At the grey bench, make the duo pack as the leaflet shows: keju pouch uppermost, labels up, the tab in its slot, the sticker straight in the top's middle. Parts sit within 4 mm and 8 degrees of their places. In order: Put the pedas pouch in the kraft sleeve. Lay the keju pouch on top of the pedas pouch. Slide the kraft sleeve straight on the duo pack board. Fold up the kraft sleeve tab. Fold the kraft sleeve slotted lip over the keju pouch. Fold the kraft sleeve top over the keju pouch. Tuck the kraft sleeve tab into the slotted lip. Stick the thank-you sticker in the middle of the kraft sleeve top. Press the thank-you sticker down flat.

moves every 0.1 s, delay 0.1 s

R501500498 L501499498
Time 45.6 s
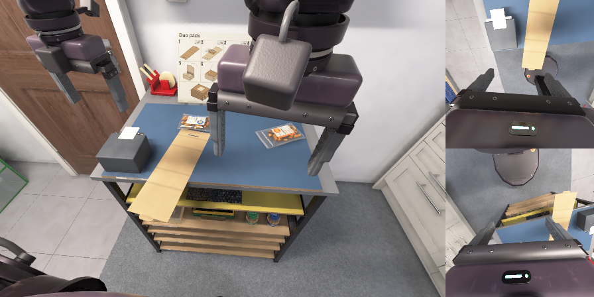C546 R511549292500600500404500527110e568480230 L433558338500600500596500473110e405491268 E515546

B502498499
R501499499 B506491497
B512482494
B518473490
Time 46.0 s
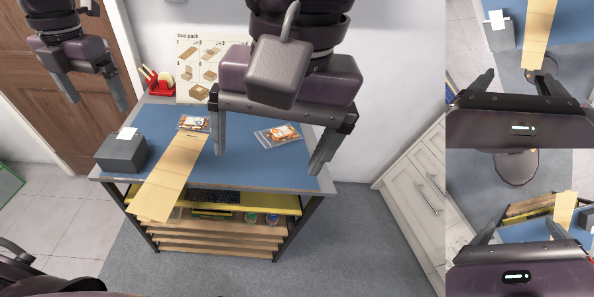C546 R512549292501600500404501527110e569480230 L434558338501600500596499473110e406492268 E515546

B524465487
B529458485
B532454484
B534450482
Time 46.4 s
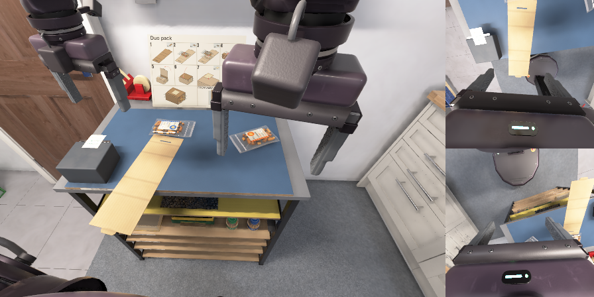C546 R512549292500600500404500527110e566480229 L434558338500600500596500473110e403491266 E515546

B535447481
L500499498 B536446481
B535447481
B534449481
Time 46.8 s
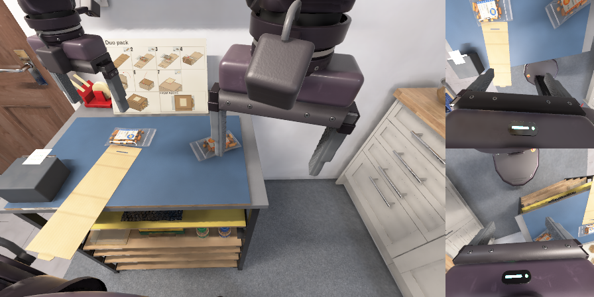C546 R512549292500600500404500527110e564480229 L433558338500600500596500473110e402491266 E515546

B532453483
B528458485
B524464487
B519472490
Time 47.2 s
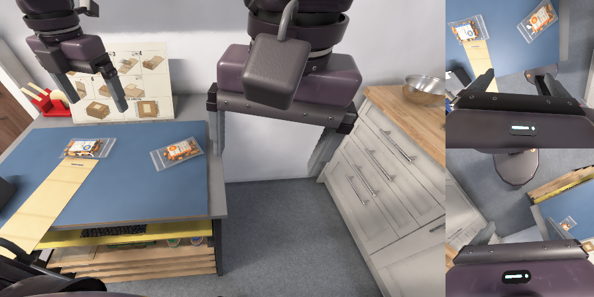C546 R511549291500600499404500527110e564480229 L432558338500600500596500473110e402491266 E515546

B514480493
B508489496
hold
hold
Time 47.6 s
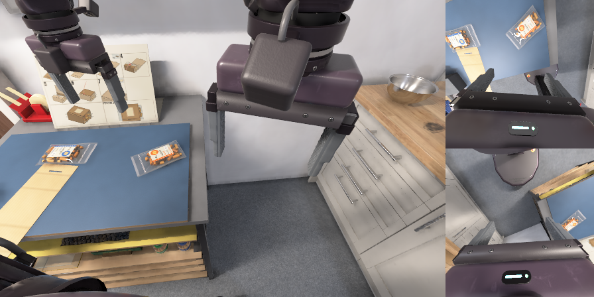C546 R511549291500600500404500527110e566480230 L432558338500600500596500473110e404491267 E515546

hold
hold
hold
hold
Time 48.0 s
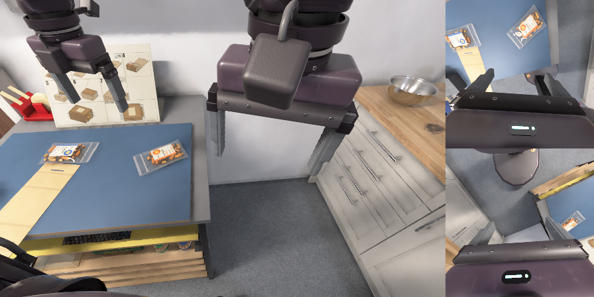C546 R511549292500600500404500527110e568480230 L433558338500600500596500473110e406492268 E515546

hold
hold
hold
hold
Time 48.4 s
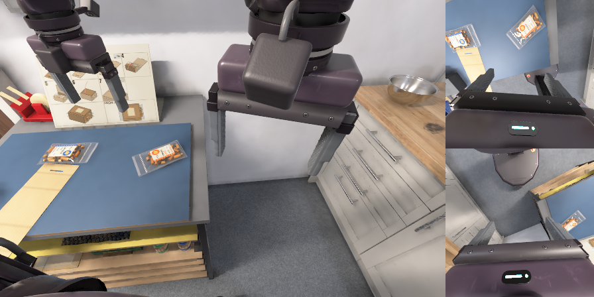C546 R511549292500600500404500527110e568480230 L433558338500600500596500473110e405491268 E515546

L504507503500518500500e506497502
L507514507500536500500e508496505
L507517508500542500500
L506517509501542500500
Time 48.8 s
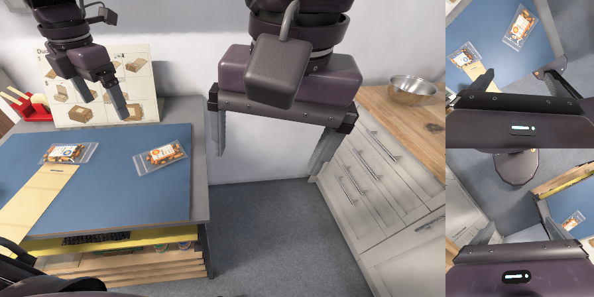C546 R511549292500600500404500527110e568480230 L434563340500600499581500441110e407491268 E515546

L506516509501542500500e502503511
L506516508500541500500e498508516
L506516508500541500500e497510517
L506516508501542500500e498509516
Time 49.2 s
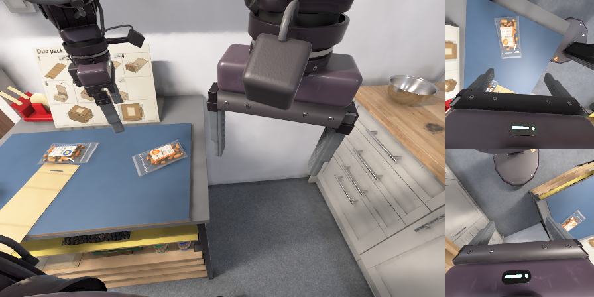C546 R511549292500600500404500527110e568480230 L437570345500600499529499404110e408492273 E515546

L507516508501542500500e497510517
L507516508500542500500e500508516
L506517509500542500500e501508516
L506517509500541500500e501508516
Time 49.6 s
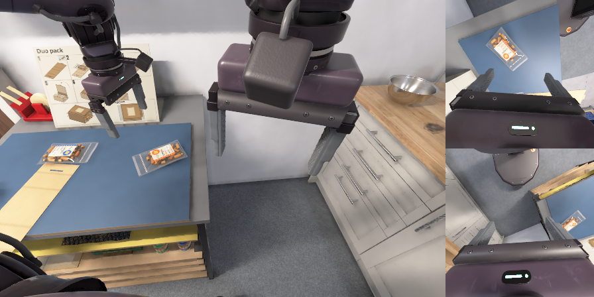C546 R511549292500600500404500527110e568480230 L440578349500600499464499407110e407496280 E515546

L506516508500541500500e500510516
L506516508501542500500e500511515
L506516508501542499500e501510515
L506516508500542500500e502510516
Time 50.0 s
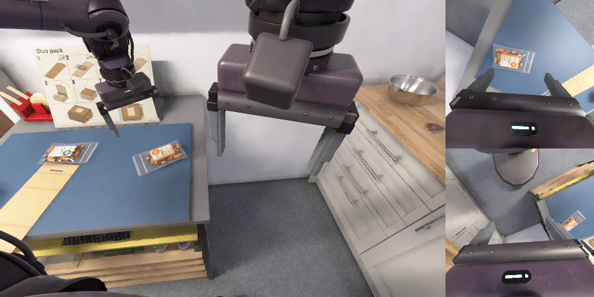C546 R511549292500600500404500527110e568480230 L442586354500600500415500447110e407500287 E515546

L507516508500542500500e503511516
L506517509500541500500e504511515
L506516509501541500500e503512515
L506516508501542500500e504511514
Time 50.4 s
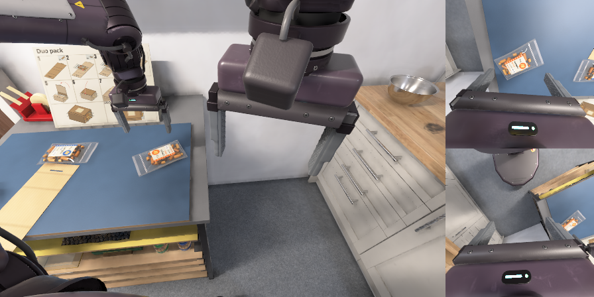C546 R511549292500600500404500527110e568480230 L444594358499600500400499509110e408504293 E515546

L506516508500542500500e505511514
L507516508500542500500e505512515
L506516508500540500500e505510513
L505514507500536499500e504512512
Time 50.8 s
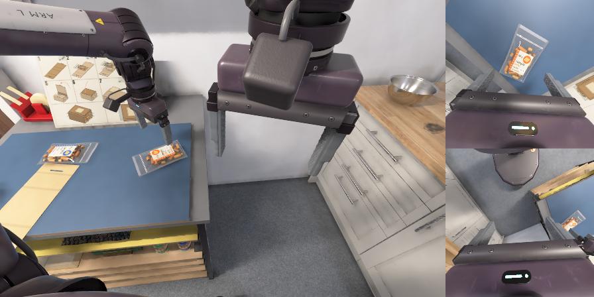C546 R511549292500600500404500527110e568480230 L447602362499600500426500568110e410510299 E515546

L504508504500523499500e502509508
L502503501501509500500e502504504
L501500499501503500500
hold
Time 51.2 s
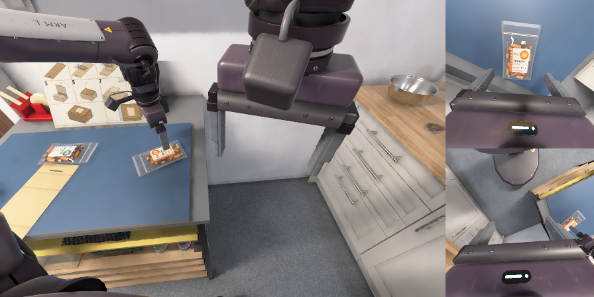C546 R511549291500600500404500527110e568480230 L448605364500600500449500586110e410513302 E515546

hold
hold
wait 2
L501498497
hold
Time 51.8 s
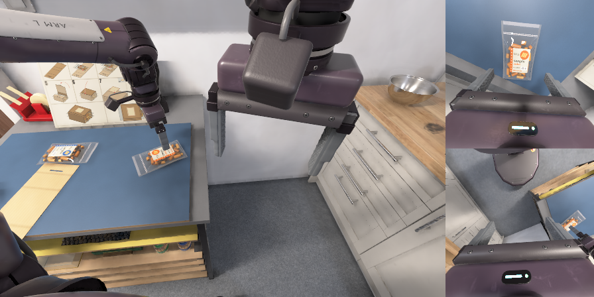C546 R511549292500600500404500527110e568480230 L448605364500600500449500586110e410513302 E515546

L501498498
hold
hold
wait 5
L501517498
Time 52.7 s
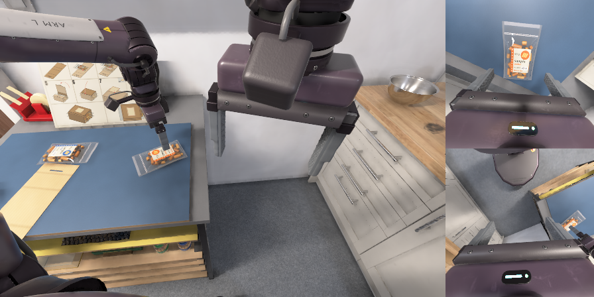C546 R511549292500600500404500527110e568480230 L448605364500600500449500586110e410512302 E515546

L501534497
L500536497500499501500
L500531498
L500528498
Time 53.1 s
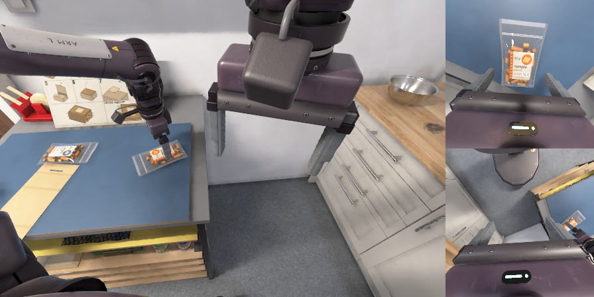C546 R511549292500600500404500527110e568480230 L448617363500600500449500586110e410517305 E515546

L501524498
L501513498
hold
L500499499
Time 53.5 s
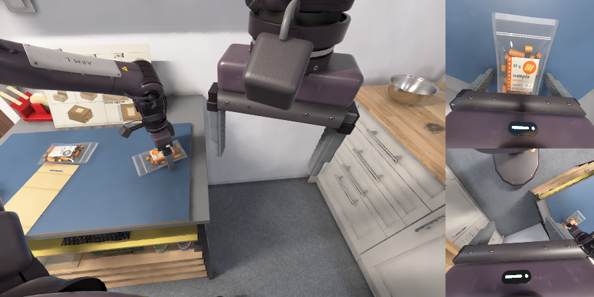C546 R511549292500600500404500527110e568480230 L448627363499600500449500586110e411521308 E515546

L500499499500500500460
L500499499500500500460
L501499499500500500460
hold
hold
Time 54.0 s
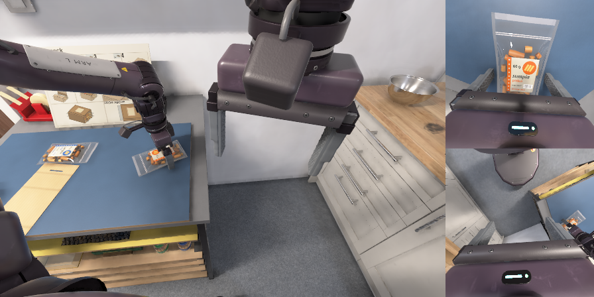C546 R511549292500600500404500527110e568480230 L448627363500600500449500586106e411521308 E515546

L500499499500500500460
L500499499500500500490
L501499498500500500490
L501499498500500500493
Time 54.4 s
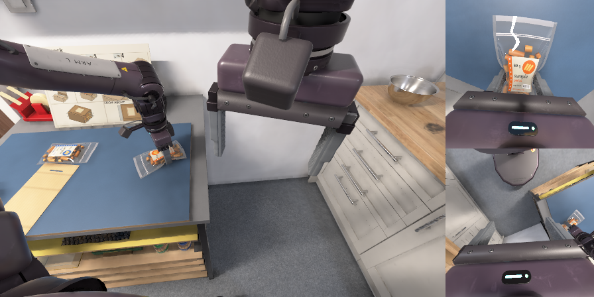C546 R511549292500600500404500527110e568480230 L448627363500600500449500586059e411521308 E515546

hold
L500499499501500500490
L500499499501500500484
hold
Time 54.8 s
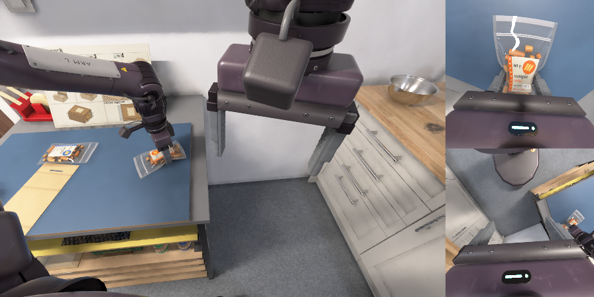C546 R511549292500600500404500527110e568480230 L448627363500600500449500586053e411521308 E515546

hold
hold
hold
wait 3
L500482499500499500500e499497498
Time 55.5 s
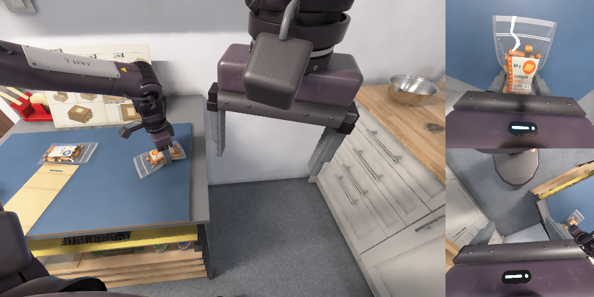C546 R511549292500600500404500527110e568480230 L448627363500600500449500586055e411521308 E515546

L499465498500496500500e496490492
L496457495500487500500e494487488
L490458492500479500500e491489487
L483464490500474500500e485493485
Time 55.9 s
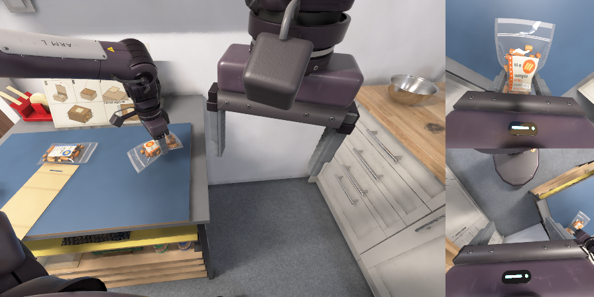C546 R511549291500600500404500527110e568480230 L446613362500600500437500578055e408517304 E515546

L475474487500472500500e481497483
L465485482500471501500e479496478
L458493478500471501500e479494473
L456497477500471500500e480494470
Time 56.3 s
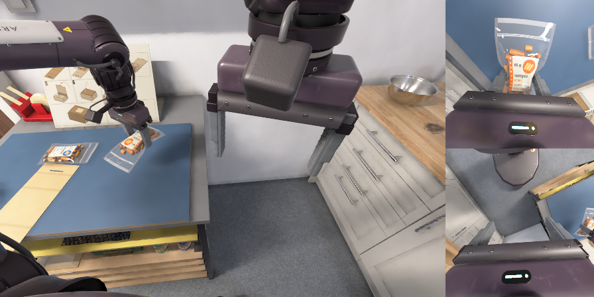C546 R511549292500600500404500527110e568480230 L433604356499600500410499544055e398515294 E515546

L455498476500471500500e482494469
L455498476500471500500e485494469
L455499476500471501500e487496470
L455499476499471501500e489497471
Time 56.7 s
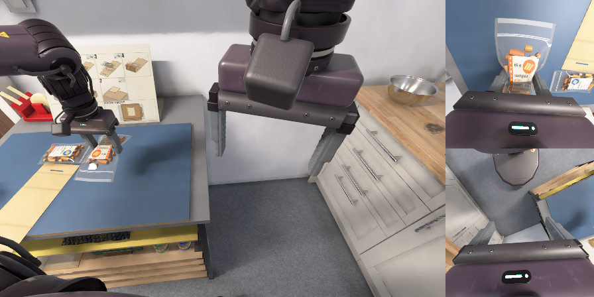C546 R512549292500600500404500527110e568480230 L413603346500600501400500499055e389513279 E515546

L455499476499471500500e493494472
L455498476500472501500e493496473
L454498475500472501500e492500474
L455499475500471501500
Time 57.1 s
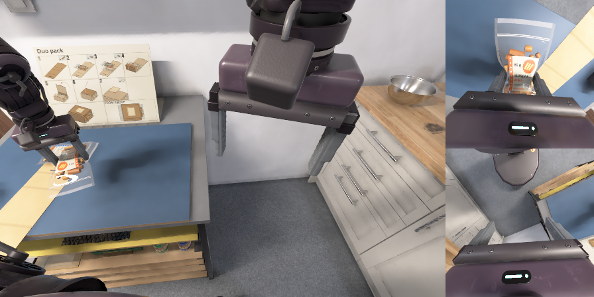C546 R512549292500600500404500527110e568480230 L392603336500600500410500456055e384512265 E515546

L455499476500471501500
L454499476500471500500
L455499476500471500500
L458503478499471501500
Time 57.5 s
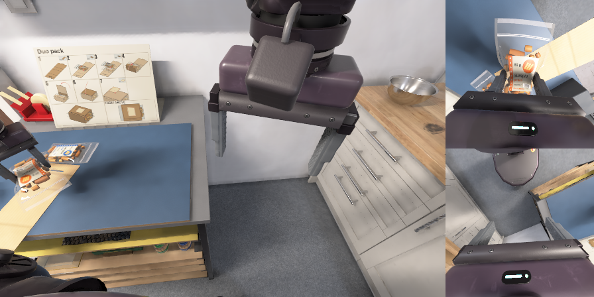C546 R512549292500600500404500527110e569480230 L372603326500600501439501421055e382512254 E515546

L463509480499472501500
L473519485500473501500
L482526490500475501500
L491519494500484500500
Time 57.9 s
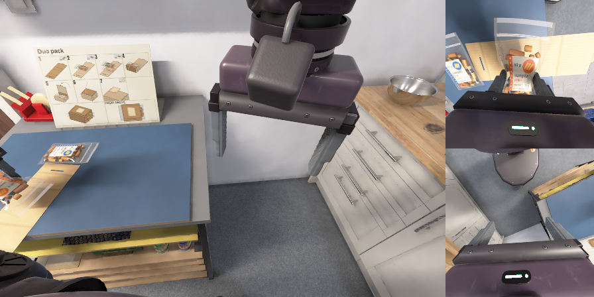C546 R512549292500600500404500527110e569480230 L357610318500600500478500402055e380515250 E515546

L497507497500493500500
L500500498
hold
hold
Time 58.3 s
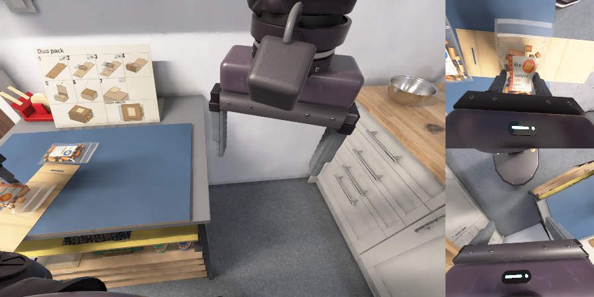C546 R512549292500600500404500527110e569480230 L355614317500600500489500401055e378518250 E515546

hold
hold
hold
hold
L501499499
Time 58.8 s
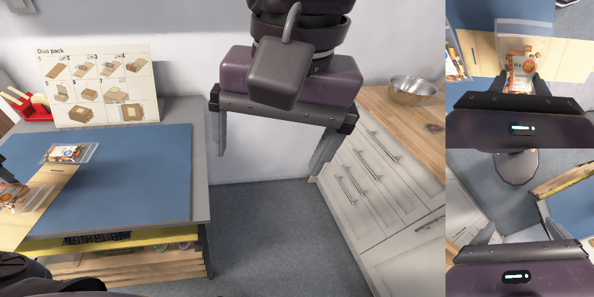C546 R512549292500600500404500527110e569480230 L355614317500600500488500401055e379518250 E515546

hold
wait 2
L500510499
L500520500501499500500
L500522500
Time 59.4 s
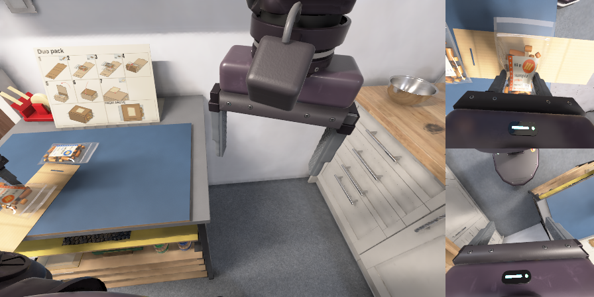C546 R512549292500600500404500527110e568480230 L355617317500600500489500401055e378519251 E515546

L500519499
L500515499
L501512499500500501540
L501506498500500501540
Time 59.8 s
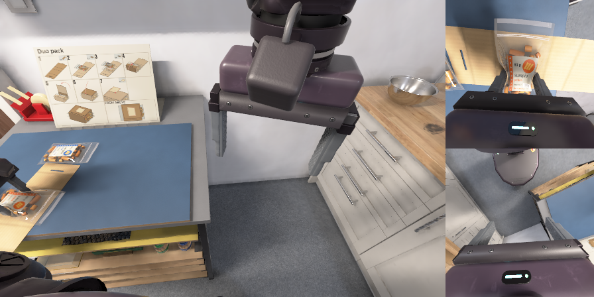C546 R512549292500600500404500527110e569480230 L355626318500600500489500401055e377523253 E515546

L501501499500500500540
L501499499500500500540
L501499499500500500533
hold
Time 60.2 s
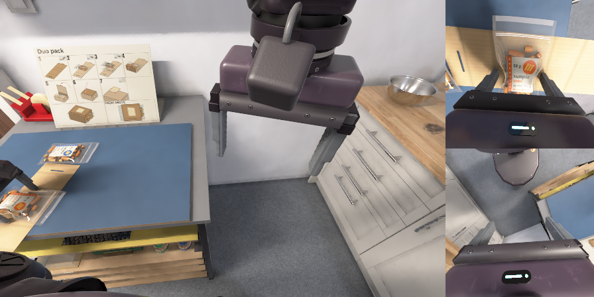C546 R512549292500600500404500527110e569480230 L355627318499600500489500401095e376524253 E515546

hold
hold
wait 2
L501483499
L501466501
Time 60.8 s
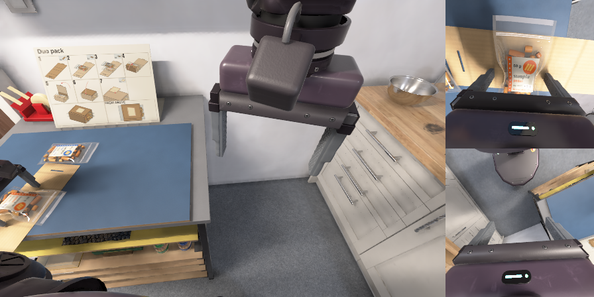C546 R512549292500600500404500527110e569480230 L355627318500600500489500401108e376524253 E515546

L502458505500498500500
L502458512500497500500
L502466522500496500500e507490519
L504476531500496500500e511488532
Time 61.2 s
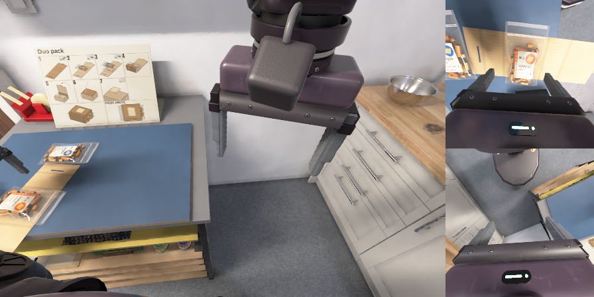C546 R512549292500600500404500527110e569480231 L355610321499600500492500400108e378519253 E515546

L505488540500497500500e511494541
L506497546500497500500e509504546
L506502545500496500500e511508547
L505502543501496500500
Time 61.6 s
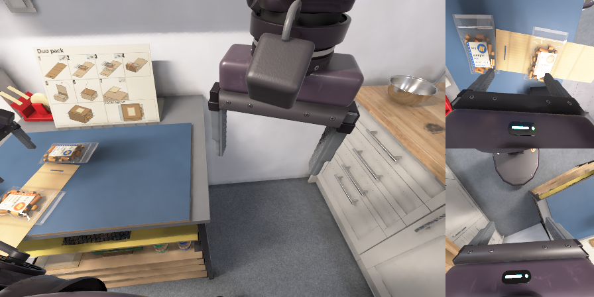C546 R512549292500600500404500527110e568480230 L357604339499600500497500400108e383516270 E515546

L505501543501497500500
L505500544501497500500
L505501538501498500500
L504501521
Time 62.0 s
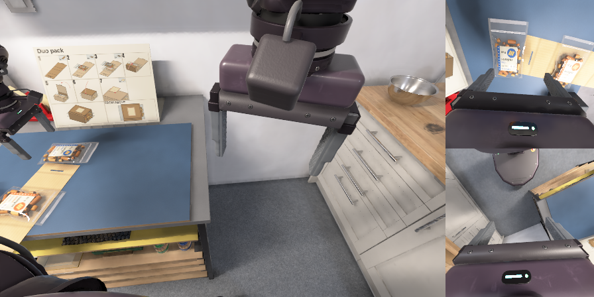C546 R512549292500600500404500527110e569480230 L359605359500600500503500400108e392519290 E515546

L502499507
hold
hold
hold
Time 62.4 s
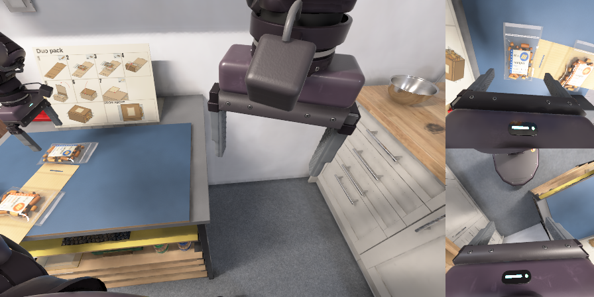C546 R512549291500600500404500527110e569480229 L360605365500600500504500400108e396521296 E515546

hold
hold
hold
hold
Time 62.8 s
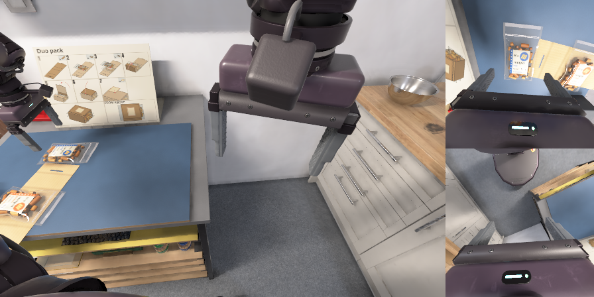C546 R512549292500600500404500527110e568480230 L360605365500600500504500400108e396521296 E515546

hold
hold
L500516499499499500500
L500533499
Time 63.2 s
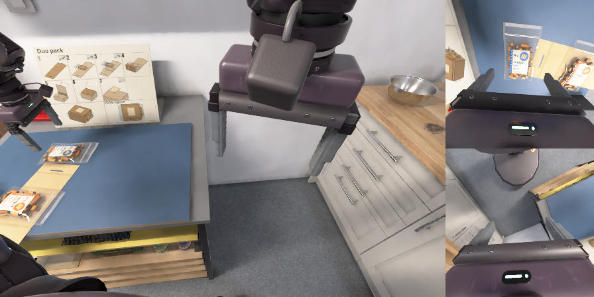C546 R512549292500600500404500527110e568480230 L360606365500600501504501400108e396521296 E515546

L500536499
L500530499
L501526498
L501523498
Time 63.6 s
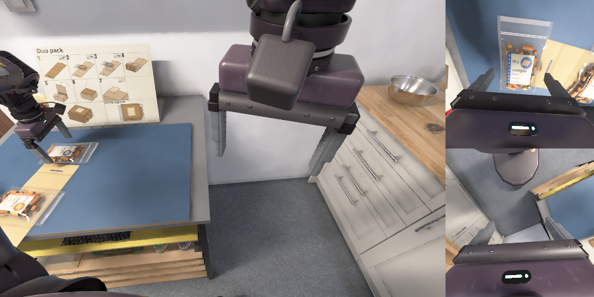C546 R512549292500600500404500527110e569480230 L359622365500600499505499400108e394528298 E515546

L501513498
L501503498
hold
L501498499500500501460
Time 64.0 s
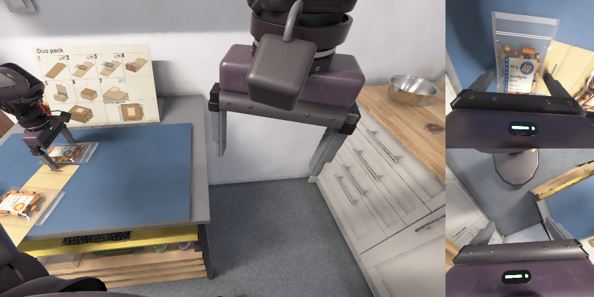C546 R512549292500600500404500527110e569480230 L360627365500600499505499400108e393531298 E515546

L501498499500500501460
L501498498500500500460
L500499498
L500499498501500500460
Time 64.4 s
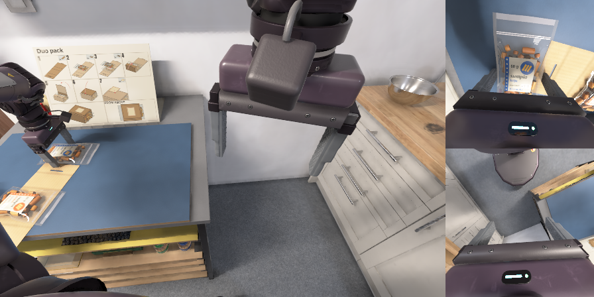C546 R512549292500600500404500527110e568480230 L359627365499600499505499400089e393531299 E515546

hold
L501498498500500500500
hold
hold
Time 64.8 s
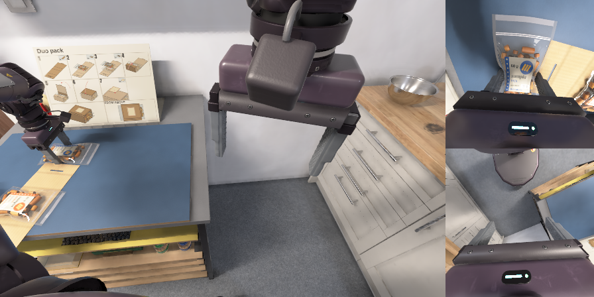C546 R512549292500600500404500527110e569480230 L360627365500600500505500400059e393531298 E515546

L501499499500500500497
hold
hold
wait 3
L501482498
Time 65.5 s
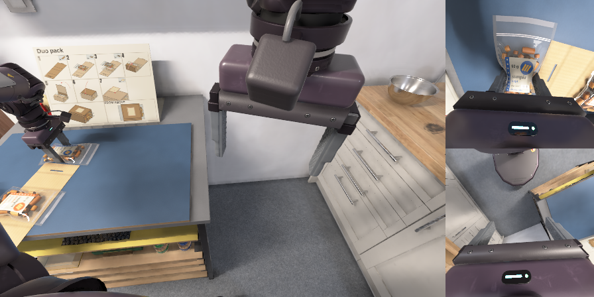C546 R512549292500600500404500527110e569480230 L360627365500600499505499400054e393531299 E515546

L501466497
L501459492500501500500
L500459486500503500500
L499464480500503500500
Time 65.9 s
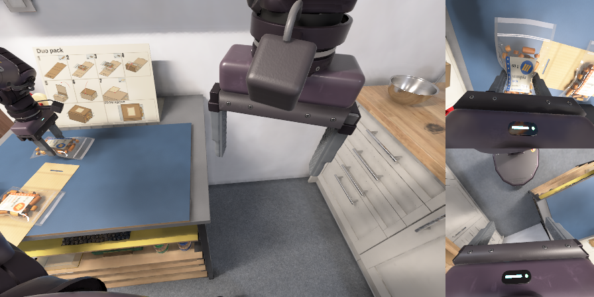C546 R512549291500600500404500527110e569480229 L359616364500600500504500400054e394525296 E515546

L498473472500503500500
L497484463500503500500
L496492456499503500500e483490461
L496497452499503500500e486490459
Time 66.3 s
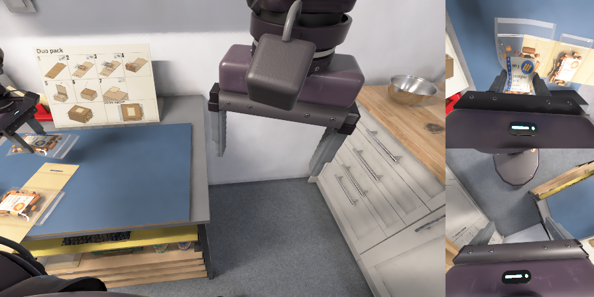C546 R512549292500600499404500527110e568480230 L358604352500600500499500400054e388517283 E515546

L497498451500503500500e489491457
L498498451500503500500
L498500453499503500500
L497507460499503500500
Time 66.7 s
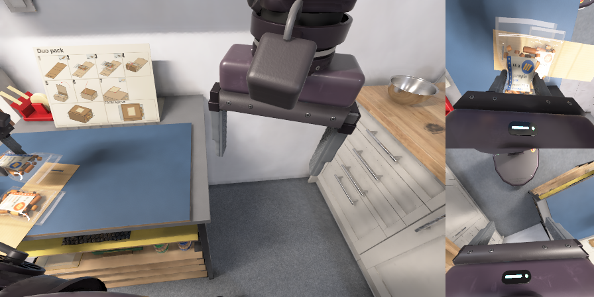C546 R512549292500600500404500527110e569480230 L356603331500600500494500400054e383513262 E515546

L498512469500502500500
L499509481500502500500
L500503492
hold
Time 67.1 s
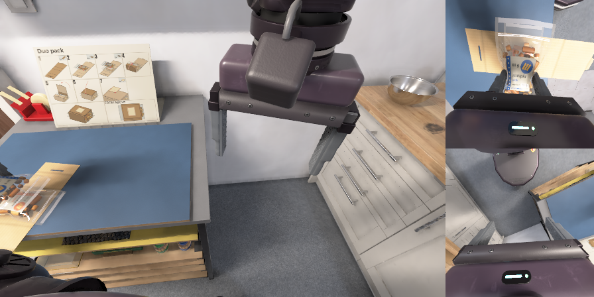C546 R512549292500600500404500527110e568480230 L355607318500600500490500400054e382512252 E515546

hold
hold
hold
hold
hold
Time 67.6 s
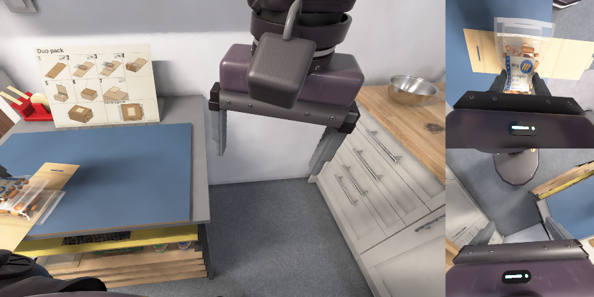C546 R512549292500600500404500527110e568480230 L355608318500600500490500401054e382512251 E515546

hold
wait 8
L500509498
L500520498
L500522499
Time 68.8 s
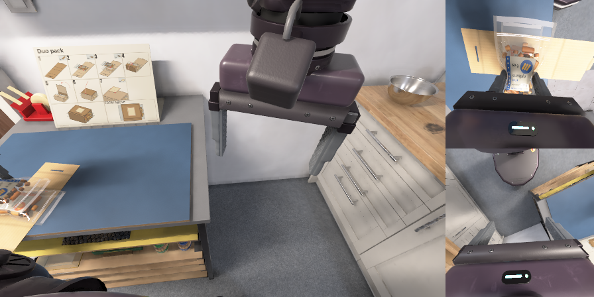C546 R512549292500600500404500527110e568480230 L355611317500600500490500401054e382512252 E515546

L500518499
L500514500
L501511499500500500540
L501506498500500500540
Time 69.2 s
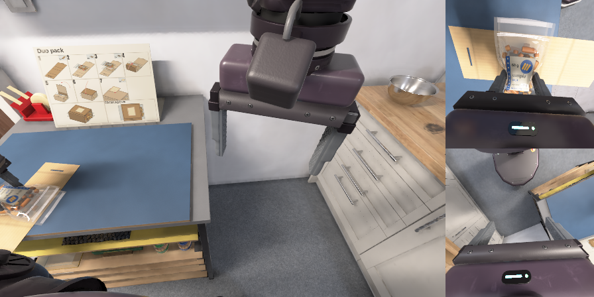C546 R512549292500600500404500527110e569480230 L355619318500600499490499401054e380516253 E515546

L501501498501500500540
L501499499501500500540
L500498499500500501540
L500499499500500500534
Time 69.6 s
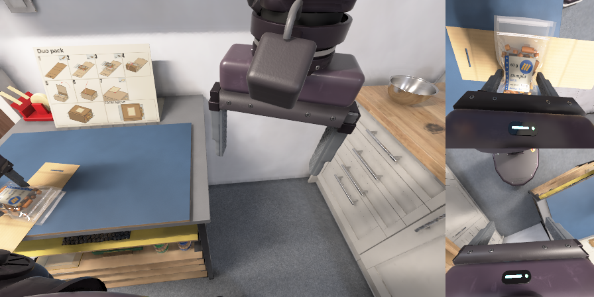C546 R512549292500600500404500527110e568480230 L355620318500600500490500401081e379517253 E515546

L501499499500500500500
hold
hold
L501499498
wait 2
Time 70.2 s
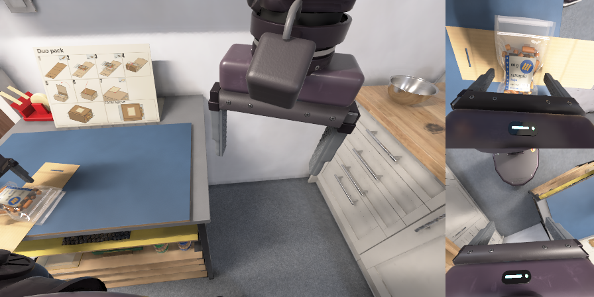C546 R512549292500600500404500527110e568480230 L355620317500600500490500401108e379517254 E515546

L499484496500500500460
L496471491500500500460
L488475477500500501460
L480486462500500502500
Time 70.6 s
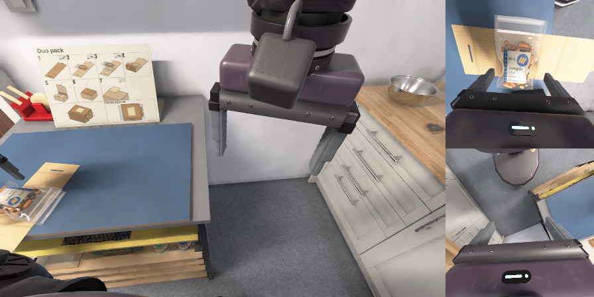C546 R512549292500600500404500527110e568480230 L353613315499600500490500401102e381514251 E515546

L475493453501500503460
L473497452501500503469
L476508461500500503500
L481517474500500503500
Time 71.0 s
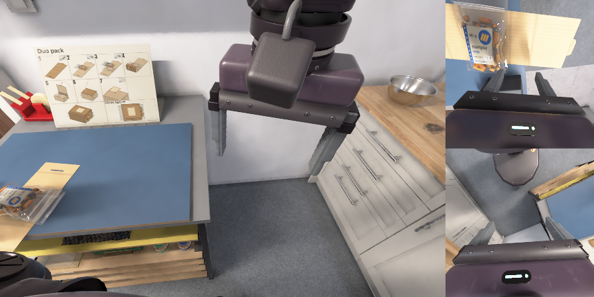C546 R512549292500600500404500527110e568480231 L341611295495600501490500401061e385508240 E515546

L488514486
L495506494
hold
hold
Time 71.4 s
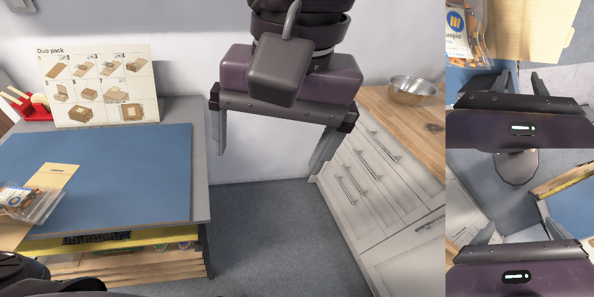C546 R512549292500600500404500527110e568480230 L337616290493600500490500401050e385510237 E515546

hold
hold
L500510499
L500520499
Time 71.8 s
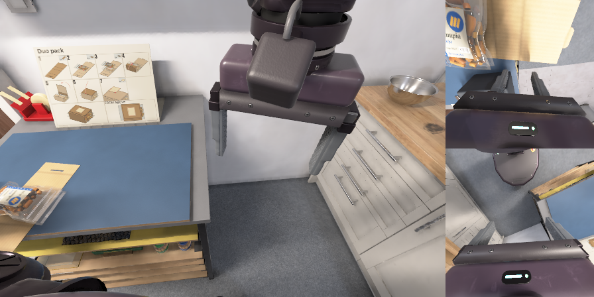C546 R512549292500600500404500527110e568480230 L337617290493600501490500401050e385510237 E515546

L500522500
L500518499
L501514499
L501509499
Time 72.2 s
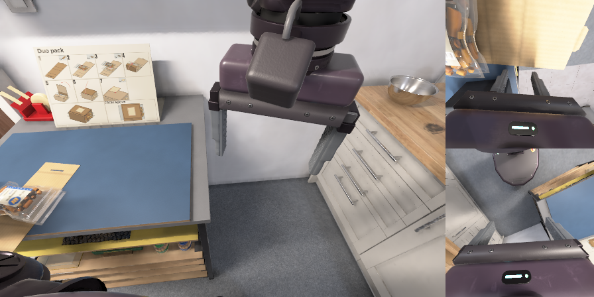C546 R512549292500600500404500527110e569480230 L337626290493600500490500401050e382514239 E515546

L501504499
L501501499
hold
hold
L503500499
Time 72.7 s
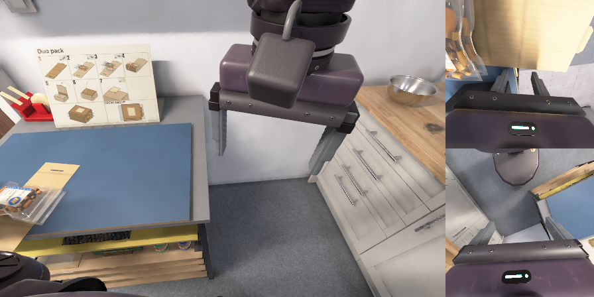C546 R512549292500600500404500527110e568480231 L336628290493600501490500400050e381515240 E515546

L505500498
L511500496500497500500
L518499493500492500500
L525500490499488500500
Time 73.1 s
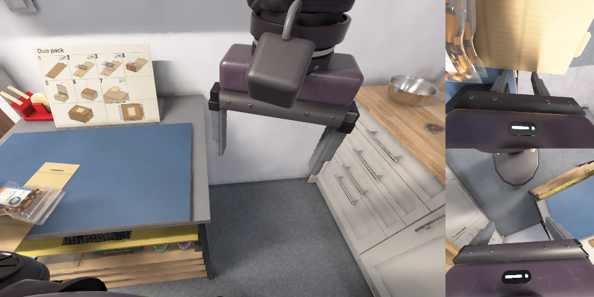C546 R512549292500600500404500527110e569480230 L340628289492600501494500400050e382515238 E515546

L529500489499485500500
L532500490500483499500
L532500493500483499500
L532500495500483500500
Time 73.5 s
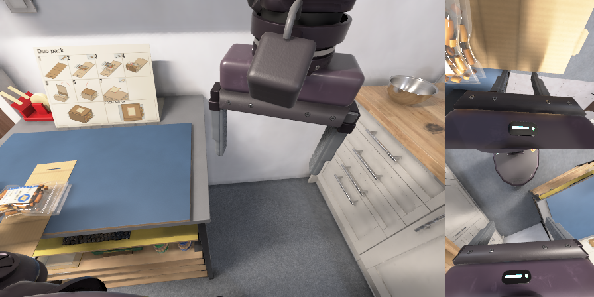C546 R512549292500600500404500527110e568480230 L352628286492600499518500402050e384513232 E515546

L532500498500483500500
L532499499500482499500
L532499502500482499500
L532499504500483500500
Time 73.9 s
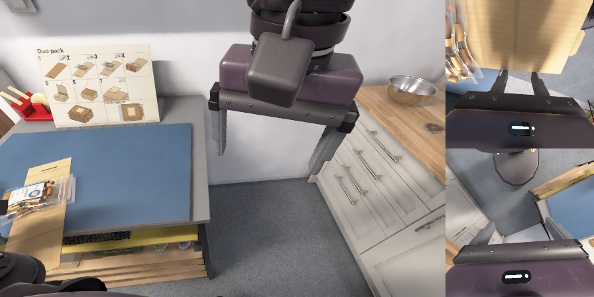C546 R512549292500600500404500527110e568480230 L366628285493600497544500410050e384514228 E515546

L532499506500483500500
L531500507500483500500
L530500510500483500500
L529500512500482499500e489514513
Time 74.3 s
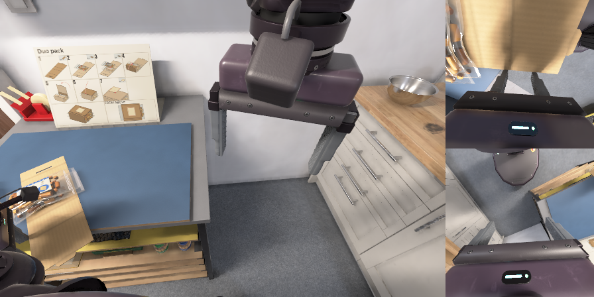C546 R512549292500600500404500527110e568480231 L380628288494600495566501425050e383516229 E515546

L528500514500482499500
L530499519501484499500
L531499524501485499500
L529500526502484499500
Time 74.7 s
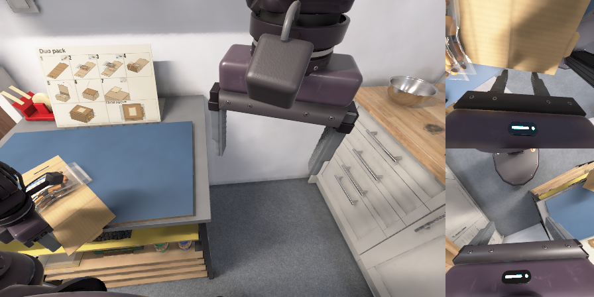C546 R512549292500600500404500527110e569480231 L392628295495600493585500447050e379522237 E515546

L528500527502484499500e492514527
L525500527502484499500e495509530
L523501529502484498500e498506531
L522500530502484498500e500507532
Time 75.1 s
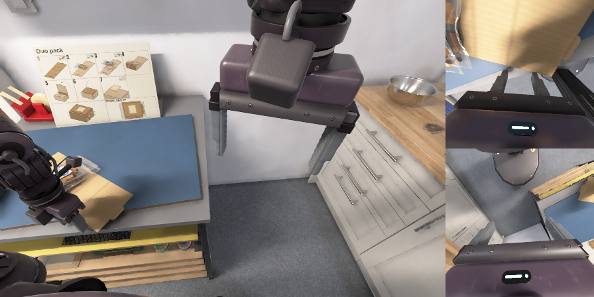C546 R512549292500600500404500527110e568480231 L401628304496599491596502472050e375528249 E515546

L523500537504485498500e499511530
L524500546506487497500e500515529
L526500554508489496500e500518526
R505502508 L503501505499501500500e500498498 B500500500
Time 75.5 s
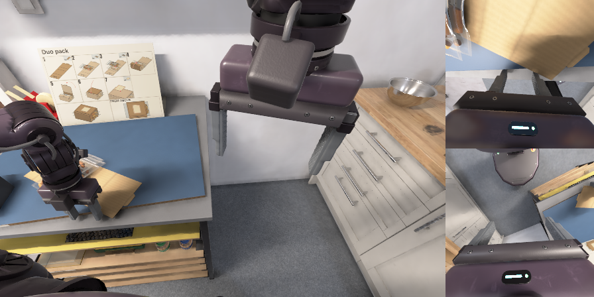C545 R512548293500600501404500527110e570480234 L407628311496599483600505504051e376532266 E515546

L493501503499504502503 B500500501
L487503497
L491503499502501500500
hold
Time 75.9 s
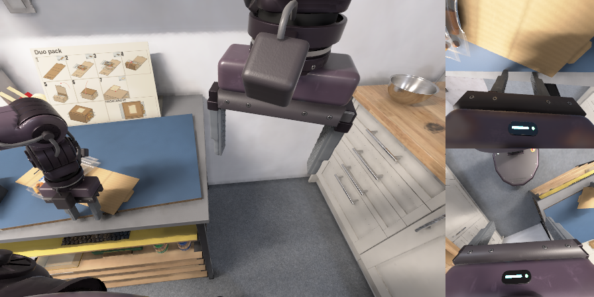C546 R511549292500600499404500527110e567480230 L406628308494598480600506503049e373533264 E515546

hold
L497493500501501500487
L495485500501503500500e504482492
L491483502503507498500e508471488
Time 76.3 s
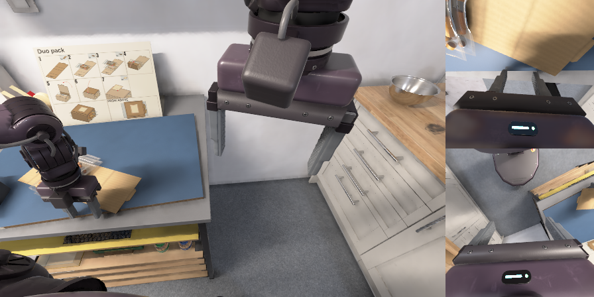C546 R511549292500600500404500527110e568480230 L405626309495598483600506501054e375531263 E515546

L488485503504511497500e510470486
L484487505505514497500e509476486
L482489506505515497500
L482490507505514497500
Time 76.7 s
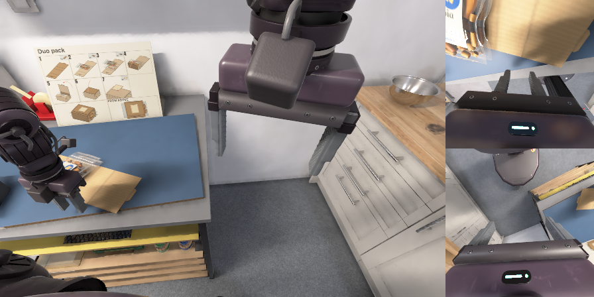C546 R512549292500600500404500527110e568480230 L398620312496599490599502484040e378519257 E515546

L484491506505512498500
L490493503503508499500
L497497500501504499500
hold
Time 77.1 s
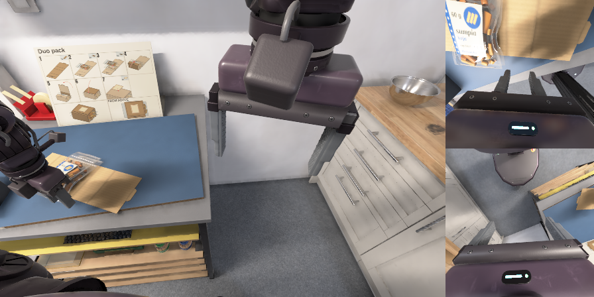C546 R512549292500600500404500527110e568480230 L393617314498600495595500468040e381515251 E515546

L501499499
hold
hold
L504509500499499501500
L508519502
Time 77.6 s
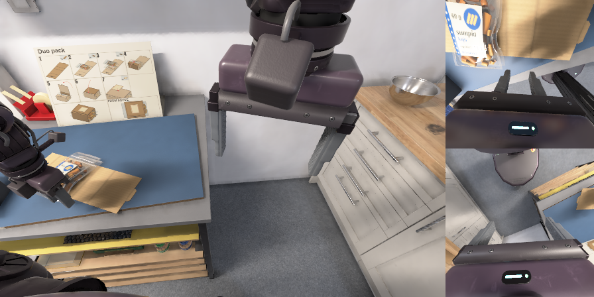C546 R512549292500600500404500527110e568480230 L393618314498600496595500468040e380515251 E515546

L508520503499499500500
L505517502499499500500
L503512500
L502508500
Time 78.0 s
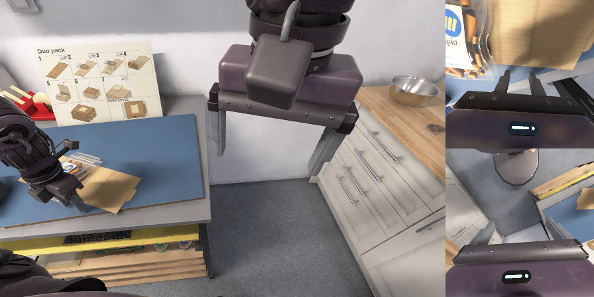C546 R512549292500600500404500527110e568480230 L396626315498600493595500470040e378520257 E515546

L503504502
L503501504500499500500
L505500507500496500500
L508500511500493500500
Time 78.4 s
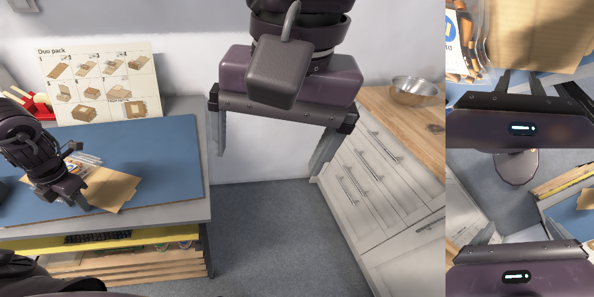C546 R512549292500600500404500527110e568480231 L397628317498600493596500471040e377522260 E515546

L511501517500490500500
L513500520501487500500e497520518
L512501519501488500500e500514518
L508501512500491500500e501508513
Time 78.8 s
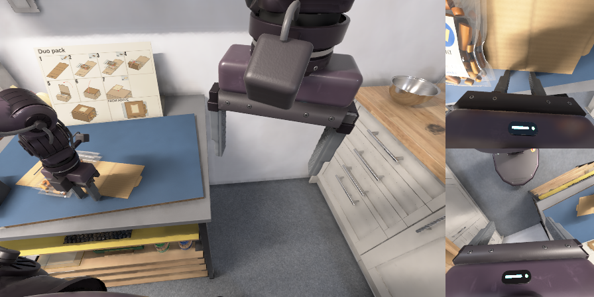C546 R512549292500600500404500527110e568480230 L401628324499600493599500487040e376529266 E515546

L504498505e501500505
L501493499e503490499
L500480496e508474495
L501466495e513464492
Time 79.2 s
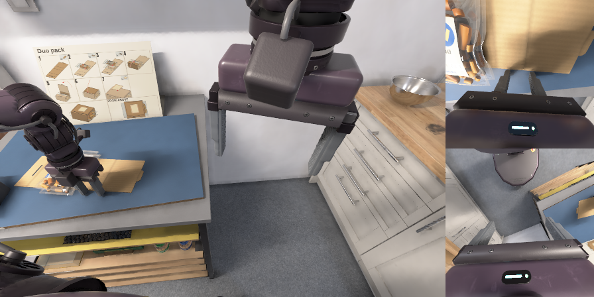C546 R512549292500600499404500527110e568479230 L403626326499600493600500493040e377528268 E515546

L501460496e512469490
L501461497e512473489
L500464498e515472490
L501468498e513478491
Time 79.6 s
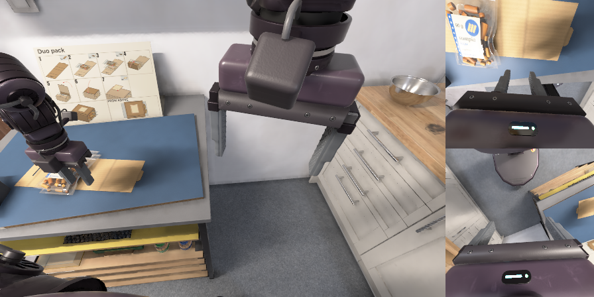C546 R512549292500600500404500527110e568480230 L402609325499600493600500493040e382514264 E515546

L501479498
L500491498
L500497499
hold
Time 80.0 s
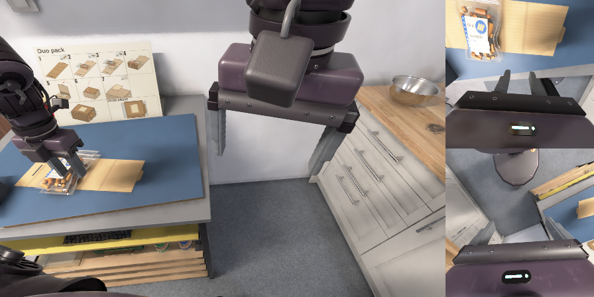C546 R512549292500600500404500527110e568480230 L402601325499600493600500493040e386508260 E515546

hold
hold
B500502500
B499507501
B497514502
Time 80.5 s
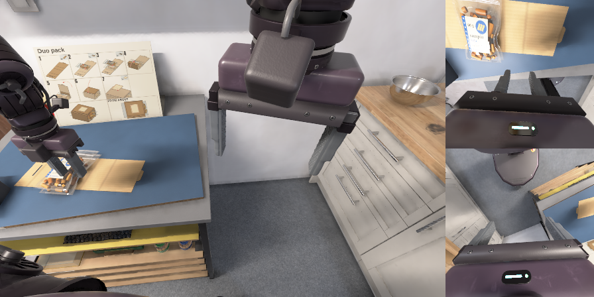C546 R512549292500600500404500527110e568480230 L402601325499600493600500493040e386508261 E515546

B494521503
B493527504
B492534505
B490540506
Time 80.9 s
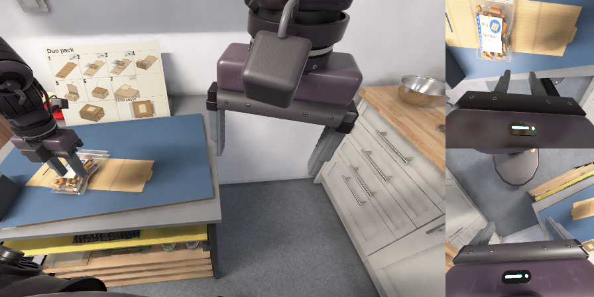C546 R511549292500600500404500527110e567480230 L402601325499600493600500493040e385508260 E515546

B488544506
B488548507
B487552507
B486554508
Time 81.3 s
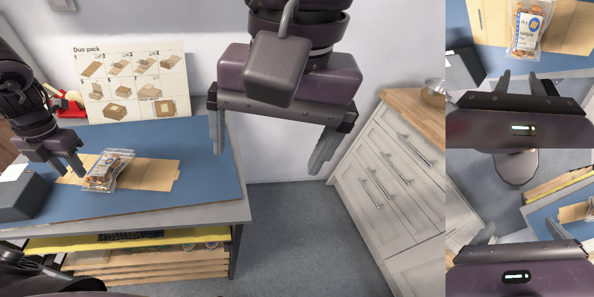C546 R511549292500600500404500527110e567480230 L402601325499600493600500493040e385508260 E515546

B486556508
B486557508
B486556508
B486555508
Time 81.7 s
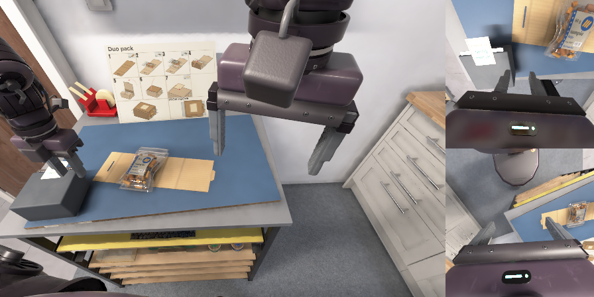C546 R511549292500600500404500527110e568480230 L402601325499600493600500493040e386508260 E515546

B486553508
B487550507
B488547507
B489542506
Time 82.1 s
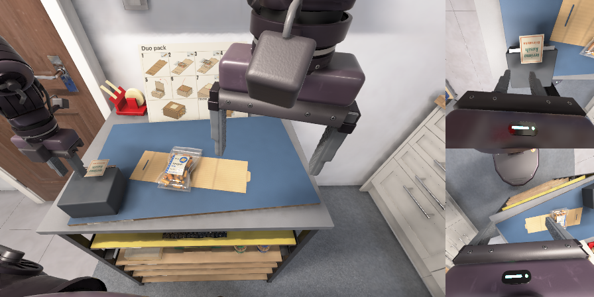C546 R512549292500600500404500527110e569480230 L403601325499600493600500493040e386508260 E515546

B490537505
B492531504
B494525504
B496518503
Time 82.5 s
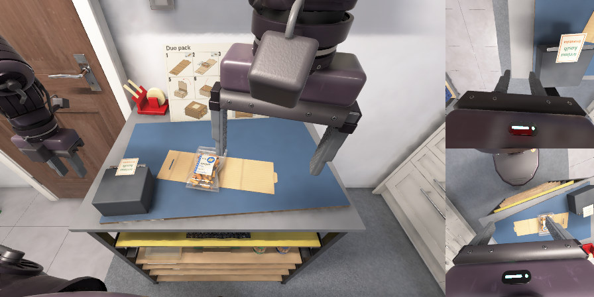C546 R512549292500600500404500527110e569480230 L403601325500600493600500493040e387508261 E515546

B497511501
hold
hold
hold
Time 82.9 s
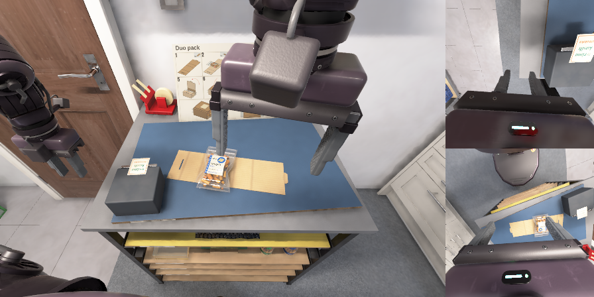C546 R512549292500600500404500527110e569480230 L403601325499600493600500493040e387508260 E515546

hold
hold
hold
hold
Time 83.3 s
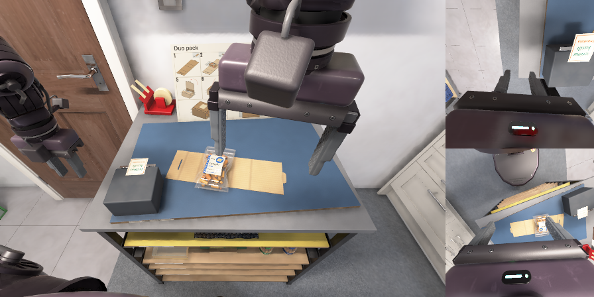C546 R511549292500600500404500527110e568480230 L402601325499600493600500493040e386508260 E515546

hold
hold
R520515509500508500460
R538530519500515500460
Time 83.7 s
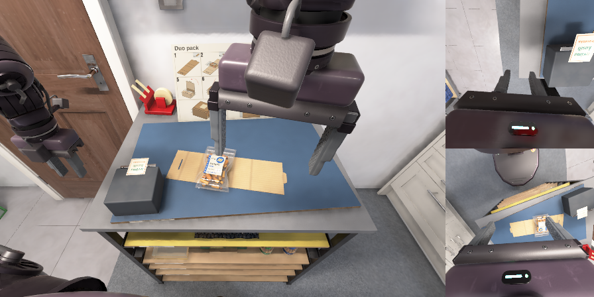C546 R512549292500600500404500527110e568480230 L403601325499600493600500493040e386508261 E515546

R546535522500517500460
R546534522501518499460e522512519
R544534521501518499460e523515523
R543534520501517499460e522516522
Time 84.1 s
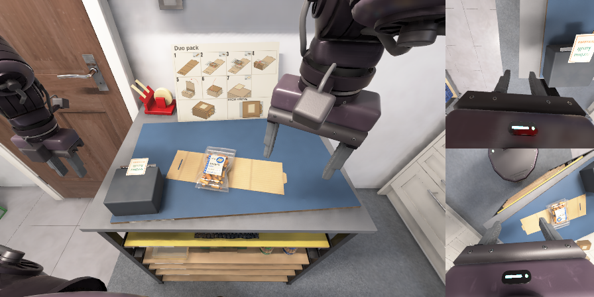C546 R530563301500600500413500550076e578484237 L402601325499600493600500493040e386508260 E515546

R544534521501517499465e524519523
R545534521501518499500e522520522
R545534522501518499500
R544533522501518499500
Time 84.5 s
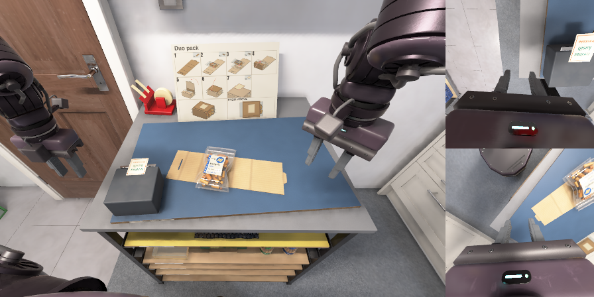C546 R549579311501600500430501572035e589492246 L402601325499600493600500493040e386508260 E515546

R544533522501517499500
R544533522501517500500e516524519
R544533522501518500500e520531520
R545534522502518499500e519534520
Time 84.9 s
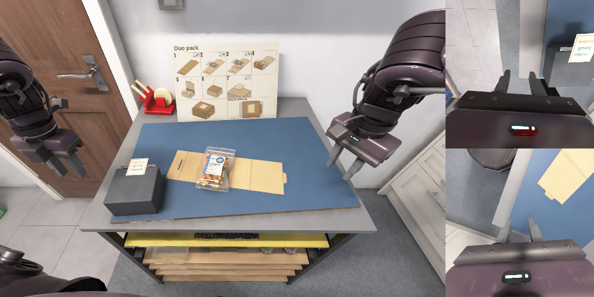C546 R569594321502600499452501588035e596501254 L402601325499600493600500493040e386508260 E515546

R545534522502517499500e513531518
R543533522501517499500e511533519
R541533521501517499500
R537533519501515500500
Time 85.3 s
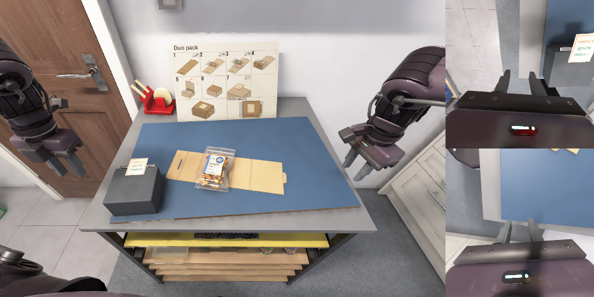C546 R588610331503600500478501597035e602516262 L402601325499600493600500493040e385508260 E515546

R524532513502510500500e504529514
R510529506e505526509
R502523501501501499500 L500499498
R498516500
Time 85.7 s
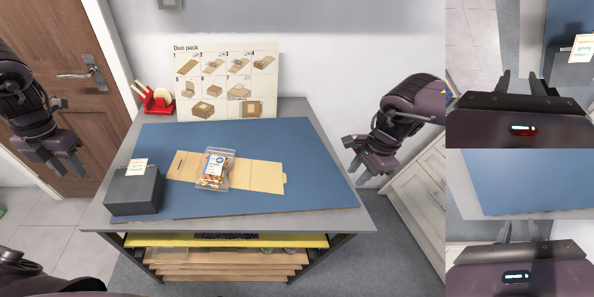C546 R599625337503600500493500600035e604527267 L402601325499600493600500493040e385508259 E515546

R495508499
R493502498
R493499496
R493499494500501501500
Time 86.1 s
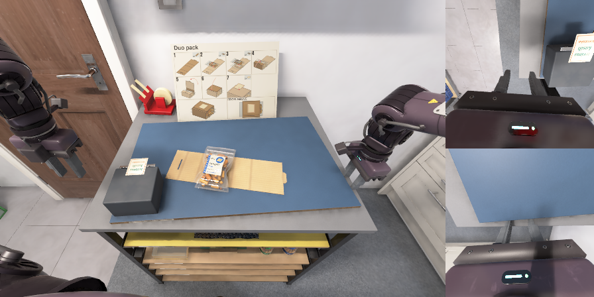C546 R598629337504600500493500600035e604530268 L402601325499600493600500493040e385508260 E515546

R490499489500502501500
R487499485
R485499484500502501500
R485499484
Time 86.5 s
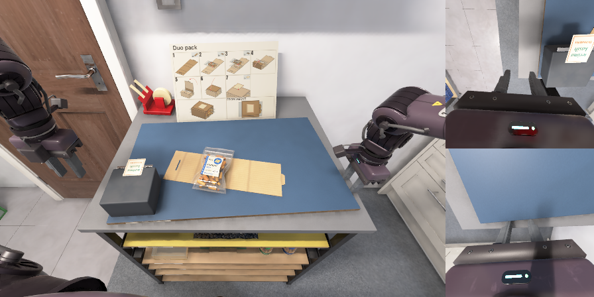C546 R595629333505600501495499600035e606529265 L402601324499600493600500493040e385508259 E515546

R485499485499502502500
R486499485499502502500
R486499485499502502500
R487499486
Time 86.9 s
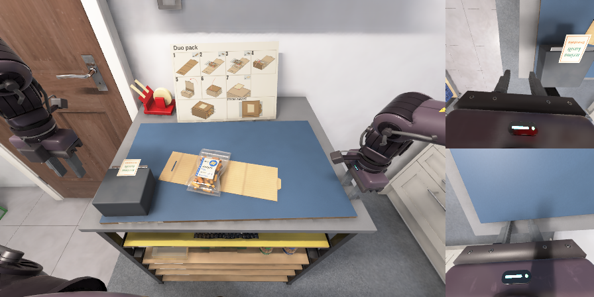C546 R591629328504600501498499600035e609528262 L402601325499600493600500493040e385508259 E515546

R489499490500501501500
R491499493500501501500
R497498496
R502494499
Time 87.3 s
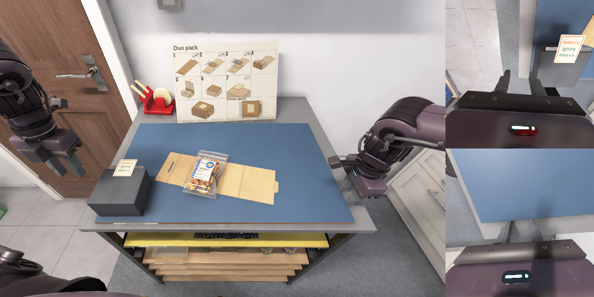C546 R589629324504600501501499600035e610528260 L402601325499600493600500493040e385508260 E515546

R503483500
R502474501
R502471501
R502474501
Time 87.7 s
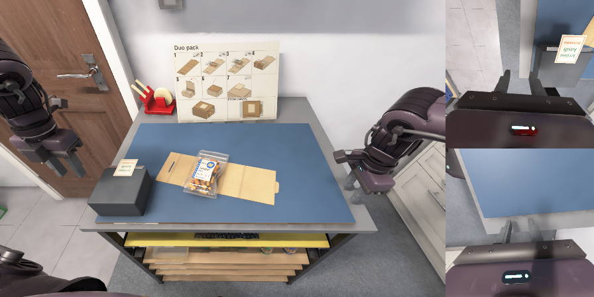C546 R590623324503600500501500600035e611526258 L402601325499600493600500493040e385508260 E515546

R501483500
R501493500
R501498499
R500499499
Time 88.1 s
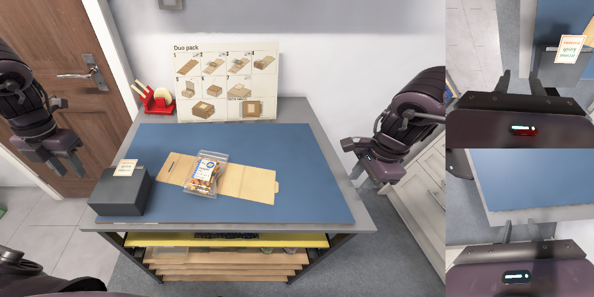C546 R591615325503600500501500600035e610523257 L402601325499600493600500493040e385508260 E515546

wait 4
R501500498
hold
R501499498
hold
hold
hold
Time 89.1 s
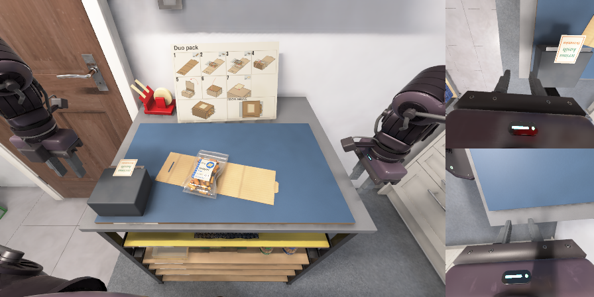C546 R591615325503600500501500600035e610523257 L402601325499600493600500493040e385508260 E515546

R482501500500517501500 L524500507501516499510
R464501502501533502500 L547500516501532498500
R460502504501538502500 L555501520501537498500e518491536
R460502503501539502500 L555501520501537498500e524487535
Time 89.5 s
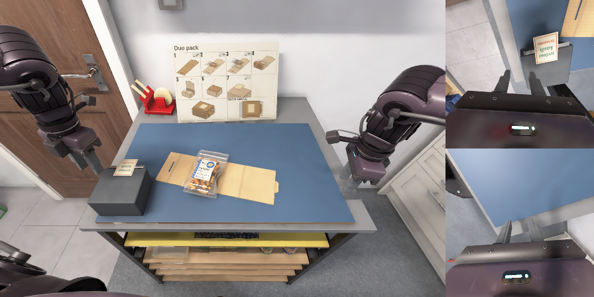C546 R580615326502600500533499595035e609524260 L415601330499600494593499462040e387507266 E515546

R459501502501539503500e487502516 L556501518502537498500
R459500502501538503500e483497516 L555501518502537497500e526496536
R459500502500538503500e483501518 L555500519502538498500e524504539
R459501503499539503500 L555501519502538498500e523510541
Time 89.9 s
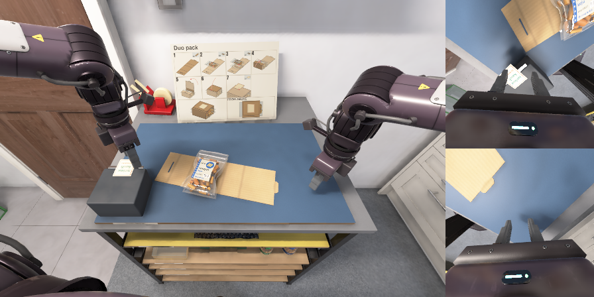C546 R562616327498600501580501560035e603525267 L439602339499600496557498418050e398503281 E515546

R461502504499539503500e482504518 L552505518501537498500e522515540
R463504504499539502500e481503517 L547511517501537498500e522520538
R466506504499537502500e482508517 L536522512502536499500e520520532
R470506505499533503500 L524530507502532499500e518515524
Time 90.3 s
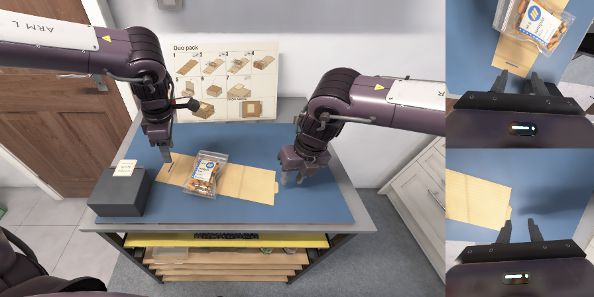C546 R544618329495600501600505504035e596526274 L461606346499600498503498400050e408509297 E515546

R481504503500522502500 L513522504502521499500e511510514
R493502500500510501500 L505509501501509499500e504507507
Le501504504
hold
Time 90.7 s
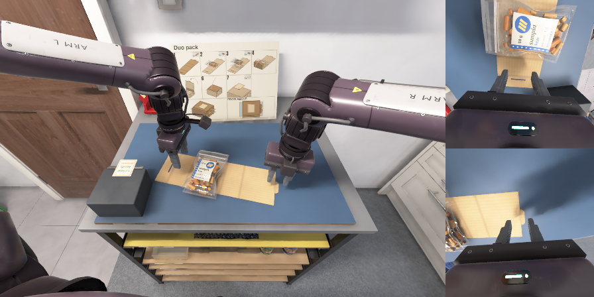C546 R537619331493600501597507477035e592530278 L466614348500600500477500403050e413514304 E515546

hold
L500500499
hold
R500499499
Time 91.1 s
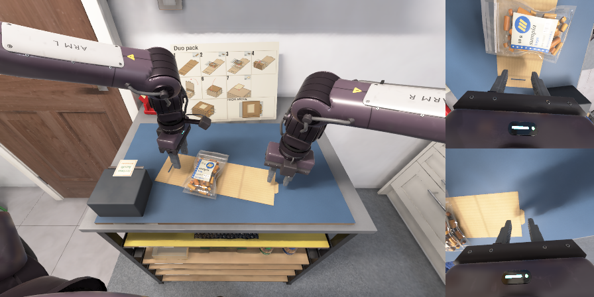C546 R537620331493600501597507477035e592530278 L466615348500600500477500403050e412514304 E515546

hold
R500498499
hold
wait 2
L506494496500518500540e505499502
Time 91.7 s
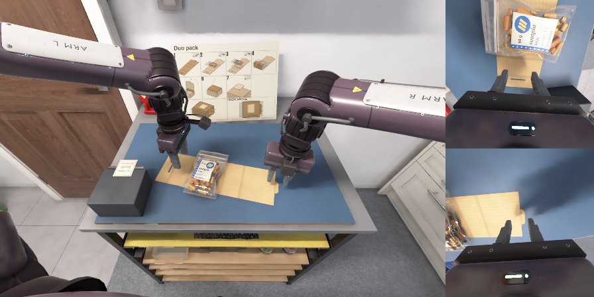C546 R537619331493600502597507477035e592530278 L466615348500600500477500403050e412514304 E515546

L511490494500535500540e506498502
L514490492500540500540e509496502
L516493491500541500540e508500504
L517496490501541500540e510500505
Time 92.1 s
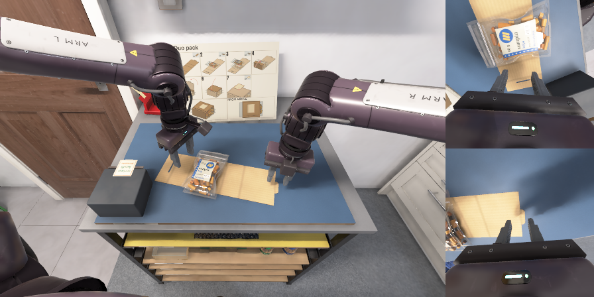C546 R537619331493600501597507477035e592530278 L470612346500600500439500421054e414513304 E515546

L518498489500540500539e511501506
L519499489500540500500e512502507
L518500489500540500500e513501507
L518500490500539500500e511503508
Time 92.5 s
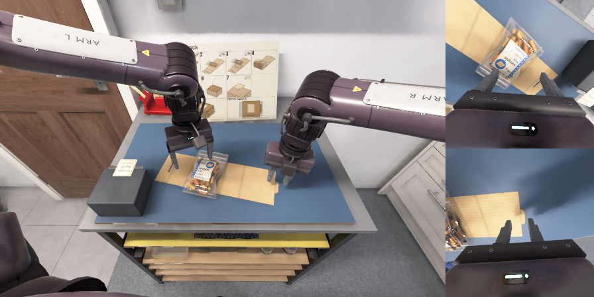C546 R537619331493600501597507477035e592530278 L477611342500600500404500472090e417513306 E515546

R500500498 L516500490500535500500e511502506
L510500493500522500500e509500503
L505499496500509500500e505500502
L501499498500503500500
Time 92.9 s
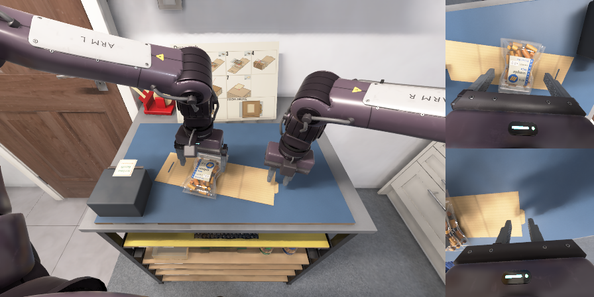C546 R537619331493600501597507477035e592530278 L484611338499600500402499521108e421513308 E515546

hold
hold
hold
hold
L501512499
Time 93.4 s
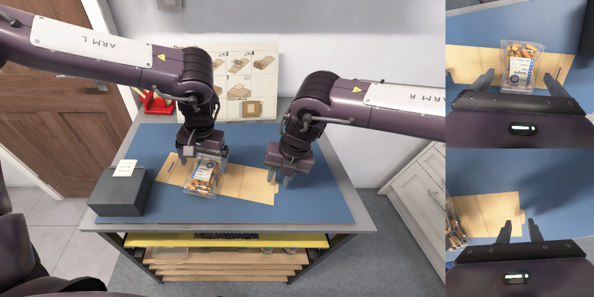C546 R537619331493600502597507477035e592530278 L484611338499600500403499524108e422513308 E515546

L501525499500499499500
L500527499e503517511
L500523499e503516510
L500519499e505515509
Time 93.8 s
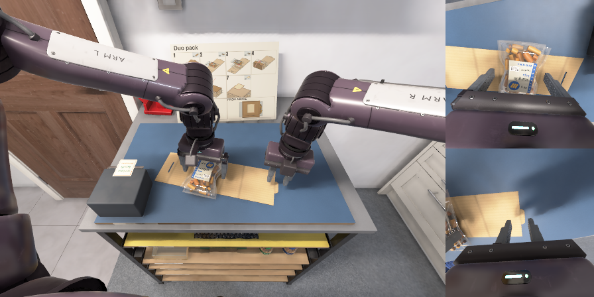C546 R537619331493600502597507477035e592530278 L484620338500600500403500523108e422517311 E515546

L501515499e503512507
L501508499
hold
hold
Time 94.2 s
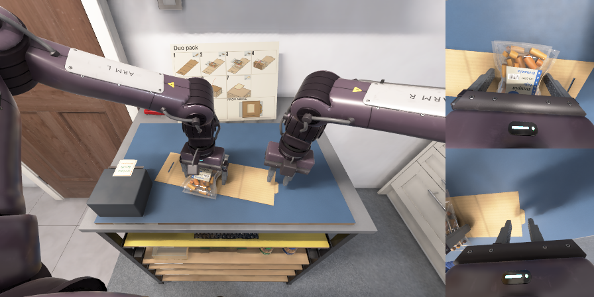C546 R537619331493600502597507477035e592530278 L485626338500600500403500523108e423522313 E515546

L500499499501500500460
L500499499500500500460
L500499499500500500460
hold
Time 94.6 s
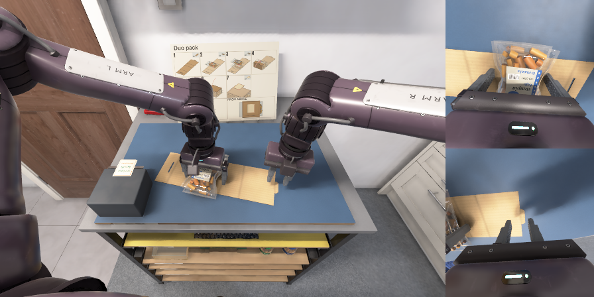C546 R537619331493600502597507477035e592530278 L484626338500600500403500523101e423522313 E515546

L500499498500500500462
hold
L500499499
hold
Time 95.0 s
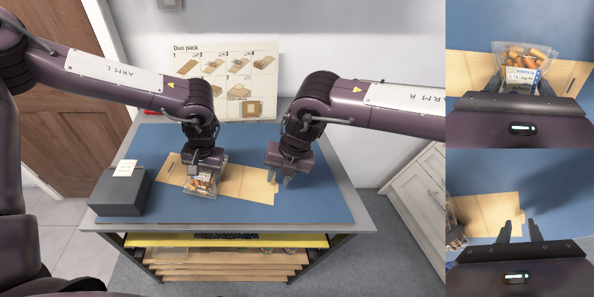C546 R537619331493600502597507477035e592530278 L484626338500600500403500523068e423522313 E515546

hold
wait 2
L500498500
hold
L500498501
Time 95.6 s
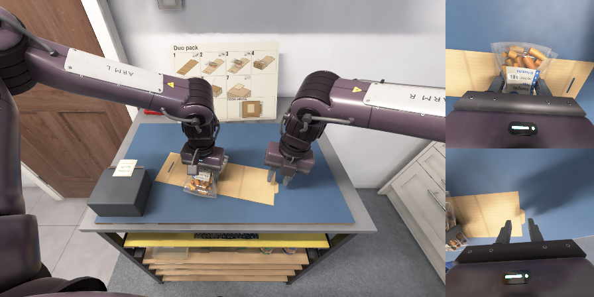C546 R537619331493600502597507477035e592530278 L484626339500600500403500523057e423522313 E515546

L500499503
L500500502
L500500499500500500540
L500500498500500500540
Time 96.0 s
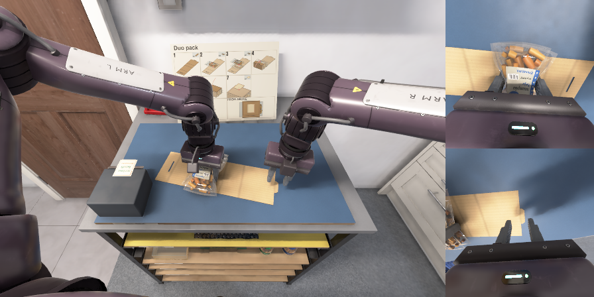C546 R537619331493600502597507477035e592530278 L484626340500600500403500523057e423522313 E515546

L500500499500500500540
L500500499500500500540
L500499499500500500540
L500499499501500500540
L500499499501500500527
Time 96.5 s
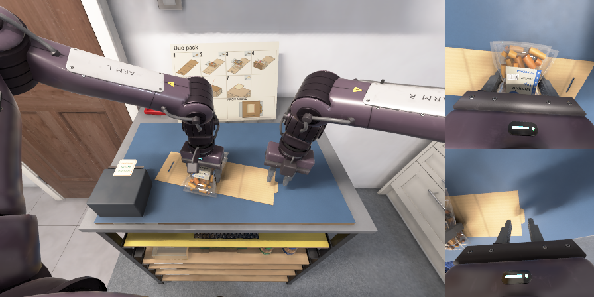C546 R537619331493600502597507477035e592530278 L484626340500600500403500523081e423522313 E515546

hold
hold
hold
hold
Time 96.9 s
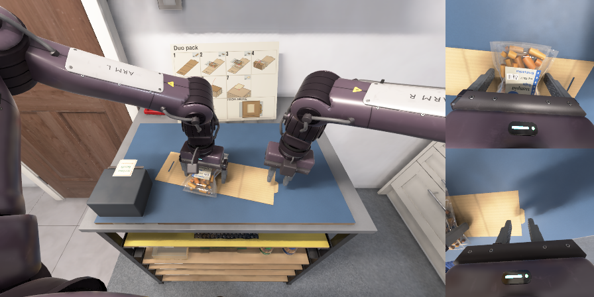C546 R537619331493600502597507477035e592530278 L484626340500600500403500523108e423522313 E515546

hold
L500485498500497500500
L500471498500493500500
L500469499500481500500e496493495
L499475500500469500500e496499498
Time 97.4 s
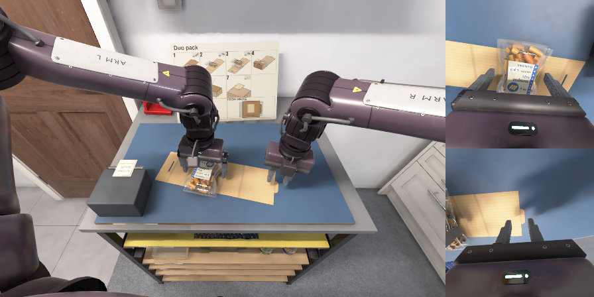C546 R537619331493600501597507477035e592530278 L484618340501600501401500514108e422519311 E515546

L494481502499463500500e494501498
L488487505499461500460e493501497
L483493508500461500460e493497495
L478498510500461501460
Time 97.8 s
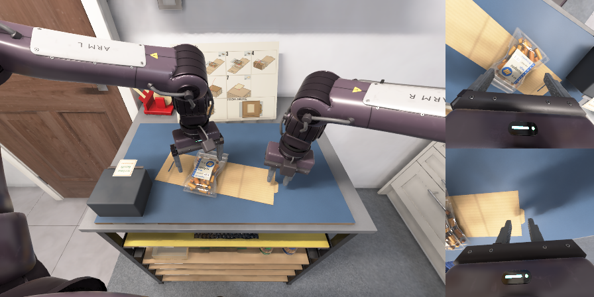C546 R537619331493600501597507477035e592530278 L480611342501600500409500458108e417518309 E515546

L476500510500460501500
L476500510500460500500e490500494
L475500511500461500460
L478501510500464500471e493501497
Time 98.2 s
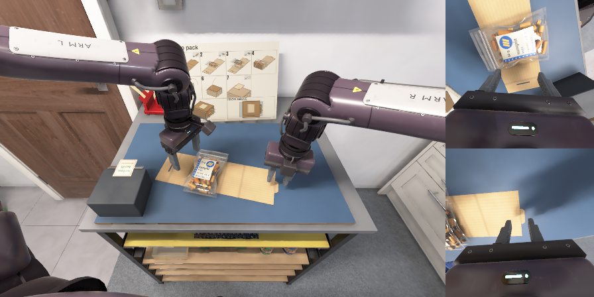C546 R537619331493600501597507477035e592530278 L470611347500600500451500413072e412518306 E515546

L488512505500478500500e501500501
R501501499 L499523501501493500500
R500506500500500499500 L504526498
R498512501500501499500 L504523498500500501500
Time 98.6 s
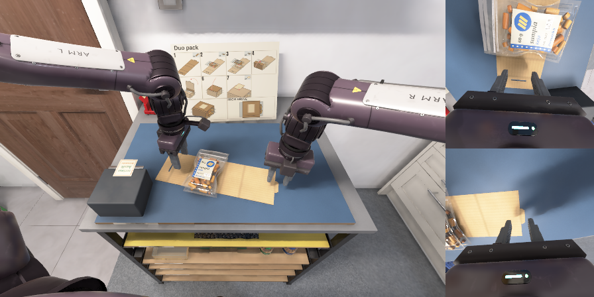C546 R537620331493600502597507477035e592530278 L466618349501600500477500403051e410519306 E515546

R498514500500501499500 L502519498
R500513499500500499500 L501514498
R500510499 L501511499
R499507499 L501509499
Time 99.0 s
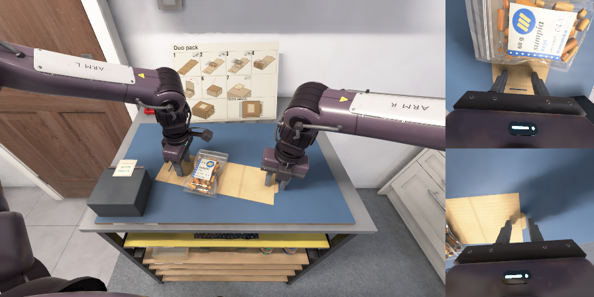C546 R537626331495600501597505476035e590533280 L466627349500600500477500403051e412522309 E515546

R497503499 L500505498
R495501501
R496500501
R497499500500500500500
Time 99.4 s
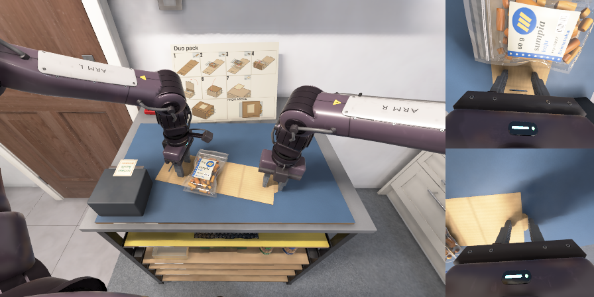C546 R535628332495600501597505476036e589534282 L466627350500600500477500403050e413523310 E515546

R497499500
hold
hold
R497499500501500503500
R496499501501500504500
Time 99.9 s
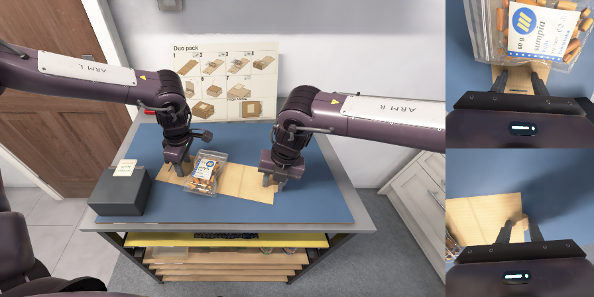C546 R535627332496600501597504476036e588534282 L466627350499600500477500403050e413523310 E515546

R496497500
R496496500
R496494500501500503500
R496492500501500504500
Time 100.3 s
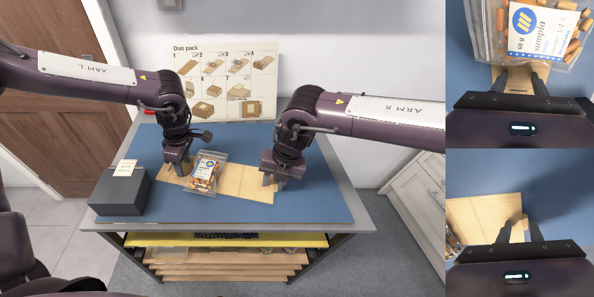C546 R535627332494600501597506476036e589534282 L466627350499600500477500403050e413523310 E515546

R496490500502499505500
R496488501502499506500
R494485501502500508500
R493483501502500509500
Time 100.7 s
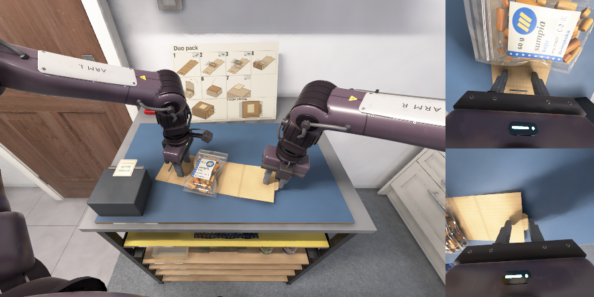C546 R535623332488599503596512476036e593533279 L466627350499600500477500403050e413523310 E515546

R492482501502499509500
R491483501502499509500
R493486501502500508500
R497488501502500506500
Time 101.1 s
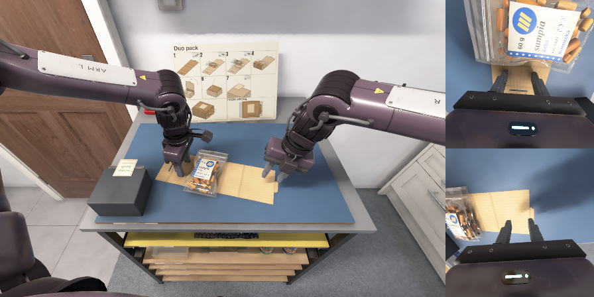C546 R532616333476597506594525477035e599533275 L466627350500600500477500403050e413523310 E515546

R502493499501500503500
R509500497500500500500 L500505498
R512513496499500496500
R513523497498500494500
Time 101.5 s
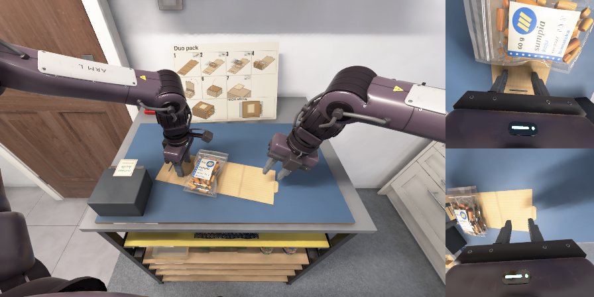C546 R533613333471596507593530478035e602534272 L466627350500600500477500403050e413523310 E515546

R508522498498500495500e492504508
R502516499499500496500e491501508
R499509499500500497500
R499504499
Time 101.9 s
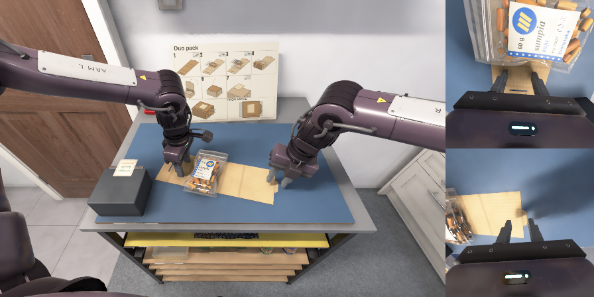C546 R537622332479598505595522477035e600535275 L466627350500600500477500403050e413523310 E515546

hold
R501500500
hold
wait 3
R500503499499500494500
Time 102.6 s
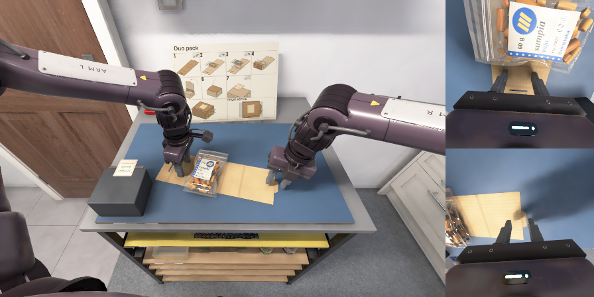C546 R537624332480598505595521477035e599535275 L466627350500600500477500403050e413523310 E515546

R501507499498500489500
R499508500497500489500
R499507500498501492500
R499505499499500496500
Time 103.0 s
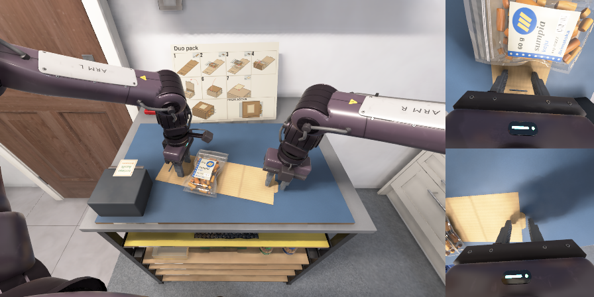C546 R537626332492600502597508476035e592534280 L466627350500600500477500403050e413523310 E515546

R500504499
R498503500
R496501501
R496501501500500500500
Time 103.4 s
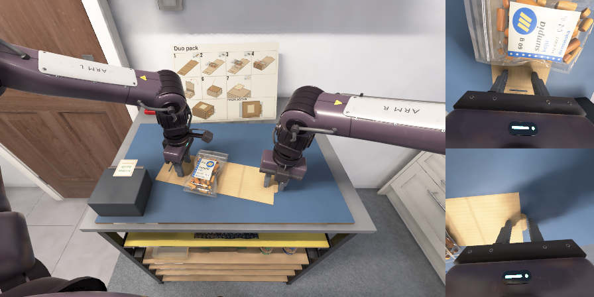C546 R536628332496600501597504476035e589534282 L466627350500600500477500403050e413523310 E515546

hold
R498500500
R498499500501500502500
R498498500
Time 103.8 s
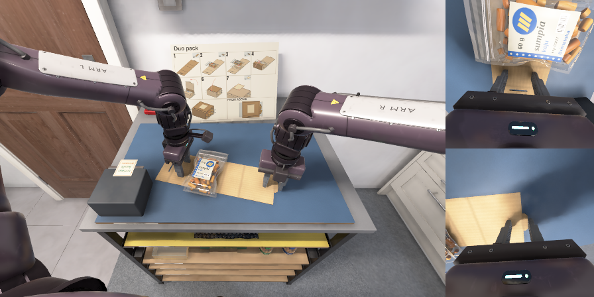C546 R536628332496600501597504476035e588534283 L466627350499600500477500403050e413523310 E515546

R498496500501500503500
R498493500501500504500
R498492500501500505500
R498491500501500505500
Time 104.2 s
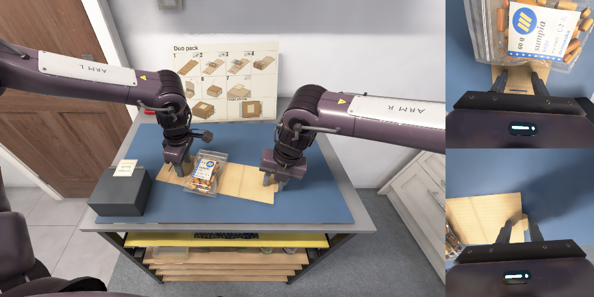C546 R535626332493600502597508476036e590534281 L466627350499600500477500403050e413523310 E515546

R497490500502500505500
R497493500
R498497500
hold
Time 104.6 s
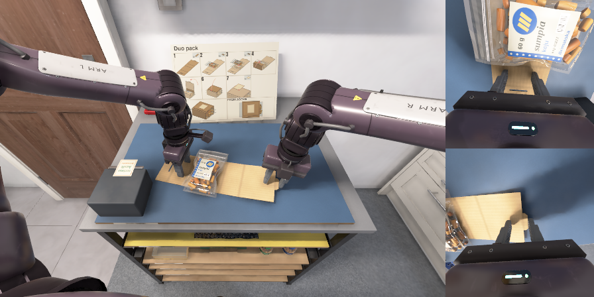C546 R535623332487599504596513476036e594534279 L466627350499600500477500403050e413523310 E515546

hold
R497493500501499504500
R496487500501499507500
R494484501502500507500
R493483501502500507500
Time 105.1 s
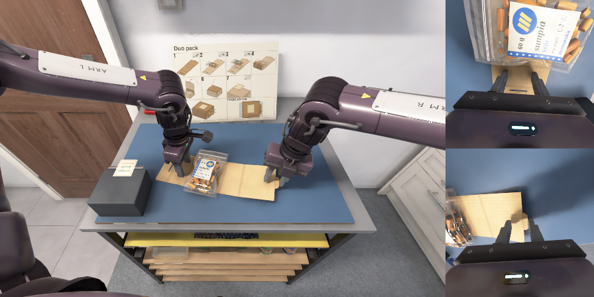C546 R535620332483598504596518477036e596534277 L466627350499600500477500403050e413523310 E515546

R494483501502500507500
R494485501502500507500
R495488500501500505500
R497492500500500503500
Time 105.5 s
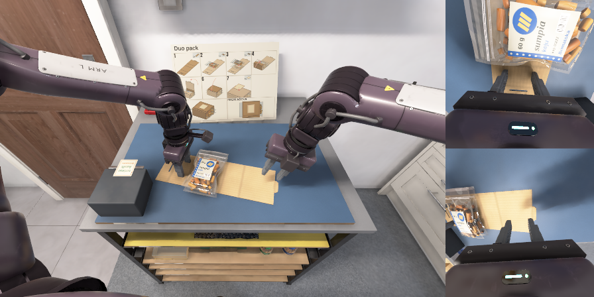C546 R532613333473596507593528477035e600533274 L466627350500600500477500403050e413523310 E515546

R502495499500500501500
R508499498500500499500
R512508497499500497500
R513518496499500496500e498501502
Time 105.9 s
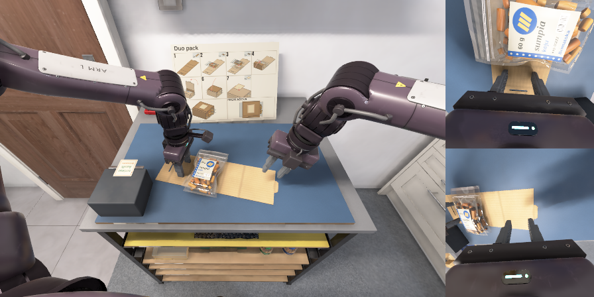C546 R533611333471595507593530477035e602533272 L466627350500600500477500403050e413523310 E515546

R510521497499500495500
R506518498499500496500
R502516499499500497500
R500514499500500497500
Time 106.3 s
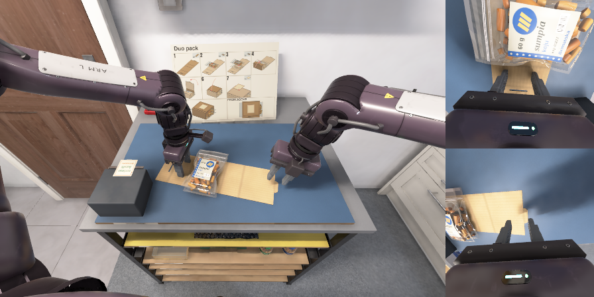C546 R537619332477597505594523477035e601534273 L466627350500600500477500403050e413523310 E515546

R500509499
R500503500
hold
R500500499
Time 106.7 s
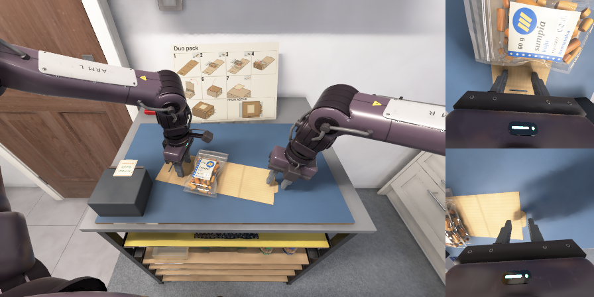C546 R537624332480598505595521477035e600536275 L466627350500600500477500403050e413523310 E515546

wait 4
R500500500
hold
hold
R496501492499500496500
R493503485498500493500
R491504483498500491500
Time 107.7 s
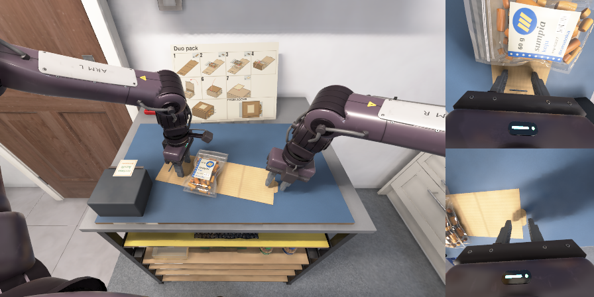C546 R536624329484599504596517477035e598535276 L466627350499600500477500403050e413523310 E515546

R491504484498500491500
R492505488498500494500
R495507494499500496500
R498506498
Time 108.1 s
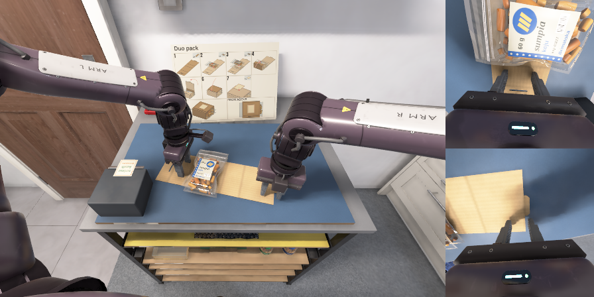C546 R532627324495600502597506476035e592534280 L467627350500600500477500403050e413523310 E515546

R498504499
R497502500
R494502500
hold
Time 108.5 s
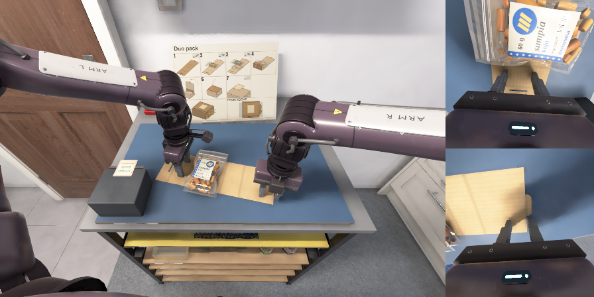C546 R531628324496600501597504476034e590535281 L466627350500600500477500403050e413523310 E515546

R497502500
R497502500500500500500
hold
hold
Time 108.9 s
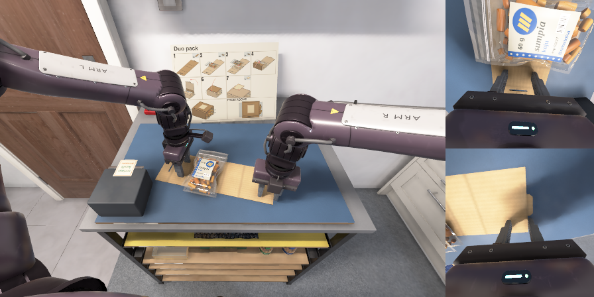C546 R531628324497600501597504476035e589535282 L466627350499600500477500403050e413523311 E515546

R497500500500500503500
R497498500501500506500
R498497500503500510500
R498496500504500513500
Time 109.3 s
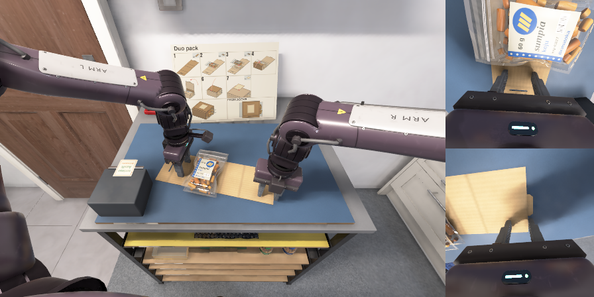C546 R531627324491600502597509476036e591535281 L466627350500600500477500403050e413523310 E515546

R498496499504500516500
R498496499504499518500
R498495500504499518500
R498495500504500516500e524513477
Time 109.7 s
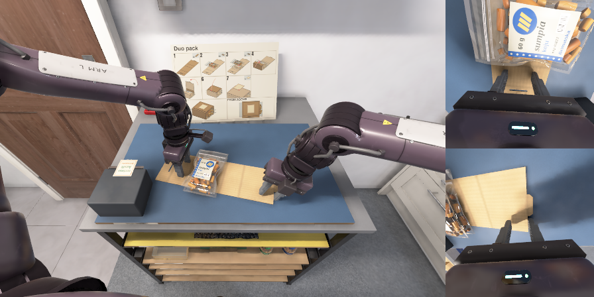C546 R531626324468595508592533477036e604540272 L466627350499600500477500403050e413523310 E515546

R497493500503500514500e519508480
R497490500503500511500
R496487500502500507500
R494485501
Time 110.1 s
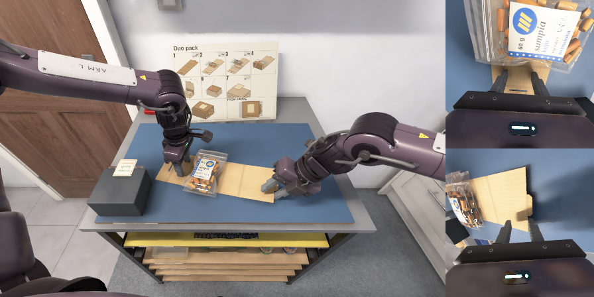C546 R531622324452587512584549479036e613544263 L466627350499600500477500403050e412523310 E515546

R493485501500500500500
R493484501500499497500
R492484501499500494500
R491485502498500492500
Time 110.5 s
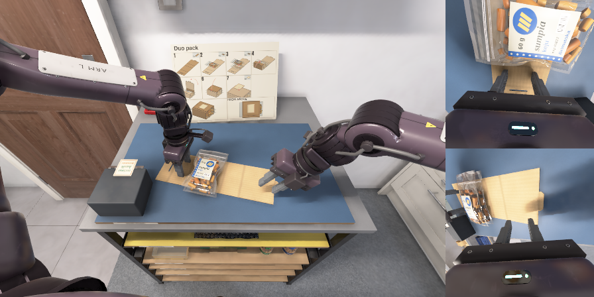C546 R528615325454588512585548479035e612541263 L466627350500600500477500403050e413523310 E515546

R491488502498500491500
R492491502498500492500
R495495500498500495500
hold
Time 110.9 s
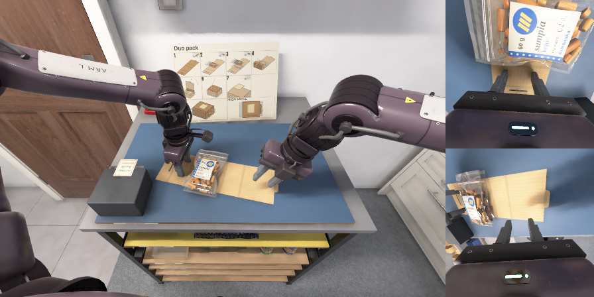C546 R524611326465593509590536478035e605535270 L466627350500600500477500403050e413523310 E515546

R500499499
hold
R501501499
R506507498499500495500
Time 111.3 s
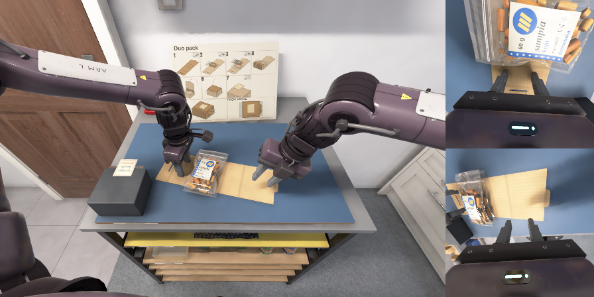C546 R524610325465593508591536478035e603534271 L466627350500600500477500403050e413523310 E515546

R512515497498500490500
R514521497497500488500
R514524497497500486500
R511524497497500486500
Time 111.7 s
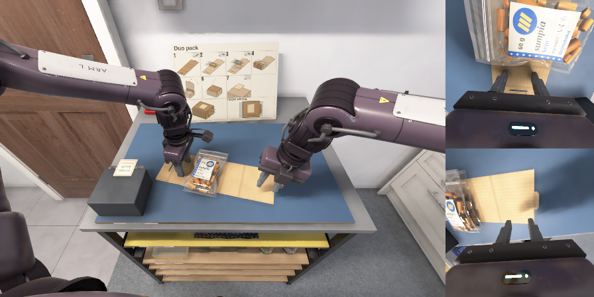C546 R529618324480598505595521476035e600533274 L466627350500600500477500403050e413523310 E515546

R508520497498500489500
R504515498498500492500
R502511499499500495500e487500508
R500507500
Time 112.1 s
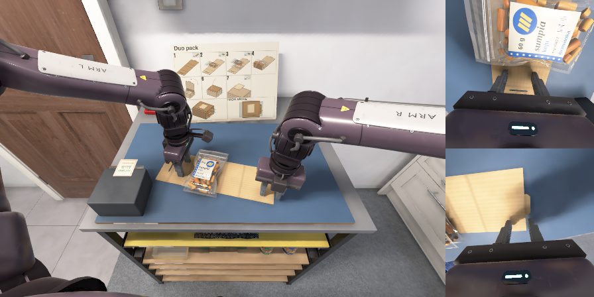C546 R532626324495600501597505476035e592533280 L466627350500600500477500403050e413523310 E515546

R499504500
R496502500500500500500
R494502500
hold
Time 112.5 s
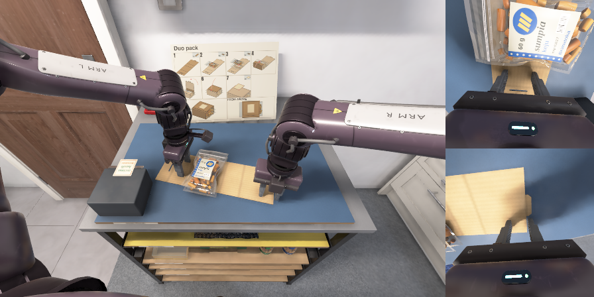C546 R531627324496600501597504476034e590533281 L466627350500600500477500403050e413523310 E515546

R497502500
R497502500
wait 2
R498502500
R499501499
R499500499500500502500
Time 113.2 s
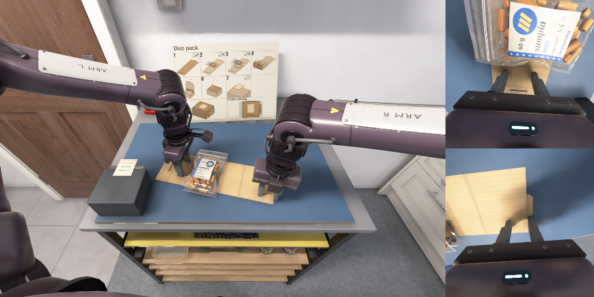C546 R531627324496600501597504476035e589533282 L466627350500600500477500403050e413523310 E515546

R499498499501500503500
R499496499501500505500
R499494500502500506500
R499495500
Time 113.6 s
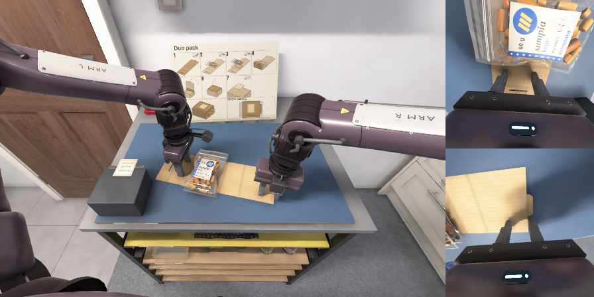C546 R531626324491600502597509476036e592534280 L466627350500600500477500403050e413523310 E515546

R499498500501500502500
R499499500500500501500
hold
hold
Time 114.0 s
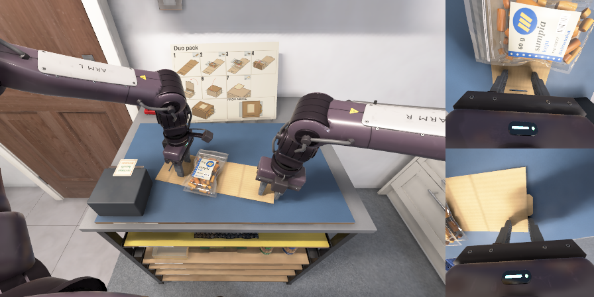C546 R531626324489599503596512476036e594534278 L466627350500600500477500403050e413523310 E515546

R499501500499500497500
R499501499498500493500
R499501499498500492500e479491510
R499500500499500493500
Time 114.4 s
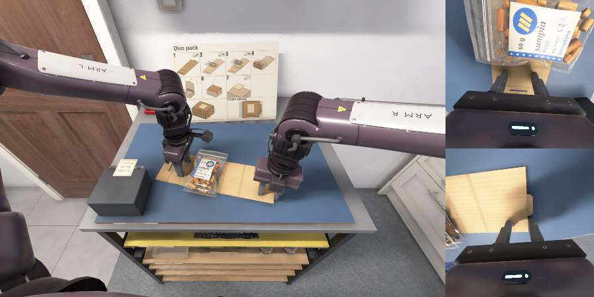C546 R531626324495600501597505476036e591533280 L466627350500600500477500403050e413523310 E515546

R499498500499500495500e484490505
R499497500
R499496500
R500497500
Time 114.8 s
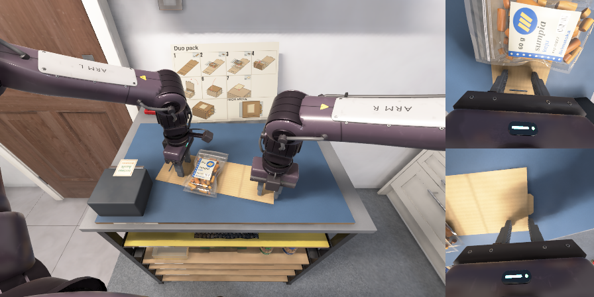C546 R530625324502600500597498476035e585529283 L467627350500600500477500403050e413523310 E515546

hold
hold
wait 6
R504500498501500503500
R506501497502500507500
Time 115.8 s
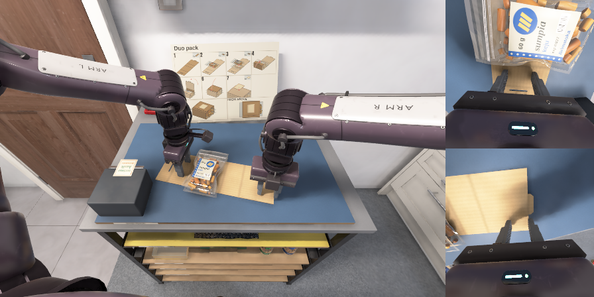C546 R530625324501600500597499476035e584529283 L466627350500600500477500403050e413523310 E515546

R505503498502500507500
R502505499501500505500
R500505500e503502499
R499504500500500501500e499500501
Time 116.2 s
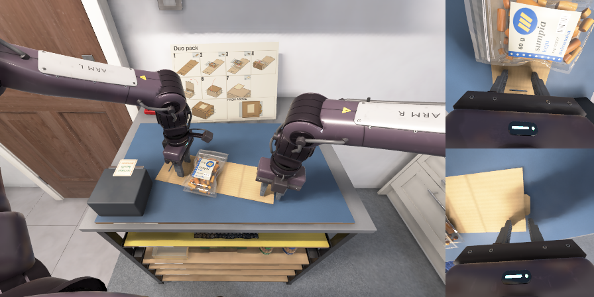C546 R532626324492600502597508476035e592531279 L466627350500600500477500403050e413523310 E515546

R498502500
R497501500
R496501500
R496501500
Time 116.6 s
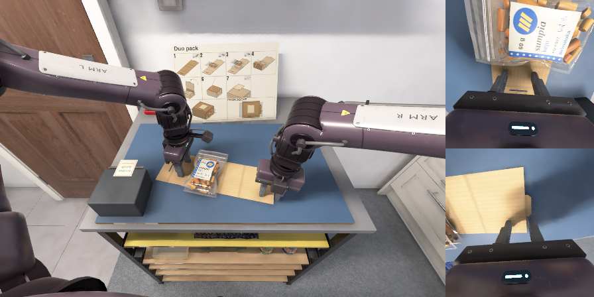C546 R531627324492600502597508476036e591531280 L466627350500600500477500403050e413523310 E515546

R497500500
R498498500
R498496500
R498495500501500502500
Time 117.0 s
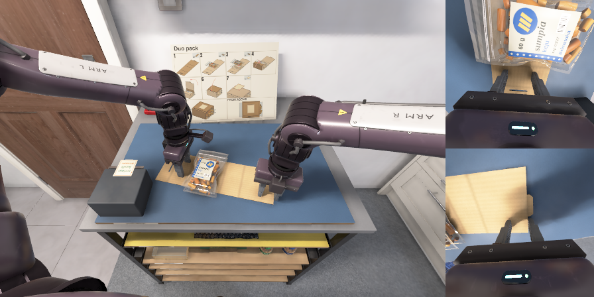C546 R531627324492600502597508476036e591531280 L466627350500600500477500403050e413523310 E515546

R498493500
R498492500501500503500
R497492500501500503500
R497493500
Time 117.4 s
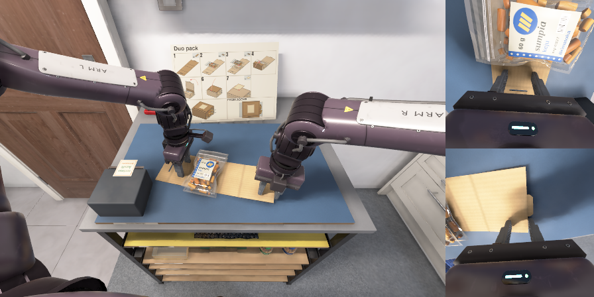C546 R530625324490599503597511476036e592530279 L466627350500600500477500403050e413523310 E515546

R498496500500500502500
hold
hold
hold
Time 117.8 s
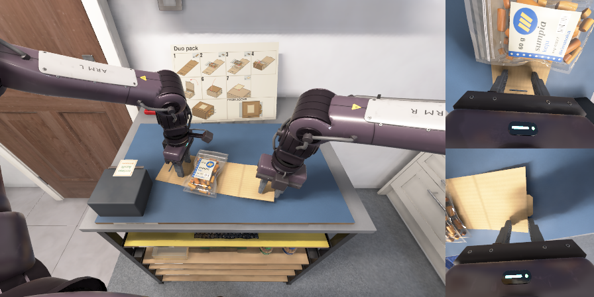C546 R530623324488599503596513476036e593530278 L466627350500600500477500403050e413523310 E515546

hold
R497496500501500501500
R496492500501500502500
R495489500501500504500
R494487501501499504500
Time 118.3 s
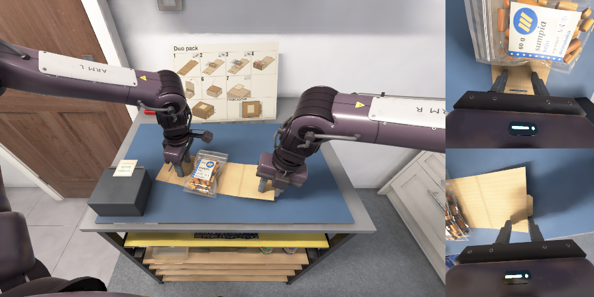C546 R530621324486599503596514476036e594530277 L466627350499600500477500403050e413523310 E515546

R493485501501499505500
R491484502501500505500
R489485502502500505500
R488486502502500504500
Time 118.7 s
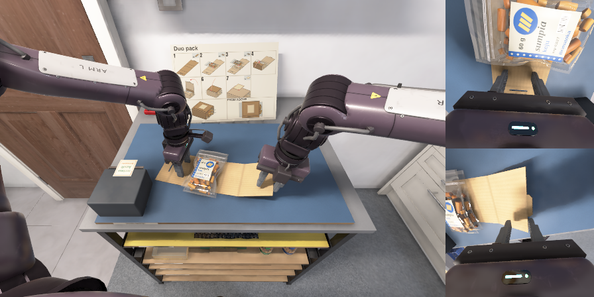C546 R528615325481598505595520476036e596528275 L466627350499600500477500403050e413523310 E515546

R489489502501500503500
R490491502
R494495501500500502500
hold
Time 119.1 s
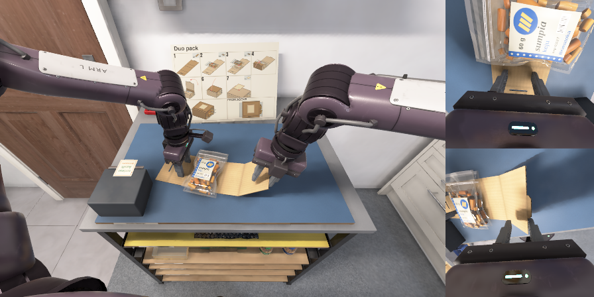C546 R524610326477597506594523477036e596527275 L466627350500600500477500403050e413523310 E515546

hold
R504503498
R508508497
R511513497
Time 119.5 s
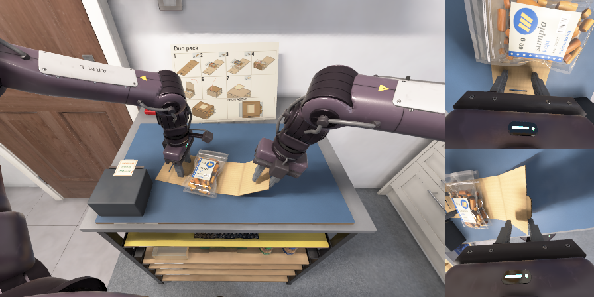C546 R525611325476597506594524477035e597528274 L466627350500600500477500403050e413523310 E515546

R513516496
R514517496500500499500e505504497
R515516496500500498500
R515512500500500497500
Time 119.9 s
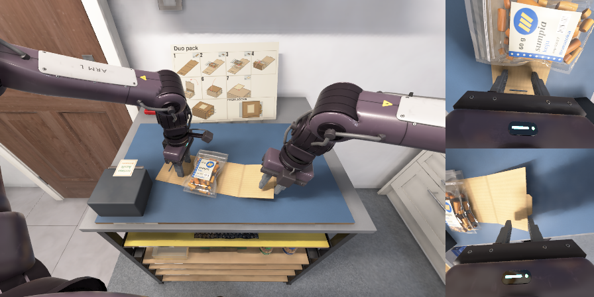C546 R530618324477597506594523477035e600530273 L466627350500600500477500403050e413523310 E515546

R514508505499500498500
R510505511
R507504515
R504502515
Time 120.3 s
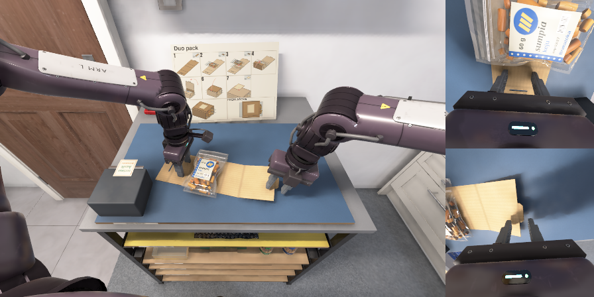C546 R536622327479598505595521476035e600531273 L466627350500600500477500403050e413523310 E515546

R503500512
R502500507
hold
hold
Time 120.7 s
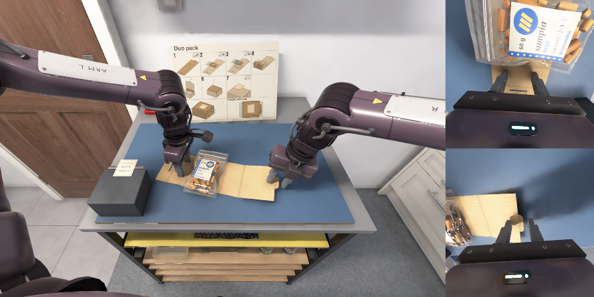C546 R537622332479598505595521477035e598532275 L466627350500600500477500403050e413523310 E515546

hold
R500499499
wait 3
R500504500
R499508500
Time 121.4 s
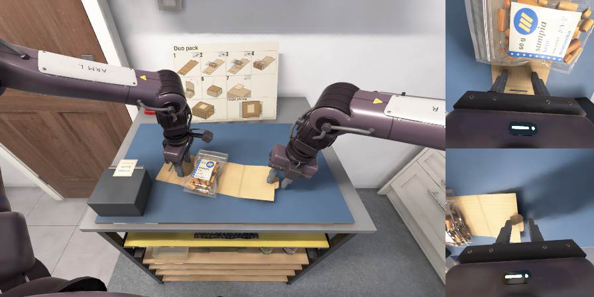C546 R537622332479598505595521476035e599532275 L466627350500600500477500403050e413523310 E515546

R499508499
R499507499
R498506500
R497504500
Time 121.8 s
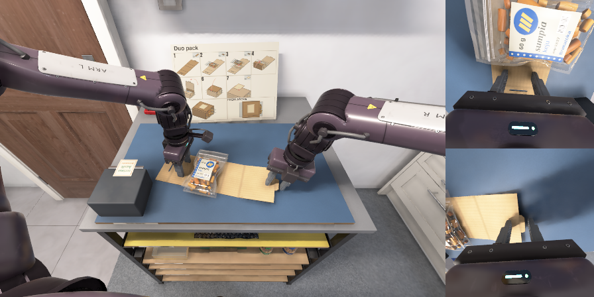C546 R537626332479598505595521476035e598534275 L466627350500600500477500403050e413523310 E515546

R496502500
R495502501500500499500
R494502501499500497500
R495503500499500494500
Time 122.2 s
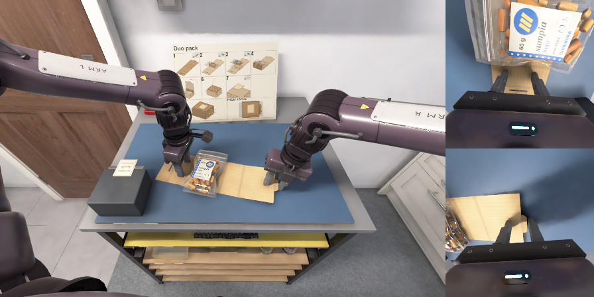C546 R535627333482598504595519476036e596534277 L466627350499600500477500403050e413523310 E515546

R496503500498499492500
R495502500498499492500
R494501501499500493500
R494499501499500494500
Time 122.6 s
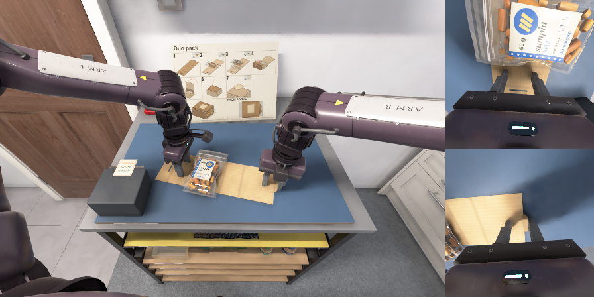C546 R535627333494600501597506476036e589532281 L466627350499600500477500403050e413523310 E515546

R494498501499500494500
R495499500498500493500
R497498500497500489500
R499497499497500487500e459490510
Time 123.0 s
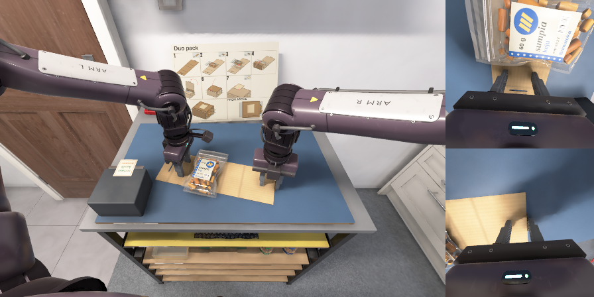C546 R533627333506600498597494476035e580530285 L466627350500600500477500403050e413523310 E515546

R497498500498500491500
R495499500e482494502
R494500501501500502500
R495502501501500505500
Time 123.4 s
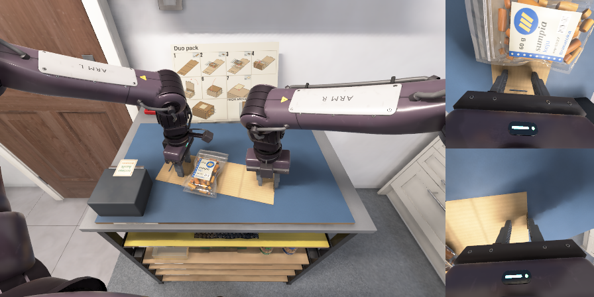C546 R532626333516599496596483476036e568527287 L466627350500600500477500403050e413523310 E515546

R496504500502499509500
R497504500503500512500e530510495
R498503500502500509500e524511496
R500501499501500504500
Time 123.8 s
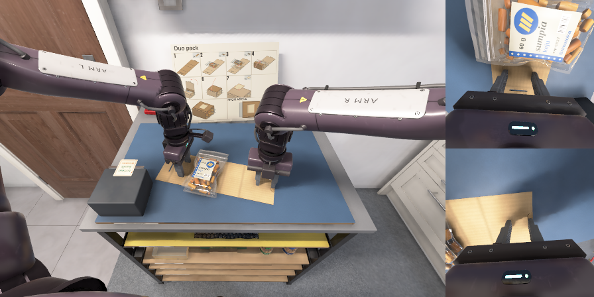C546 R530627334503600499597497476035e576528286 L466627350500600500477500403050e413523310 E515546

R501493499501500503500
R504486498501500505500
R510488497501500506500
R513496496501500505500
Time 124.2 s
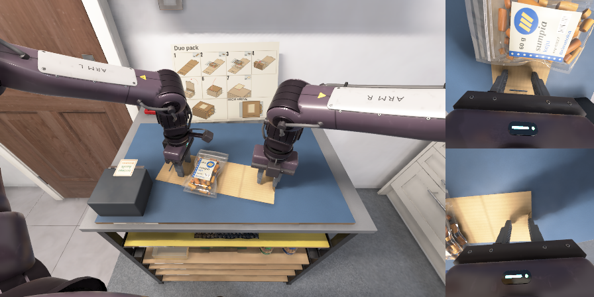C546 R531623333497600501597503476035e582528283 L467627350500600500477500403050e413523310 E515546

R509500498
R503500499
hold
hold
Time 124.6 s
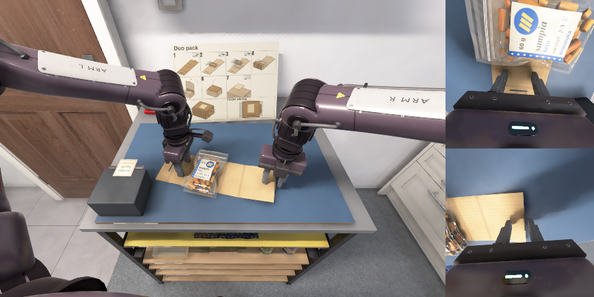C546 R534623332493600501597507476035e587528281 L466627350500600500477500403050e413523310 E515546

hold
R502492499501500500495 L499500498
R502485499 L497494498
R495486500500500499500 L492487500
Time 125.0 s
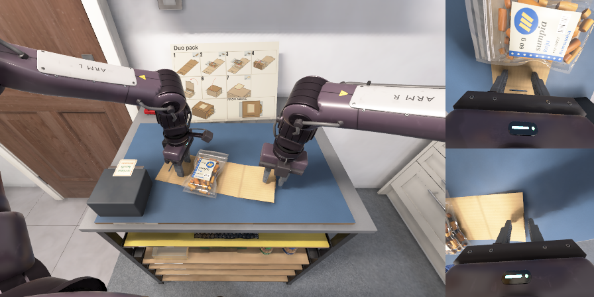C546 R535621332494600502597507476035e588527280 L466627349500600500477500403051e413523309 E515546

R485492501499500498500 L485482502
R474498504499500498500 L472485505
R465503508500500498500 L461490508e479503488
R460506509500500498500 L461495509
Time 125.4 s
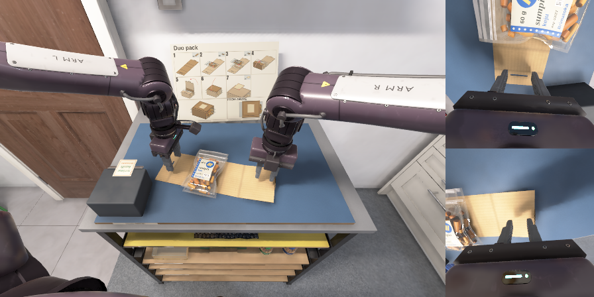C546 R526618334496600501597504476030e582526282 L456621351500600500477500403051e407521305 E515546

R460507508499500498500 L467499507500500500500
R468507507500500498500 L481500504
R477506505500500498500 L494501500
R488504502
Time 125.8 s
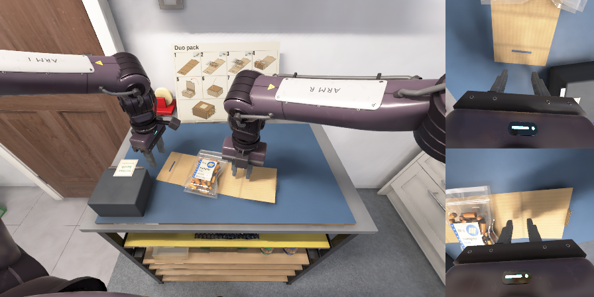C546 R511622338500600500597500476030e565529288 L445620354501600500477500403051e401523301 E515546

R496502500
R499500499
Re496499500
hold
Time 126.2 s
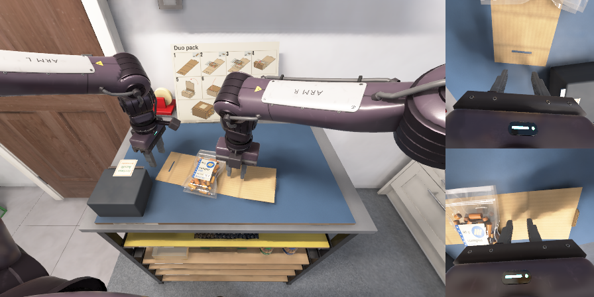C546 R508623339500600500597500476030e560530289 L445621354500600500477500403051e400523301 E515546

hold
hold
hold
R502500498
hold
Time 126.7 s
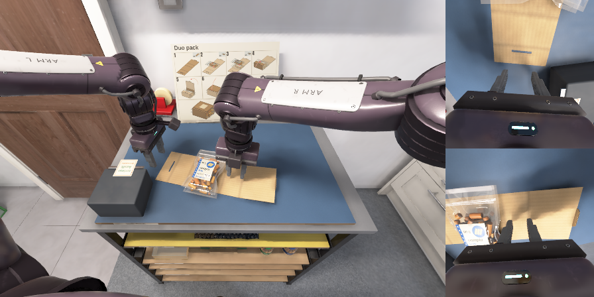C546 R508622339500600500597500476030e560530289 L445621354500600500477500403051e400523301 E515546

R502499498
hold
hold
hold
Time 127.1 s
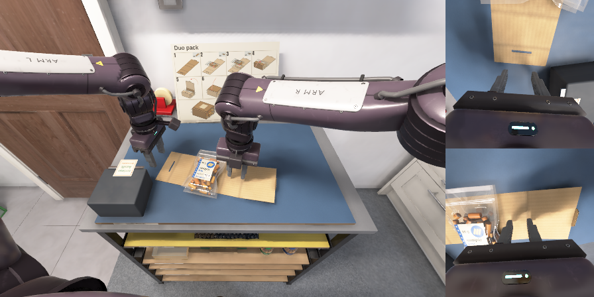C546 R508622338500600500597500476030e560530289 L445621354500600500477500403051e400523301 E515546

hold
R500507499501500500500 L500506498
R500513499 L501513498
R500515499 L501513499500501500500
R500512500 L500509499
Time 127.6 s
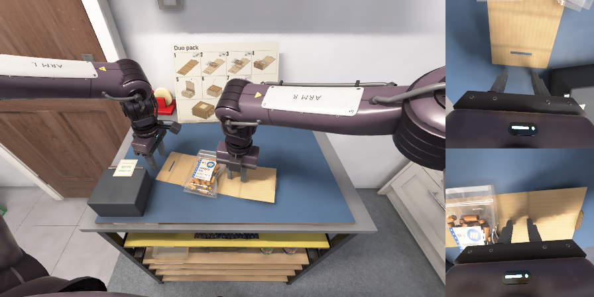C546 R508626339500600500597500476030e560531290 L445625354500600500477500403051e401524302 E515546

R500507499 L501507499
L502506499
L504503499
L507500499
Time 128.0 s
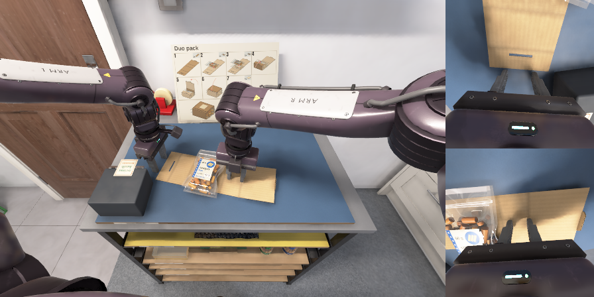C546 R508628340500600501597500476030e560533291 L445628355500600500476500403051e401525304 E515546

L506500499
hold
hold
hold
L503499499
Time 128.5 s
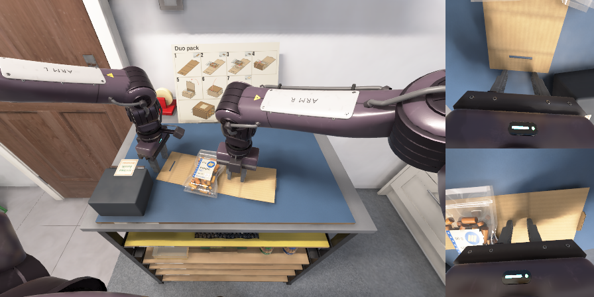C546 R508627340500600500597500476030e560533291 L446628354499600500476500403051e403525304 E515546

L503497499
L503496499
L504495499
L504493499
L505492499499500496500
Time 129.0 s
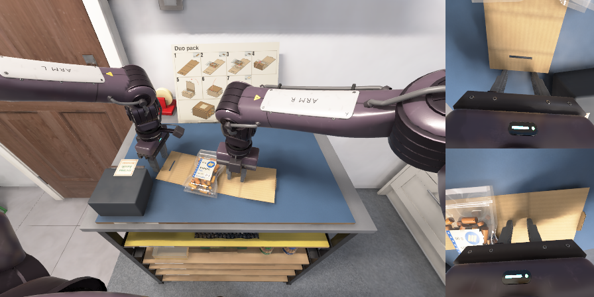C546 R508627339500600500597500476030e560533291 L446627354499600500476500403051e403524304 E515546

L506491498498500493500
L507490498498500491500
L508490498498500489500
L510491497498500491500
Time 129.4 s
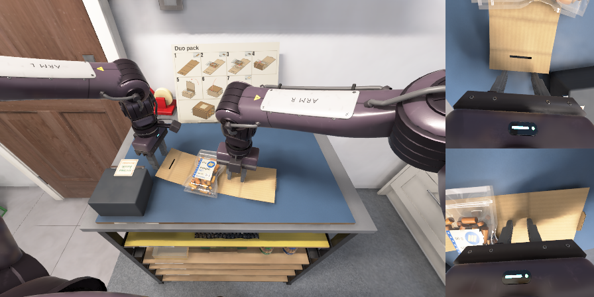C546 R509627339500600500597500476030e560533291 L447623354507600498476500403051e399525301 E515546

L513491497498500494500
L520494495499500496500
L526497493
L526502493500500501500
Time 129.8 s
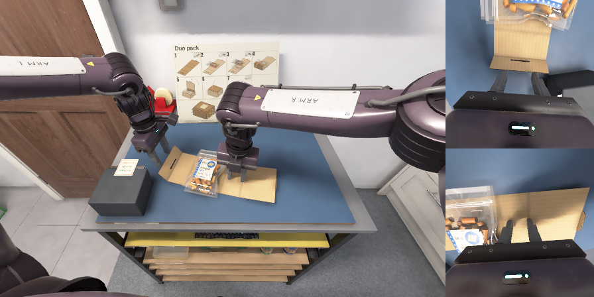C546 R509627340500600500597500476030e560533291 L452620353516599496476500403051e398525300 E515546

L523505494501500503500
L515503496
hold
hold
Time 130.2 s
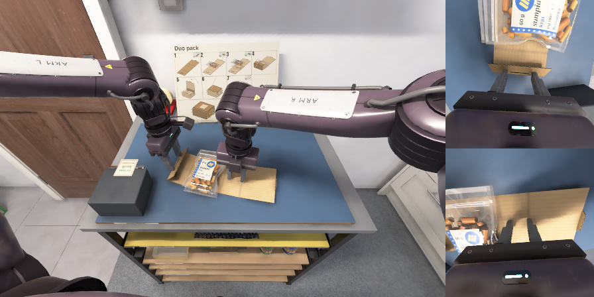C546 R508627340500600500597500476030e560533291 L460621351513599497476500403050e402524303 E515546

hold
L494506501501500505500
L488511502502500509500e510501508
L488512503502500509500
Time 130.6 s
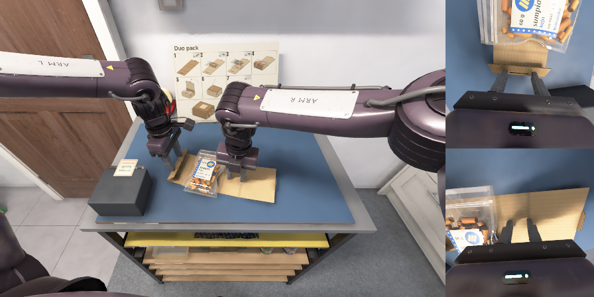C546 R508627340500600500597500476030e560533291 L460622351510599498476500403050e403523304 E515546

L490511502502500507500
L495509501501500504500
L499506500
L503502499
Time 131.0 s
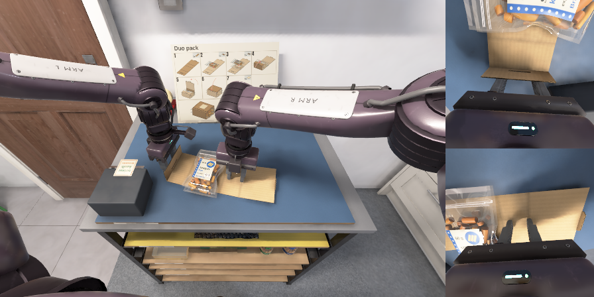C546 R508627340500600500597500476030e559533291 L455627352500600500476500403051e406524306 E515546

L505500498
hold
L504499499
L504498499
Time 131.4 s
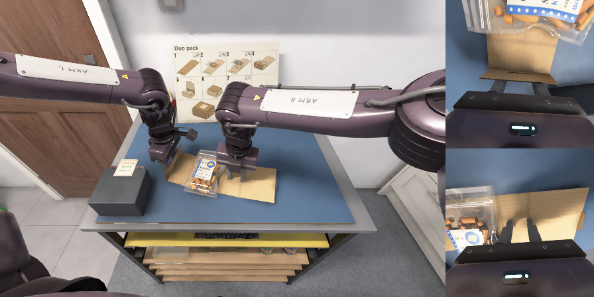C546 R508627339500600500597500476030e560533291 L456628352500600500476500403050e407524307 E515546

L504497499
L504495499
L504493499
L504492499
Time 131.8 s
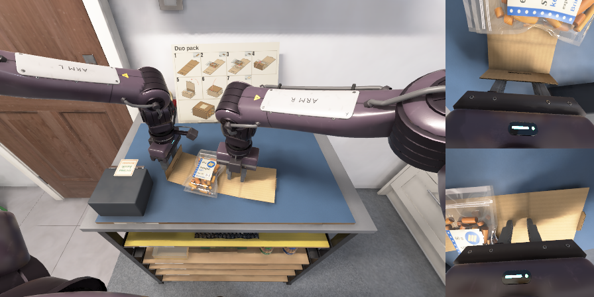C546 R508627339500600500597500476030e560533291 L456627352499600500476500403050e407523307 E515546

L505491498
L507490498
L508488498
L510487497499500498500
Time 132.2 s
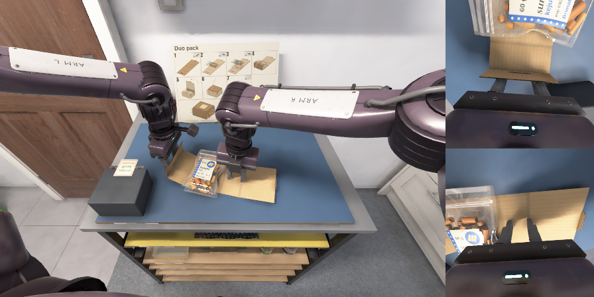C546 R508627339500600500597500476030e560533291 L457623352499600500476500403050e407522306 E515546

L511488497499500495500
L513489497498500491500
L516490496497500488500
L519492495496500484500
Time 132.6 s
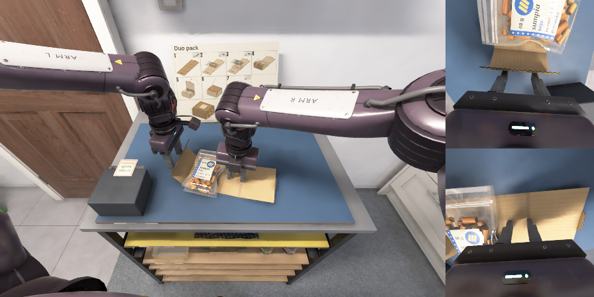C546 R508627340500600500597500476030e559533291 L461618351507600498476500403051e405521304 E515546

L521493495496500482500
L514492496497500488500
L506491498499500495500
L505494499500500498500
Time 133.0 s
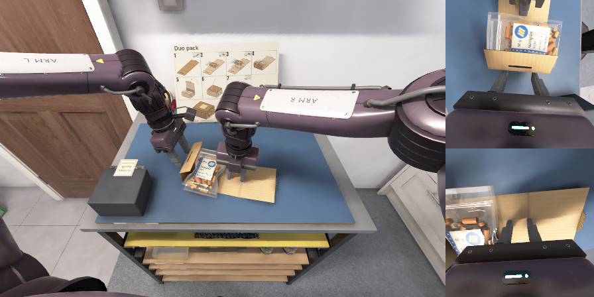C546 R508627340500600500597500476030e560533291 L469614349528596493476500403051e399525302 E515546

L505498498
L504502498
L503504499
L503504499
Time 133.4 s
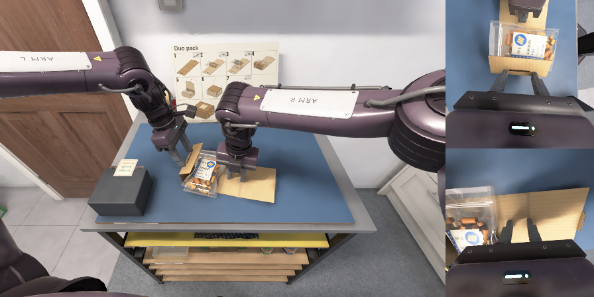C546 R508627340500600500597500476030e559533291 L471613348530595493476500403051e399525301 E515546

L503504499
hold
hold
hold
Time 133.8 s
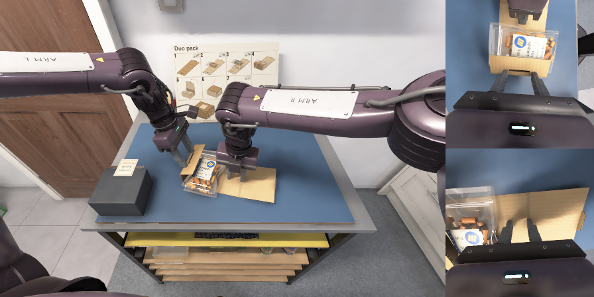C546 R508627340500600501597500476030e559533291 L472613348530595493476500403051e399525302 E515546

L501504499
R500505498 L502504499
R501494498500500502500 L503504499
R503482496501500505500 L503504499
R510472491503500510500
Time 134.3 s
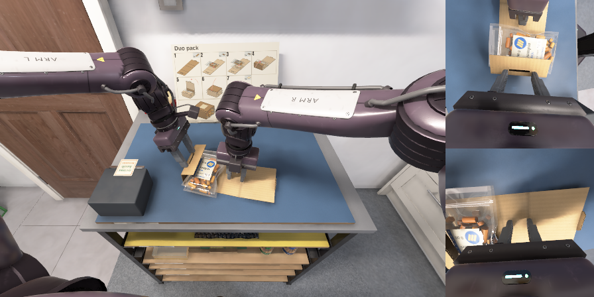C546 R508627339499600500597501476030e561532291 L472613348530595492476500403051e400525302 E515546

R519471485503500514500
R529476480504500516500
R534482476504500517500e572503464
R536492475504500518500e569512457
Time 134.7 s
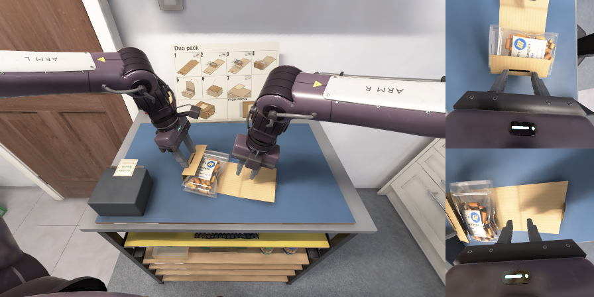C546 R516615333480598506595521477030e585529282 L473613348530595492476500403051e400525302 E515546

R535501476504499518500
R530511482503499517500
R523518488503500515500
R512522494503500514500
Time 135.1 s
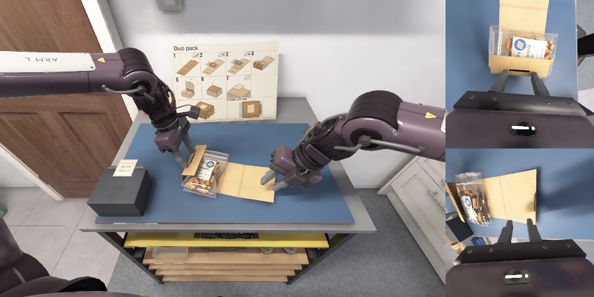C546 R530615324455589512586547479030e612537262 L472613348530595493476500403051e399525302 E515546

R503522498503500513500
R497514500502500509500
R493505501501500504500
R491500502501500502500
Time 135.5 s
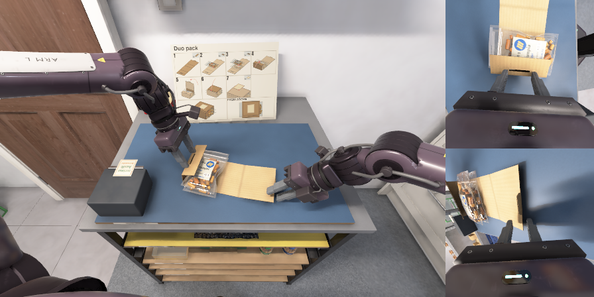C546 R533623322440578515576562482030e619547254 L472613348530595492476500403051e399525302 E515546

R492498502500500502500
R494491501
R493482501
R491479501
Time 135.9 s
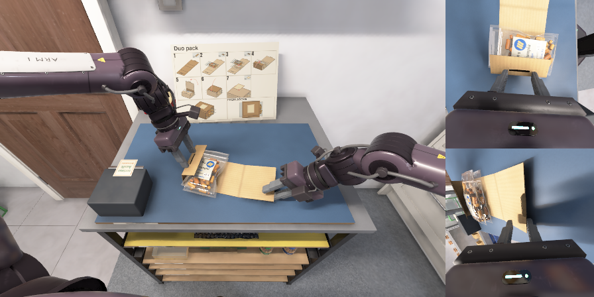C546 R530622323437576515574564482030e618547255 L472613348530595492476500403051e399525302 E515546

R489479501500500499500e494489507
R487482502499500496500e490485513
R484486503498500493500
R482490504498500489500
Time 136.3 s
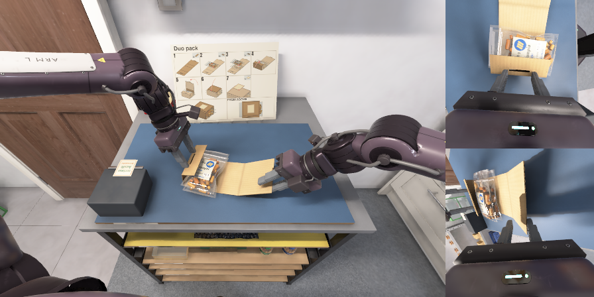C546 R525613324440578515576562481030e616542258 L472613348530595493476500403051e399525302 E515546

R481495504497500486500
R485499504497500485500
R490503502497500485500
R495503501498501491500
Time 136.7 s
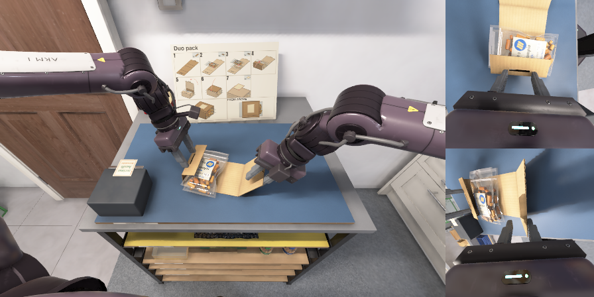C546 R518610326456589511587545479030e605534270 L473613348530595493476500403051e399525302 E515546

hold
hold
hold
hold
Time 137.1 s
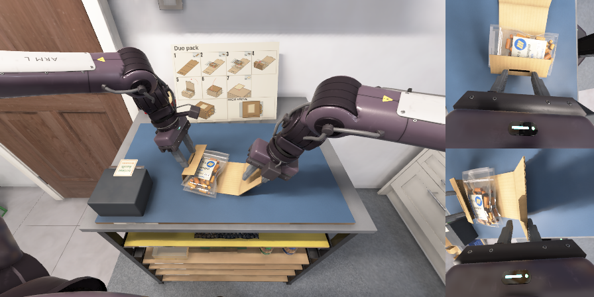C546 R517611326463593510590538477030e600532273 L473613348530595493476500403051e399525302 E515546

hold
R500499499500499500470
hold
hold
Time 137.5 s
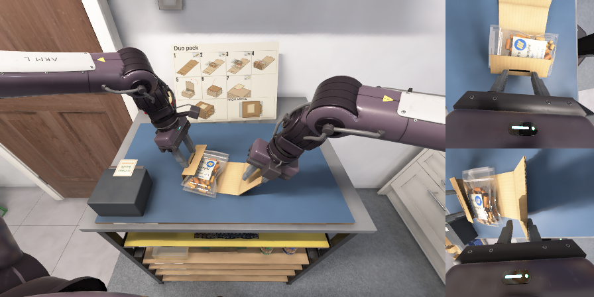C546 R517611326463592510590538478030e600532273 L473613348530595493476500403051e399525302 E515546

hold
hold
hold
hold
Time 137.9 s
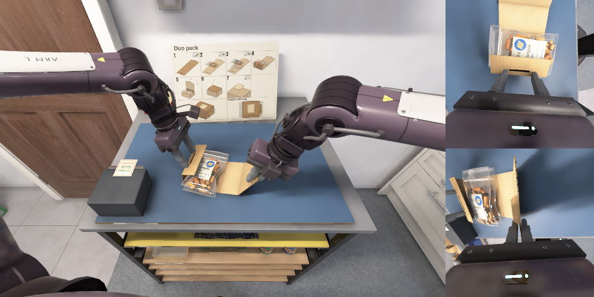C546 R517611326463592510590538478003e600532273 L473613348530595493476500403051e399525302 E515546

hold
R501500499500500498500
R497499500498500491500
R492497501496500484500
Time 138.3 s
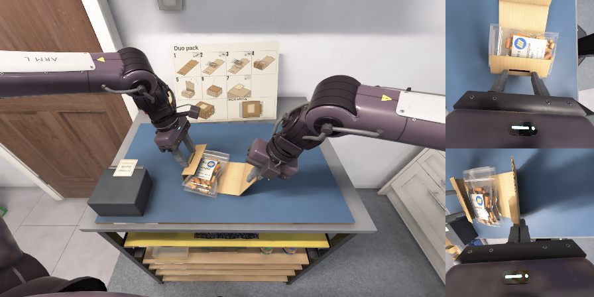C546 R516611327465593509591536478001e599531274 L472613348530595493476500403051e399525302 E515546

R489495502496500481500
R488496502496500481500e442477518
R488496502496500482500e437478513
R489495502496500484500e441481506
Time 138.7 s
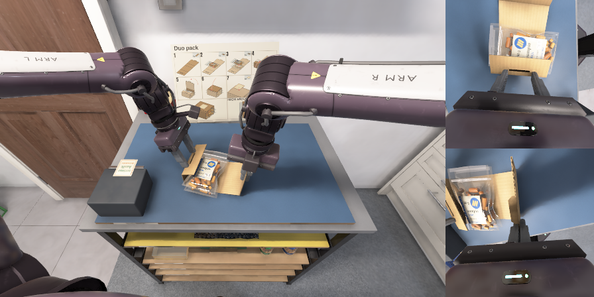C546 R512609328494600502597507476001e578522282 L473613348530595493476500403050e399525302 E515546

R492492501498500490500e459485500
R494488500e479488496
R495486501500500500500e489488494
R495486501e491490495
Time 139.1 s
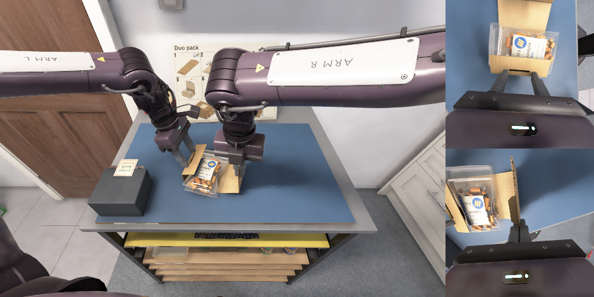C546 R509605328507600498597493476001e560514283 L473613348530595493476500403050e400525302 E515546

R494487501501500502500
R493489501
R493490501501500503500
R493490501501500503515
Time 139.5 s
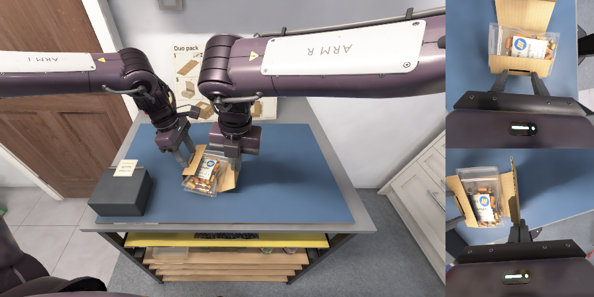C546 R506600329506600499597494476001e557511281 L473613348530595493476500403050e400525302 E515546

R495494500
hold
hold
hold
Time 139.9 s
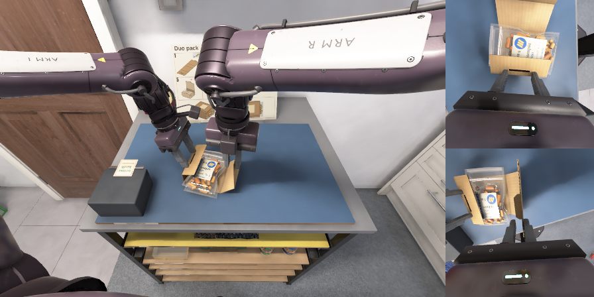C546 R504598329504600499597496476016e557511281 L473613348530595493476500403050e400525302 E515546

hold
hold
hold
hold
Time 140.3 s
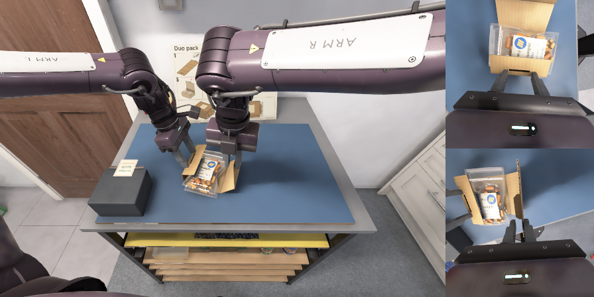C546 R504598329504600499597496476016e557511281 L473613348530595493476500403050e400525302 E515546

hold
hold
R514492496502500506540
R527485493503500512540
R536486492504500516540
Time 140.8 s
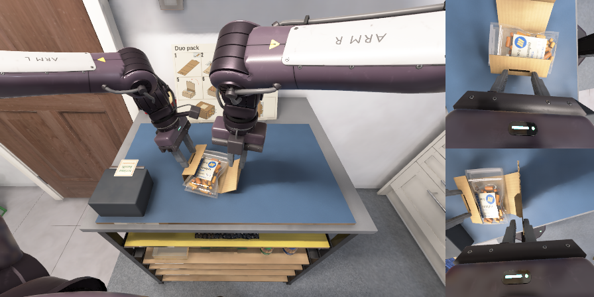C546 R509596328498600501597503476016e563510279 L473613348531595492476500403050e401525302 E515546

R540493493504499517540
R541499496504499517540
R541505498504500517540
R542514501504500516540e552528468
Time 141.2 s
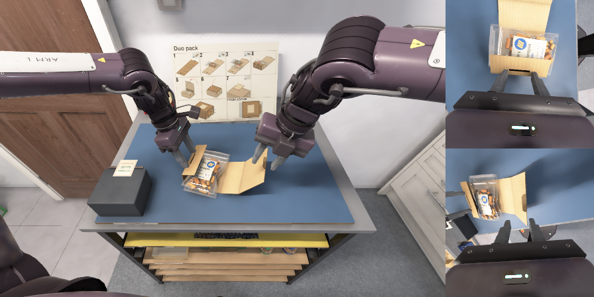C546 R525594327472596508593529478046e594515269 L473613348530595493476500403050e399525302 E515546

R541522503503500516527e542530470
R534529505503500515500e531532477
R526535506503500513500
R513539506503500511500
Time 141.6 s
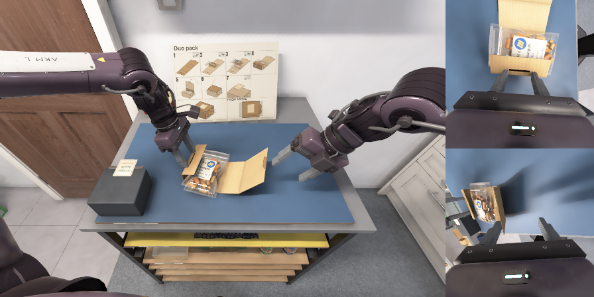C546 R541605328450586512583551480081e613528256 L472613348530595493476500403050e399525302 E515546

R501537505502500509500
R497523503
R498506501501501501500
hold
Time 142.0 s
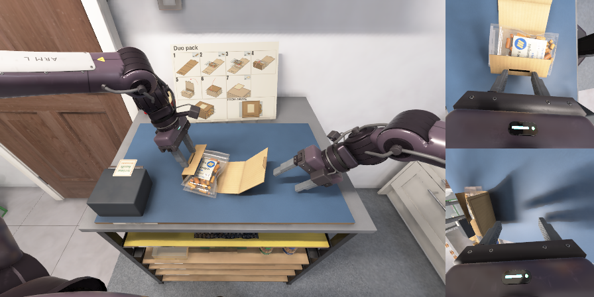C546 R543618330442580514578560481081e617539255 L472613348530595493476500403050e399525302 E515546

R500499499
hold
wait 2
R498499500
hold
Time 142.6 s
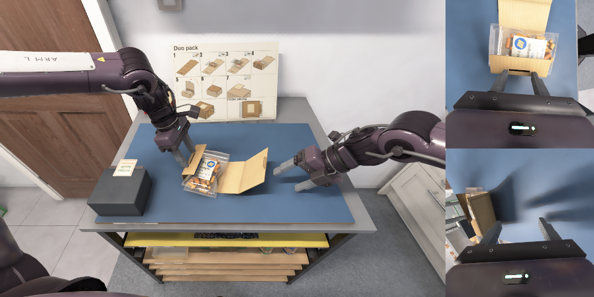C546 R543617330442580515577560481081e618539254 L472613348530595493476500403050e399525302 E515546

hold
hold
R489500502500500501516
R478498504501500502500
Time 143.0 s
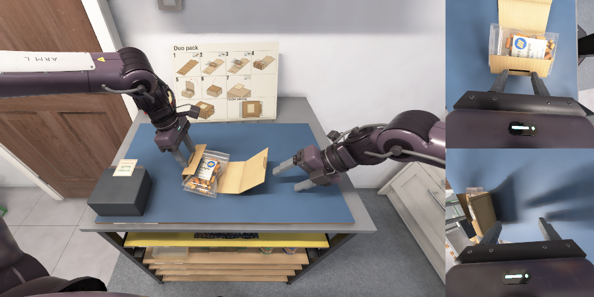C546 R543617331442580515577560481081e617539255 L472613348530595493476500403050e399525302 E515546

R475490505501499504500
R476480505501500506500
R472477506501500505500e491494511
R466480507501500503500
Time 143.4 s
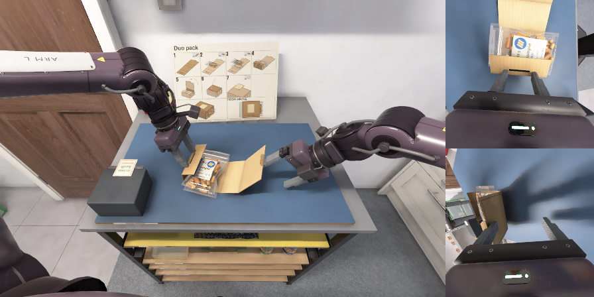C546 R533613333437576516574565482096e615540258 L473613348530595493476500403050e399525302 E515546

R461486509
R459493509
R460501509
R462508509500500500492
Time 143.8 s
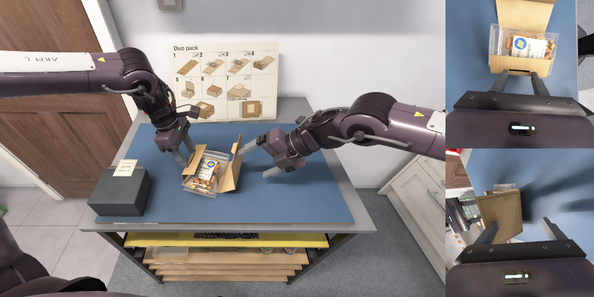C546 R516607337435574516572567482096e608538267 L473613348530595493476500403050e399525302 E515546

R467512507
R474512506
R486508503
R496503500
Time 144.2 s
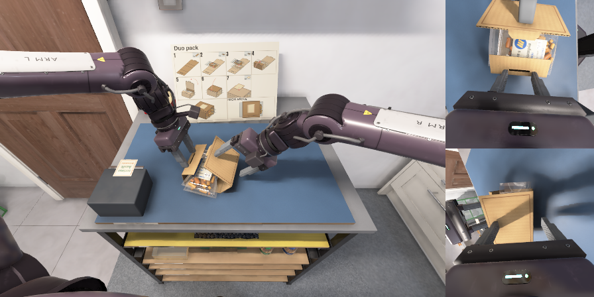C546 R501611341435574516572567482088e599541277 L473613348530595493476500403050e399525302 E515546

R501500499501500500500
hold
hold
hold
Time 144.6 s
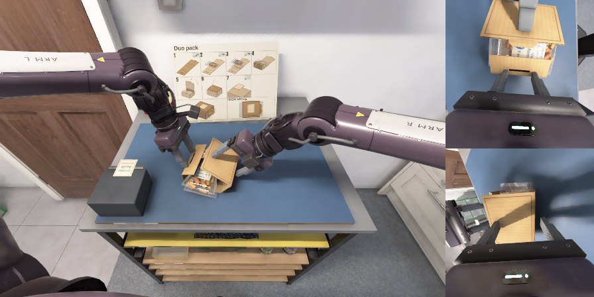C546 R500612341435574517572567482088e598542277 L472613348530595493476500403050e399525302 E515546

R493499501499500497492
R486499502498500493500e478488513
R484498503497500489500e468481516
R486499503496500485500
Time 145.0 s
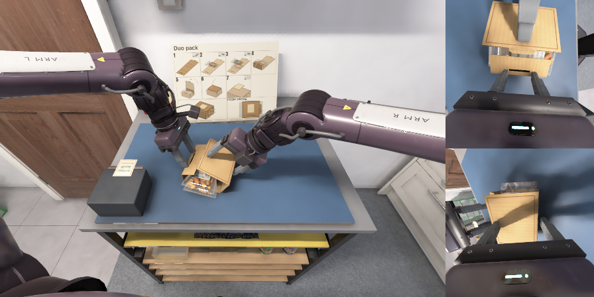C546 R496612342440579515577561481087e593539280 L472613348530595493476500403050e399525302 E515546

R488498502497500483500
R491499501497500484500
R494501501497500487500
R497502500498500491500
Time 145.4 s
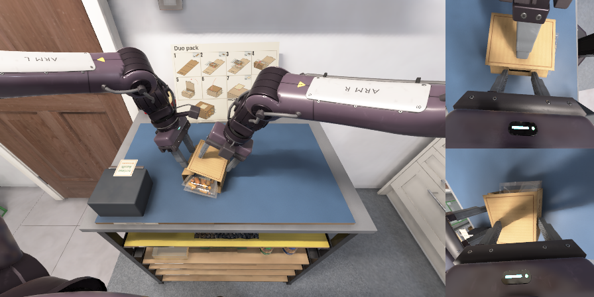C546 R491612343461592510589540478081e576530286 L473613348530595493476500403050e400525302 E515546

R499501500499500495500
hold
R501500499
hold
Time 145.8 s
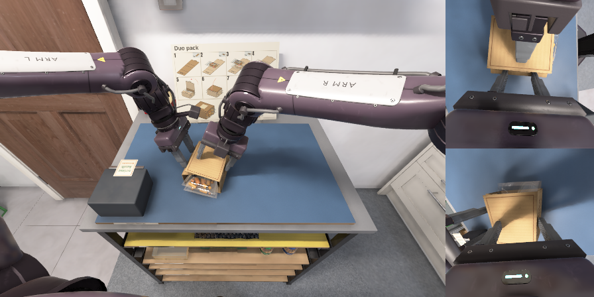C546 R491613343467594508591534478080e568528288 L473613348530595493476500403050e400525302 E515546

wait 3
R501500499
hold
R501500498
hold
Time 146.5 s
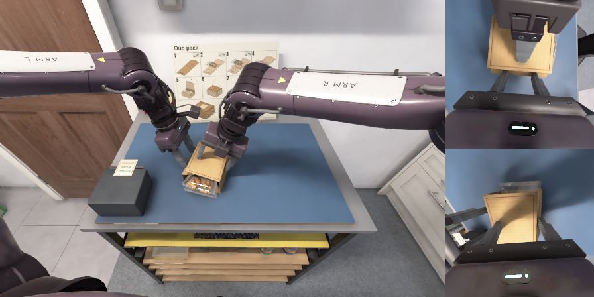C546 R491613343467594508591534478081e568528288 L473613348530595493476500403050e400525302 E515546

R501500499
hold
hold
hold
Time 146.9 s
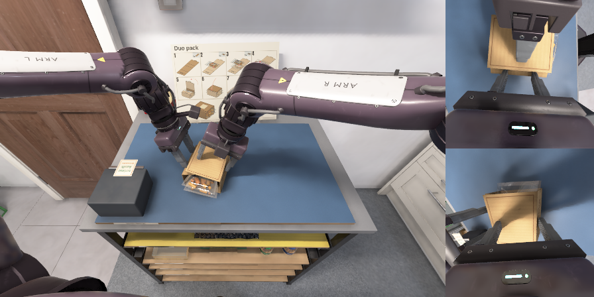C546 R491613343467594508591534478081e569528288 L473613348530595493476500403050e400525302 E515546

R501501499
R501502499
hold
hold
R501500499
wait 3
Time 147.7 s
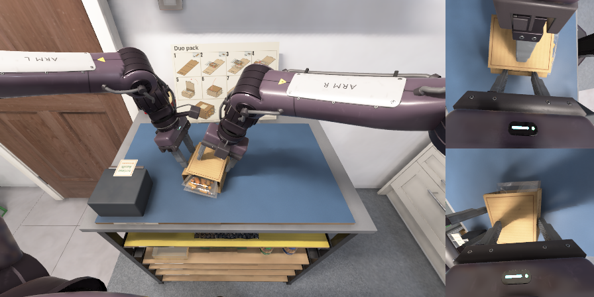C546 R491614343467594508591534478081e569528288 L473613348530595493476500403050e400525302 E515546

hold
R501500499
R502501499501500501500
hold
R501502499500500500500
R500502499
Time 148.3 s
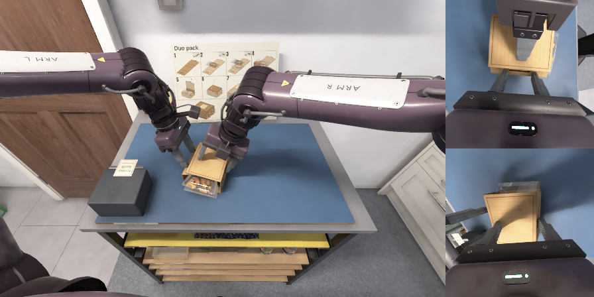C546 R491614343466594509591535478081e570529288 L473613348530595493476500403050e399525302 E515546

R500502499500500499500
hold
hold
hold
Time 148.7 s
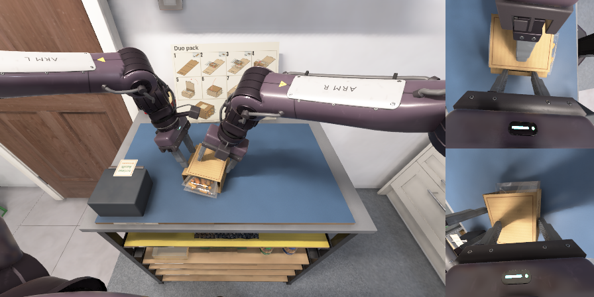C546 R491615343467594509591534478081e569529288 L473613348530595493476500403050e400525302 E515546

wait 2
R500501499499500498500 L500503498
R499503499499500497500
R498503499500500497500
R499503499500500498500
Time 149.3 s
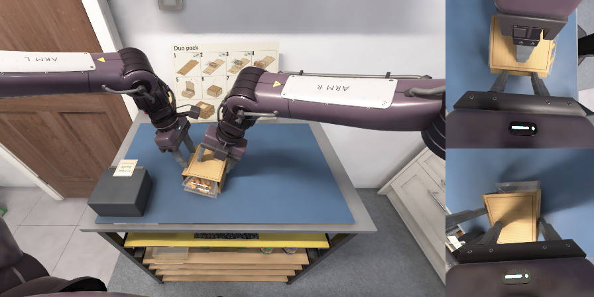C546 R491615343469595508592532478081e567529288 L473613348530595493476500403050e399525302 E515546

R500503499
R500504499
R500504499
hold
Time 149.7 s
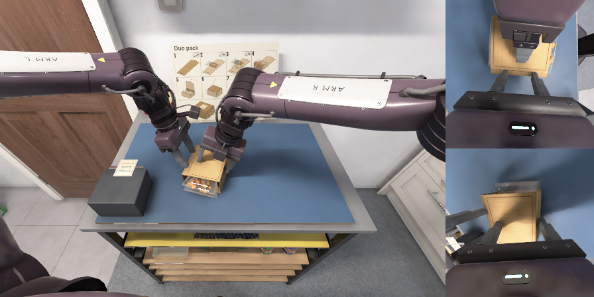C546 R490616343470595508592531478081e566529289 L473613348530595493476500403050e400525302 E515546

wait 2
R502499499
R503494498
R504491498
R503490498
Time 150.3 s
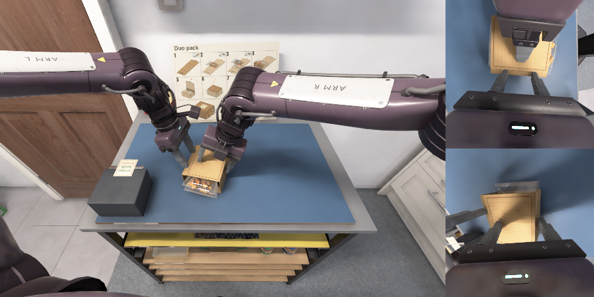C546 R491615343470595508593531478080e566528288 L473613348530595493476500403050e400525302 E515546

R502493498
R502497499
hold
hold
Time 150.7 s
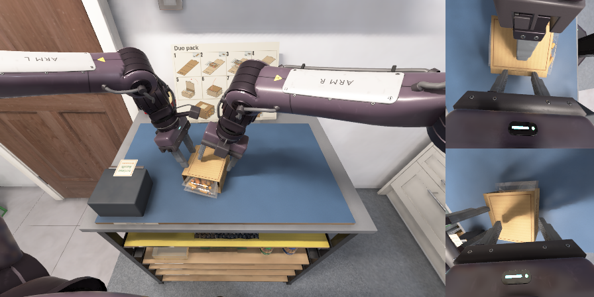C546 R492612343471595508593530478080e567527288 L473613348530595493476500403050e400525302 E515546

hold
R502485494500500499500
R502474488499500498460
R496483478499500496460 L501503498
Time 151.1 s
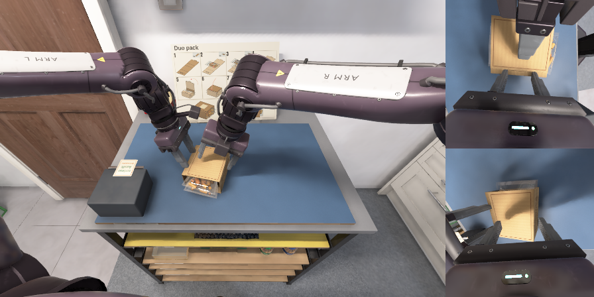C546 R492608341472596508593529477080e567525287 L473613348530595493476500403050e400525301 E515546

R488498471498500495460 L502503498
R484504468498500494500e483494500 L503503497
R484505468498500494460
R484505468498500494471 L503503497
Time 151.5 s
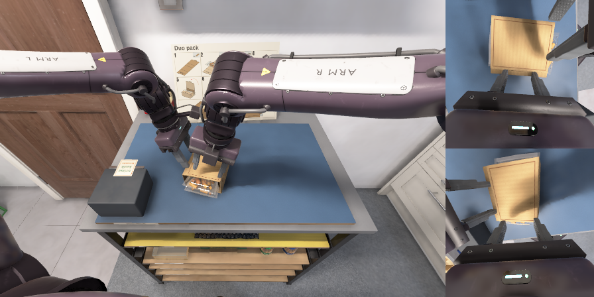C546 R487607329480598505595521477052e564521285 L473613348530595493476500403050e400525302 E515546

R486507469498500494500
R491521477
R497536487
R500538496500500500500
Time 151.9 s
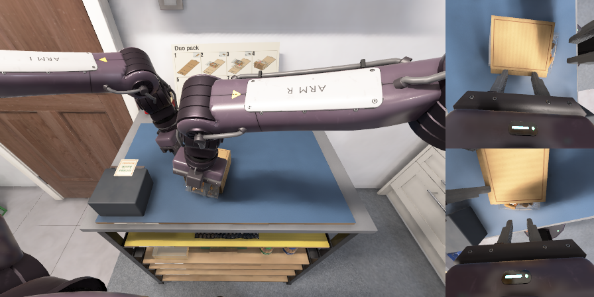C546 R481614318486599503596514476030e557522287 L474613348530595493476500403050e401525302 E515546

R501530501
R502516505
R503505508
R503500509
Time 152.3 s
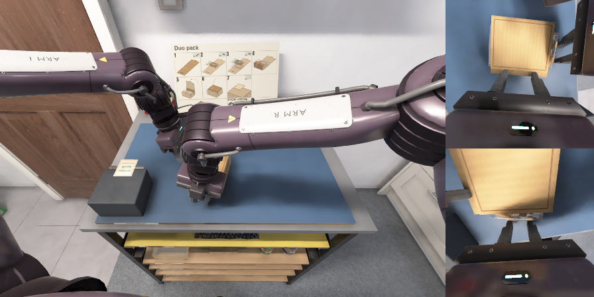C546 R482625320486599503596514476030e556529289 L474613348530595493476500403050e400525302 E515546

R503499507
R502499503
hold
R500496495
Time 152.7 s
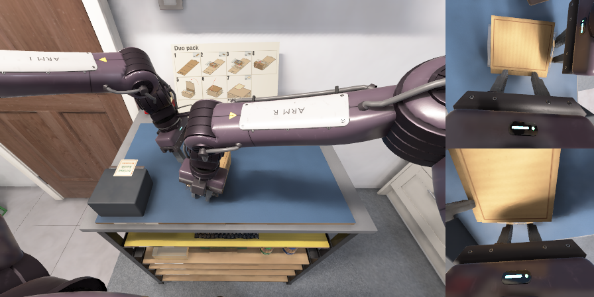C546 R482625322486599503596514476030e555529290 L474613348530595493476500403050e400525302 E515546

R499493491e499494498
R499495493
hold
R501499499
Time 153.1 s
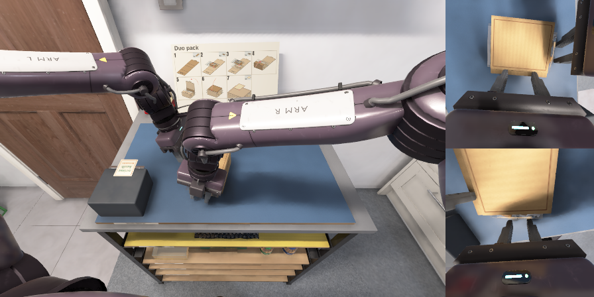C546 R482624320486599503596514476030e555527289 L474613348530595493476500403050e400525302 E515546

hold
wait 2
R501485499 L497491499
R501470499 L494478500e496497495
R505466497 L494470500
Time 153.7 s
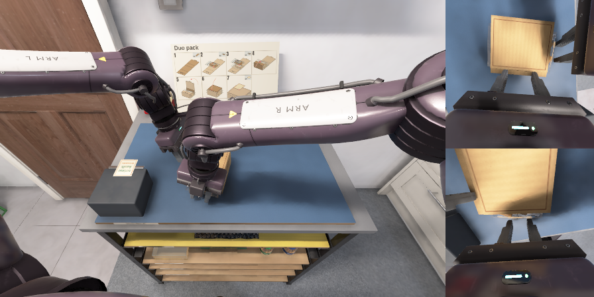C546 R482621320486599503596514476030e556526288 L473612347530595492476500403051e400524301 E515546

R510469494 L495471499
R520473493 L498482499
R531477491
R541481488
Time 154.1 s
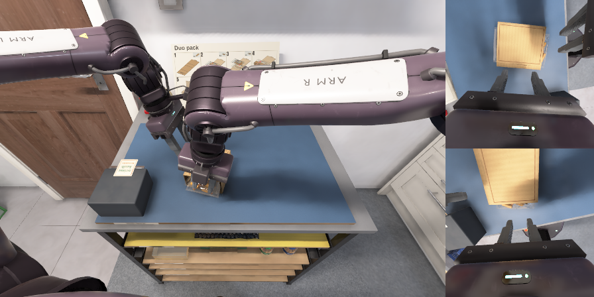C546 R487607319486599504596514476030e562519285 L471601348530595493476500403051e399522298 E515546

R547484486e541489482
R548484485
R545485485
R528491490 L500499499
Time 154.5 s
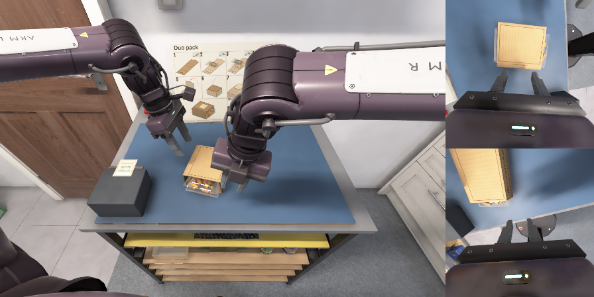C546 R506599313486599504596515476030e581514276 L471601348530595492476500403051e398521298 E515546

hold
hold
hold
hold
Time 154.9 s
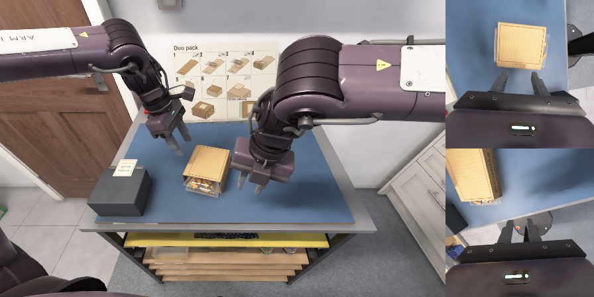C546 R513597311486599503596514476030e587513273 L470601348530595492476500403051e398521298 E515546

hold
R502499498 L502498497
R502499498
hold
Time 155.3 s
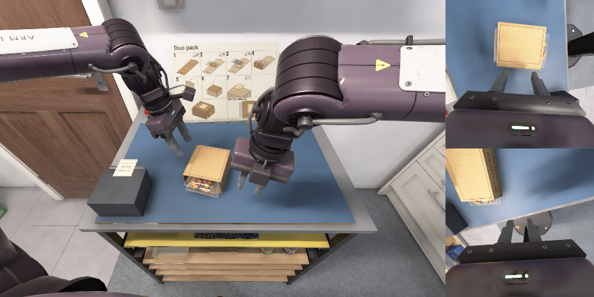C546 R513597311486599503596514476030e587513273 L471601348530595492476500403051e398521298 E515546

hold
B500499499
B502495492
B506487478
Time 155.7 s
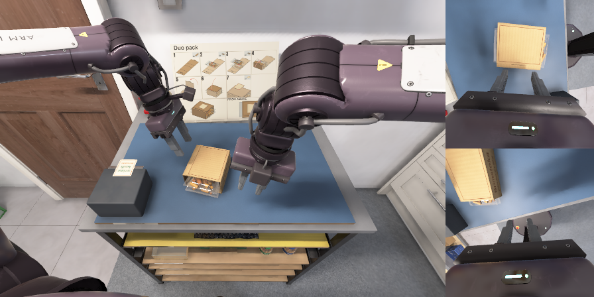C546 R513597311486599503596514476030e587513273 L471601348530595492476500403051e398521298 E515546

B509477463
B512468450
B514462440
B515458434
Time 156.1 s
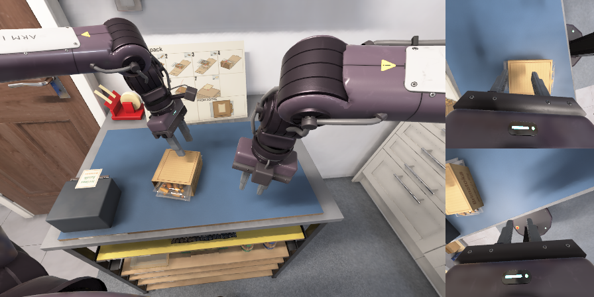C546 R514597311486599503596514476030e585513274 L472601348530595492476500403051e396521296 E515546

B516457432
B515459433
B513462438
B512467448
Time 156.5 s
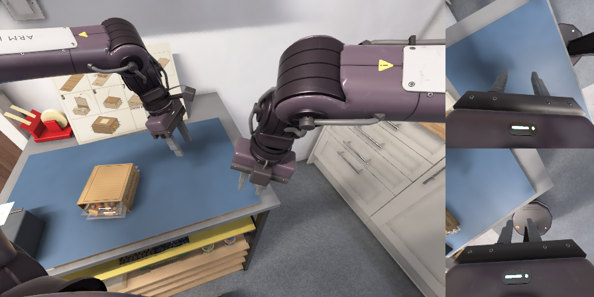C546 R513597310486599503596514476030e583513274 L471601347530595492476500403051e393521295 E515546

B510475459
R499499499 B506484473
B503493488
hold
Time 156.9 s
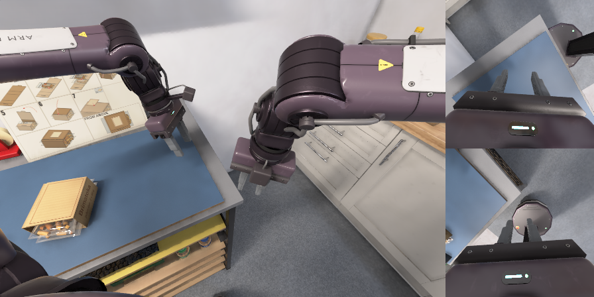C546 R512597310486599503596515476030e585513272 L470601347529595492476500403051e395521297 E515546

hold
hold
hold
hold
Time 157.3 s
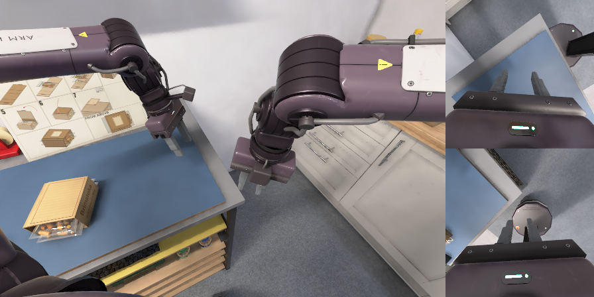C546 R513597311486599503596514476030e588513272 L471601348530595492476500403051e399521298 E515546

hold
hold
hold
hold
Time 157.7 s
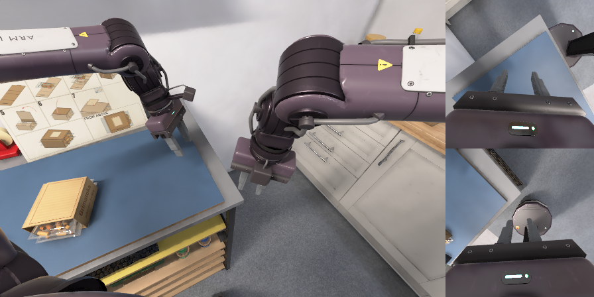C546 R513597311486599503596514476030e587513272 L471601348530595492476500403051e398521298 E515546

E501500
E516499
E544496
E577493
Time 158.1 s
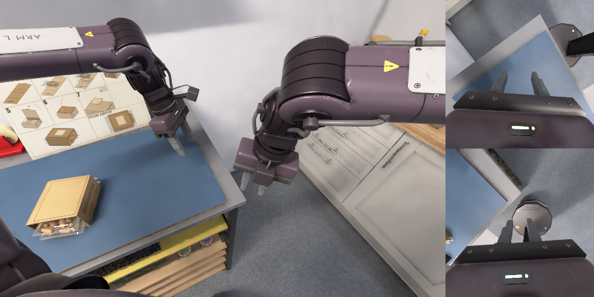C546 R516597310486599504595514473030e589513269 L475601349530595491473500404051e401521302 E518546

E604490
E617489
E612489
E591491
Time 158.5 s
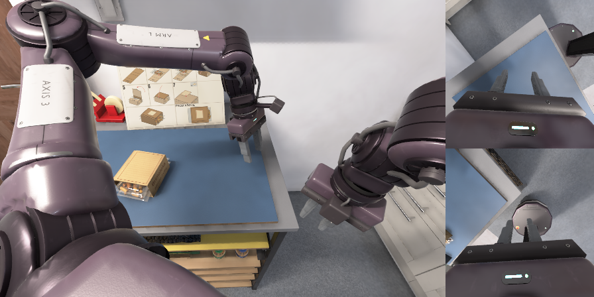C544 R549598294489599509574514435030e597514226 L528602346523595480434500425051e441522336 E543543

E557494
hold
hold
hold
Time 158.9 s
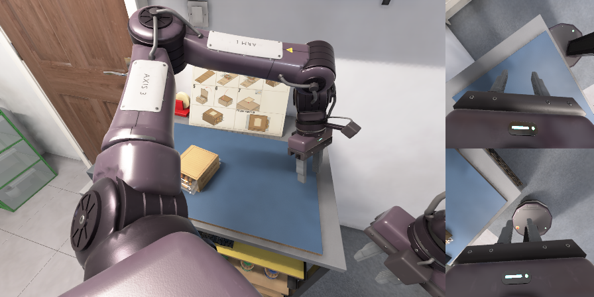C542 R563598279492599512555514418030e593515200 L557602334517595474417500444051e470523347 E558542

hold
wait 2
L476499507498497504493
L451499516496495507500
L443498519495494508500e467501497
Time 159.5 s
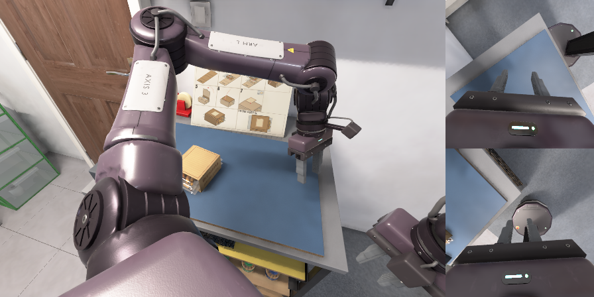C542 R564599278492599512555514418030e592515200 L553602336515595473418497443051e467523347 E558542

L443498518494494508500e473490491
L444498518494494509500e478483487
L444498518495494509500e484478484
L444498519496494509500e490472481
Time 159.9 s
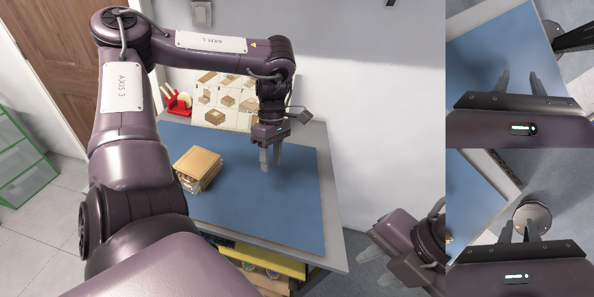C542 R564598278492599512555514418030e593515200 L529602344507594466425482437044e454522344 E558542

L444498519495494509500e499466478
L443497519495494509500e506469480
L443497519495494509500e509480487
L444497519495494509500
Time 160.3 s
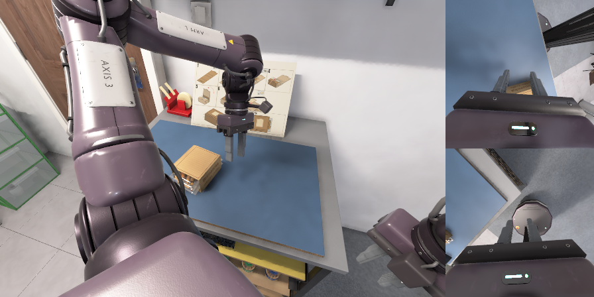C542 R564599278492599512555514418030e593515200 L504602353498591459434468432044e450509335 E558542

L444498519495494509500e522486496
L444498519495494509500e530487498
L444497518495494509500e534495504
L445497518495494509500
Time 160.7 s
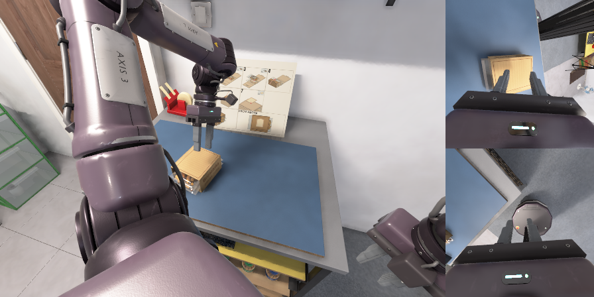C542 R564598278492599512555514418030e593515200 L479601362491586450446454429044e457503332 E558542

L445498519495494509500
L445498518495494509500
L445498518495494509500
L445498518496495509500
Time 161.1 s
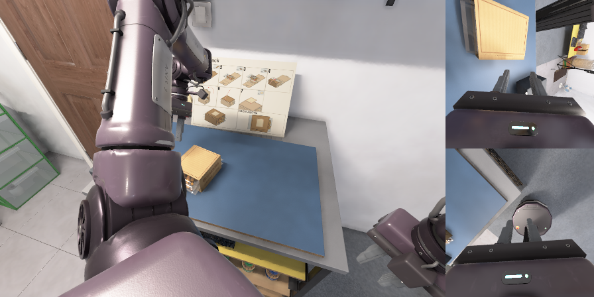C542 R564598278492599512555514418030e593515200 L455600371486580442460442429044e473508338 E558542

L446498517496495508500
L448498516495494508500
L452498515496494508500e489538516
L469499508498497505500e487520508
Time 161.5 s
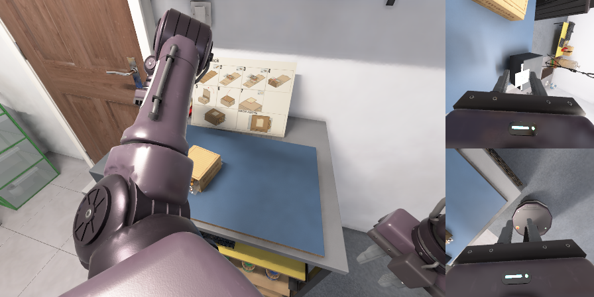C542 R564598278492599512555514418030e593515199 L431599380481573435474432431044e479527348 E558542

L486499501499499502500e493508503
hold
hold
hold
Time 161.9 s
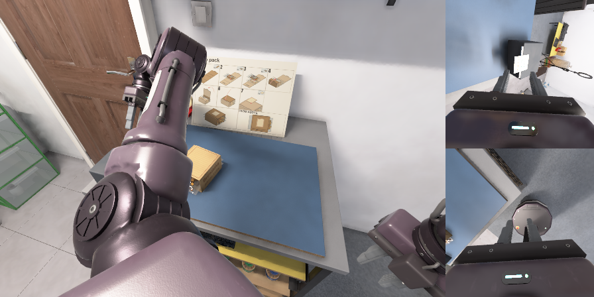C542 R564598278492599512555514418030e593515199 L423599383480570432480429433044e476531350 E558542

L499500499
hold
hold
hold
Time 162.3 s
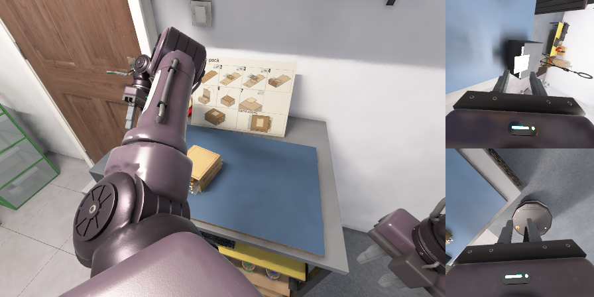C542 R564598278492599512555514418030e593515199 L422599383480571432480429432044e476531350 E558542

hold
hold
L497508490e498495499
L495516482e495490497
L495516481
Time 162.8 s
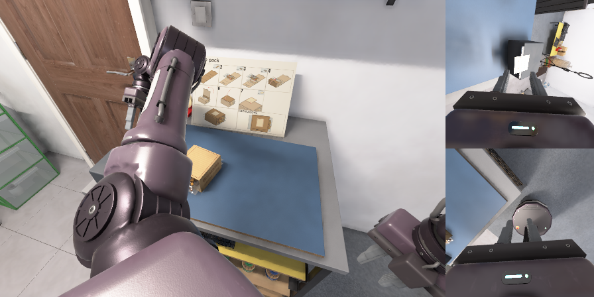C542 R564598278492599512555514418030e593515199 L422601381480571432480429432044e475530349 E558542

L496513484
L497511487
L497509490
L498504494
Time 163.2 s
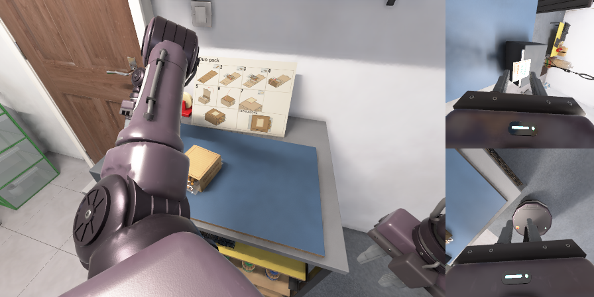C542 R564598278492599512555514418030e593515199 L420607375480571432480429432044e473527348 E558542

hold
L500499498
L500499498500500500460
L500499498500500500460
L500499499500500500460
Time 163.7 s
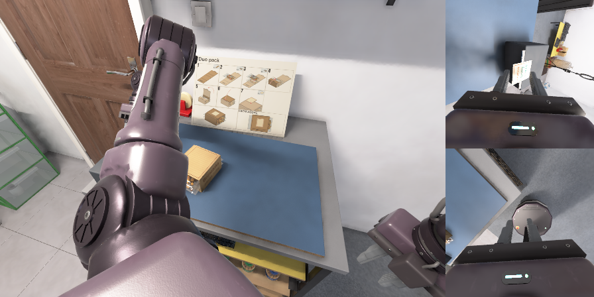C542 R564598278492599512555514418030e593515199 L420609374480571432480429432044e472526348 E558542

L500499499500500500462
hold
hold
hold
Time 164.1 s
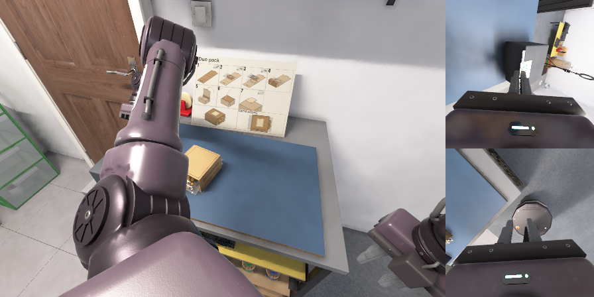C542 R564598278492599512555514418030e593515199 L420609374480570432480429433000e472526348 E558542

hold
hold
hold
L501496502
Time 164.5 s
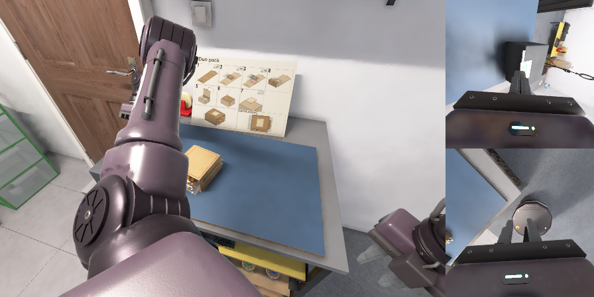C542 R564598278492599512555514418030e593515199 L420609374480570432480429433000e472526348 E558542

L502493507
L503491510
L503489510
L503484510
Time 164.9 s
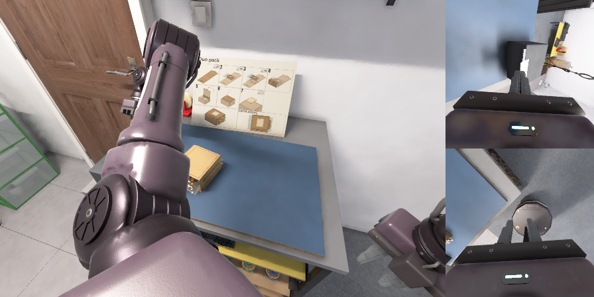C542 R564598278492599512555514418030e593515199 L421606377480570432480429433000e473528349 E558542

L504480510
L504477511
L504477511e502499500
L502485506
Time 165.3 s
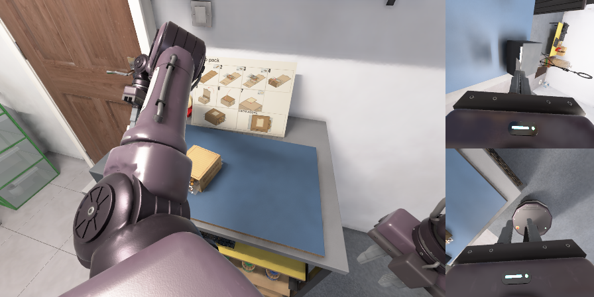C542 R564598278492599512555514418030e593515199 L423597383480570432480429433000e476529349 E558542

hold
hold
hold
hold
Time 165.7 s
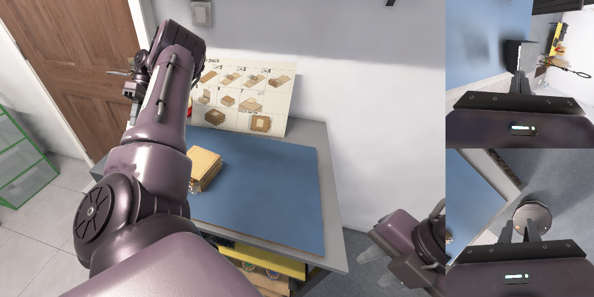C542 R564599278492599512555514418030e593515199 L423595384480570432480429433000e476528349 E558542

hold
L515499491504490501500
L531498484507480501500
L536497482508476501500
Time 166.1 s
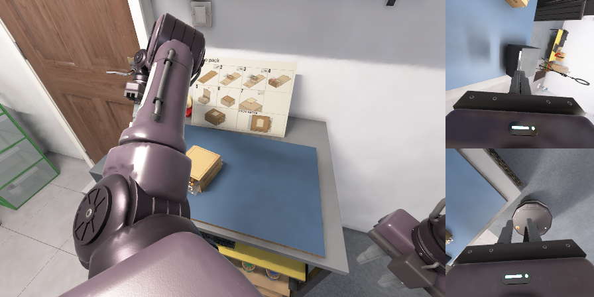C542 R564599278492599512555514418030e593515199 L428595382486573433488432428000e476526347 E558542

L536497483508475501500
L535498484507476501500
L534499484505476500500
L531501485504478500500
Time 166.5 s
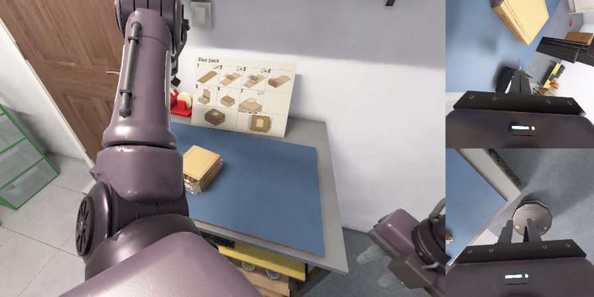C542 R564599278492599512555514418030e593515200 L443595375508580441517441421000e469513341 E558542

L528501487502480499500
L526501487501482499500
L523502488500484499500e449507484
L522503488499484498500e451511482
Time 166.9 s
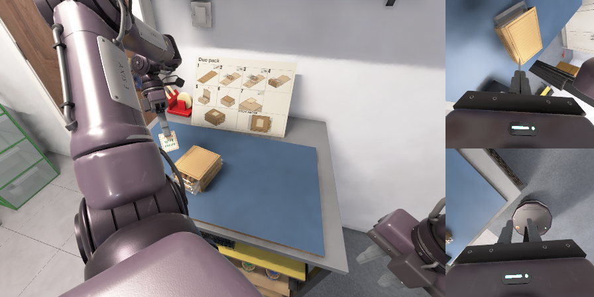C542 R564599278492599512555514418030e593515200 L456596370526582449539443428000e449509334 E558542

L522503488499484498500e453517482
L523503489499484498500e456521482
L523504489498483497500e461522481
L525504488498482497500e464524479
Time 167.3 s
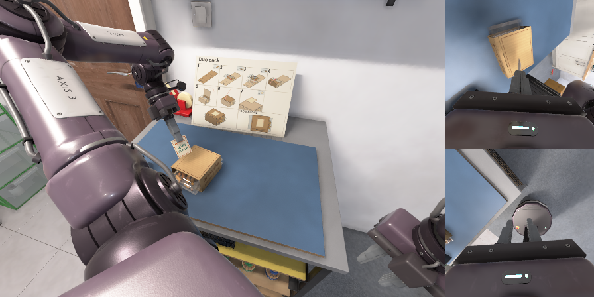C542 R564598278492599512555514418030e593515200 L466598366540580456554440441000e427516325 E558542

L528504488498481497500e466524475
L526504488499481497500e472522475
L516502492499487498500e483514484
L507500496
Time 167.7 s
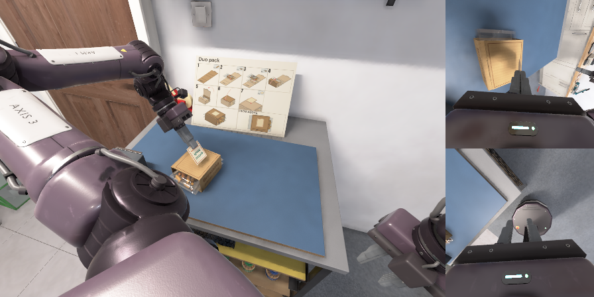C542 R564598278492599512555514418030e593515200 L477600361554577466565437459000e412525314 E558542

hold
L500499500500499499500
hold
hold
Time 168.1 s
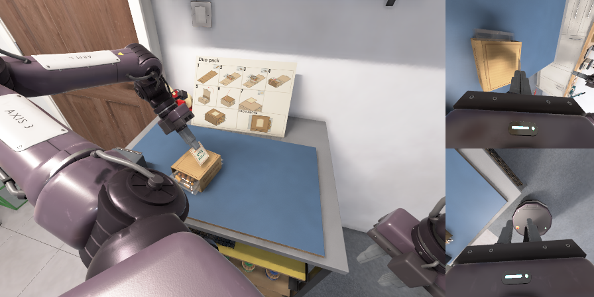C542 R564599278492599512555514418030e593515200 L478600361556577468566436461000e410527312 E558542

hold
hold
hold
hold
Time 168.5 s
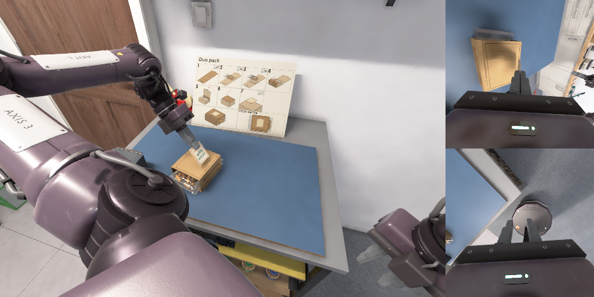C542 R564599278492599512555514418030e593515200 L478600361556577468566436461000e410527312 E558542

hold
hold
L500499499
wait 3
L500503498
L500507498500501501500
L500508499
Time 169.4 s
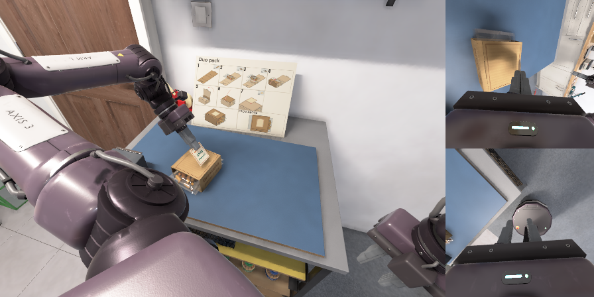C542 R564599278492599512555514418030e593515200 L478601361555577468566436461000e410528312 E558542

L500507499
L500505498
L499504498
L496505500
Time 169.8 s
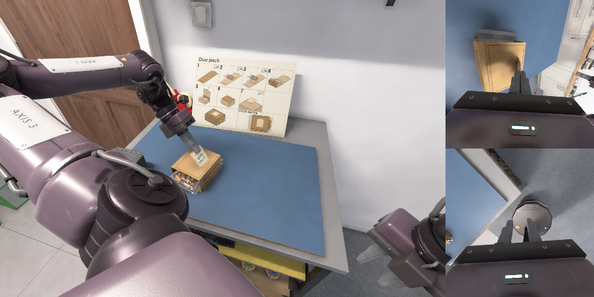C542 R564599278492599512555514418030e593515200 L478604361555577467566436461000e411528314 E558542

L494506502
L494507502501500501500
L494508502502500503500
L495508501503500505500
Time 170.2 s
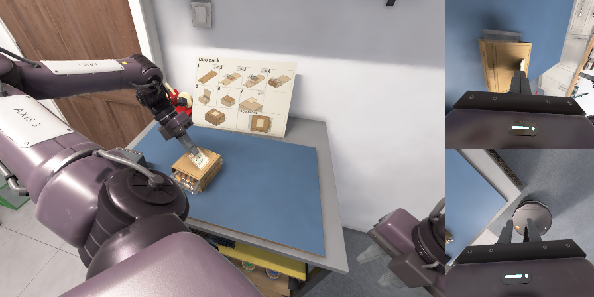C542 R564599278492599512555514418030e593515200 L476608362554578468567437460000e411529314 E558542

L497507501504500506500
L498506500504500506500
L499504499503500505514
L499502499502500503500
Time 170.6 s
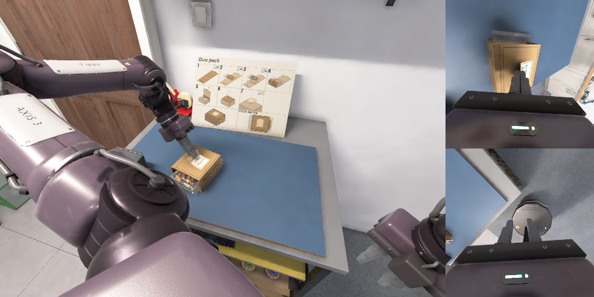C542 R564599278492599512555514418030e593515200 L475611363547584472572445457000e411528315 E558542

hold
hold
hold
hold
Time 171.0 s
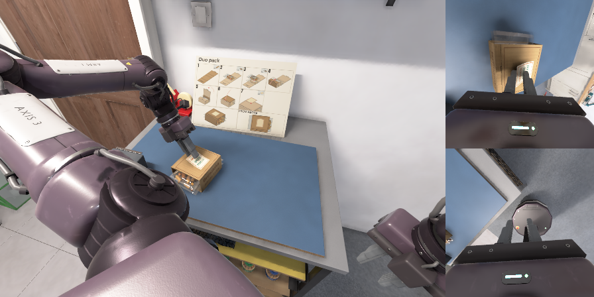C542 R564599278492599512555514418030e593515200 L475612363545585473573447456014e412528315 E558542

hold
hold
L497493500
L494487502500500501506
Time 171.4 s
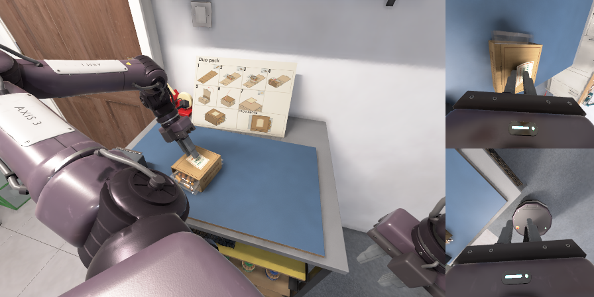C542 R564599278492599512555514418030e593515200 L475611363545585473573447456014e412528315 E558542

L493486502501500502500
L495488501502500503500
L499493499504500506500
L502497497506500510500
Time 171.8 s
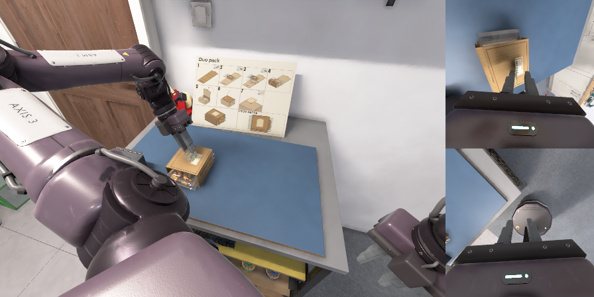C542 R564599278492599512555514418030e593515200 L472606365542587475575451455020e412525314 E558542

L505498495508500512500
L506500495508500513500
L506501494508500514500
L506501494508500514500e510490507
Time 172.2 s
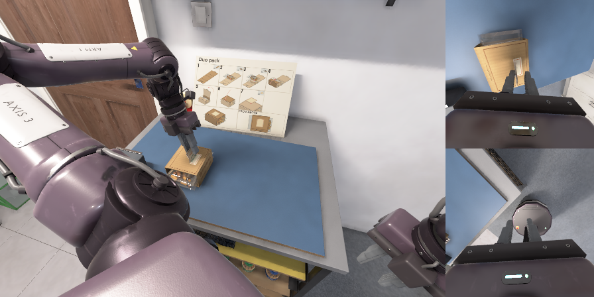C542 R564599278492599512555514418030e593515200 L474606363524596485582472451020e413523313 E558542

L506500495508500513500e514485508
L506500495507500512500e514488510
L503500496504500507500e510493507
L501499498502500503500e506494503
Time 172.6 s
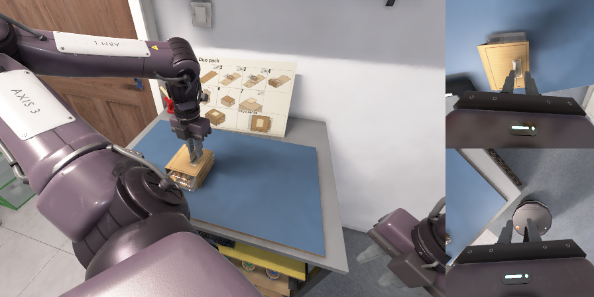C542 R564599278492599512555514418030e593515200 L477607361505600496586493449020e418518316 E558542

Le504496501
L500499498
hold
hold
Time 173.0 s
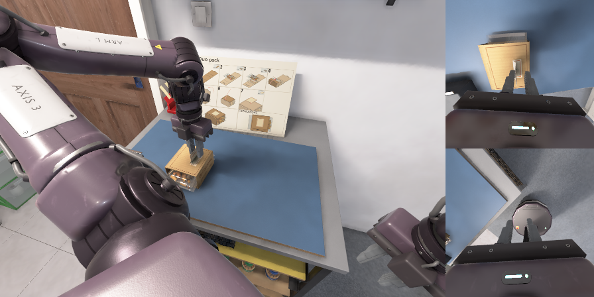C542 R564598278492599512555514418030e593515200 L477606361504600497586495449020e420515316 E558542

hold
hold
L495500501500497501518
L490501503501495501500
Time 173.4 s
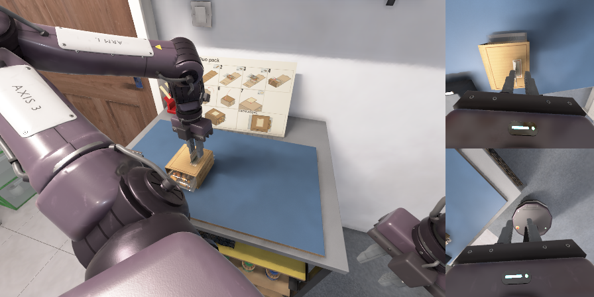C542 R564598278492599512555514418030e593515200 L477606362504600497586495450020e419516316 E558542

L486502504501494501500
L484504505501493502500
L483506506501493502500
L485507505501494502500
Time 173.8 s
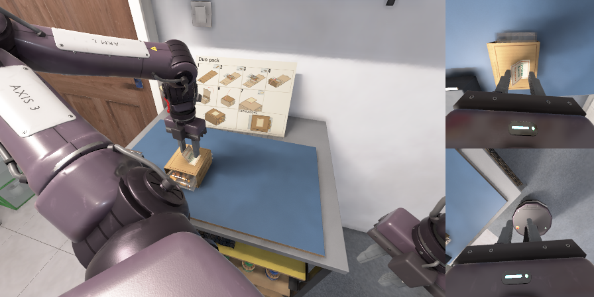C542 R564598278492599512555514418030e593515200 L471608364501600499591498458038e419515315 E558542

L489507503
L493507501501499500500
L496504500
L498501500
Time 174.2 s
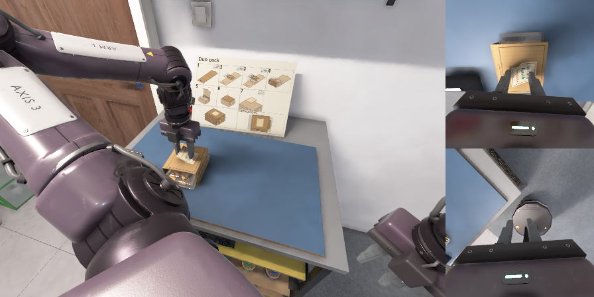C542 R564598278492599512555514418030e593515200 L467612366501600500593499462038e418515315 E558542

L499500499
hold
hold
hold
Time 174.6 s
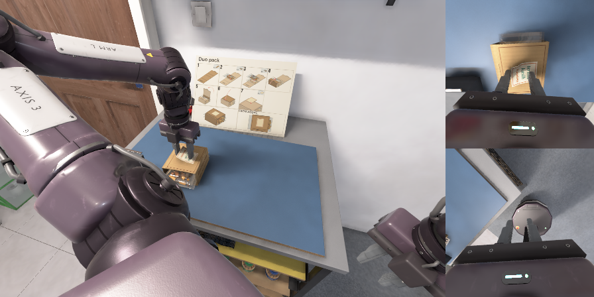C542 R564598278492599512555514418030e593515200 L466612366500600500593499462038e418516315 E558542

hold
L500500499502500504500
L500502499503500508500
L500502499503500507500
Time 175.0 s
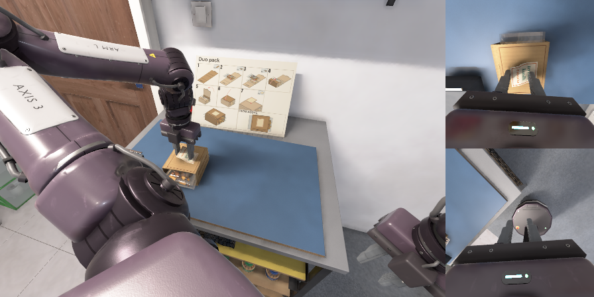C542 R564598278492599512555514418030e593515200 L467613366496600502593504462038e419515315 E558542

L500502499502500504500
hold
L499502498500500501508
L498502499
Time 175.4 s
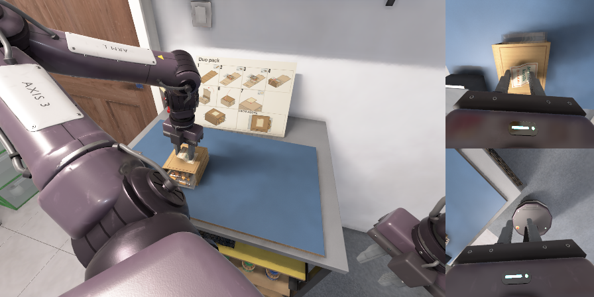C542 R564598278492599512555514418030e593515200 L466613366491600504592510463038e421515318 E558542

L496502500500500500516
L495502500
L495501500500500500518
L496501500
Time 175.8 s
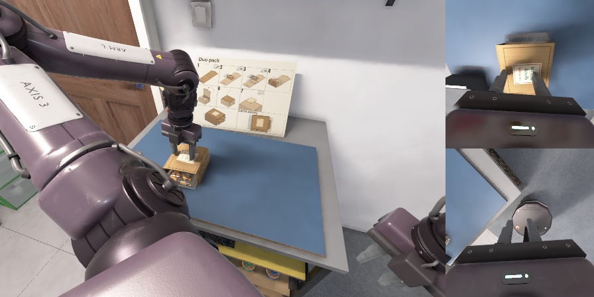C542 R564598278492599512555514418030e593515200 L465613367491600504592510463060e421515318 E558542

L496502500
hold
hold
hold
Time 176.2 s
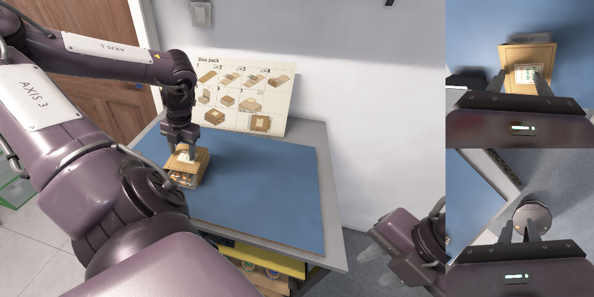C542 R564598279492599512555514418030e593515200 L464613367492600503592509463062e420515317 E558542

hold
hold
hold
hold
L497495499
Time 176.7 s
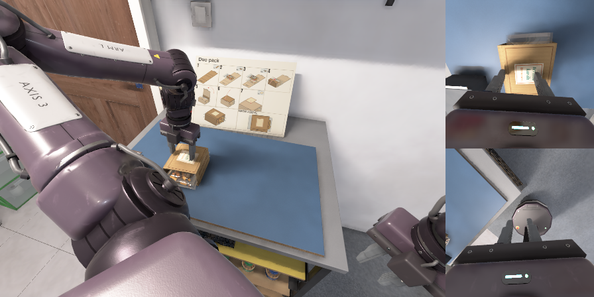C542 R564598279492599512555514418030e593515200 L464613367492600503592509463062e420515317 E558542

L499489500501499501468
L510490500499492496500
L519495499497487491460
L514498500498491493460
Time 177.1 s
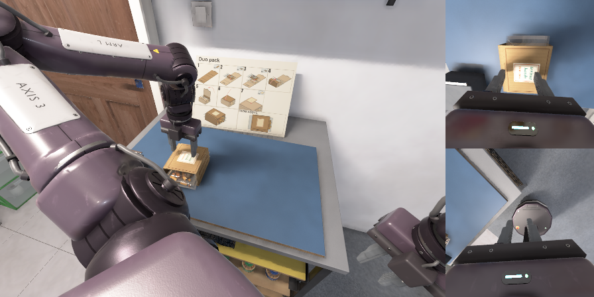C542 R564598278492599512555514418030e593515200 L467610368496600501595505470062e420515317 E558542

L504499499499497498460
L500499499500499500500
hold
hold
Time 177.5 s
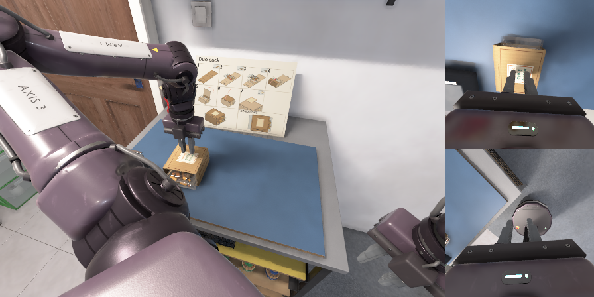C542 R564598278492599512555514418030e593515200 L469610368499600500597501476016e419517317 E558542

L500500498
L500504498
L499509499
L499510499
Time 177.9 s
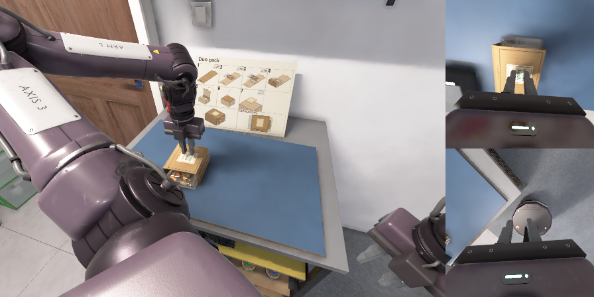C542 R564598278492599512555514418030e593515200 L470611368499600500597501476016e419517318 E558542

L499508499
hold
hold
hold
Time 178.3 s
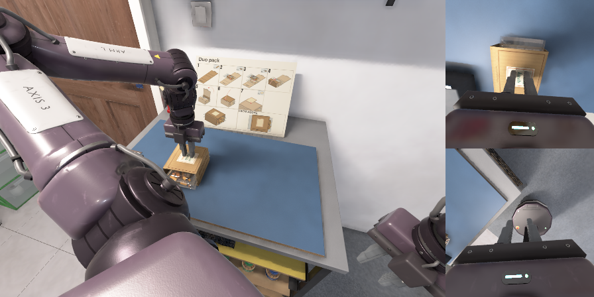C542 R564598278492599512555514418030e593515200 L469614368500600500597500476016e420518319 E558542

L500501498
L500498498
L500495497
L498494491
L496497484
L497502488
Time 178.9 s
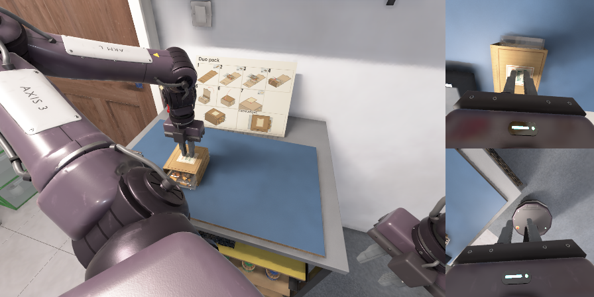C542 R564598278492599512555514418030e593515200 L469612366499600500597501476016e419517317 E558542

L499505495
L500504499
hold
hold
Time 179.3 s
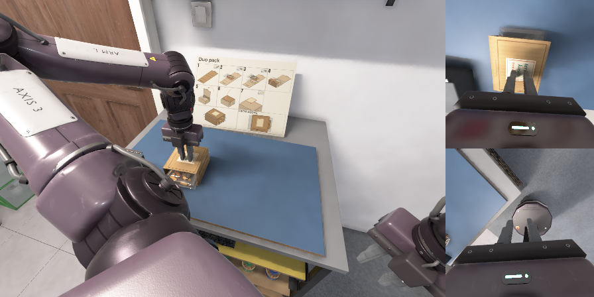C542 R564598278492599512555514418030e593515200 L469614364499600500597500476016e418517316 E558542

hold
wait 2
L499490499
L500478500500500500540
L501468501500500500540
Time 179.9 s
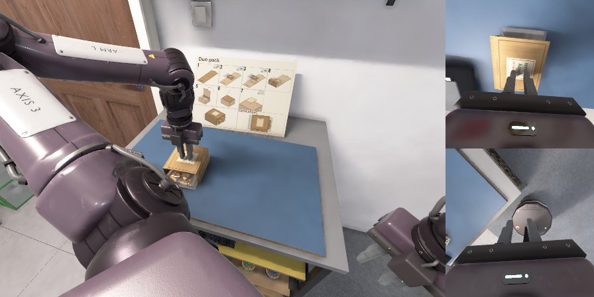C542 R564598278492599512555514418030e593515200 L468611363500600500597500476016e418517315 E558542

L500463501500500500540e504487493
L500463502500500500540e510478490
L501466503500500500540e512478491
L501478502500500500540e508488495
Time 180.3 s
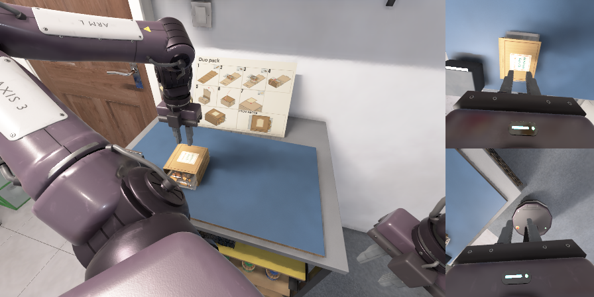C542 R564598278492599512555514418030e593515200 L469595365500600500597500476033e420510311 E558542

L500491500500500500540
hold
L499498499
hold
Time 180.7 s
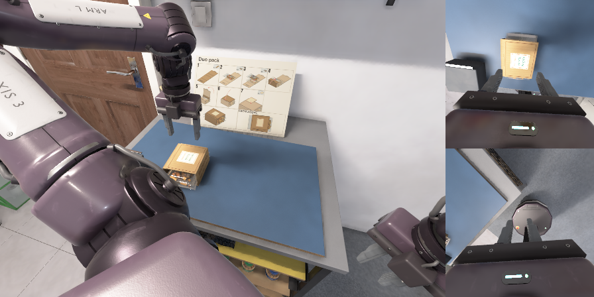C542 R564598278492599512555514418030e593515200 L469591366500600500597500476080e422507309 E558542

L500499498
hold
hold
hold
L496507486500500500460
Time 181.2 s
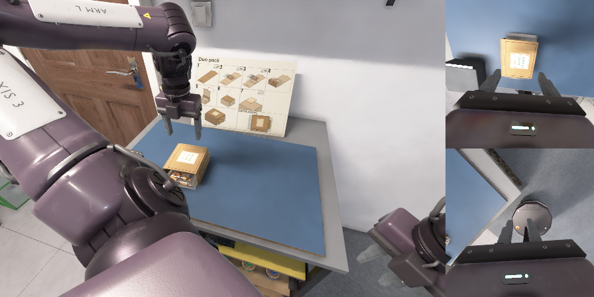C542 R564598278492599512555514418030e593515200 L469591366500600500597500476080e422507309 E558542

L493515471
L491519462
L491523459
L492530461e478519484
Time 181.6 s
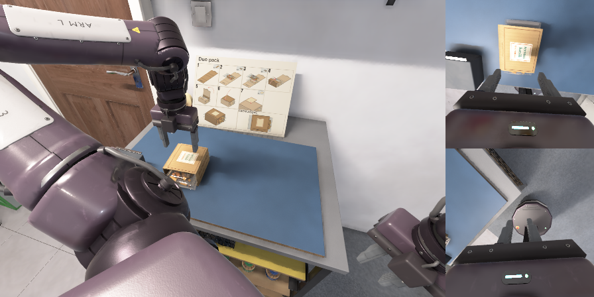C542 R564598278492599512555514418030e593515200 L466597355500600500597500476080e416510302 E558542

L493535465e481522491
L494540475500500500500e489517499
L496542484e491521509
L499540493e495521519
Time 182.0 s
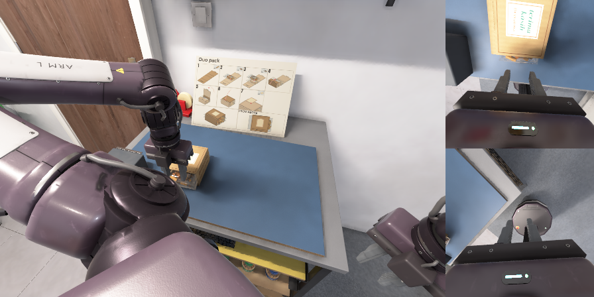C542 R564598279492599512555514418030e593515200 L463613341500600500597500476040e409518298 E558542

L501535501
L501520505
L501505507
L500498507
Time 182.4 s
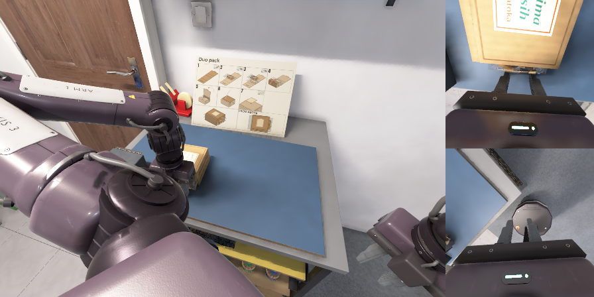C542 R564598278492599512555514418030e593515200 L464628341500600500597500476040e408524305 E558542

L499498505
L499499503
L499499500
L499494494
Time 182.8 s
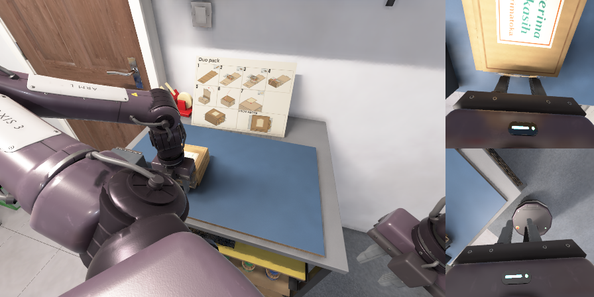C542 R564598278492599512555514418030e593515200 L463628344500600500597500476040e409524307 E558542

L498490489
L497492491
L498496495
hold
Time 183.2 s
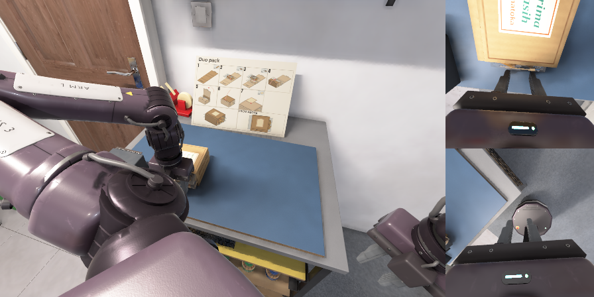C542 R564598278492599512555514418030e593515200 L463625341500600500597500476040e408523303 E558542

hold
hold
hold
L500499498
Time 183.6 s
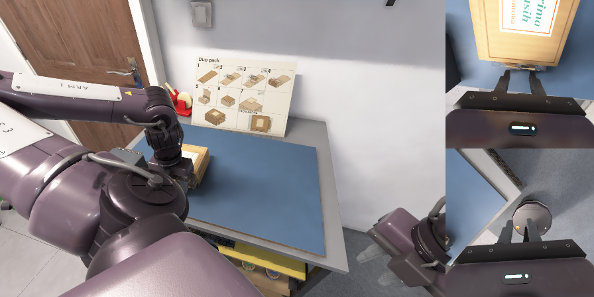C542 R564599278492599512555514418030e593515200 L463625341500600500597500476040e408523303 E558542

hold
hold
L501504503
L501508507
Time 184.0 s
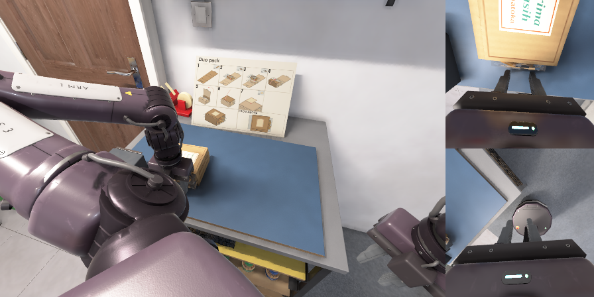C542 R564598278492599512555514418030e593515200 L463625341500600500597500476040e408523303 E558542

L501506508
L501502506
L500500503
L500498499500500499500
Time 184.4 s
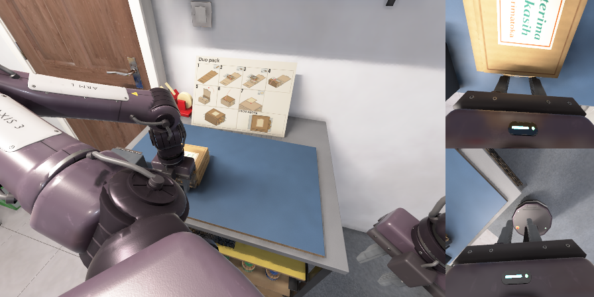C542 R564599278492599512555514418030e593515200 L463628344500600500597500476040e409524307 E558542

L499494492
L497488487
L497473489
L499459495500500500540
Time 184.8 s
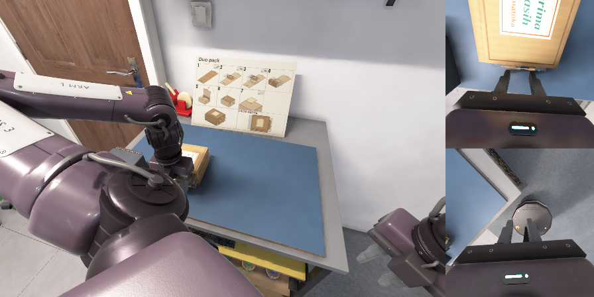C542 R564598278492599512555514418030e593515200 L463624341501600500597499476040e408523303 E558542

L501453503
L503451512
L505454524e512485510
L508460534e520478519
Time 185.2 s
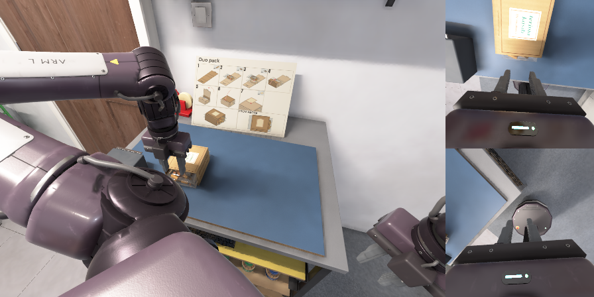C542 R564598279492599512555514418030e593515200 L464603345501600500597499476043e408519297 E558542

L510469537e523478524
L509477535e526477520
L506486523e520483513
L502493510
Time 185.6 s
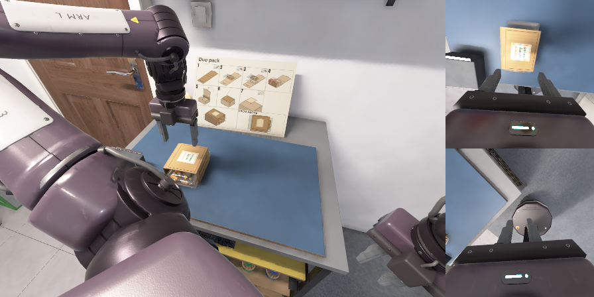C542 R564599278492599511555514418030e593515200 L467591360500600499597500476080e417509304 E558542

L500497503
hold
L500499499
hold
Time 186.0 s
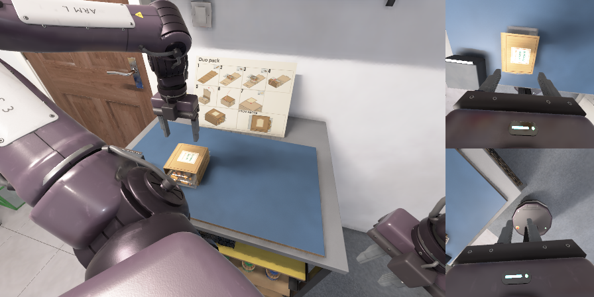C542 R564598278492599512555514418030e593515200 L468590362501600500597499476080e419508306 E558542

hold
hold
hold
hold
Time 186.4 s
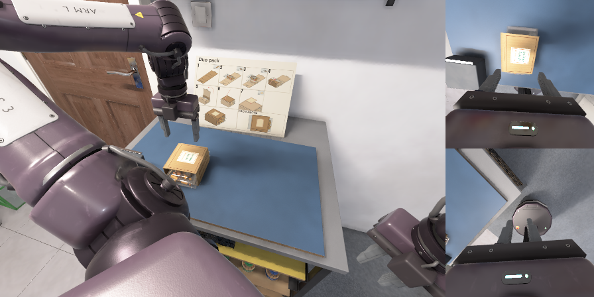C542 R564599278492599512555514418030e593515200 L468590362501600500597499476080e419508306 E558542

hold
hold
hold
hold
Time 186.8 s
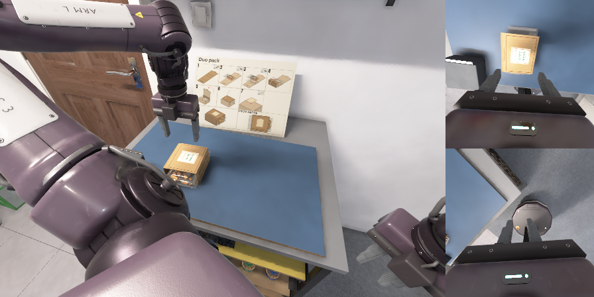C542 R564599278492599512555514418030e593515200 L468590362501600500597499476080e419508306 E558542

done
